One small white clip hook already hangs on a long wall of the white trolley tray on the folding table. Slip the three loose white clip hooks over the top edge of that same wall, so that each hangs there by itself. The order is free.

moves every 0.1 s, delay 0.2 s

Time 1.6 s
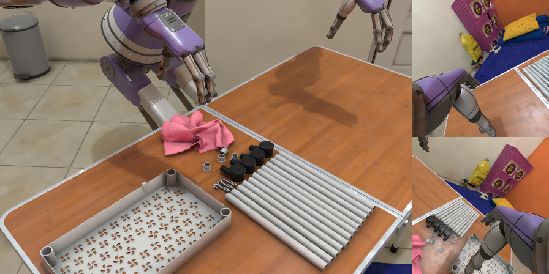C538 R488593411500600500582500442096t515488623i521606624m504606625r487607622e401560453 L583594464500600500419500558096t515512623i521394624m504394625r487393622e588566548

hold
R500498500e500495501 L500497500
R500492500e499484504 L500492500e498505497
R499485500e498475505 L499484500e495506494
R499479501e498470504 L499479501e494501494
R500473500e499469503 L500473500500500499500e493493494
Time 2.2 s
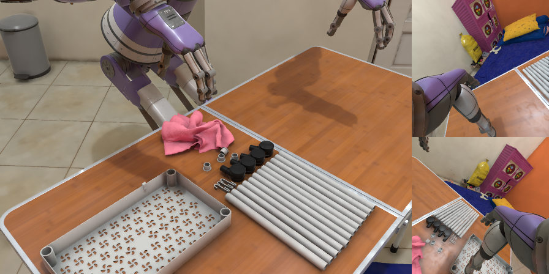C538 R488590411500600500581500442096t515488623i521606624m504606625r487607622e401557453 L583592464500600500419500558096t515512623i521394624m504394625r487393622e587567547

R500475500e500473502 L500475500e493492495
R500480500e499478501 L500480500e494492497
R500481500500500499500e499479501 L500482500e495490498
R500479500e499478501 L500480500e495488498
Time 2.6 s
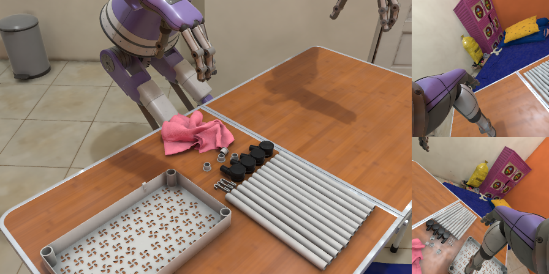C538 R488580411500600500582500442096t515488623i521606624m504606625r487607622e401545454 L583582464501600500419501558096t515512623i521394624m504394625r487393622e585565544

R500481500e499479500 L500481500e495488498
R501479500e500477500 L500478500e494486497
R500480500e500477500 L500480499e494487497
R500478500e500477500 L500479500e494487497
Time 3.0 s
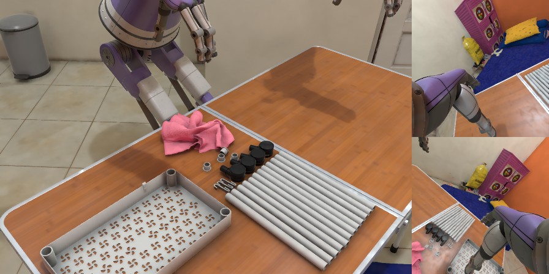C538 R488572411501600500582499442096t515488623i521606624m504606625r487607622e400536455 L583573464501600500419501558096t515512623i521394624m504394625r487393622e582560543

R500478499e500476500 L500478500e494487497
R500480500e500477500 L500481500e493490496
R500482500e500477500 L500483499e492491496
R501487500e500478500 L500488500e492494497
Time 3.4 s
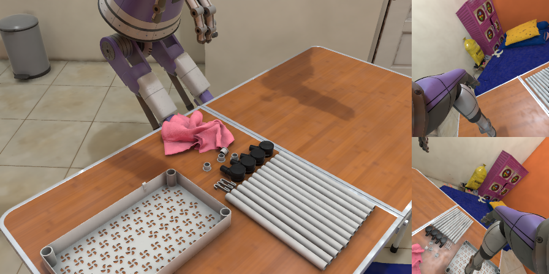C538 R488562411501600500582500442096t515488623i521606624m504606625r487607622e401524455 L583564464501600500419501558096t515512623i521394624m504394625r487393622e579554542

R501494499500500501500e501484500 L500495500500500501500e493501497
R500500500 Le495506496
hold
hold
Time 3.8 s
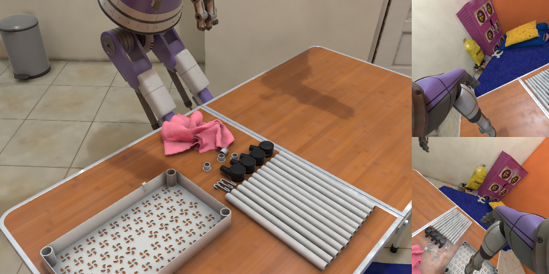C538 R489559411499600500582501442096t515488623i521606624m504606625r487607622e401518455 L583561464499600500419500558096t515512623i521394624m504394625r487393622e576554540

L500499500
hold
R501500500501500499500
R504501501502501498500
R509504504505503496500
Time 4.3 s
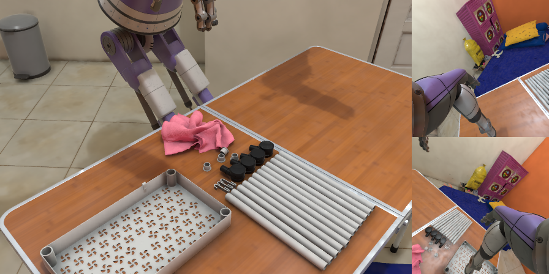C538 R488559411500600500582500442096t515488623i521606624m504606625r487607622e401518455 L583561464500600500419500558096t515512623i521394624m504394625r487393622e576554540

R514507506509505494500e505501494
R518510508513507492500e508501492
R523512510517510491500e508503490
R526514512521512489500e510506488
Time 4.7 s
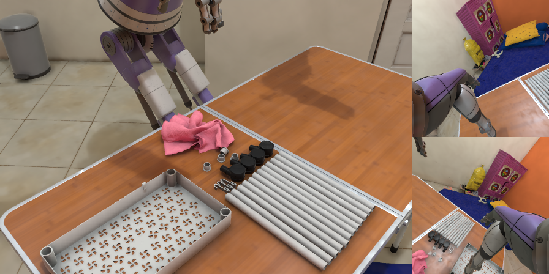C538 R493561413506599510579501438096t515488623i521606624m504606625r487607622e402519452 L583561464500600500419500558096t515512623i521394624m504394625r487393622e576554540

R530516514525515487500e510509487
R532517515529518486500e511509487
R534517515533520487500e512510486
R535517515537523487500e513514485
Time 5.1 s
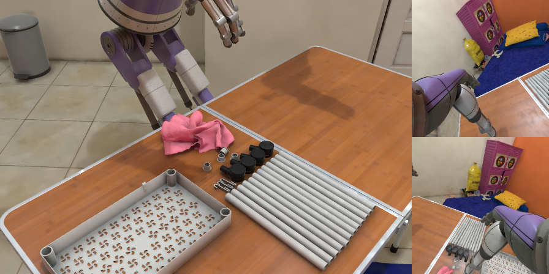C538 R503566418522592533569509428096t515488623i521606624m504606625r487607622e406521449 L583561464500600500419500558096t515512623i521394624m504394625r487393622e576554540

R535517513541526487500e512517486
R536514511546529486500e513521486
R536510507550530486500e512526487
R536508503556533485500e510530489
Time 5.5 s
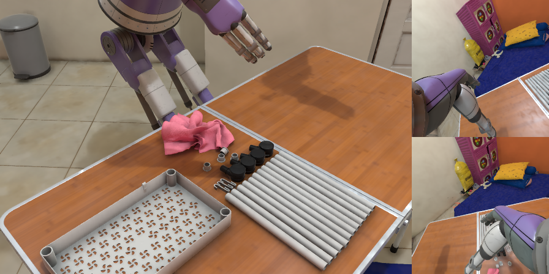C538 R518572426552559561548539421096t515488623i521606624m504606625r487607622e411527443 L583561464500600500419500558096t515512623i521394624m504394625r487393622e576554540

R533507497560535486500e510531491 Le500501500
R527508490564536487500
R520513482567537487500
R513518476569537487500
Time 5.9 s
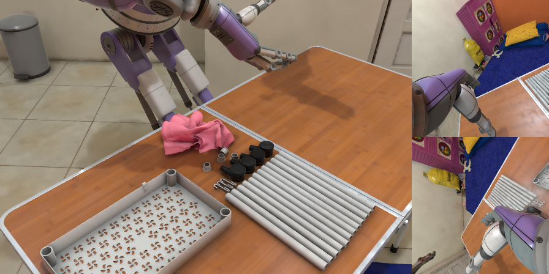C538 R534573427586498551530583453096t515488623i521606624m504606625r487607622e416539438 L583561464500600500419500558096t515512623i521394624m504394625r487393622e576554540

R506525472573538486500
R501524470577540483500
R497518470578540479500e502547512
R494510472577539474500e505544513
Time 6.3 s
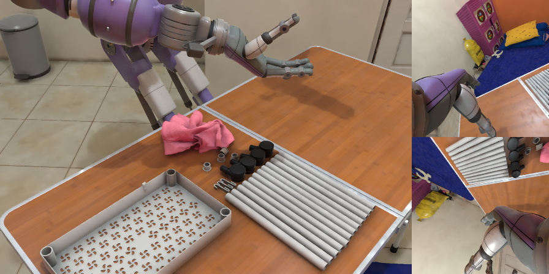C538 R541579415591464478541587527096t515488623i521606624m504606625r487607622e418554438 L583561464500600500419500558096t515512623i521394624m504394625r487393622e576554540

R492505479574536472500e506542515
R491508488573533472500
R490514500570528475500
R490519510567525477500
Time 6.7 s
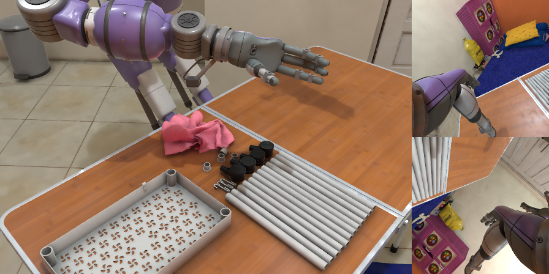C538 R537586401552506415584512552096t515488623i521606624m504606625r487607622e419572443 L583561464500600500419500558096t515512623i521394624m504394625r487393622e576554540

R489522516563522481500e509533520
R486527518559522486500
R480533513551522494500
R473538506540522502500
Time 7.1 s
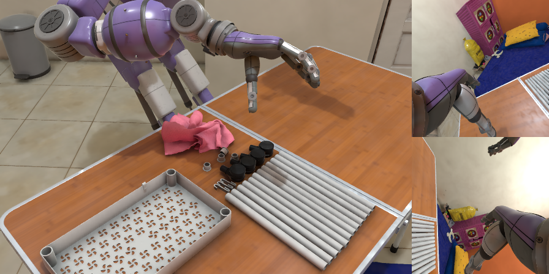C538 R532595405534570438589455499096t515488623i521606624m504606625r487607622e423587450 L583561464500600500419500558096t515512623i521394624m504394625r487393622e576554540

R467540499530521507500
R464539495523520511500
R463536493517518512500
R467529493512515512500
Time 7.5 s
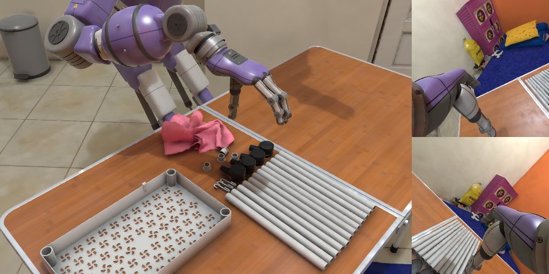C538 R521611409523595480580470448096t515488623i521606624m504606625r487607622e423593456 L583561464500600500419500558096t515512623i521394624m504394625r487393622e576554540

R472522495509512510500
R480514496506509508500
R488509497503505505500
R495504499501502502500
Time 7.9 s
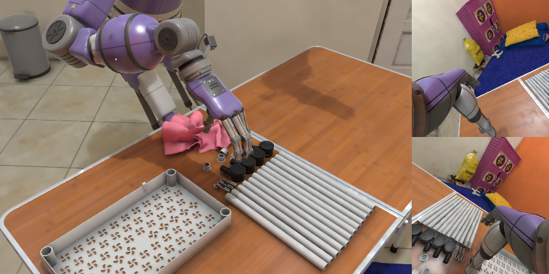C538 R507624408505600497568495427096t515488623i521606624m504606625r487607622e421593457 L583561464500600500419500558096t515512623i521394624m504394625r487393622e576554540

hold
R500499500500500500500
hold
hold
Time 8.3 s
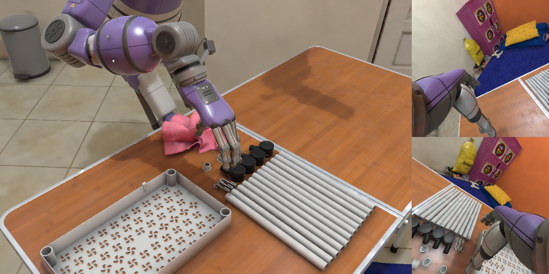C538 R504626407500600500565500424096t515488623i521606624m504606625r487607622e421593457 L583561464500600500419500558096t515512623i521394624m504394625r487393622e576554540

Ri499500500m500496500
Ri498500500m500476497r500484501
Ri496500500m501450480r500456492
Ri495500500m502446456r502438465
Rm502467457r503454448
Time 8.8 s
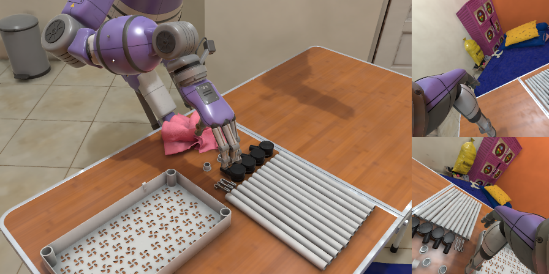C538 R504626407500600500565500424095t515488623i520606624m504589624r487596623e421593457 L583561464500600500419500558096t515512623i521394624m504394625r487393622e576554540

Rm501489475
Rm500498493r501497481
Rm500499495r500500492
R500501500t500501501i500498501
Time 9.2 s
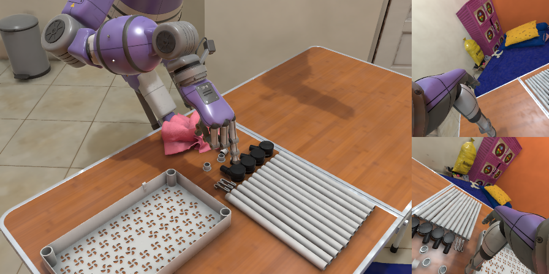C538 R504626407500600500565500424071t515488623i515604624m506544579r490540570e421593457 L583561464500600500419500558096t515512623i521394624m504394625r487393622e576554540

R500506500t500507501i500493501
R500512500t500512502i500488501
R499515499t500514501i500488500
R499517499i500489500
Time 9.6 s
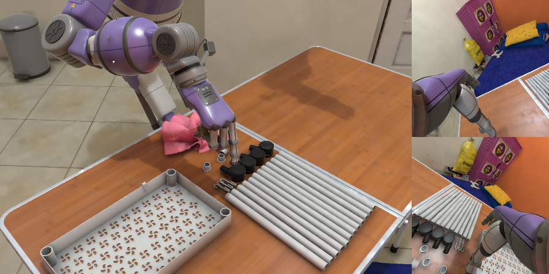C538 R504628407500600500565500424065t515491623i515598626m506544574r490540566e421593457 L583561464500600500419500558096t515512623i521394624m504394625r487393622e576554540

R500517500i500489500
R500517500t500504499i500489500
R500516500t500509500i500489500
R500517500t500511500i500488500
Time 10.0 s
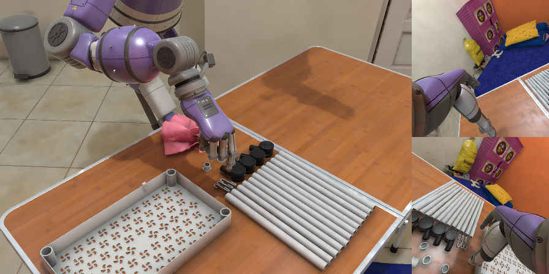C538 R504634407500600500565500424045t515504625i515583626m506544574r490540566e421595460 L583561464500600500419500558096t515512623i521394624m504394625r487393622e576554540

R500517500t500510500i500488500
R500516500t500510500i500494500
R500516500t500510500i500495500
R500516500t500511500
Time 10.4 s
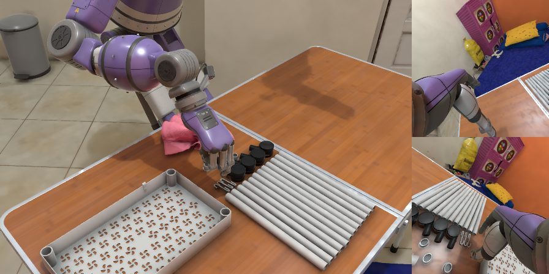C538 R503641407500600500565500424026t515516625i515568626m506544574r490540566e422597462 L583561464500600500419500558096t515512623i521394624m504394625r487393622e576554540

R500512500t500504499i500493498
Rt500501500i500499500
Rt500503500
Rt500503500
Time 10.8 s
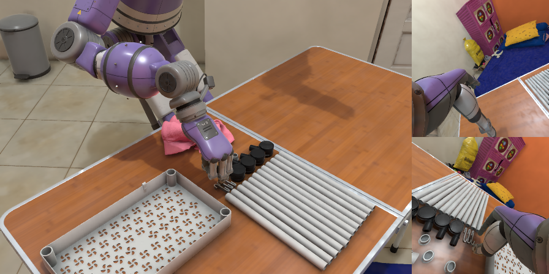C538 R503647407500600500565500424013t515525624i516563625m506544574r490540566e423599463 L583561464500600500419500558096t515512623i521394624m504394625r487393622e576554540

hold
hold
R500505499
R500511499
R500514499
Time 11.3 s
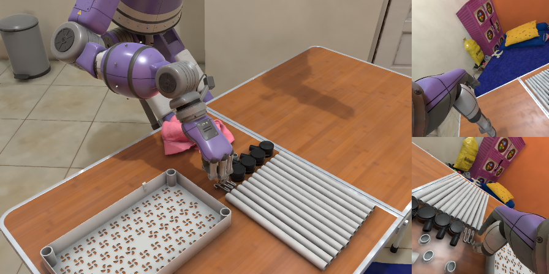C538 R503647407500600500565500424012t515528624i516565626m506544574r490540566e423599463 L583561464500600500419500558096t515512623i521394624m504394625r487393622e576554540

R500514500
R500511500
R500507500
hold
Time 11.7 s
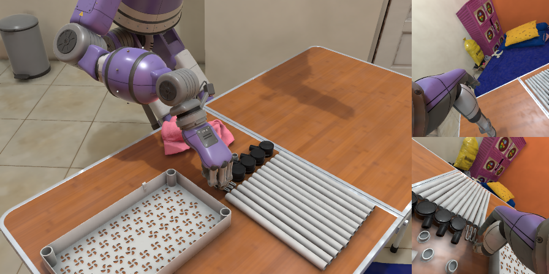C538 R503652406500600500565500424012t515528624i516565626m506544574r490540566e424600464 L583561464500600500419500558096t515512623i521394624m504394625r487393622e576554540

R500502500
hold
Ri499501499
hold
hold
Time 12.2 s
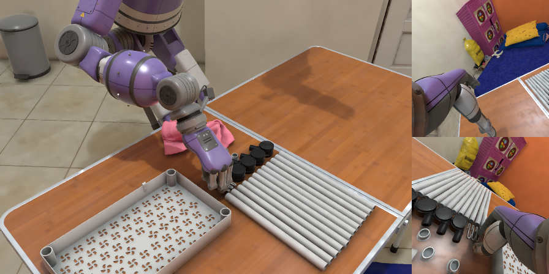C538 R504654406500600500565500424011t515528624i515565625m506544574r490540566e424601465 L583561464500600500419500558096t515512623i521394624m504394625r487393622e576554540

Rt500502500i500499500
R500500500t500505500i500497500
hold
R501500500t499505500i500497500
Rt499504500i500497500
Rt500504500i501497500
Rt500504500i500497500
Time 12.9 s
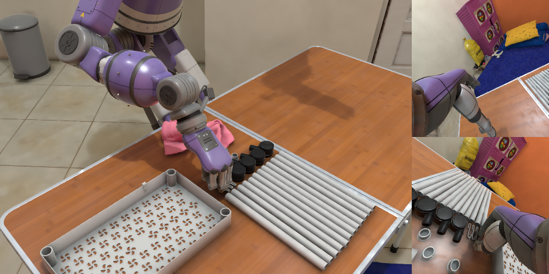C538 R504654406500600500565500424005t515533624i515562625m506544574r490540566e424601465 L583561464500600500419500558096t515512623i521394624m504394625r487393622e576554540

Rt500505500i500497500
Rt500501500i499500500
Rt500502499i500499499m500500499r500501499
Rm500500498r500501498
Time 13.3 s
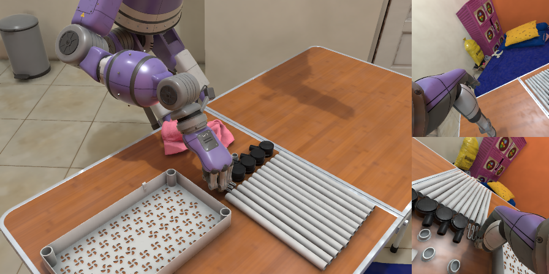C538 R504653406500600500565500424001t515536625i516560625m506544574r490540566e424601465 L583561464500600500419500558096t515512623i521394624m504394625r487393622e576554540

Rt501503499i501496499
R500500501m500500498
Ri500497500r500500499
Rt500503499
hold
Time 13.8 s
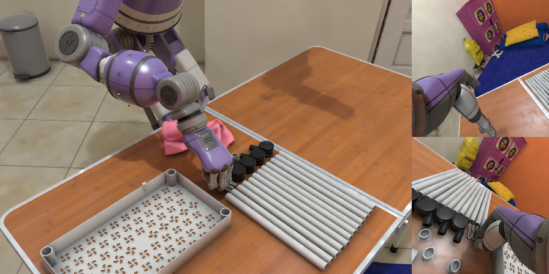C538 R504654407500600500565500424000t515536624i516560625m506544572r490541564e424601465 L583561464500600500419500558096t515512623i521394624m504394625r487393622e576554540

hold
R499500498
R497500496
R496500494
R493500495
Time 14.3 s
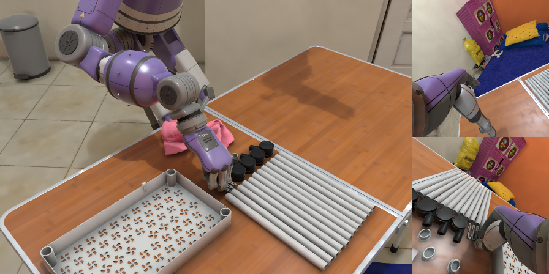C538 R503653406500600500565500424000t515536624i516560626m506544572r490541563e424601465 L583561464500600500419500558096t515512623i521394624m504394625r487393622e576554540

R485500503
R476500514500501501500
R472500524500502501500
R470500530500503500500
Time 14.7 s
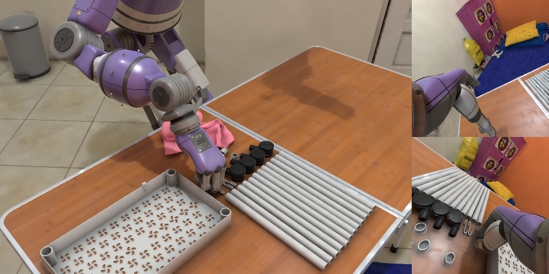C538 R499653406500600500565500424000t515536624i516560626m506544572r490541563e422599465 L583561464500600500419500558096t515512623i521394624m504394625r487393622e576554540

R470501532500504500500
R470501532500505500500
R468501528500509500500
R466500522500513500500
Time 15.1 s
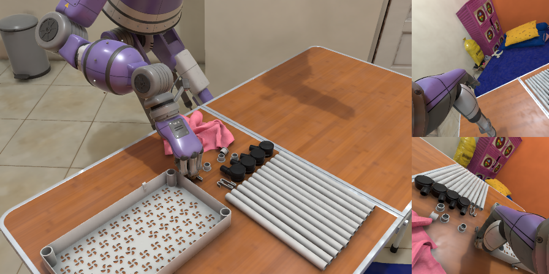C538 R487653418500600500561500421000t515536624i516560626m506544572r490541563e410598476 L583561464500600500419500558096t515512623i521394624m504394625r487393622e576554540

R463500510501520500500
R462501499501526501500
R465501491500529501500
R468501489500530501500
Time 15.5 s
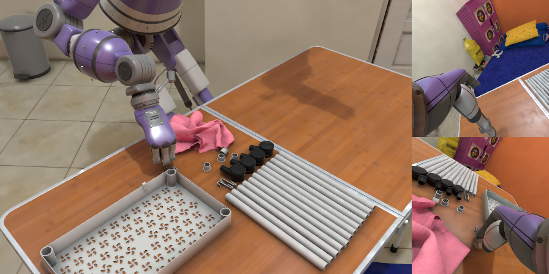C538 R472653425500600500542500409000t515537624i516560626m506544572r490541563e403597492 L583561464500600500419500558096t515512623i521394624m504394625r487393622e576554540

R473500489500529500500
R477500488500529500500
R479501487500529501500
R479501487500530501500
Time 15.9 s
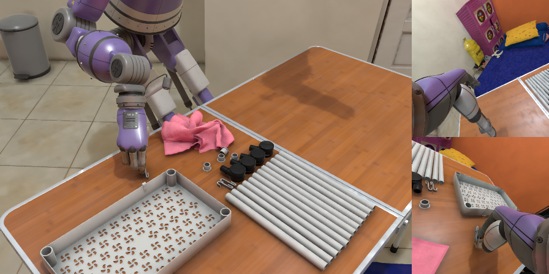C538 R460653421501600500502500400000t515537624i516560626m506544572r490541563e408603502 L583561464500600500419500558096t515512623i521394624m504394625r487393622e576554540

R478500487500529501500e524514495
R478500488500529500500e522512491
R479500487500529500500
R481501488500528501500
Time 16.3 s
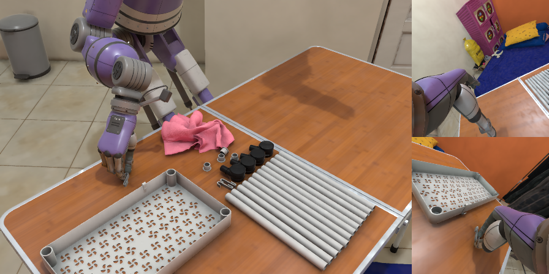C538 R451653415500600500461500408000t515536624i516560626m506544572r490541563e418610502 L583561464500600500419500558096t515512623i521394624m504394625r487393622e576554540

R484501490500523501500
R487500493500517501500
R492500496500510500500
hold
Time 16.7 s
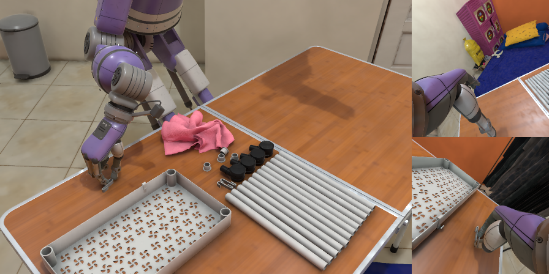C538 R443653410500600500429500430000t515536624i516559626m506544572r490541563e429615497 L583561464500600500419500558096t515512623i521394624m504394625r487393622e576554540

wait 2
Rt500502500i500499500
R500500499t500499500i500499500
Ri500501500
Rt500498500i500502500
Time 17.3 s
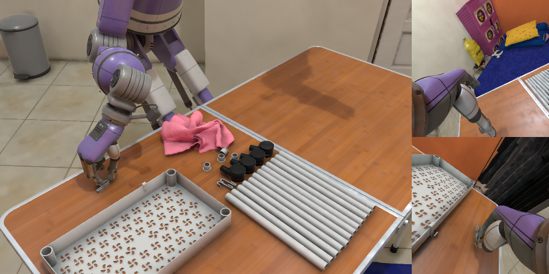C538 R442653410500600500427500432001t515536625i516560626m506544572r490541563e430615496 L583561464500600500419500558096t515512623i521394624m504394625r487393622e576554540

Rt500498500i500503500
Rt500497500i499504500
Rt500494500i499506500m500500501r500500501
Rm500500502r500500502
Ri500503500
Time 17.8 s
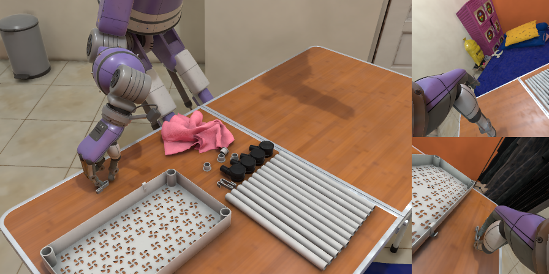C538 R442653410500600500427500432006t515533625i515562626m506544572r490541563e430615496 L583561464500600500419500558096t515512623i521394624m504394625r487393622e576554540

Ri500501500
R500499500m500500501
R500497500r500499501
R502489500500498500500
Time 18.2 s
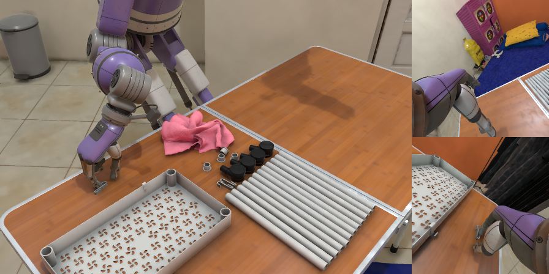C538 R442653410500600500427500432012t515528625i515566626m506544574r490541565e430615496 L583561464500600500419500558096t515512623i521394624m504394625r487393622e576554540

R505478500500496500500
R513476500500490500500
R525484499500481500500
R533491499500474500500e487494496
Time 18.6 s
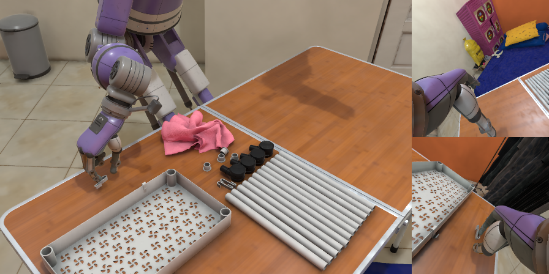C538 R444646410500600500431500427012t515528625i515566626m506544574r490540566e428614495 L583561464500600500419500558096t515512623i521394624m504394625r487393622e576554540

R537493499500471500500e486493494
R536494499500472500500e488493492
R537495499500471500500
R536495499500471500500
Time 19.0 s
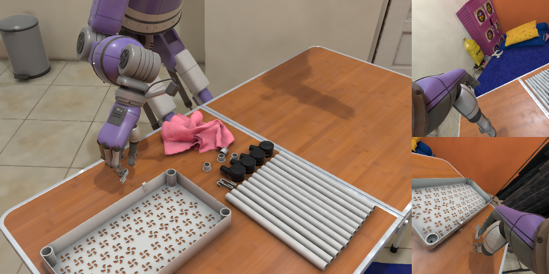C538 R457643410500600500459500409012t515528625i515566626m506544574r490540566e425612493 L583561464500600500419500558096t515512623i521394624m504394625r487393622e576554540

R536495499500471499500
R536494499500472499500
R536494498500472499500
R536494498500472499500
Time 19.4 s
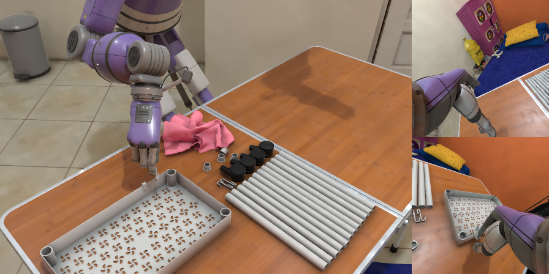C538 R472641409499600500499500400012t515528625i515566626m506544574r490540566e421609488 L583561464500600500419500558096t515512623i521394624m504394625r487393622e576554540

R536495498501471500500
R536495499501472500500
R537494498500471499500
R536501499500475499500
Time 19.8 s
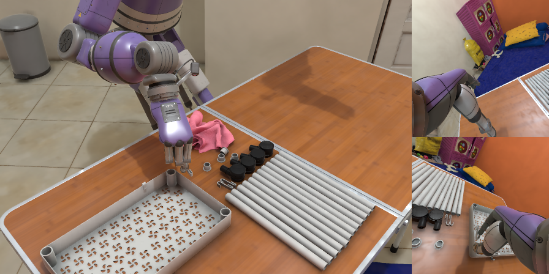C538 R486639409499600500539501408012t515528625i515566626m506544574r490540566e419606479 L583561464500600500419500558096t515512623i521394624m504394625r487393622e576554540

R533512499500481499500
R529520499500489499500
R521521499500495499500
R513516500
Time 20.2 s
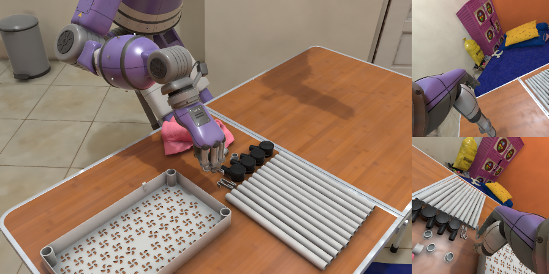C538 R501641409499600500566500425012t515528625i515566626m506544574r490540566e422602469 L583561464500600500419500558096t515512623i521394624m504394625r487393622e576554540

R506508500
hold
hold
hold
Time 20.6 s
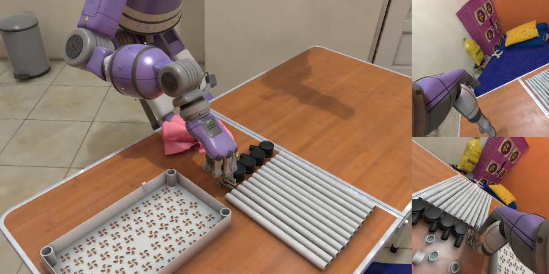C538 R505646409500600500567500426012t515528625i515566626m506544574r490540566e427604468 L583561464500600500419500558096t515512623i521394624m504394625r487393622e576554540

hold
R498487500500502500500
R494475500500505500500
R482476500500513500500
R470488501500522500500
R463496501500528500500
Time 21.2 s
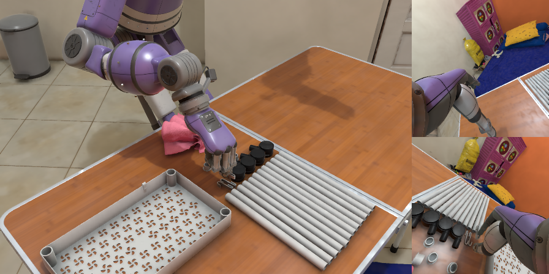C538 R505642409500600500565500424012t515528625i515566626m506544574r490540566e426604468 L583561464500600500419500558096t515512623i521394624m504394625r487393622e576554540

R461498501500529500500
R462499501500528501500
R462499502501529501500
R462499502500529501500
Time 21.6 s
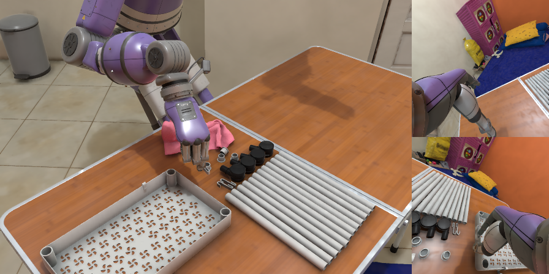C538 R491638409501600500535500406012t515528625i515566626m506544574r490540566e423606476 L583561464500600500419500558096t515512623i521394624m504394625r487393622e576554540

R461499501500529501500
R461500501500529501500
R461502501500529500500e504505512
R460508501500529500500
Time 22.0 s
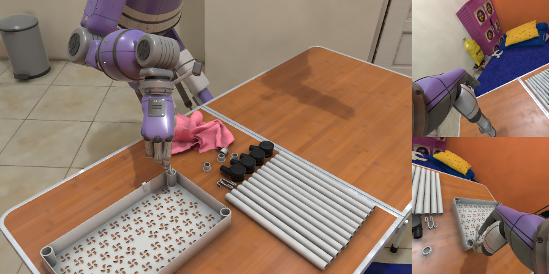C538 R475637409500600500496500400012t515528625i515566626m506544574r490540566e423610484 L583561464500600500419500558096t515512623i521394624m504394625r487393622e576554540

R457514501500529501500
R456517502500528501500
R457519502500527501500
R463521501500523500500
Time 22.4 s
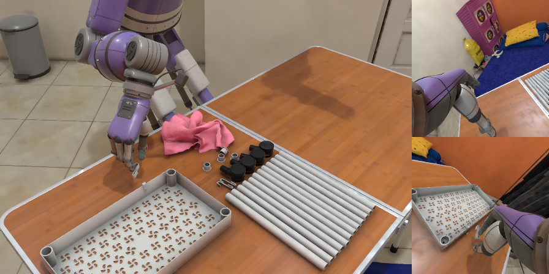C538 R456641410500600500451500413012t515528625i515566626m506544574r490540566e426612492 L583561464500600500419500558096t515512623i521394624m504394625r487393622e576554540

R473522501500518500500
R485521500500510501500
R494519500
R499511500
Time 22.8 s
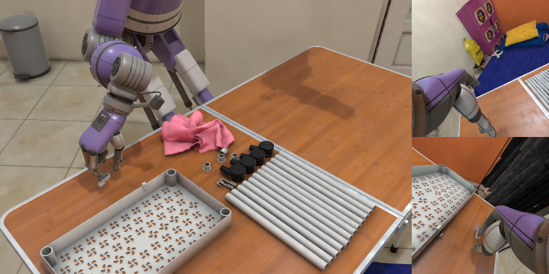C538 R443648410501600500429501430012t515528625i515566626m506544574r490540566e428614495 L583561464500600500419500558096t515512623i521394624m504394625r487393622e576554540

R500504500500500500500
hold
hold
hold
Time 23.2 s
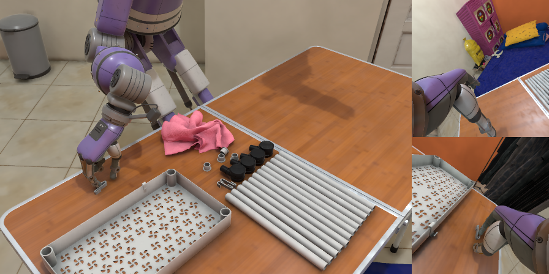C538 R442653410500600500427500432012t515528625i515566626m506544574r490540566e429614495 L583561464500600500419500558096t515512623i521394624m504394625r487393622e576554540

R499499499505500495500e496497493
R498499498509500490500
R496498497511500488500
R497499497511500488500
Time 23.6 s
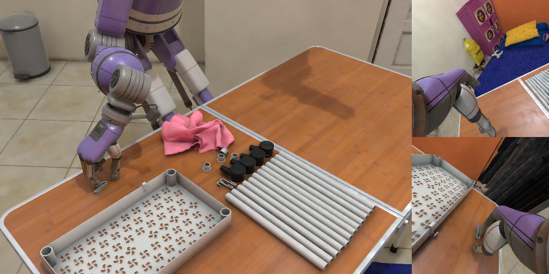C538 R442653410504600504427506432012t515528625i515566626m506544574r490540566e428613493 L583561464500600500419500558096t515512623i521394624m504394625r487393622e576554540

R497499497512500487500
R497500497512500487500
R497500497511500488500
R497500497511500488500
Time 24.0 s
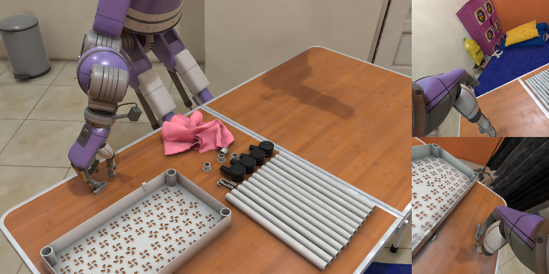C538 R441652409522595520430530435012t515528625i515566625m506544574r490540566e428612487 L583561464500600500419500558096t515512623i521394624m504394625r487393622e576554540

R497499498507500492500
R498498498502500498500
R499495499497500503500i499502500
R500492500494500507500i499500500
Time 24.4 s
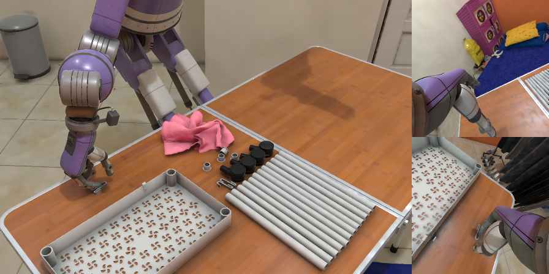C538 R440652409534588532435547440012t515528625i515565625m506544574r490540566e428611482 L583561464500600500419500558096t515512623i521394624m504394625r487393622e576554540

R501490501492500509500i500499500
R503489502491500510500
R503490503491500510500
R503491503491500510500
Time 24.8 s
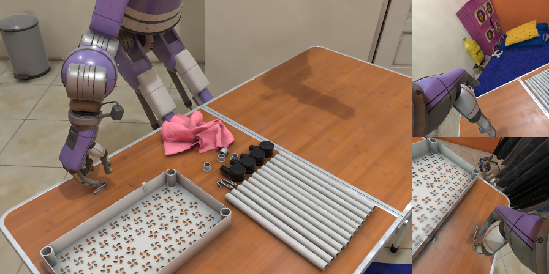C538 R440649408527593525432537437012t515528625i515566625m506544574r490540566e427611484 L583561464500600500419500558096t515512623i521394624m504394625r487393622e576554540

R502495501494500506500
hold
R500500500
R500500500500500500500
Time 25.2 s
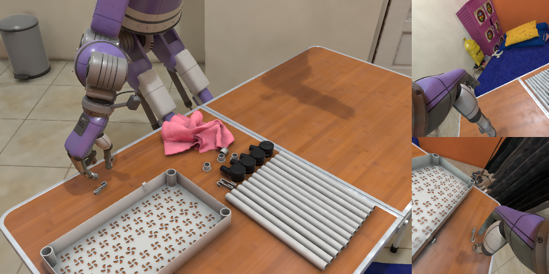C538 R441646409515598514428521434012t515528625i515565625m506544574r490540566e427612488 L583561464500600500419500558096t515512623i521394624m504394625r487393622e576554540

hold
hold
R506494500500495500500
R514488500499489500500
R524488500497482501500
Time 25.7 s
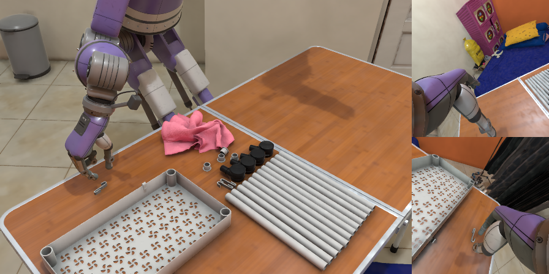C538 R441646409515598514428520433012t515528625i515565625m506544574r490540566e427612488 L583561464500600500419500558096t515512623i521394624m504394625r487393622e576554540

R531493500496477500500
R536496499496473500500
R538496499496471500500
R538496500496472500500e491494494
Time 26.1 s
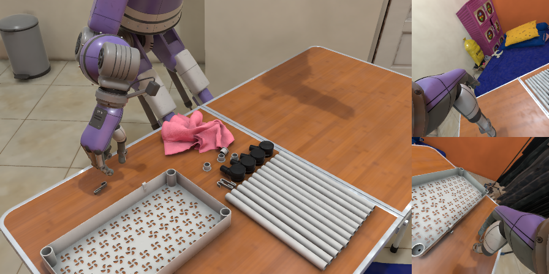C538 R453641409510599513453516413012t515528625i515565625m506544574r490540566e425611488 L583561464500600500419500558096t515512623i521394624m504394625r487393622e576554540

R537497500496472500500
R536497500496472500500
R537497500497472499500
R537496500497472499500
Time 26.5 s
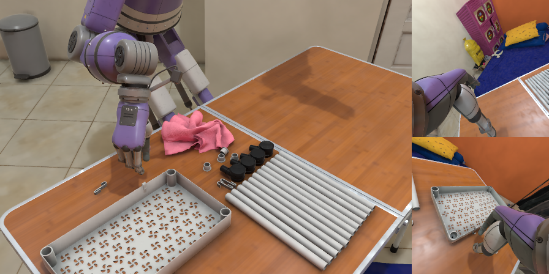C538 R466640409504599511486511402012t515528625i515565625m506544574r490540566e422609485 L583561464500600500419500558096t515512623i521394624m504394625r487393622e576554540

R536496499496472500500
R536496500496472500500
R537497500496473499500
R537496500496472499500
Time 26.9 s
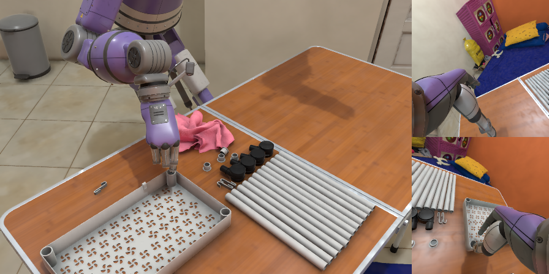C538 R481639409501600507526506404012t515528625i515565625m506544574r490540566e421607480 L583561464500600500419500558096t515512623i521394624m504394625r487393622e576554540

R536498499496473499500
R534508499497480499500
R532518500498486500500
R524522500499493500500
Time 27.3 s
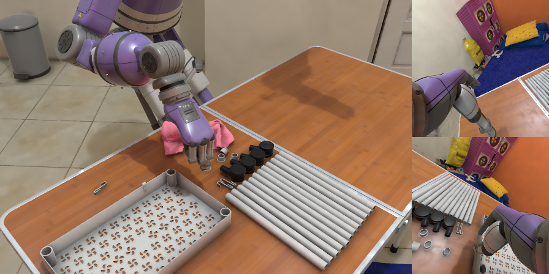C538 R496638408500600501560501420012t515528625i515565625m506544574r490540566e422603472 L583561464500600500419500558096t515512623i521394624m504394625r487393622e576554540

R516519500
R508512500
R503505500
hold
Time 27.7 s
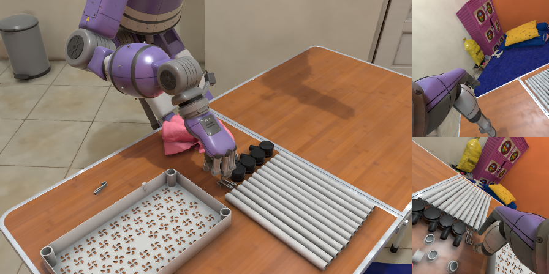C538 R505646409499600500567500426012t515528625i515565625m506544574r490540566e428605469 L583561464500600500419500558096t515512623i521394624m504394625r487393622e576554540

hold
hold
R500506500
R500512501
R500515501
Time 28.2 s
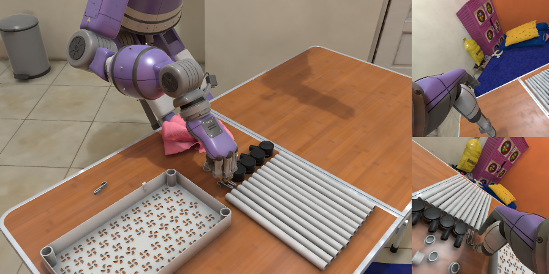C538 R506647408500600500567500426012t515528625i515565625m506544574r490540566e428606469 L583561464500600500419500558096t515512623i521394624m504394625r487393622e576554540

R500513500
R500510500
R500507500
R500504500
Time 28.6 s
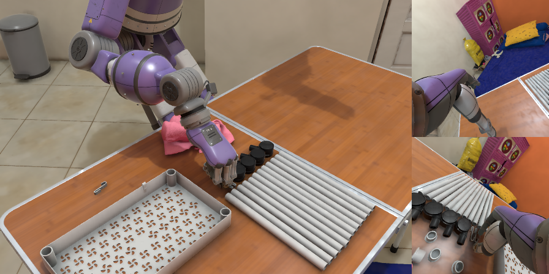C538 R505652409499600500567500426012t515528625i515565625m506544574r490540566e429606471 L583561464500600500419500558096t515512623i521394624m504394625r487393622e576554540

hold
hold
Rt500506500i500495500
R501500501
Ri500494500
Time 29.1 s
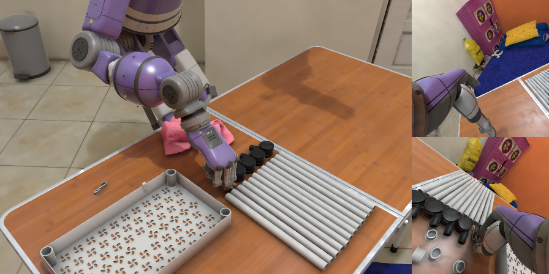C538 R506653409500600500567500426010t515529625i515565626m506544574r490540566e429607471 L583561464500600500419500558096t515512623i521394624m504394625r487393622e576554540

Rt501505500i501494500
Rt501505500i501494500
Rt500503500i501493500
Rt500502499i500496499m500500499r500500499
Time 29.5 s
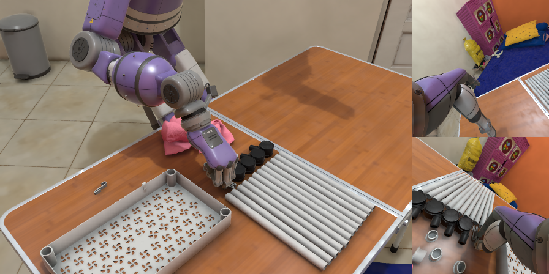C538 R506653409500600500567500426002t515535625i516559626m506544574r490540566e429607471 L583561464500600500419500558096t515512623i521394624m504394625r487393622e576554540

Rm500499498r500501498
Ri500498498
Rm500500498
hold
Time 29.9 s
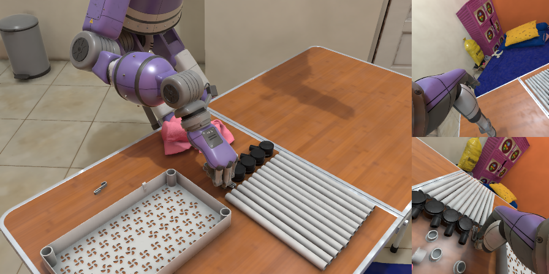C538 R506653409500600500567500426001t515534625i516557626m506543573r490541565e429607471 L583561464500600500419500558096t515512623i521394624m504394625r487393622e576554540

R499500499
R497500497
R496500494
R493500494
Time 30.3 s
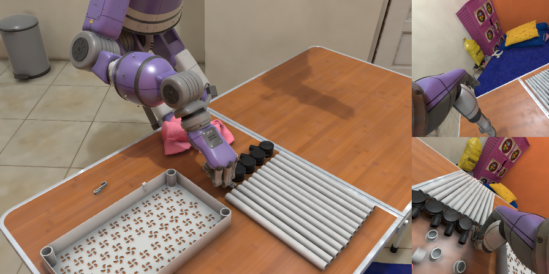C538 R506653409499600500567500426002t515534625i516558626m506544572r490541564e429607471 L583561464500600500419500558096t515512623i521394624m504394625r487393622e576554540

R485500502
R475500513500501500500
R469500522500503500500
R467501527500504500500
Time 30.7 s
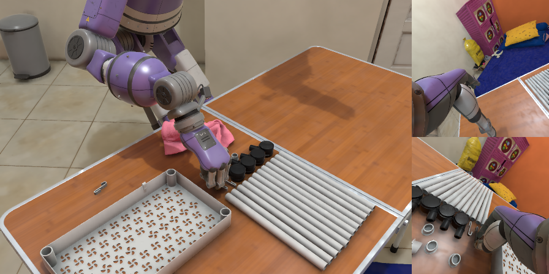C538 R501653408499600500567500426002t515534625i516558626m506544572r490541564e427606471 L583561464500600500419500558096t515512623i521394624m504394625r487393622e576554540

R467501529500504500500
R468500528500505500500
R466500525501509500500
R464501520501515500500
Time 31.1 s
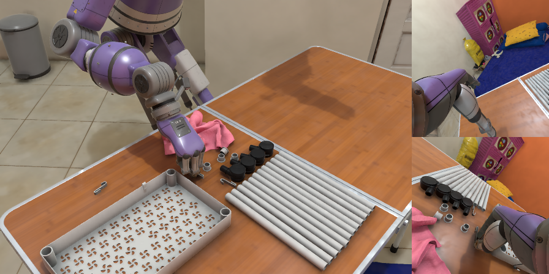C538 R487653419500600499563500422002t515534625i516558626m506544572r490541564e414604482 L583561464500600500419500558096t515512623i521394624m504394625r487393622e576554540

R467501509500522500500
R471501499500526501500
R472500494500529501500
R473500493500529501500
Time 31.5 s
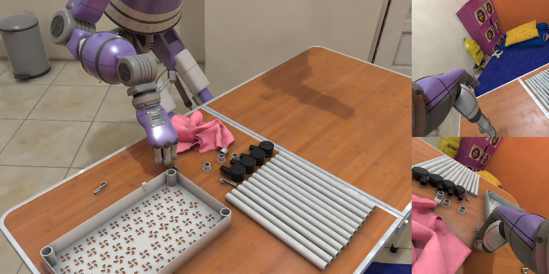C538 R474653425500600500542500409002t515534625i516558626m506544572r490541564e409603498 L583561464500600500419500558096t515512623i521394624m504394625r487393622e576554540

R477501494500529500500
R480501494500529500500e516510504
R483500494500530501500e508505493
R484500494500529501500e508505490
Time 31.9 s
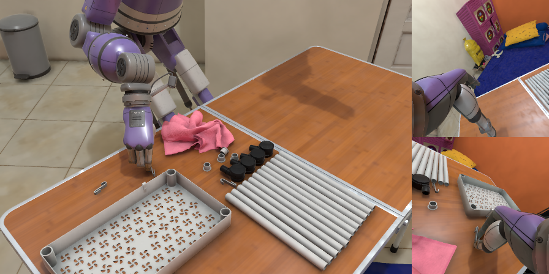C538 R463653423501600500502500400002t515534625i516558626m506544572r490541564e417609508 L583561464500600500419500558096t515512623i521394624m504394625r487393622e576554540

R485501494500529500500e510505489
R484501494500529500500e514507489
R484500494500529501500e516507488
R486501495500527501500e513505485
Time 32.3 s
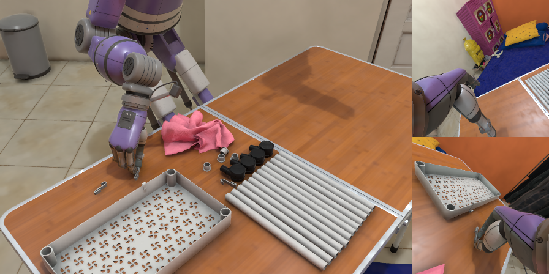C538 R455653420500600500456500410002t515534625i516557625m506544572r490541564e422612504 L583561464500600500419500558096t515512623i521394624m504394625r487393622e576554540

R488500495500524500500e511504486
R490500496500518500500
R494500498500510500500
hold
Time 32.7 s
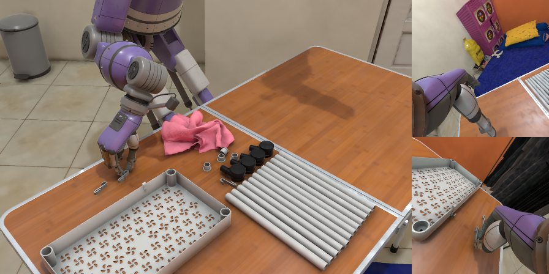C538 R451653418501600500431500428002t515534625i516557625m506544572r490541564e426614500 L583561464500600500419500558096t515512623i521394624m504394625r487393622e576554540

hold
hold
Rt500502500i500499500
Rt500499500i500499500
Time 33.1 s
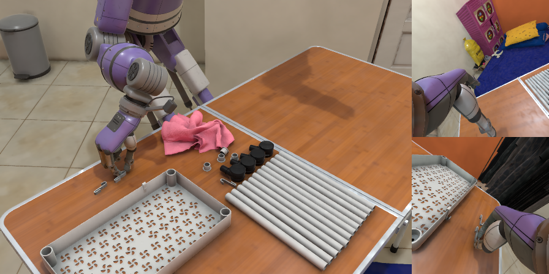C538 R450653418500600500427500432002t515534625i516557625m506544572r490541564e428614499 L583561464500600500419500558096t515512623i521394624m504394625r487393622e576554540

Ri500501500
Rt500498500i500502500
Rt500498500i500503500
Rt500497500i499503500
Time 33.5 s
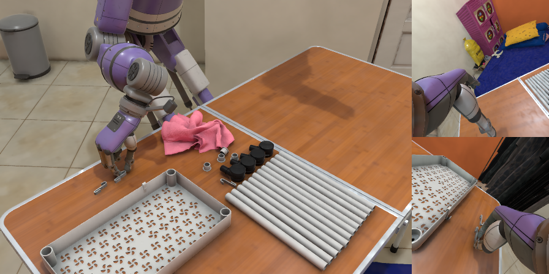C538 R450653418500600500427500432003t515533625i516558626m506544572r490541564e428614499 L583561464500600500419500558096t515512623i521394624m504394625r487393622e576554540

Rt500495500i499507500m500500501r500500501
Ri499507500m500500502
Rt500498500i499506500
Ri500504500r500499501
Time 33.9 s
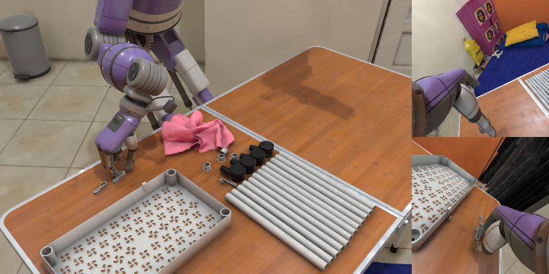C538 R450653418500600500427500432011t515528625i515564626m506544573r490541565e428614499 L583561464500600500419500558096t515512623i521394624m504394625r487393622e576554540

R500499499502500498500i500502499m500500501
R499499498506500494500i500500499
R497499497509500490500i500498500
R496499497511500488500
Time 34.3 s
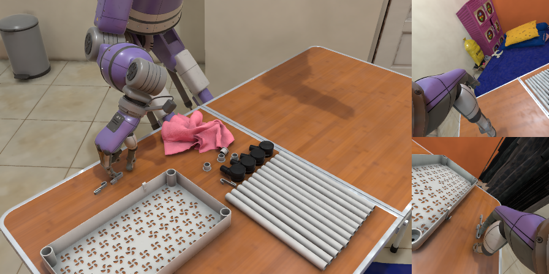C538 R450653418504600504427505432013t515528625i515567625m506544574r490540566e428614498 L583561464500600500419500558096t515512623i521394624m504394625r487393622e576554540

R496499497512500487500
R497499497513500487500
R497500497513500487500
R497500497512500487500
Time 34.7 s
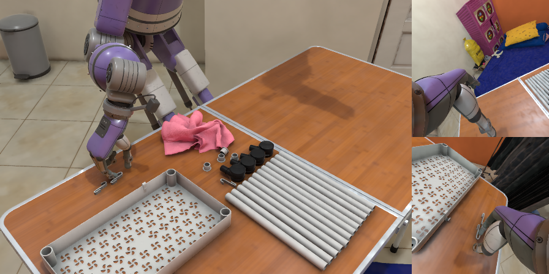C538 R449652417519597517429526434012t515528625i515565625m506544574r490540566e428614494 L583561464500600500419500558096t515512623i521394624m504394625r487393622e576554540

R497500498509500490500
R498499498
R499496499499500500500i499501501
R499493500495500505500
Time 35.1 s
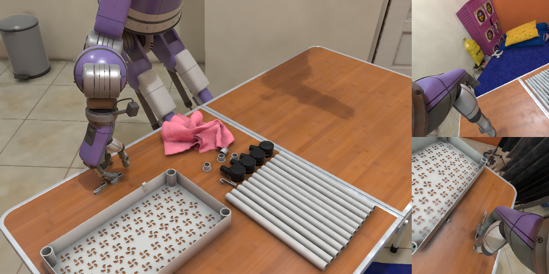C538 R448652416534589532435546440011t515528625i515564625m506544574r490540566e429613488 L583561464500600500419500558096t515512623i521394624m504394625r487393622e576554540

R500490501492500509500
R502487502490500512500
R509485502488496513500
R517484502487489512500i500500499e491497508
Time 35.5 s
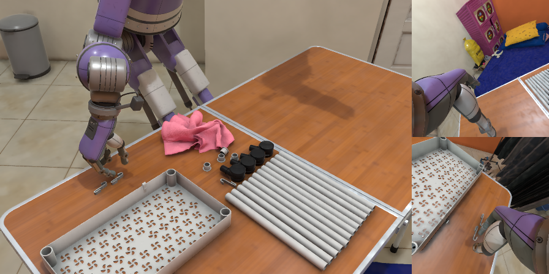C538 R448649416526593524432536437012t515528625i515566626m506544574r490540566e428613489 L583561464500600500419500558096t515512623i521394624m504394625r487393622e576554540

R525487500488481509500e489496504
R531491498492475504500e489495498
R535495497496471501500
R537495496497470499500
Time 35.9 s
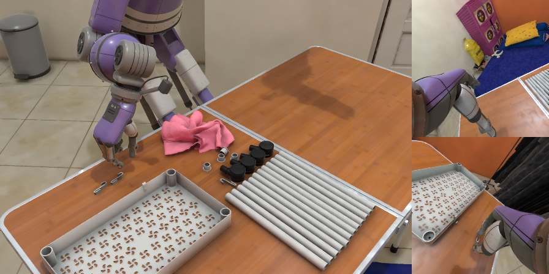C538 R457643416508599510445513417012t515528625i515565625m506544574r490540566e424612492 L583561464500600500419500558096t515512623i521394624m504394625r487393622e576554540

R536495496497469499500
R536495496497469499500
R536495496497469500500
R536495497497470500500
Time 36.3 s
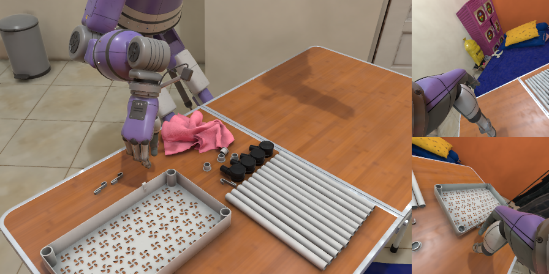C538 R471641414504600508486509401012t515528625i515565625m506544574r490540566e421609487 L583561464500600500419500558096t515512623i521394624m504394625r487393622e576554540

R537495497497469499500
R536495496497470499500
R535495496496470499500e497487474
R536495496496469500500
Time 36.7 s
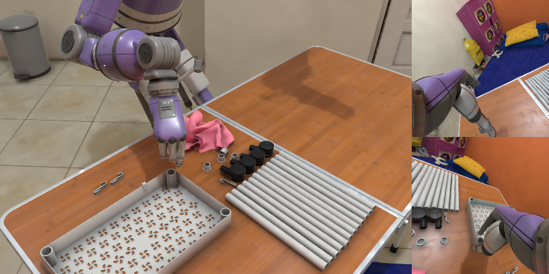C538 R484639413501600506523505403012t515528625i515565625m506544574r490540566e420607481 L583561464500600500419500558096t515512623i521394624m504394625r487393622e576554540

R535501496497473500500
R535510496498478499500
R530518496499486499500
R522522497500494499500
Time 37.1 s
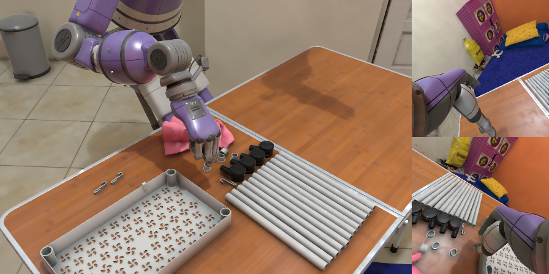C538 R501640412499600500563501422012t515528625i515565625m506544574r490540566e422602468 L583561464500600500419500558096t515512623i521394624m504394625r487393622e576554540

R514518498
hold
R501502500
hold
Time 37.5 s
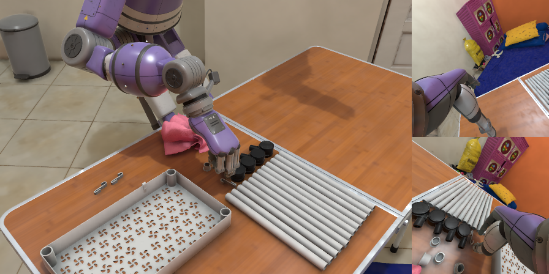C538 R507646411500600500567501426012t515528625i515565625m506544574r490540566e426603467 L583561464500600500419500558096t515512623i521394624m504394625r487393622e576554540

hold
hold
R500506500
R500512500
R500515500
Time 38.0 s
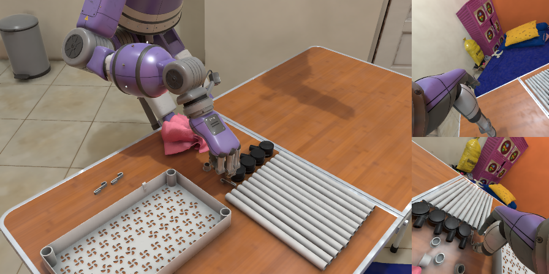C538 R507647411500600500567500425012t515528625i515565625m506544574r490540566e427604467 L583561464500600500419500558096t515512623i521394624m504394625r487393622e576554540

R500514500
R500511500
R500507500
R500503500
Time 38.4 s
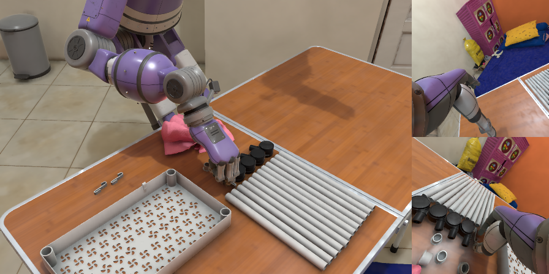C538 R507652411500600500567500425012t515528625i515565625m506544574r490540566e427605469 L583561464500600500419500558096t515512623i521394624m504394625r487393622e576554540

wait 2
Rt500506500i500496501
R501500501
Rt501506500i501495500
Rt500506499i501492499
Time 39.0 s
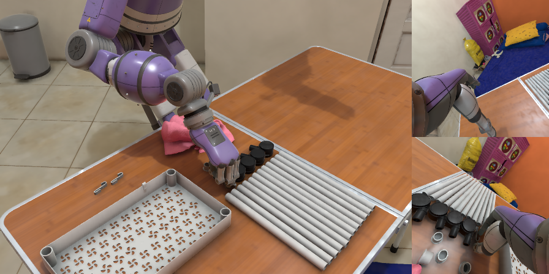C538 R507653411500600500567500425009t514531625i515564626m506544574r490540566e428605469 L583561464500600500419500558096t515512623i521394624m504394625r487393622e576554540

Rt500506500
Rt500501500i500496500
Rt501502499i501498499m500500499r500500499
Rm500500498
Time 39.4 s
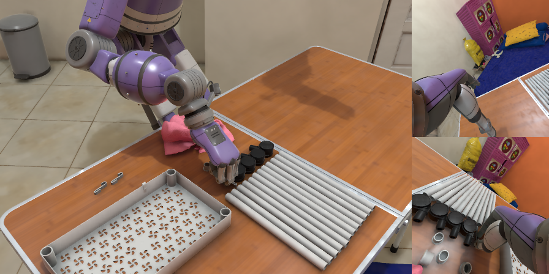C538 R507653411500600500567500425001t515536625i516559626m506544574r490540566e428605469 L583561464500600500419500558096t515512623i521394624m504394625r487393622e576554540

Rr500501498
Ri500498499m500499498
hold
R499500500
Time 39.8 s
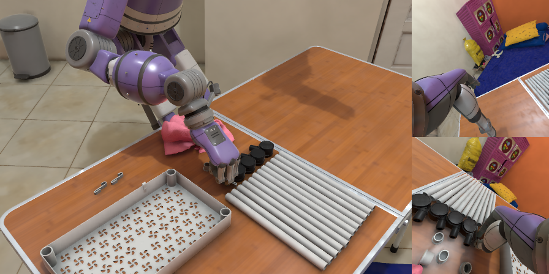C538 R507654411500600500567500425002t515535624i516559625m506544573r490540565e428605469 L583561464500600500419500558096t515512623i521394624m504394625r487393622e576554540

R495500500
R484500502
R473500506500501500500
R465500514500503500500
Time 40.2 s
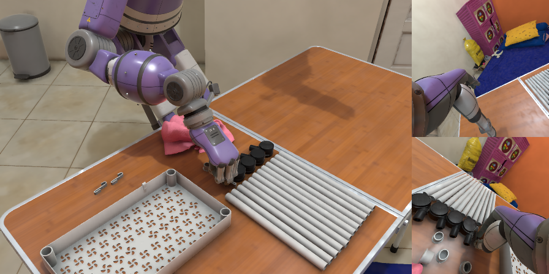C538 R507654411500600500566500425001t515535624i516559625m507543572r490541564e427605469 L583561464500600500419500558096t515512623i521394624m504394625r487393622e576554540

R464500520500504500500
R464501525500504500500
R465501525500505500500
R464501523500509501500
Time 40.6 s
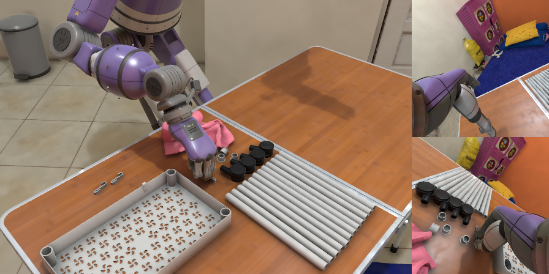C538 R494653416500600500564500423001t515535624i516559625m507543572r490541564e416602476 L583561464500600500419500558096t515512623i521394624m504394625r487393622e576554540

R465500519500515501500
R470500511500522500500
R476501503500526500500
R481501499500528500500
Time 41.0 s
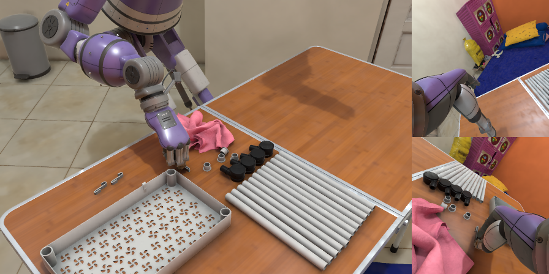C538 R477653426500600500550500413001t515535624i516559625m507543572r490541564e407602495 L583561464500600500419500558096t515512623i521394624m504394625r487393622e576554540

R482500498500529501500
R482500498500529501500
R483501498501529501500e522513511
R487501500500529500500e514508501
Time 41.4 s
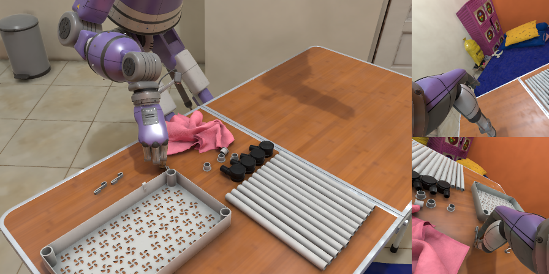C538 R470653426500600500517500402001t515535624i516559625m507543572r490541564e413607504 L583561464500600500419500558096t515512623i521394624m504394625r487393622e576554540

R489500501500529500500e510505495
R490500502500530501500e513507494
R490501502500530501500e514507492
R491501502500528500500e514507491
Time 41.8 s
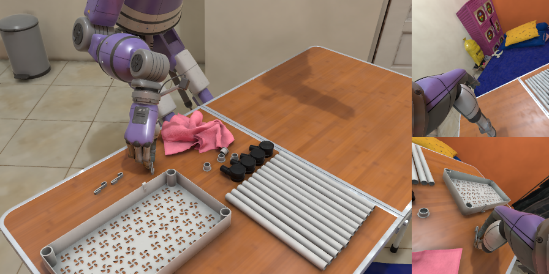C538 R464654425501600500476500403001t515535624i516559625m507543572r490541564e420611507 L583561464500600500419500558096t515512623i521394624m504394625r487393622e576554540

R491500502500527500500e512505489
R492500502500523500500e513505490
R494500501500518501500e513505494
R497501501501510501500
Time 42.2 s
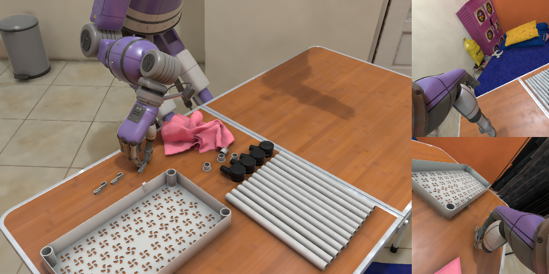C538 R460653426501600500436500424001t516535624i516559625m507543572r490541564e426614502 L583561464500600500419500558096t515512623i521394624m504394625r487393622e576554540

hold
R500500500500500500500
hold
Rt499502500i500499500
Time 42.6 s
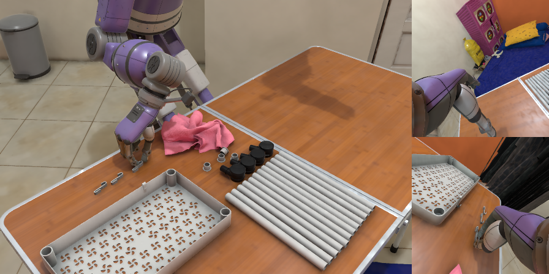C538 R458654427500600500427500432001t516535624i516559625m507543572r490541564e429615502 L583561464500600500419500558096t515512623i521394624m504394625r487393622e576554540

Rt500501500
Rt500499500i500501500
Rt500498500
Rt500498500i500502500
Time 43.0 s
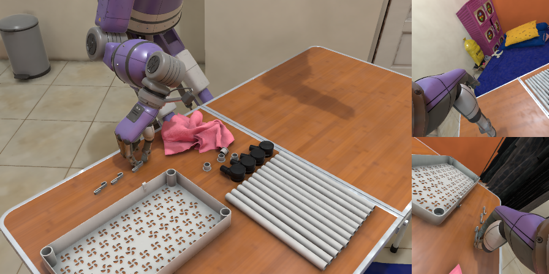C538 R458653427500600500427500432001t515535625i516559626m507543572r490541564e429615502 L583561464500600500419500558096t515512623i521394624m504394625r487393622e576554540

Rt500497500i499503500
Rt500497500
Rt501497500i500502500
hold
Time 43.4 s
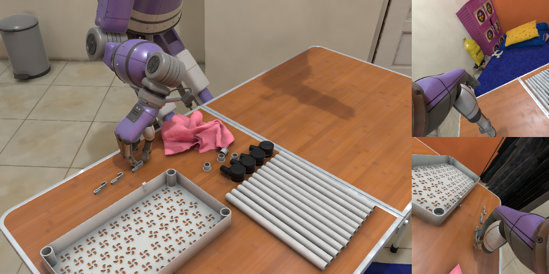C538 R458654427500600500427500432005t515533625i516561625m507543572r490541564e429615502 L583561464500600500419500558096t515512623i521394624m504394625r487393622e576554540

hold
R500500499501500499500
R499499499504500496500
R498499498507500492500
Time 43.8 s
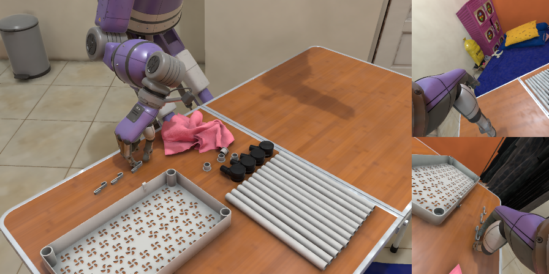C538 R458654427500600500427500432008t516530625i516562625m507543572r490541564e429615502 L583561464500600500419500558096t515512623i521394624m504394625r487393622e576554540

R496499497510500489500t500501500
R496499497512500487500
R496499497513500487500
R497499497512500487500i499501500
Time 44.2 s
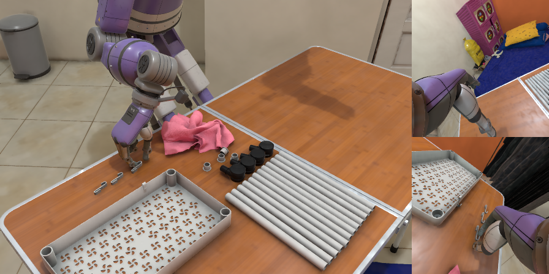C538 R458653426510599509427513433008t516530625i516562625m507543572r490541564e429615500 L583561464500600500419500558096t515512623i521394624m504394625r487393622e576554540

R497499497512500487500
R497499497511500488500i499502500
R497499497507500492500
R498497498502500498500i500501500
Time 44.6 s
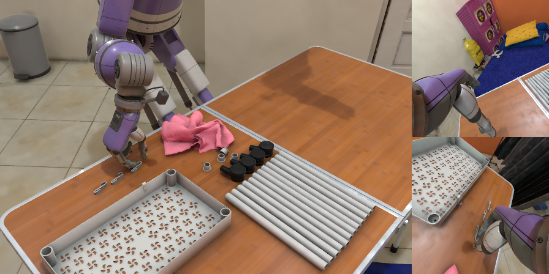C538 R457652426530591528433541438007t516531625i515562625m507543572r490541564e430615495 L583561464500600500419500558096t515512623i521394624m504394625r487393622e576554540

R499494499497500503500t499499500m500500501
R500492500493500507500r500500501
R502493502491500510500m500500502
R504494504489500512500r500499502
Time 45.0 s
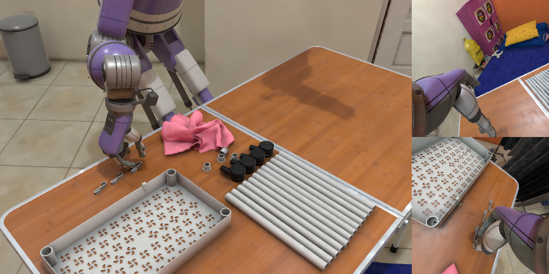C538 R457651425532590531434544439007t516531625i515563625m507543572r490541564e430615494 L583561464500600500419500558096t515512623i521394624m504394625r487393622e576554540

R506494505486500516500e495499509
R506492504483499518500e492498509
R498487496485493512500
R489483487490486504500
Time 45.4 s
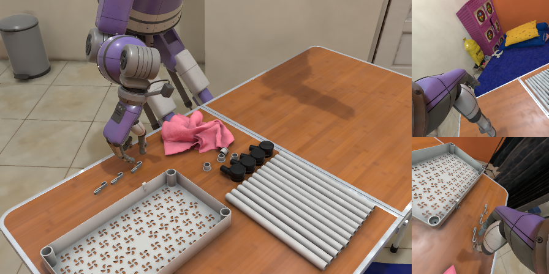C538 R457648426516597516429523434008t515530625i515563625m507543574r490540566e429614497 L583561464500600500419500558096t515512623i521394624m504394625r487393622e576554540

R484483482496483498500
R484485483499484496500
R491491489500490497500
hold
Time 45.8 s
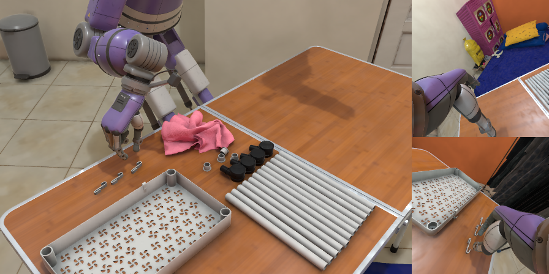C538 R453642420507600502441505419008t515530625i515563625m507543574r490540566e418610498 L583561464500600500419500558096t515512623i521394624m504394625r487393622e576554540

Rm500500501
hold
R499500500
Rt499496501i499506502
Rt499483502i498520503
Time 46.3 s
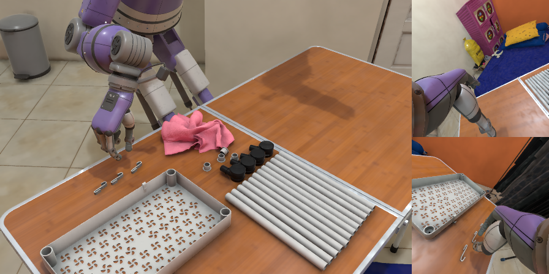C538 R452640418508600502446506416008t515530625i515563625m507543574r490540566e417609497 L583561464500600500419500558096t515512623i521394624m504394625r487393622e576554540

Rt499469501i499531501
Rt500464498i500533497
Rt501474496i502522495
hold
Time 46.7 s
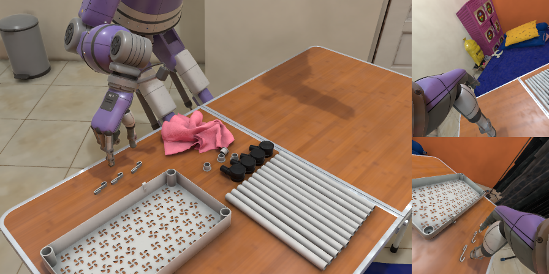C538 R452640418508600502446506416045t514507627i514590628m507543574r490540566e417609497 L583561464500600500419500558096t515512623i521394624m504394625r487393622e576554540

hold
hold
hold
hold
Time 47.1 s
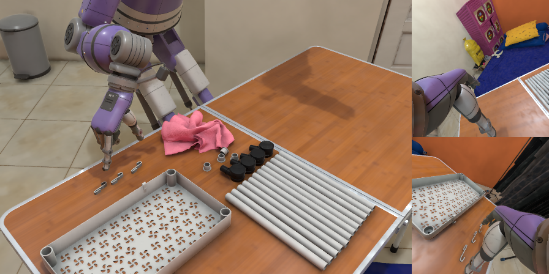C538 R452640418508600502446506416070t515488623i516601625m507543574r490540566e417609497 L583561464500600500419500558096t515512623i521394624m504394625r487393622e576554540

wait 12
R498502497500494497500t500508501i499498500
R495504494500487495500t500514501i499492500
R492505492500481493500t500515500i500490500
R491505490500477492500t500513494i500493499e472480504
R489506488500474491500t500513486i500492490
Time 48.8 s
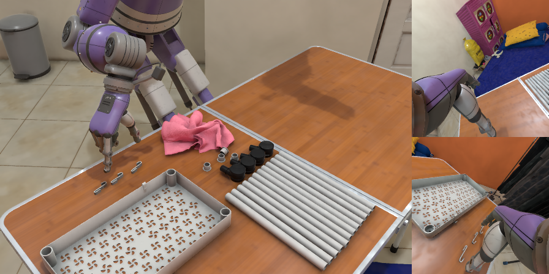C538 R451641417511599503454508412060t515496624i515597626m507543574r490540566e414607498 L583561464500600500419500558096t515512623i521394624m504394625r487393622e576554540

R489507488500474490500t500511484i500489483
R490507488500474490500t501509489i501490484
R490506488500474490500t501511495i501491491
R489506487500474490500t501510498i501490497
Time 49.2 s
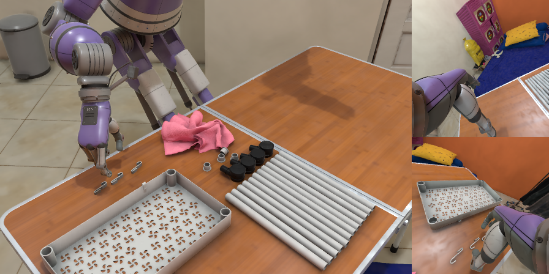C538 R447643413521597510488512401034t516514612i515582616m507543574r490540566e403598498 L583561464500600500419500558096t515512623i521394624m504394625r487393622e576554540

R489507487500475490500t501511499i501490500
R490507487500474491500i501490500
R490507488500474491500i501495500
R491507488500474491500t500502500i500496500
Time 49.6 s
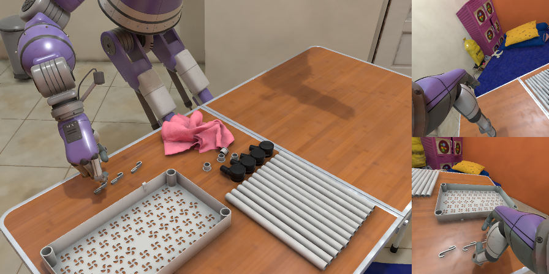C538 R443646408529594519526512404016t517526607i517569608m507543574r490540566e395589491 L583561464500600500419500558096t515512623i521394624m504394625r487393622e576554540

R492507488500474490500t500496499i501496498m500500499
R493507489500476491500t500496500i500498500m499500500
R494508491500480493500t500501500
R496509495500484495500t501506498i501495498m500500499r500501499
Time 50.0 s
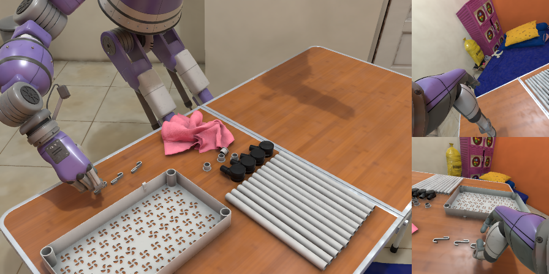C538 R440649404531590531560507420008t517530606i518563607m507543574r490540566e399588477 L583561464500600500419500558096t515512623i521394624m504394625r487393622e576554540

R499509498500488496500t500501500i500501500m500501500r500501500
R500506500500493498500t500501501
Rt500500501i499503501r500500501
hold
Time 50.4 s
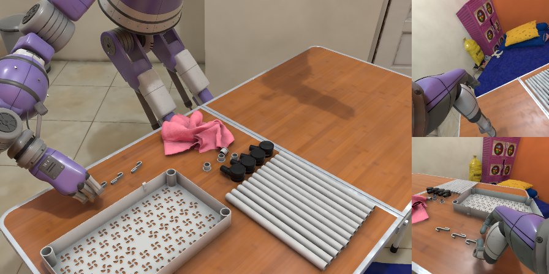C538 R438653401531587539578500438007t518531606i518561607m506543574r490541566e409588464 L583561464500600500419500558096t515512623i521394624m504394625r487393622e576554540

hold
hold
R501506502
R501512505500499500500
R502512505
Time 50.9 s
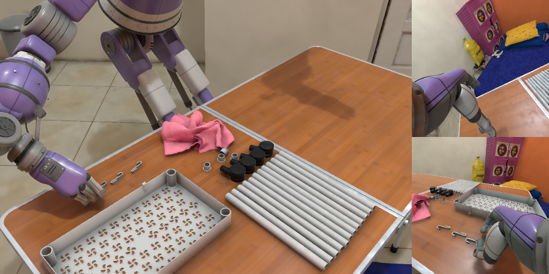C538 R438653401531587539579500438007t518532606i518563607m506544574r490541566e408588463 L583561464500600500419500558096t515512623i521394624m504394625r487393622e576554540

R502509503
R501506501
R500504500
hold
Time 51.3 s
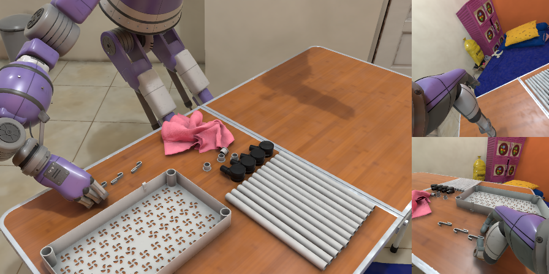C538 R439657403530587540579500439007t518532606i518563607m506544574r490541566e410590464 L583561464500600500419500558096t515512623i521394624m504394625r487393622e576554540

hold
hold
R500501500
hold
hold
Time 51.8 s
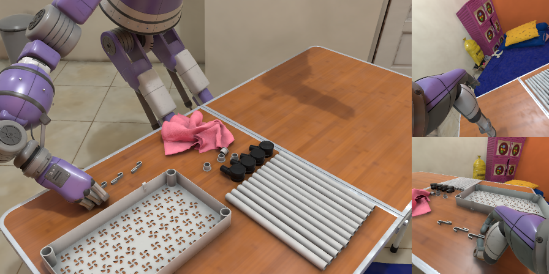C538 R439658403530587540579500439007t518532606i518563607m506544574r490541566e411590463 L583561464500600500419500558096t515512623i521394624m504394625r487393622e576554540

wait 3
R500501500
hold
hold
Ri500500501
hold
hold
Rt500505500i501495500
hold
Ri500495500
Ri500495500
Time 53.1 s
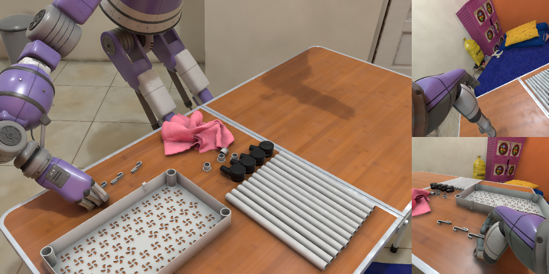C538 R439658403530587540579500439006t518533606i518562608m506544574r490541566e411590463 L583561464500600500419500558096t515512623i521394624m504394625r487393622e576554540

Ri500495500
Rt499501500i500495500
Rt500499499i500499499r500500499
Rm500500498r500500497
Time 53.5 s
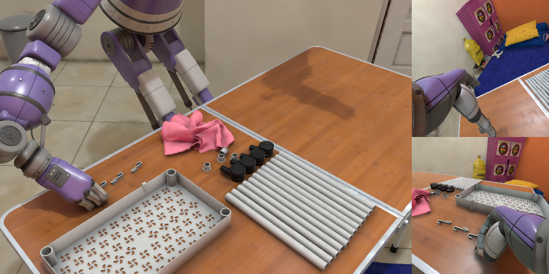C538 R439658403530587540579500439000t518536606i519555608m506544574r490541566e411590463 L583561464500600500419500558096t515512623i521394624m504394625r487393622e576554540

Rt500502499i500498499m500500497
Rm500500497r500500497
Rm500500497
hold
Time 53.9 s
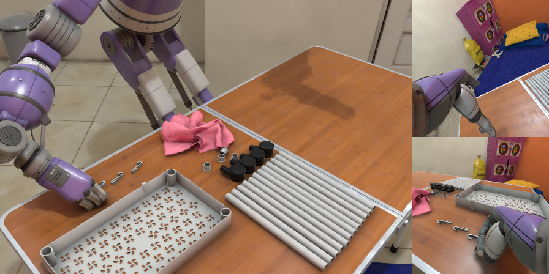C538 R439658403530587540579500439000t518535605i519554607m506544572r490541564e411590463 L583561464500600500419500558096t515512623i521394624m504394625r487393622e576554540

Rr500500499
hold
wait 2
R500498501
R500495501499500501500
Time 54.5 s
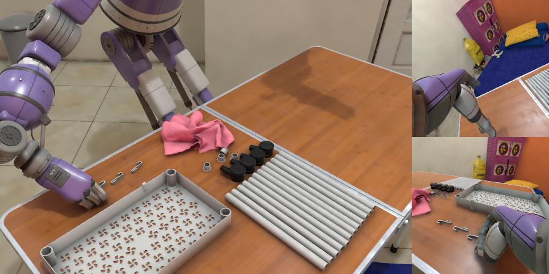C538 R439658403530587540579500439000t518536606i519554608m506544569r490541562e411590463 L583561464500600500419500558096t515512623i521394624m504394625r487393622e576554540

R500487500495501504500
R501480500490501509500
R501477497484502513500
R502480493480502516500
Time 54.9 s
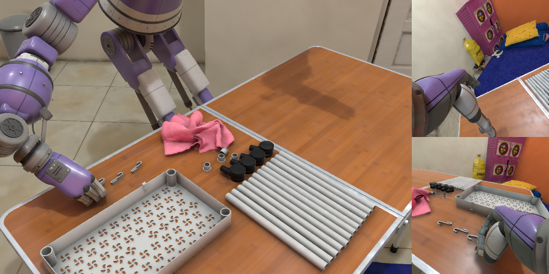C538 R439655403527590536579501438000t518536606i519554608m506544569r490541562e408590466 L583561464500600500419500558096t515512623i521394624m504394625r487393622e576554540

R502485488479503517500
R502488486478502518500
R501490486478502518500
R501491486478502518500
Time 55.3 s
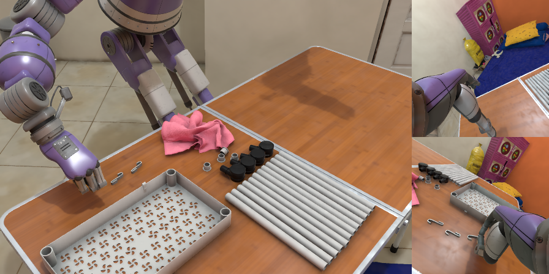C538 R438648399505599508576501435000t518536606i519554608m506544569r490541562e398586477 L583561464500600500419500558096t515512623i521394624m504394625r487393622e576554540

R502492485478503518500
R502492484477503518500e508518513
R501492485478502518500e515526515
R500493485478502519500
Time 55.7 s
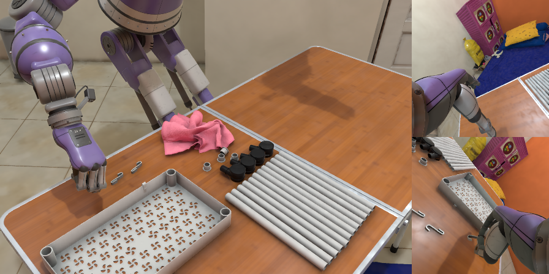C538 R438644390477594474574499432000t517536606i519554608m506544569r490541562e396587483 L583561464500600500419500558096t515512623i521394624m504394625r487393622e576554540

R500494484478503519500
R500494484478503519500
R502496484480502517500
R505500485482502515500
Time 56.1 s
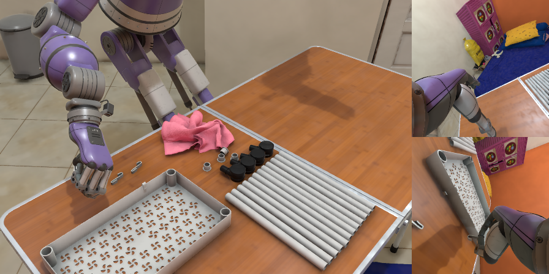C538 R438641384457576452572496431000t517536606i519554608m506544569r490541562e403596487 L583561464500600500419500558096t515512623i521394624m504394625r487393622e576554540

R509504486485502512500
R511506489489501510500
R508504493494501506500
hold
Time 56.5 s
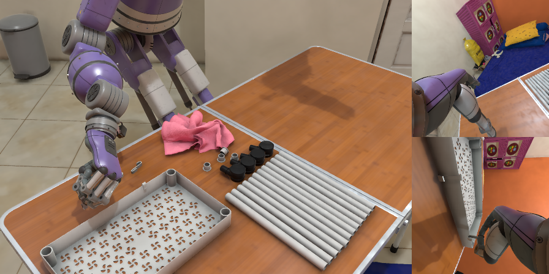C538 R440640377443554438571493430000t517536606i519554608m506544569r490541562e417608491 L583561464500600500419500558096t515512623i521394624m504394625r487393622e576554540

hold
hold
hold
R501504499
R503508498
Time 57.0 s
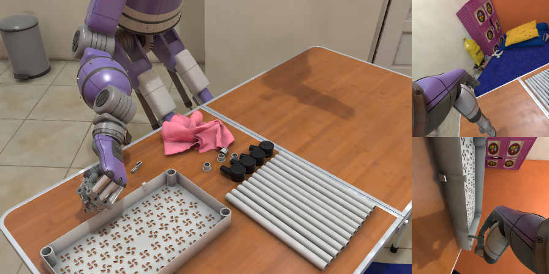C538 R441640376441550436571493430000t517536606i519554608m506544569r490541562e422611491 L583561464500600500419500558096t515512623i521394624m504394625r487393622e576554540

R504510497
R504508497
R503506497
R502505497
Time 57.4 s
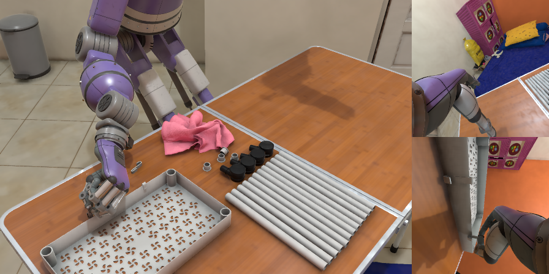C538 R442643375441550436571494429000t517536606i519554608m506544569r490541562e424612491 L583561464500600500419500558096t515512623i521394624m504394625r487393622e576554540

hold
hold
hold
R500500500
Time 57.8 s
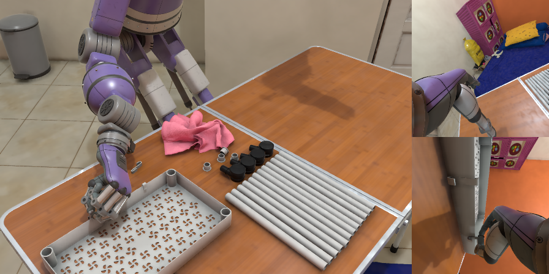C538 R443645375441550436571494429000t517536606i519554608m506544569r490541562e426612490 L583561464500600500419500558096t515512623i521394624m504394625r487393622e576554540

R500502500
R500503499
R500504499
R500504500
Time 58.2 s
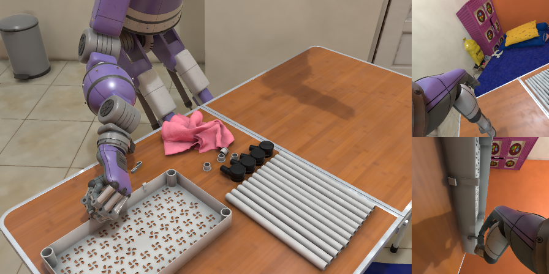C538 R443645374441550436571494430000t517536606i519554608m506544569r490541562e426613490 L583561464500600500419500558096t515512623i521394624m504394625r487393622e576554540

R500504501
R500503500
R500503500
R500503500
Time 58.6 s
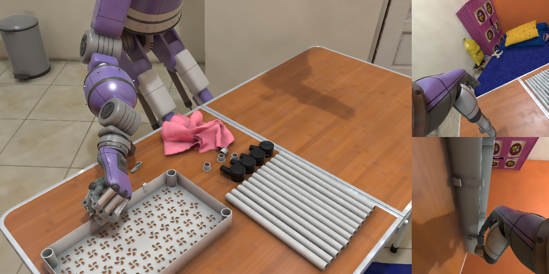C538 R443647374441549436571494430000t517536606i519554608m506544569r490541562e427613490 L583561464500600500419500558096t515512623i521394624m504394625r487393622e576554540

R500502501499500499500
R499501501
R499501501499500499500
hold
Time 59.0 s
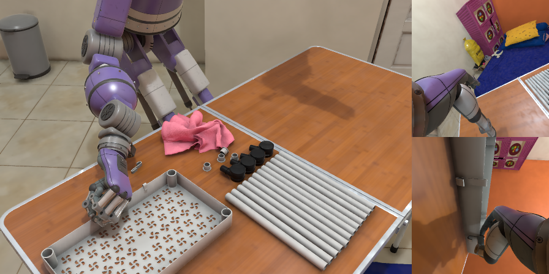C538 R443648375441550436571492430000t517536606i519554608m506544569r490541562e428613491 L583561464500600500419500558096t515512623i521394624m504394625r487393622e576554540

hold
R500500500
Rt501501500
Ri500499500
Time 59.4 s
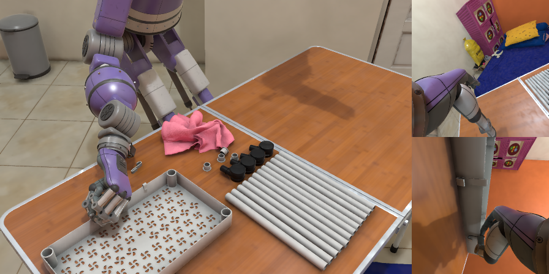C538 R443648375442549436571492430000t517536606i519554608m506544569r490541562e428613491 L583561464500600500419500558096t515512623i521394624m504394625r487393622e576554540

Rt500499500i500501500
Ri500502500
Rt500498500i500502500
Rt500497500i500503500
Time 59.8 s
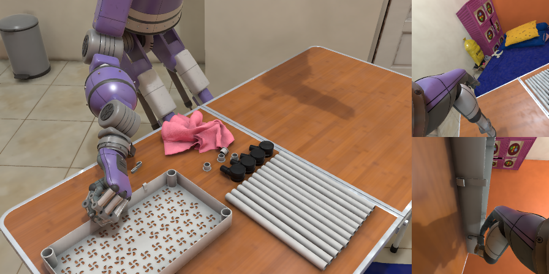C538 R443648375442550436571492430000t517535606i519555608m506544569r490541562e428613491 L583561464500600500419500558096t515512623i521394624m504394625r487393622e576554540

Rt500494502i499506500m500500501r500500501
Rt500497500m500500502r500500502
Rt500499500i499504500m500500502r500500503
Rm500500502r500500503
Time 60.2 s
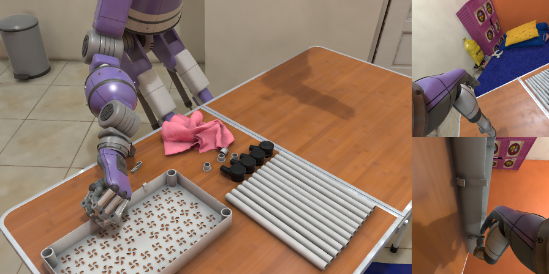C538 R443648375442549436571492430006t517531607i518560608m506544570r490541562e428613491 L583561464500600500419500558096t515512623i521394624m504394625r487393622e576554540

Rm500500502
Rm500500502
R500499500m500500502r500500501
R500496500
R499491500501500499500
R499483501505499496500
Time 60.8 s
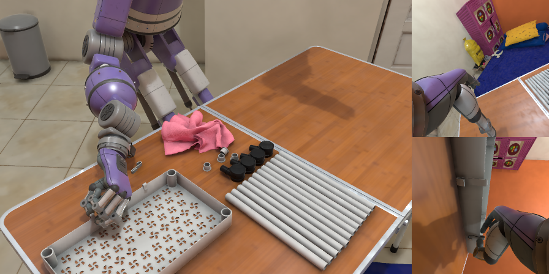C538 R443648375442549436571492430007t517531606i518563608m506544573r490541566e428613491 L583561464500600500419500558096t515512623i521394624m504394625r487393622e576554540

R499479503510499491500
R500484510516498487500
R500492517520497484500
R500498522522497482500
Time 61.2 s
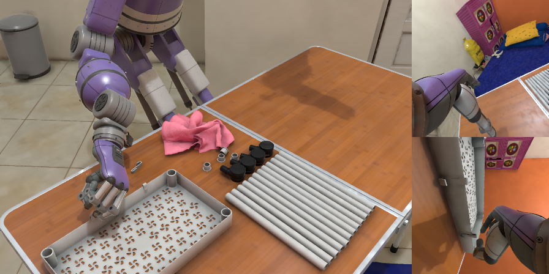C538 R443642375445557439571492430007t517531606i518563608m506544574r490541566e420609488 L583561464500600500419500558096t515512623i521394624m504394625r487393622e576554540

R500500523522498481500
R500501523523498481500
R500502522523497481500
R499504522522497481500
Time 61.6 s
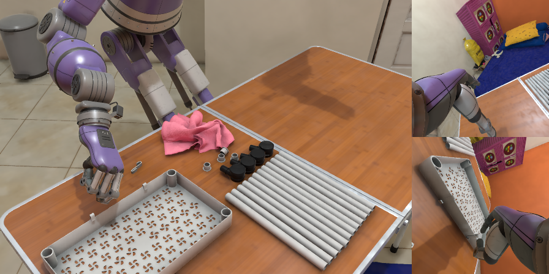C538 R443641384464583458572496431007t517531606i518563608m506544574r490541566e405597484 L583561464500600500419500558096t515512623i521394624m504394625r487393622e576554540

R499506522522498481500e488484496
R499509522523498481500
R500511522523498481500
R500512522522498481500
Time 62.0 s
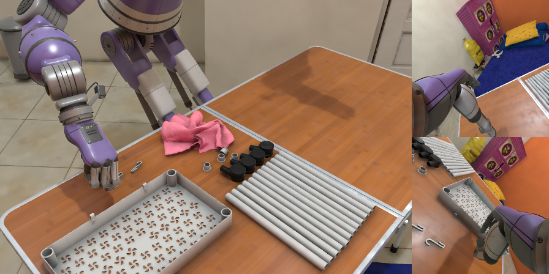C538 R444644396492599490574499433007t517531606i518563608m506544574r490541566e397587481 L583561464500600500419500558096t515512623i521394624m504394625r487393622e576554540

R500512522522498481500
R500512519520498483500
R500512515518498485500
R500512508514498488500
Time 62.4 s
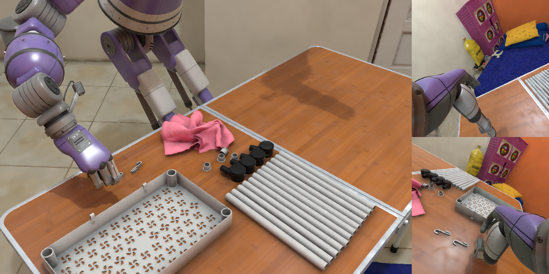C538 R445648405514597517576500435007t517531606i518563608m506544574r490541566e398588479 L583561464500600500419500558096t515512623i521394624m504394625r487393622e576554540

R500511502510498491500
R500507499505499495500
R500502500502500499500
hold
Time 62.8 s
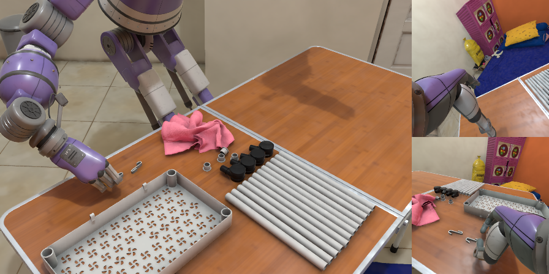C538 R445653409531587538578500438007t517531606i518563608m506544574r490541566e404591473 L583561464500600500419500558096t515512623i521394624m504394625r487393622e576554540

R499500500
hold
hold
hold
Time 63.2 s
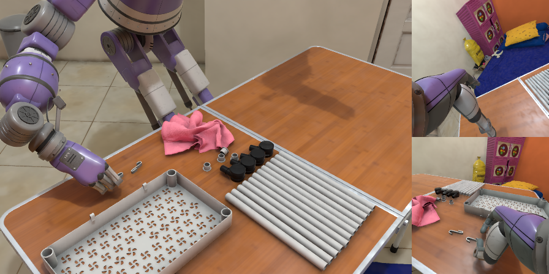C538 R445653410531587539578500437007t517531606i518563608m506544574r490541566e404591473 L583561464500600500419500558096t515512623i521394624m504394625r487393622e576554540

R502505502
R503511503
R502512503
R501509502500501500500
R501506502
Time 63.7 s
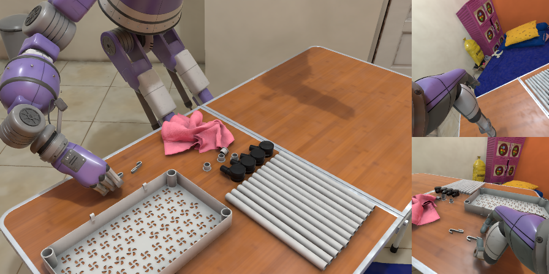C538 R446655410531587539578500437007t517531606i518563608m506544574r490541566e405592474 L583561464500600500419500558096t515512623i521394624m504394625r487393622e576554540

R501504501
R500502500
hold
hold
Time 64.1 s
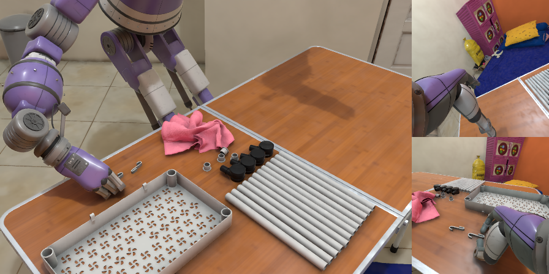C538 R446658411531587539577500437007t517531606i518563608m506544574r490541566e406593474 L583561464500600500419500558096t515512623i521394624m504394625r487393622e576554540

Rt500505500i501495500
hold
Ri500495500
Ri500495500
Rt500501500i501495500
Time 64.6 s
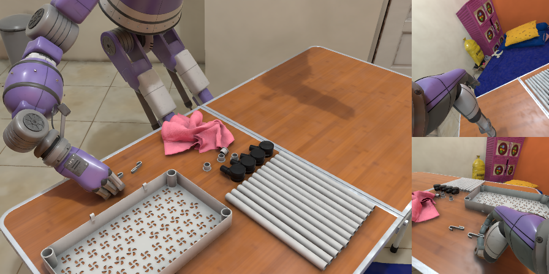C538 R446658411531587538577500437001t518535606i519559608m506544574r490541566e406593474 L583561464500600500419500558096t515512623i521394624m504394625r487393622e576554540

Rt500501500i501495500
Rt500498499i500499499
Rt500500499i500499498m500500498r500500498
Rt500502499i500498499m500500497r500500497
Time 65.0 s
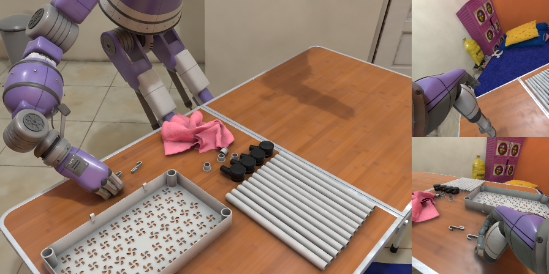C538 R446658411531587538577500437000t518536607i519554609m506544574r490541566e406593474 L583561464500600500419500558096t515512623i521394624m504394625r487393622e576554540

Rm500500497r500500497
Rm500500497r500500497
hold
hold
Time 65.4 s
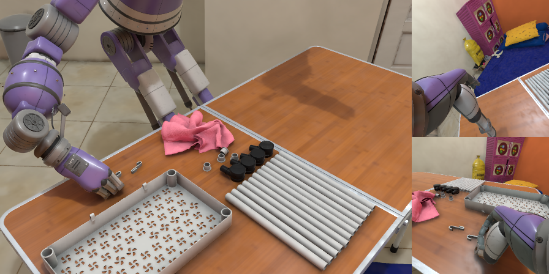C538 R446658411531587538577500437000t517536606i519554608m506544571r490541563e406593474 L583561464500600500419500558096t515512623i521394624m504394625r487393622e576554540

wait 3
R500498500
R500495500
R501486500495500504500
R501479500490501509500
R501478497484502514500
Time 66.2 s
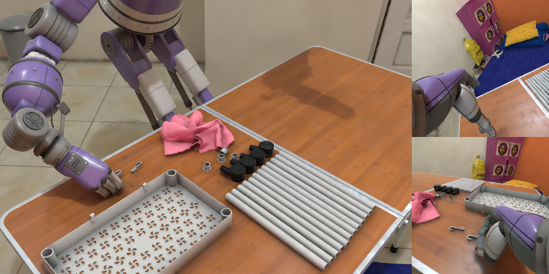C538 R446656411529588536577500437000t517536606i519554608m506544569r490541561e404592475 L583561464500600500419500558096t515512623i521394624m504394625r487393622e576554540

R501481492480502516500
R502485488478502517500
R502489486478502518500
R502491486479503518500
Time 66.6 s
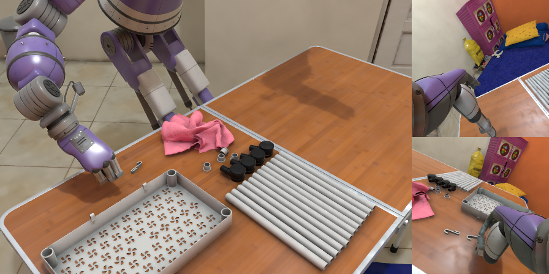C538 R446649408513598515576500435000t517536606i519554608m506544569r490541561e397588482 L583561464500600500419500558096t515512623i521394624m504394625r487393622e576554540

R502491485478503518500
R501491485478502518500
R501492484478502518500
R501493484477502519500e521528514
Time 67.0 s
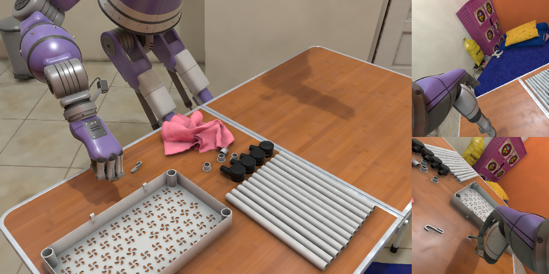C538 R446645401488598484573498432000t517536606i519554608m506544569r490541561e395587485 L583561464500600500419500558096t515512623i521394624m504394625r487393622e576554540

R501493484477503519500
R500493484477503519500
R500494484478502519500
R503497484480502518500
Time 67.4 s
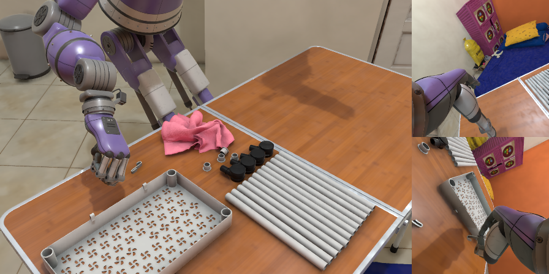C538 R445641393464582456572495431000t517536606i519554608m506544569r490541561e402596491 L583561464500600500419500558096t515512623i521394624m504394625r487393622e576554540

R506500484482502516500
R509503486486502512500
R511505489489501509500
R508504493
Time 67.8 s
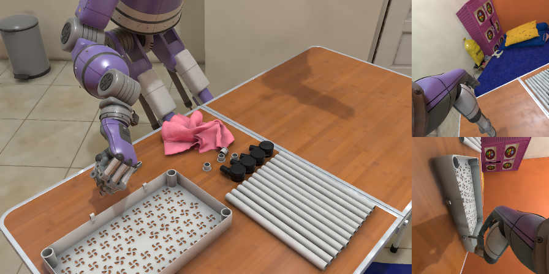C538 R447639386446558438571492430000t517536606i519554608m506544569r490541561e415607495 L583561464500600500419500558096t515512623i521394624m504394625r487393622e576554540

R503502498498500502500
hold
hold
hold
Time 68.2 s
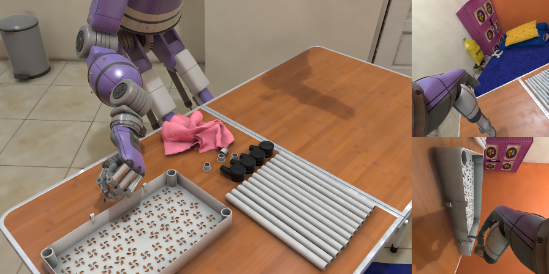C538 R449640383442549435571492430000t517536606i519554608m506544569r490541561e423612496 L583561464500600500419500558096t515512623i521394624m504394625r487393622e576554540

R501504498
R502508497
R504510496
R504508497
R503507497
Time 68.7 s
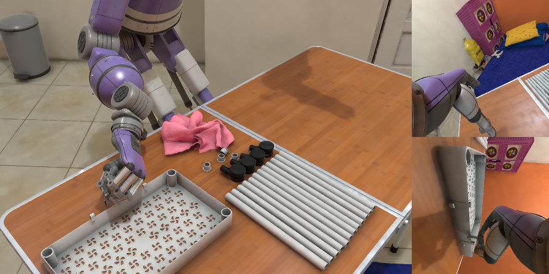C538 R450642383442549435571492430000t517536606i519554608m506544569r490541561e425613496 L583561464500600500419500558096t515512623i521394624m504394625r487393622e576554540

R502505498
hold
R501501499
hold
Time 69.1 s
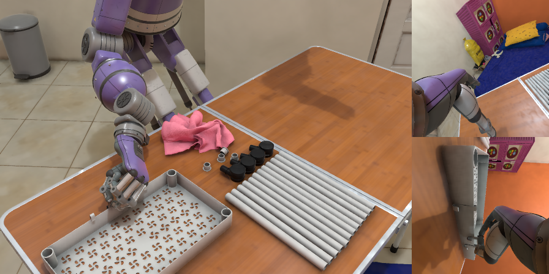C538 R451645382442549435571492430000t517536606i519554608m506544569r490541561e427614495 L583561464500600500419500558096t515512623i521394624m504394625r487393622e576554540

hold
hold
hold
R500501500
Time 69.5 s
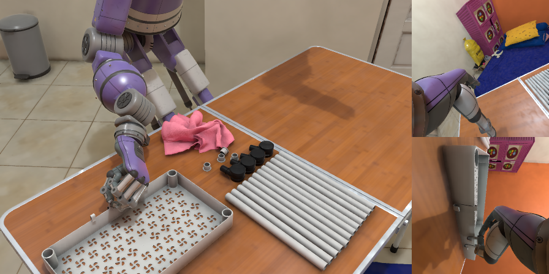C538 R451645381442549435571492430000t517536606i519554608m506544569r490541561e427614495 L583561464500600500419500558096t515512623i521394624m504394625r487393622e576554540

R500503500
R500504500
R500504500
R500504500
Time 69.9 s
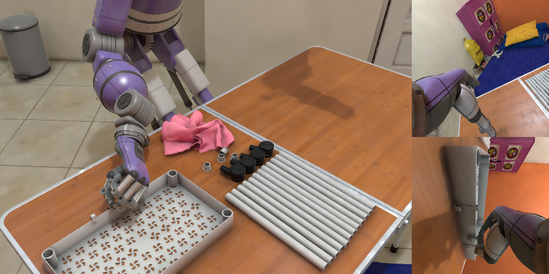C538 R451646381442549435571492430000t517536606i519554608m506544569r490541561e428614495 L583561464500600500419500558096t515512623i521394624m504394625r487393622e576554540

R500504500
R500503500
R500502500
R500501500499500499500
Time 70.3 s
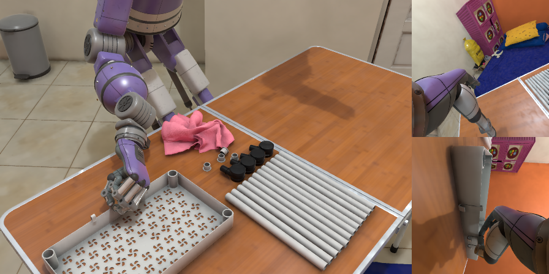C538 R451647381442549435571492430000t517536606i519554608m506544569r490541561e429614495 L583561464500600500419500558096t515512623i521394624m504394625r487393622e576554540

R499501501
R499501501499500499500
hold
hold
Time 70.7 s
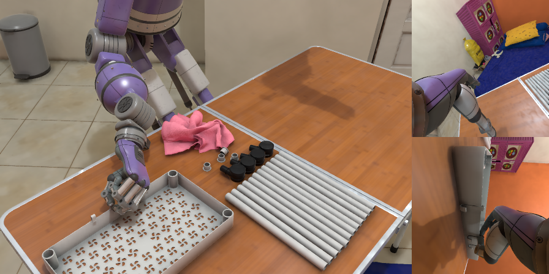C538 R451647382443549434571490431000t517536606i519554608m506544569r490541561e429614496 L583561464500600500419500558096t515512623i521394624m504394625r487393622e576554540

Rt501501500
Ri500499500
Rt500499500i500501500
Rt500498500
Rt500497500i500502500
Rt500497500i500503500
Rt500495500i499507499m500500501r500500501
R500499500t500497500m500500502r500500503
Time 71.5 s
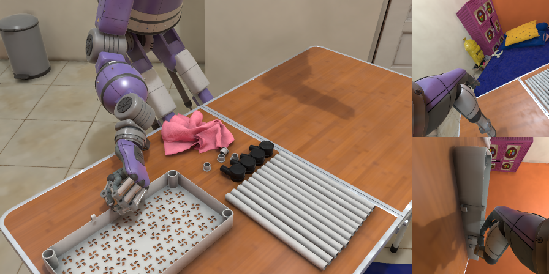C538 R451648382443549434571490430002t517534606i519556609m506544569r490541561e429614496 L583561464500600500419500558096t515512623i521394624m504394625r487393622e576554540

Rt500499500m500499503r500500503
Rt500501500m500500502r500500503
Rm500500502
Rm500500502
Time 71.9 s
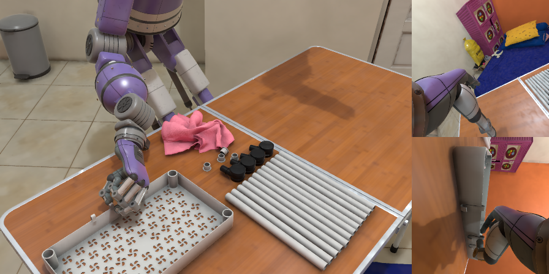C538 R451648382443549434571490431008t517530606i518562608m506544571r490541564e429614496 L583561464500600500419500558096t515512623i521394624m504394625r487393622e576554540

R500499500
R500496500
R500492500501500499500
R499484501505499496500
R498478503511498492500
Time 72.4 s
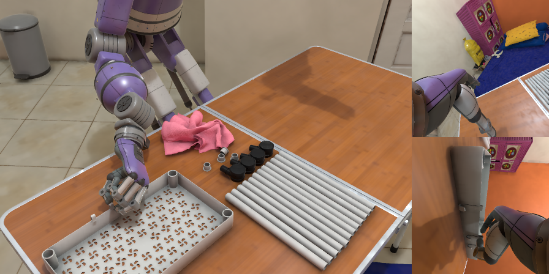C538 R451646382443549434571490431007t517531606i518563608m506543574r490541565e429614496 L583561464500600500419500558096t515512623i521394624m504394625r487393622e576554540

R500483511516497488500
R502493519520497485500
R502499524523497483500
R502500524524496482500
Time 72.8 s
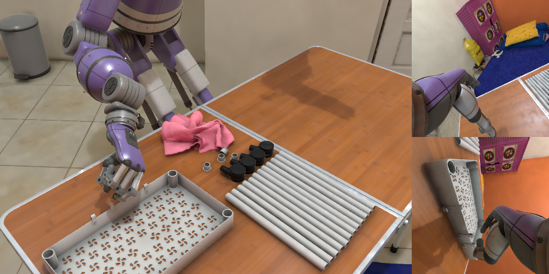C538 R451641385452566442572492431007t517531606i518563608m506543574r490541565e417608491 L583561464500600500419500558096t515512623i521394624m504394625r487393622e576554540

R501500524523496482500
R501501524523497482500
R501504525524497482500
R501507524524496482500
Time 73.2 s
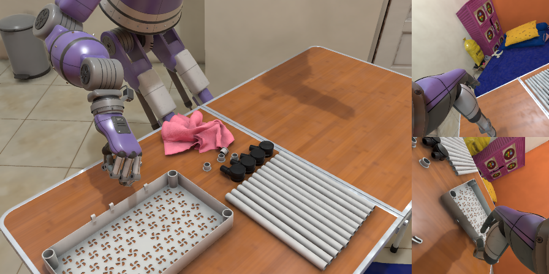C538 R453642397477592470575497434007t517531606i518563608m506543574r490541565e401594487 L583561464500600500419500558096t515512623i521394624m504394625r487393622e576554540

R500510524524496482500e489486496
R500511524523497482500
R501512524523497482500
R502512523523497482500
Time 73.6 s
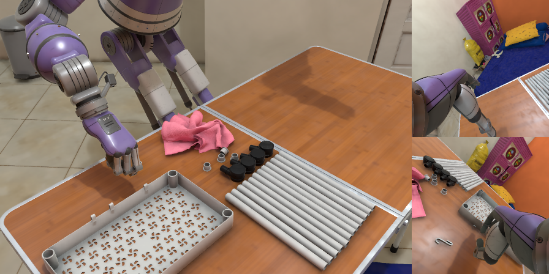C538 R453645407498600498578500437007t517531606i518563608m506543574r490541565e397588485 L583561464500600500419500558096t515512623i521394624m504394625r487393622e576554540

R502512520521497484500
R501512516519497485500
R500512509515498488500
R500511503511498491500
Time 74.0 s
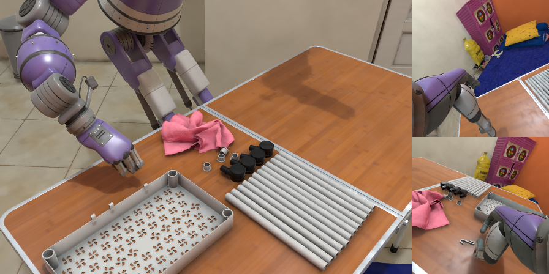C538 R455650417520594528581501441007t517531606i518563608m506543574r490541565e398589483 L583561464500600500419500558096t515512623i521394624m504394625r487393622e576554540

R500506500506499496500
R500502499
hold
hold
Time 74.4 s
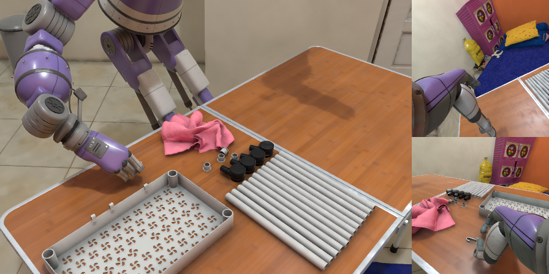C538 R455653419529587541582500442007t517531606i518563608m506543574r490541565e402592479 L583561464500600500419500558096t515512623i521394624m504394625r487393622e576554540

hold
R502506502
R503511503500501500500
R503512503
R502509502
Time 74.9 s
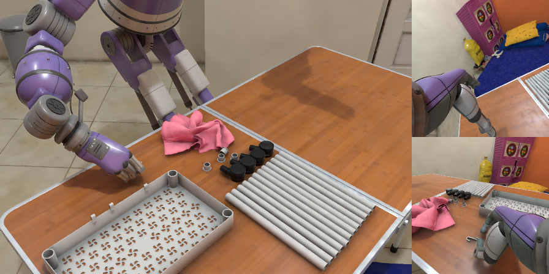C538 R456655420529587541582500442007t517531606i518563608m506543574r490541565e403593480 L583561464500600500419500558096t515512623i521394624m504394625r487393622e576554540

R501507502
R501505501
hold
R500500500
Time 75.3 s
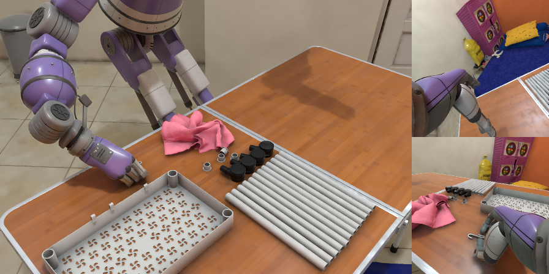C538 R456658420529587541581500442007t517531606i518563608m506543574r490541565e404594480 L583561464500600500419500558096t515512623i521394624m504394625r487393622e576554540

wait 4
R500501500
hold
hold
hold
Rt500505500i500495500
hold
hold
Ri501495500
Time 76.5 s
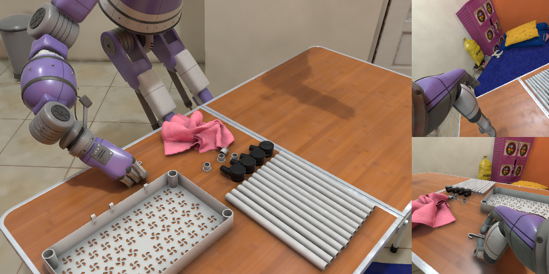C538 R456658420529587541581500442005t517532606i518562608m506543574r490541565e404595480 L583561464500600500419500558096t515512623i521394624m504394625r487393622e576554540

hold
Rt500501500i501495500
Rt500498500i500500499
Rt500499499i500499499m500500498r500500499
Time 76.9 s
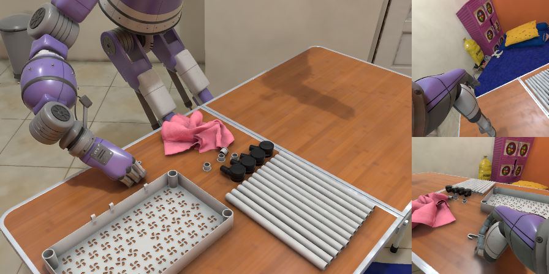C538 R456658420529587541581500442000t518536606i519556608m506543574r490541565e404595480 L583561464500600500419500558096t515512623i521394624m504394625r487393622e576554540

Rt500501499i500498499m500500497r500500497
Rm500500497
Rm500500497r500500498
Rt500502500r500500499
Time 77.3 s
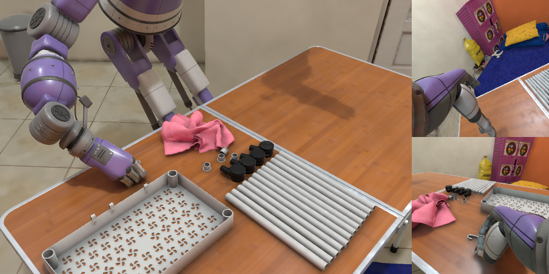C538 R456658420529587541581500442000t518535605i519554607m507543572r490541564e404595480 L583561464500600500419500558096t515512623i521394624m504394625r487393622e576554540

hold
Rr500500499
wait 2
R500498500
R500495500499500501500
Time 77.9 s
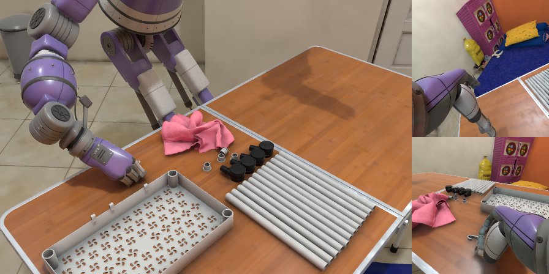C538 R456658420529587541581500442000t518536606i519554608m507543569r490541562e404595480 L583561464500600500419500558096t515512623i521394624m504394625r487393622e576554540

R501486500495501504500
R501479500489502508500
R500478497484502513500
R500481491480502516500
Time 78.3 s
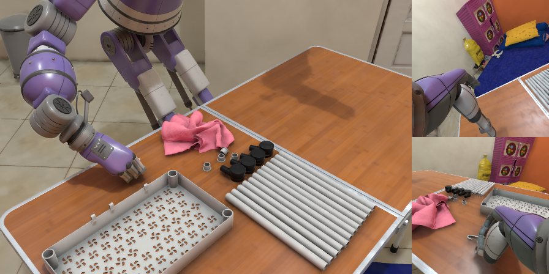C538 R456653420524591534580501441000t517536606i519554608m507543569r490541561e400592483 L583561464500600500419500558096t515512623i521394624m504394625r487393622e576554540

R500485485478503517500
R500489484478503517500
R500491483477503517500
R500492483477503517500
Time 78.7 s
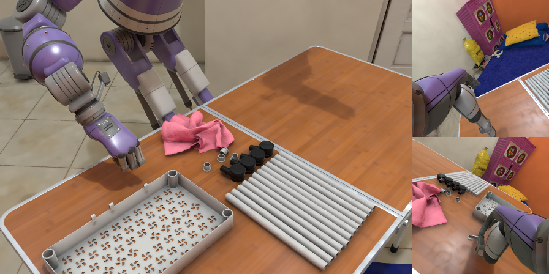C538 R456648415506599509578501438000t517536606i519554608m507543569r490541561e395587486 L583561464500600500419500558096t515512623i521394624m504394625r487393622e576554540

R500492483477503517500
R499492482477504518500
R498492482477504518500
R499493482477504518500
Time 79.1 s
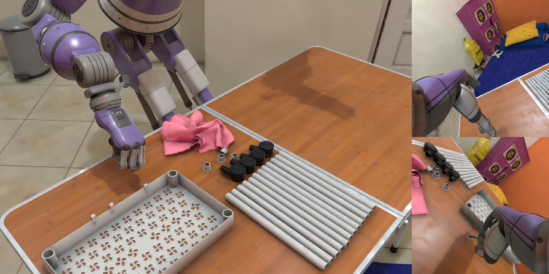C538 R455644407482596477576498434000t517536606i519554608m507543569r490541561e397590489 L583561464500600500419500558096t515512623i521394624m504394625r487393622e576554540

R499493482477503519500
R499494482478503518500
R501497482479503517500
R505500484482503515500
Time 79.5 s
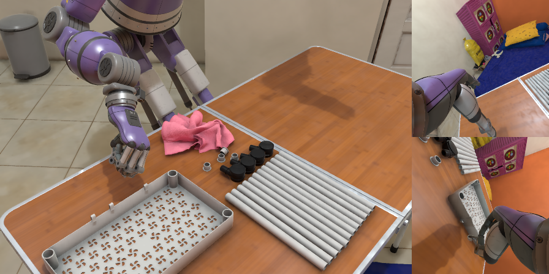C538 R454640398458576450573495432000t517536606i519554608m507543569r490541561e406601494 L583561464500600500419500558096t515512623i521394624m504394625r487393622e576554540

R509503486486502512500
R510505488489501509500
R507505493
R503502497
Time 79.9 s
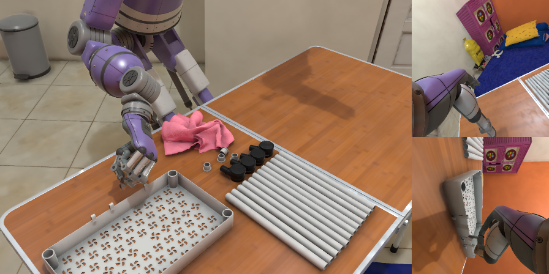C538 R456640392444554437571492430000t517536606i519554608m507543569r490541561e418610497 L583561464500600500419500558096t515512623i521394624m504394625r487393622e576554540

hold
R500500500
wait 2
R501504499
R503508497
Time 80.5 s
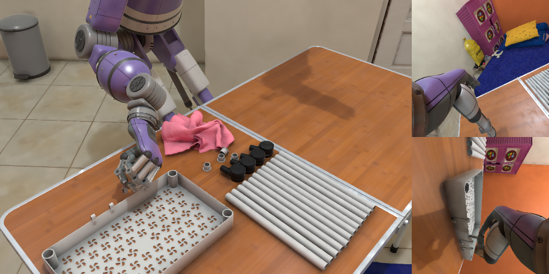C538 R457640390443550435571492431000t517536606i519554608m507543569r490541561e423612498 L583561464500600500419500558096t515512623i521394624m504394625r487393622e576554540

R504509497
R503508497
R503506497
R502505497
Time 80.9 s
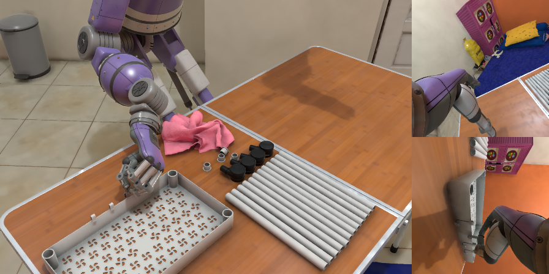C538 R458644389443550435571492431000t517536606i519554608m507543569r490541561e425613497 L583561464500600500419500558096t515512623i521394624m504394625r487393622e576554540

hold
hold
R500500500
hold
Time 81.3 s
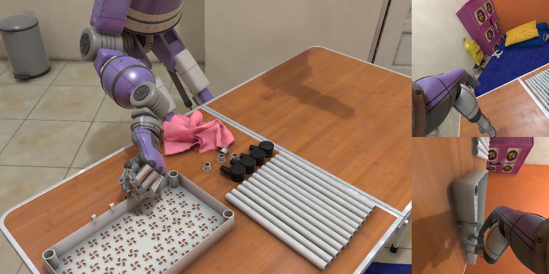C538 R459645388443550435572492431000t517536606i519554608m507543569r490541561e426613497 L583561464500600500419500558096t515512623i521394624m504394625r487393622e576554540

hold
R500502500
R500503500
R500504500
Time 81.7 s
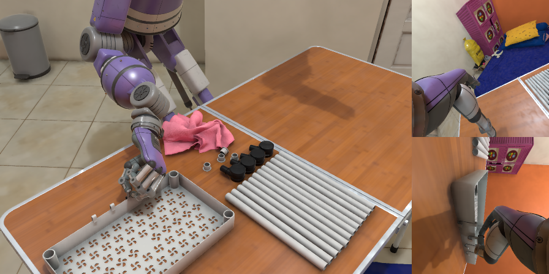C538 R459645388443550435572492431000t517536606i519554608m507543569r490541561e426613497 L583561464500600500419500558096t515512623i521394624m504394625r487393622e576554540

R500504500
R500504500
R501503499
R501503499
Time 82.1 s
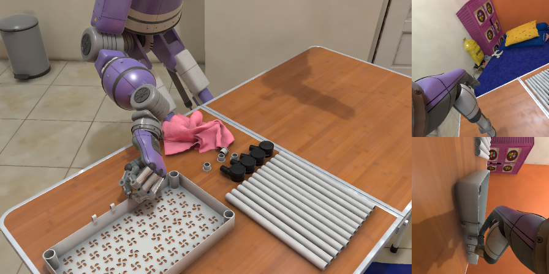C538 R459647388443550435571492431000t517536606i519554608m507543569r490541561e427614497 L583561464500600500419500558096t515512623i521394624m504394625r487393622e576554540

R500503500
R499502501499500500500
R499501501498500499500
R499500501
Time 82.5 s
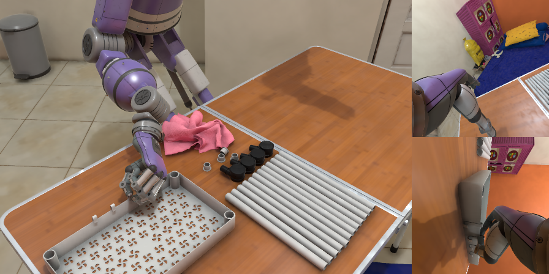C538 R459648388443550435572492431000t517536606i519554608m507543569r490541561e427614497 L583561464500600500419500558096t515512623i521394624m504394625r487393622e576554540

hold
R500500500
hold
hold
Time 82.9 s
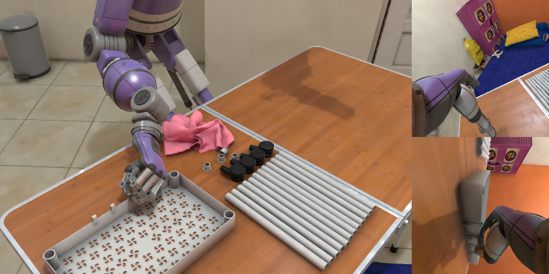C538 R459648388443550434571490431000t517536606i519554608m507543569r490541561e428614498 L583561464500600500419500558096t515512623i521394624m504394625r487393622e576554540

hold
hold
hold
R500500500501500501500t501502499
Rt500501500i500499500
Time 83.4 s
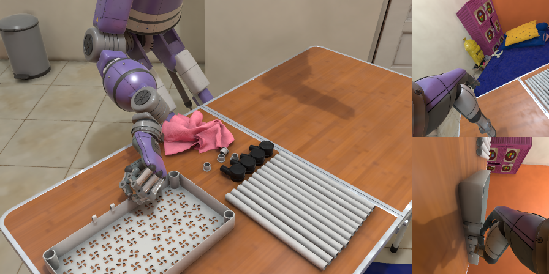C538 R459648388443550434571490431000t517536606i519554608m507543569r490541561e428614498 L583561464500600500419500558096t515512623i521394624m504394625r487393622e576554540

Rt500499500i500501500
Rt500498500i500502500
Rt500498500i500502500
Rt500497500i500503500
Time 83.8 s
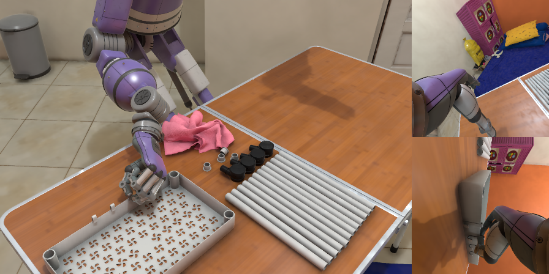C538 R459648388443550435572491431000t517536606i519555608m507543569r490541561e428614498 L583561464500600500419500558096t515512623i521394624m504394625r487393622e576554540

Rt500495500i499506500m500500501r500500501
Rt500497500i499506500m500500503r500500503
Rm500500504r500500503
Rr500500503
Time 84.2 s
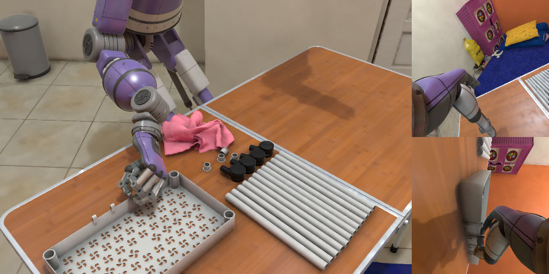C538 R459648388443550435572491431004t517532606i519559608m507543570r490541562e428614498 L583561464500600500419500558096t515512623i521394624m504394625r487393622e576554540

hold
Rm500500501
R500499500
R500496500
R500492499501500499500
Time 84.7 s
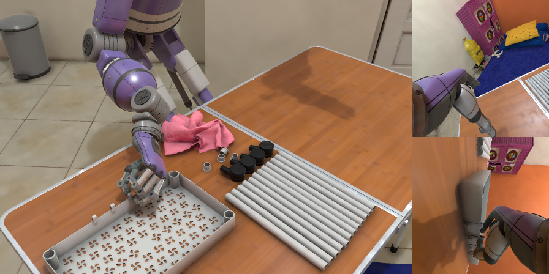C538 R459648388443550435572491431007t517531606i518563608m507543574r490540566e428614498 L583561464500600500419500558096t515512623i521394624m504394625r487393622e576554540

R498486498506500495500
R495481496511500490500
R488484493517499486500
R481491489521498483500
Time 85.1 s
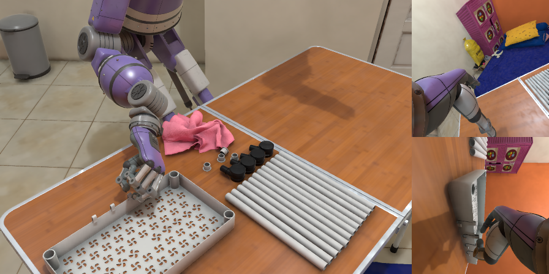C538 R458644388445556438571492430007t517531606i518563608m507543574r490540566e425613496 L583561464500600500419500558096t515512623i521394624m504394625r487393622e576554540

R477494486524498481500
R476496486524499480500
R475496486525499479500
R476498486524499479500e480461468
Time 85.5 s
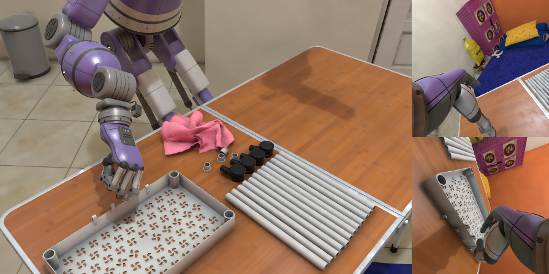C538 R451641384462582457571496430007t517531606i518563608m507543574r490540566e410601483 L583561464500600500419500558096t515512623i521394624m504394625r487393622e576554540

R480500486522499481500e492471471
R484504488520499483500e503483474
R489507491516499486500e509492478
R494508494512500489500e511498483
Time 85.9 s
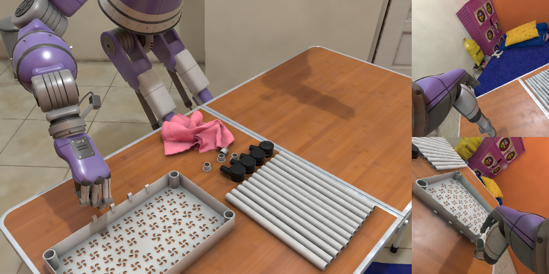C538 R443641379487598486572500430007t517531606i518563608m507543574r490540566e402586470 L583561464500600500419500558096t515512623i521394624m504394625r487393622e576554540

R498506497506500494500e507500490
hold
hold
hold
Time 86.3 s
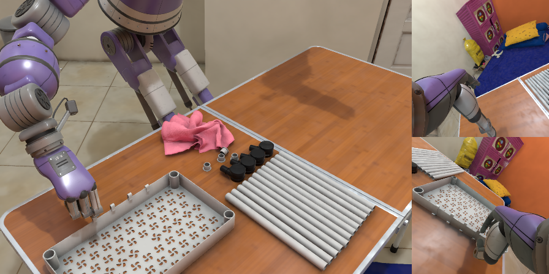C538 R441644378500600501572501431007t517531606i518563608m507543574r490540566e405584463 L583561464500600500419500558096t515512623i521394624m504394625r487393622e576554540

hold
R500503501
R500505501
R500507501
R500507500500499500500
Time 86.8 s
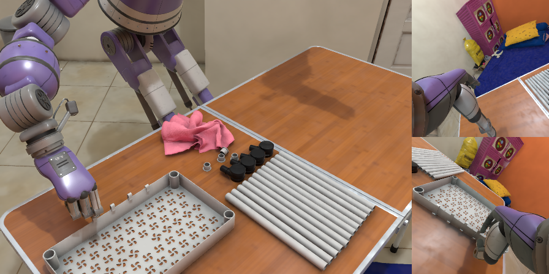C538 R441645378499600500572501431007t517531606i518563608m507543574r490540566e405584463 L583561464500600500419500558096t515512623i521394624m504394625r487393622e576554540

R500507500
R500507500
R500509501
R499510501
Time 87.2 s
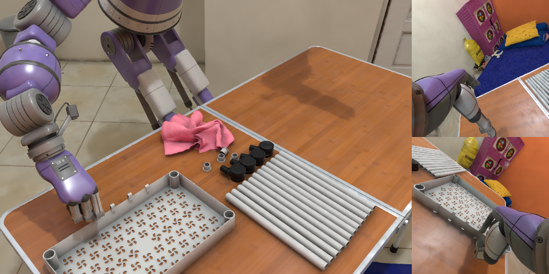C538 R441646378500600500573500432007t517531606i518562607m507543574r490540566e406585463 L583561464500600500419500558096t515512623i521394624m504394625r487393622e576554540

R499511501
R499508500i499503502
R499507501i499503502
R499509501i499503503
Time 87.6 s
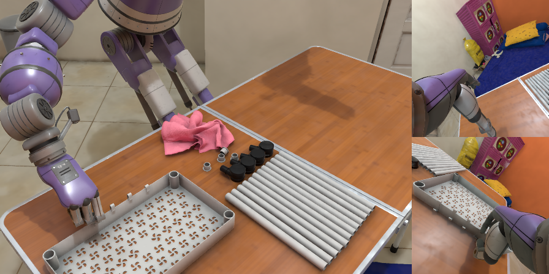C538 R441649378500600500573500431006t517531606i518561606m507543574r490540566e407586463 L583561464500600500419500558096t515512623i521394624m504394625r487393622e576554540

Ri499504504
hold
Ri498505505
Ri498506506
hold
Ri498507506
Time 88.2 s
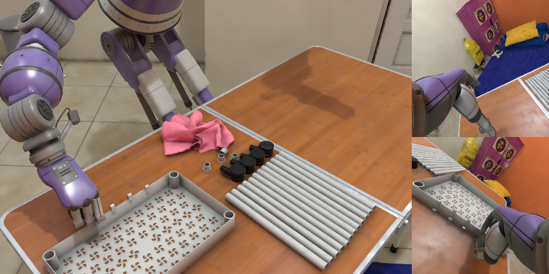C538 R441649377501600499573499431006t517531606i518561606m507543574r490540566e408586462 L583561464500600500419500558096t515512623i521394624m504394625r487393622e576554540

hold
R498507503i498507506
R497505504i498508506
R497503504
R497502504
R497500503
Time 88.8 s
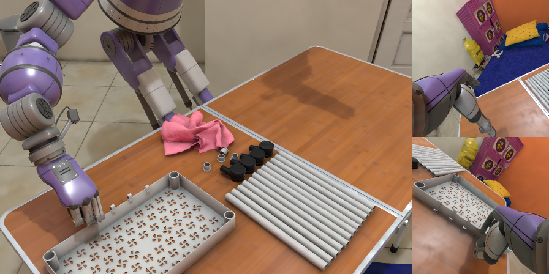C538 R441648378500600499573499432007t517531606i518563608m507543574r490540566e407586463 L583561464500600500419500558096t515512623i521394624m504394625r487393622e576554540

R498498502i499503501
R498495501
R500491501i500499499
R504489501t500501500i501495497
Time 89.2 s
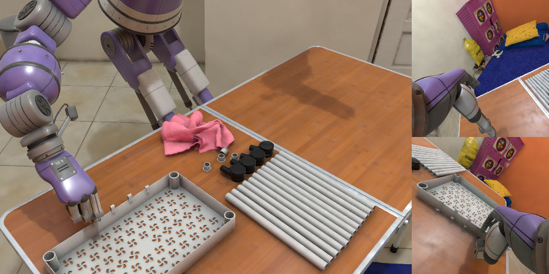C538 R440647379500600500573500431010t517531606i517568612m507543574r490540566e406585464 L583561464500600500419500558096t515512623i521394624m504394625r487393622e576554540

R508490502i501495497
R512494507
R515497513
R515501515i500499499
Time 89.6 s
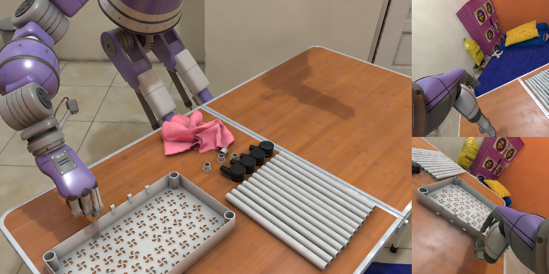C538 R442644379499600500573501431008t517531606i517564609m507543574r490540566e404584464 L583561464500600500419500558096t515512623i521394624m504394625r487393622e576554540

R513503513
R508503507
R504502504
hold
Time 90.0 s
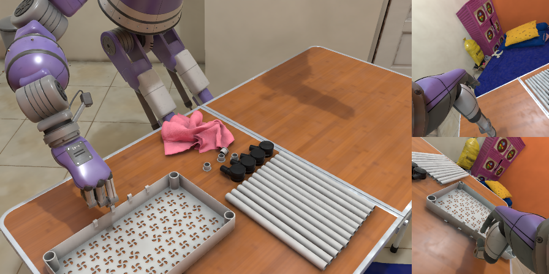C538 R447643384499600500573501431007t517532606i518563608m507543574r490540566e403585467 L583561464500600500419500558096t515512623i521394624m504394625r487393622e576554540

hold
hold
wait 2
R500503499
R500505497
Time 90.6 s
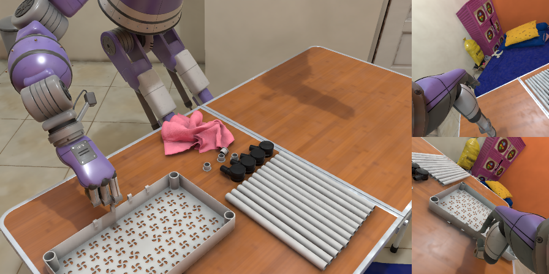C538 R448644385499600500573501431007t517532606i518563608m507543574r490540566e403585468 L583561464500600500419500558096t515512623i521394624m504394625r487393622e576554540

R500507498
R501507499
R501507500
R500507500
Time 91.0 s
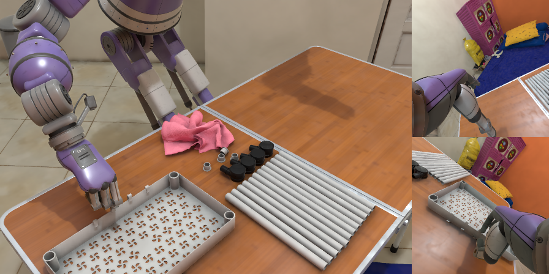C538 R448646385499600500573501431007t517532606i518563608m507543574r490540566e403586467 L583561464500600500419500558096t515512623i521394624m504394625r487393622e576554540

R499508501
R499509501i499501502
R498511502i499502503
R499509501i499502503
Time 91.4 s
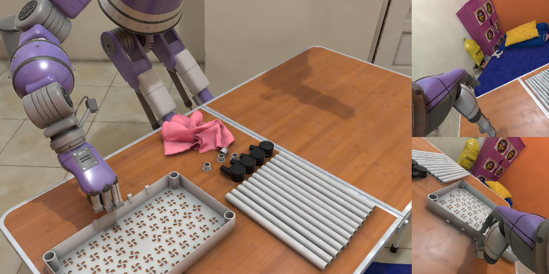C538 R449648385500600500573500431006t517532606i518561606m507543574r490540566e404587467 L583561464500600500419500558096t515512623i521394624m504394625r487393622e576554540

R499508500i499503503
R499509501
hold
Ri499505504
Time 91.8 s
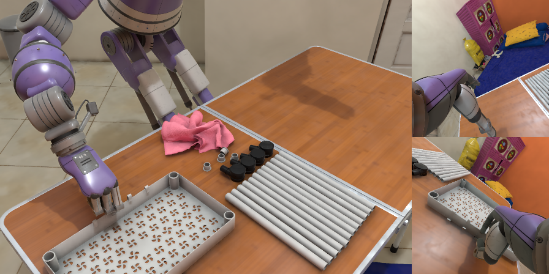C538 R449649384500600499573499431005t517532606i518560606m507543574r490540566e405587467 L583561464500600500419500558096t515512623i521394624m504394625r487393622e576554540

Ri499505505
Ri498506505
hold
R499509502i498507505
Ri498507506
hold
R498507503i498508506
R497505503i498508506
R497503503
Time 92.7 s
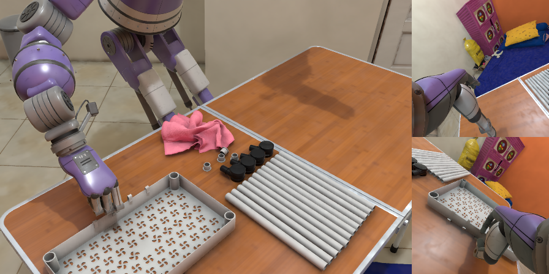C538 R449649384501600499573499431006t517532606i518561607m507543574r490540566e405587467 L583561464500600500419500558096t515512623i521394624m504394625r487393622e576554540

R497501503
R497500503
R497498502
R498494501i500502501
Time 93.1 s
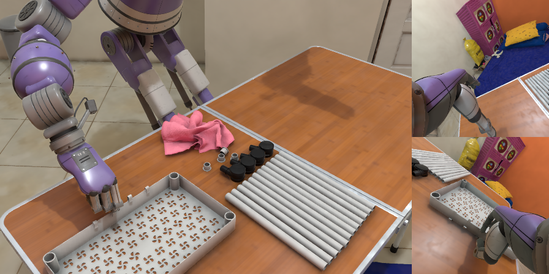C538 R448648385500600500573500432008t517532606i517566611m507543574r490540566e404587468 L583561464500600500419500558096t515512623i521394624m504394625r487393622e576554540

R500490500i500500499
R504489500i501496497
R508491502i501495496
R512494507
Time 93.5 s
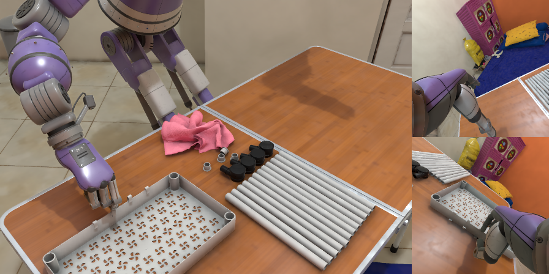C538 R448645386500600500573500431009t517531606i517568611m507543574r490540566e403586468 L583561464500600500419500558096t515512623i521394624m504394625r487393622e576554540

R515497513
R514501515i500499500
R512503512i500499500
R507504508
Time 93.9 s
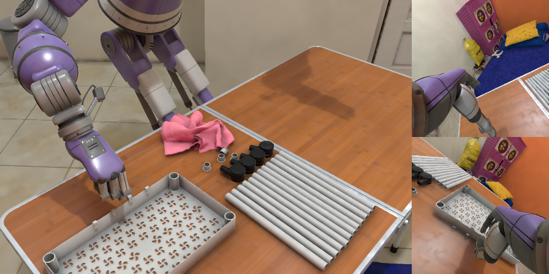C538 R453643390499600500573501431007t517532606i518563608m507543574r490540566e402586470 L583561464500600500419500558096t515512623i521394624m504394625r487393622e576554540

R504502504
hold
hold
hold
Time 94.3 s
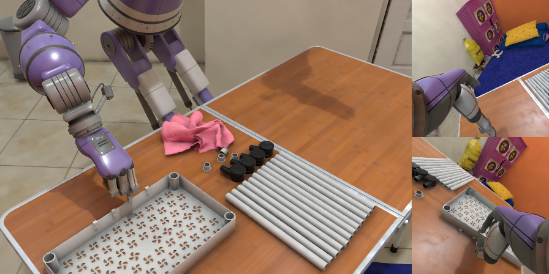C538 R455644392499600500573501431007t517532606i518563608m507543574r490540566e402587471 L583561464500600500419500558096t515512623i521394624m504394625r487393622e576554540

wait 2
R501503499
R501505498500499500500
R501507498
R501507499
R500507500
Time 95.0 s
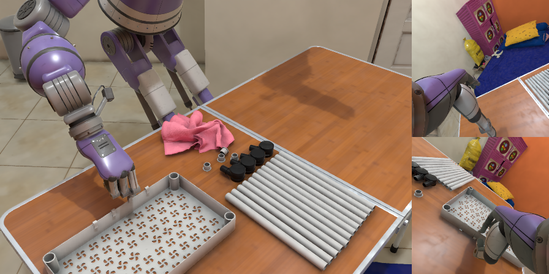C538 R456646391499600500573501432007t517532606i518563608m507543574r490540566e402587470 L583561464500600500419500558096t515512623i521394624m504394625r487393622e576554540

R499507500
R499508501
R499510501
R499511501
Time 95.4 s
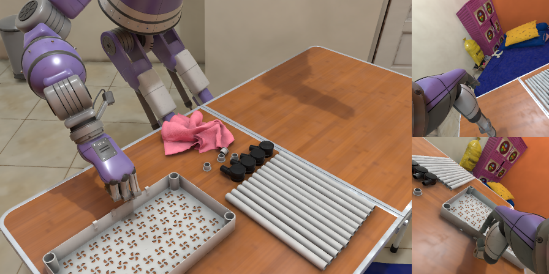C538 R456647391500600500573500432006t517532606i518561606m507543574r490540566e403588470 L583561464500600500419500558096t515512623i521394624m504394625r487393622e576554540

R499508500i499502502
R499507501i499503503
R499509501
Ri499504504
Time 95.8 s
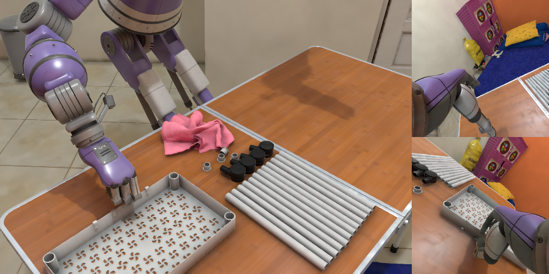C538 R456649391500600500573500432005t517532606i518561606m507543574r490540566e404588470 L583561464500600500419500558096t515512623i521394624m504394625r487393622e576554540

hold
Ri498506505
hold
Ri498507506
Ri498507506
Ri498508506
Ri498508506
R497507503i498508506
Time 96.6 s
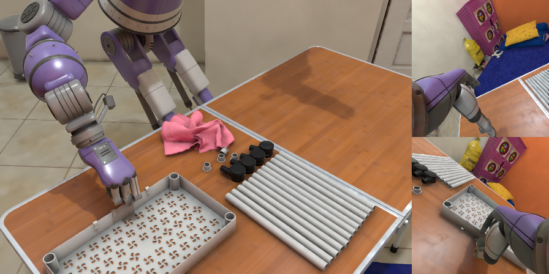C538 R456649391501600499573499432005t517532606i518561606m507543574r490540566e404589470 L583561464500600500419500558096t515512623i521394624m504394625r487393622e576554540

R497504503i498509506
R497503503i498508506
R497501503
R497500503
R497498502i499503502
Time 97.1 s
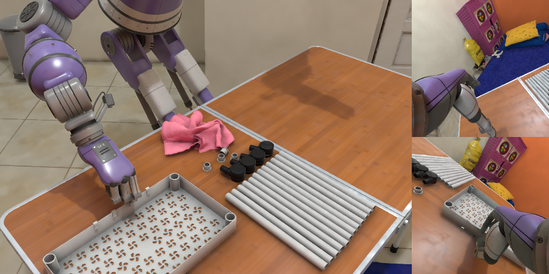C538 R456648391500600499573499432007t517532606i517564609m507543574r490540566e403588471 L583561464500600500419500558096t515512623i521394624m504394625r487393622e576554540

R498495501
R499489500i500499499
R500478500i501495496
R497468500i501495496
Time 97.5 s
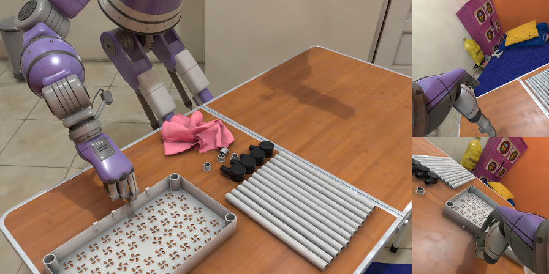C538 R455647392500600500573500432010t517532606i516569612m507543574r490540566e402587472 L583561464500600500419500558096t515512623i521394624m504394625r487393622e576554540

R486459497i501496497
R475455495
R468457493
R468464492
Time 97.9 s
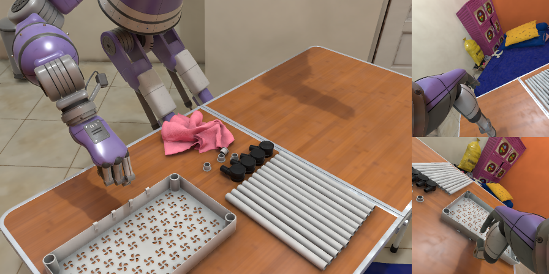C538 R451632391499600500573500432007t517532606i518563608m507543574r490540566e397581472 L583561464500600500419500558096t515512623i521394624m504394625r487393622e576554540

R473473493
R479480495
R488489498
hold
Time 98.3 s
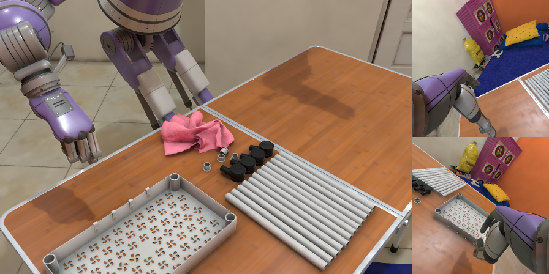C538 R439618389500600500573500432007t517532606i518563608m507543574r490540566e395577472 L583561464500600500419500558096t515512623i521394624m504394625r487393622e576554540

hold
hold
hold
R500496500t500496501i499503500
R500492500t500490502i499509500
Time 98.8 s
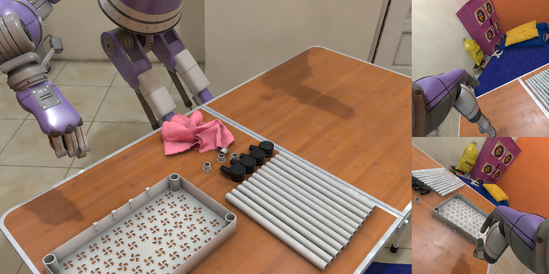C538 R437617388499600500573501432007t517532606i518563608m507543574r490540566e394577472 L583561464500600500419500558096t515512623i521394624m504394625r487393622e576554540

R500489500t499486501i498514500
R500489500t498485505i498516506
R500489500t497488507i498513509
R501490500i499507507
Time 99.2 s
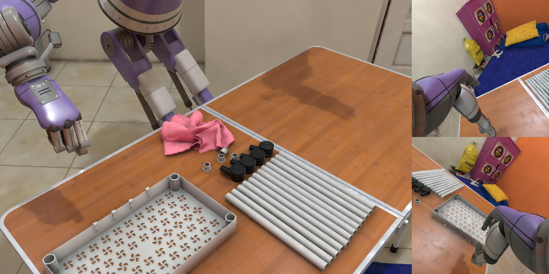C538 R437613388499600500573501432024t517520608i516574608m507543574r490540566e394576471 L583561464500600500419500558096t515512623i521394624m504394625r487393622e576554540

R501491499
R500494500t499498502
Rt501499501
hold
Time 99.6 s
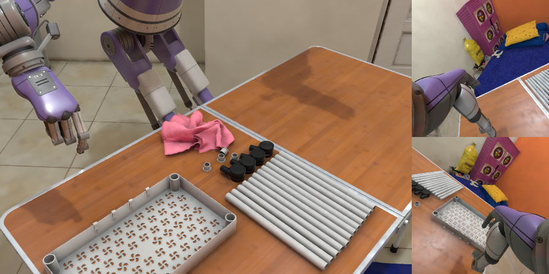C538 R437609388499600500573501432038t514510615i515584617m507543574r490540566e394575471 L583561464500600500419500558096t515512623i521394624m504394625r487393622e576554540

hold
hold
hold
hold
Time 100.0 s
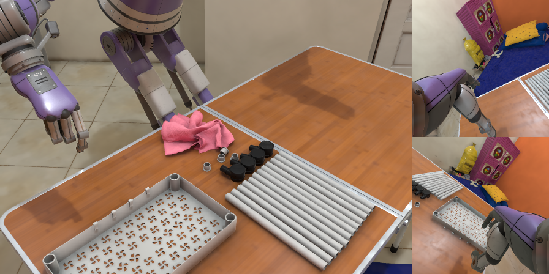C538 R437609388499600500573501432039t515510615i515584617m507543574r490540566e394574471 L583561464500600500419500558096t515512623i521394624m504394625r487393622e576554540

hold
hold
hold
hold
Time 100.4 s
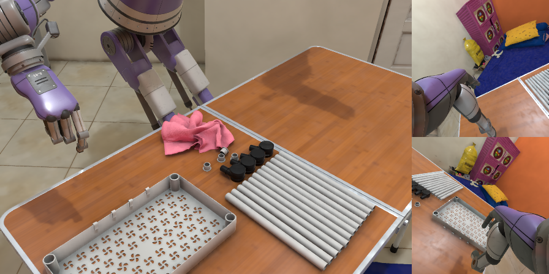C538 R437609388499600500573501432039t515510615i515584617m507543574r490540566e394574471 L583561464500600500419500558096t515512623i521394624m504394625r487393622e576554540

done
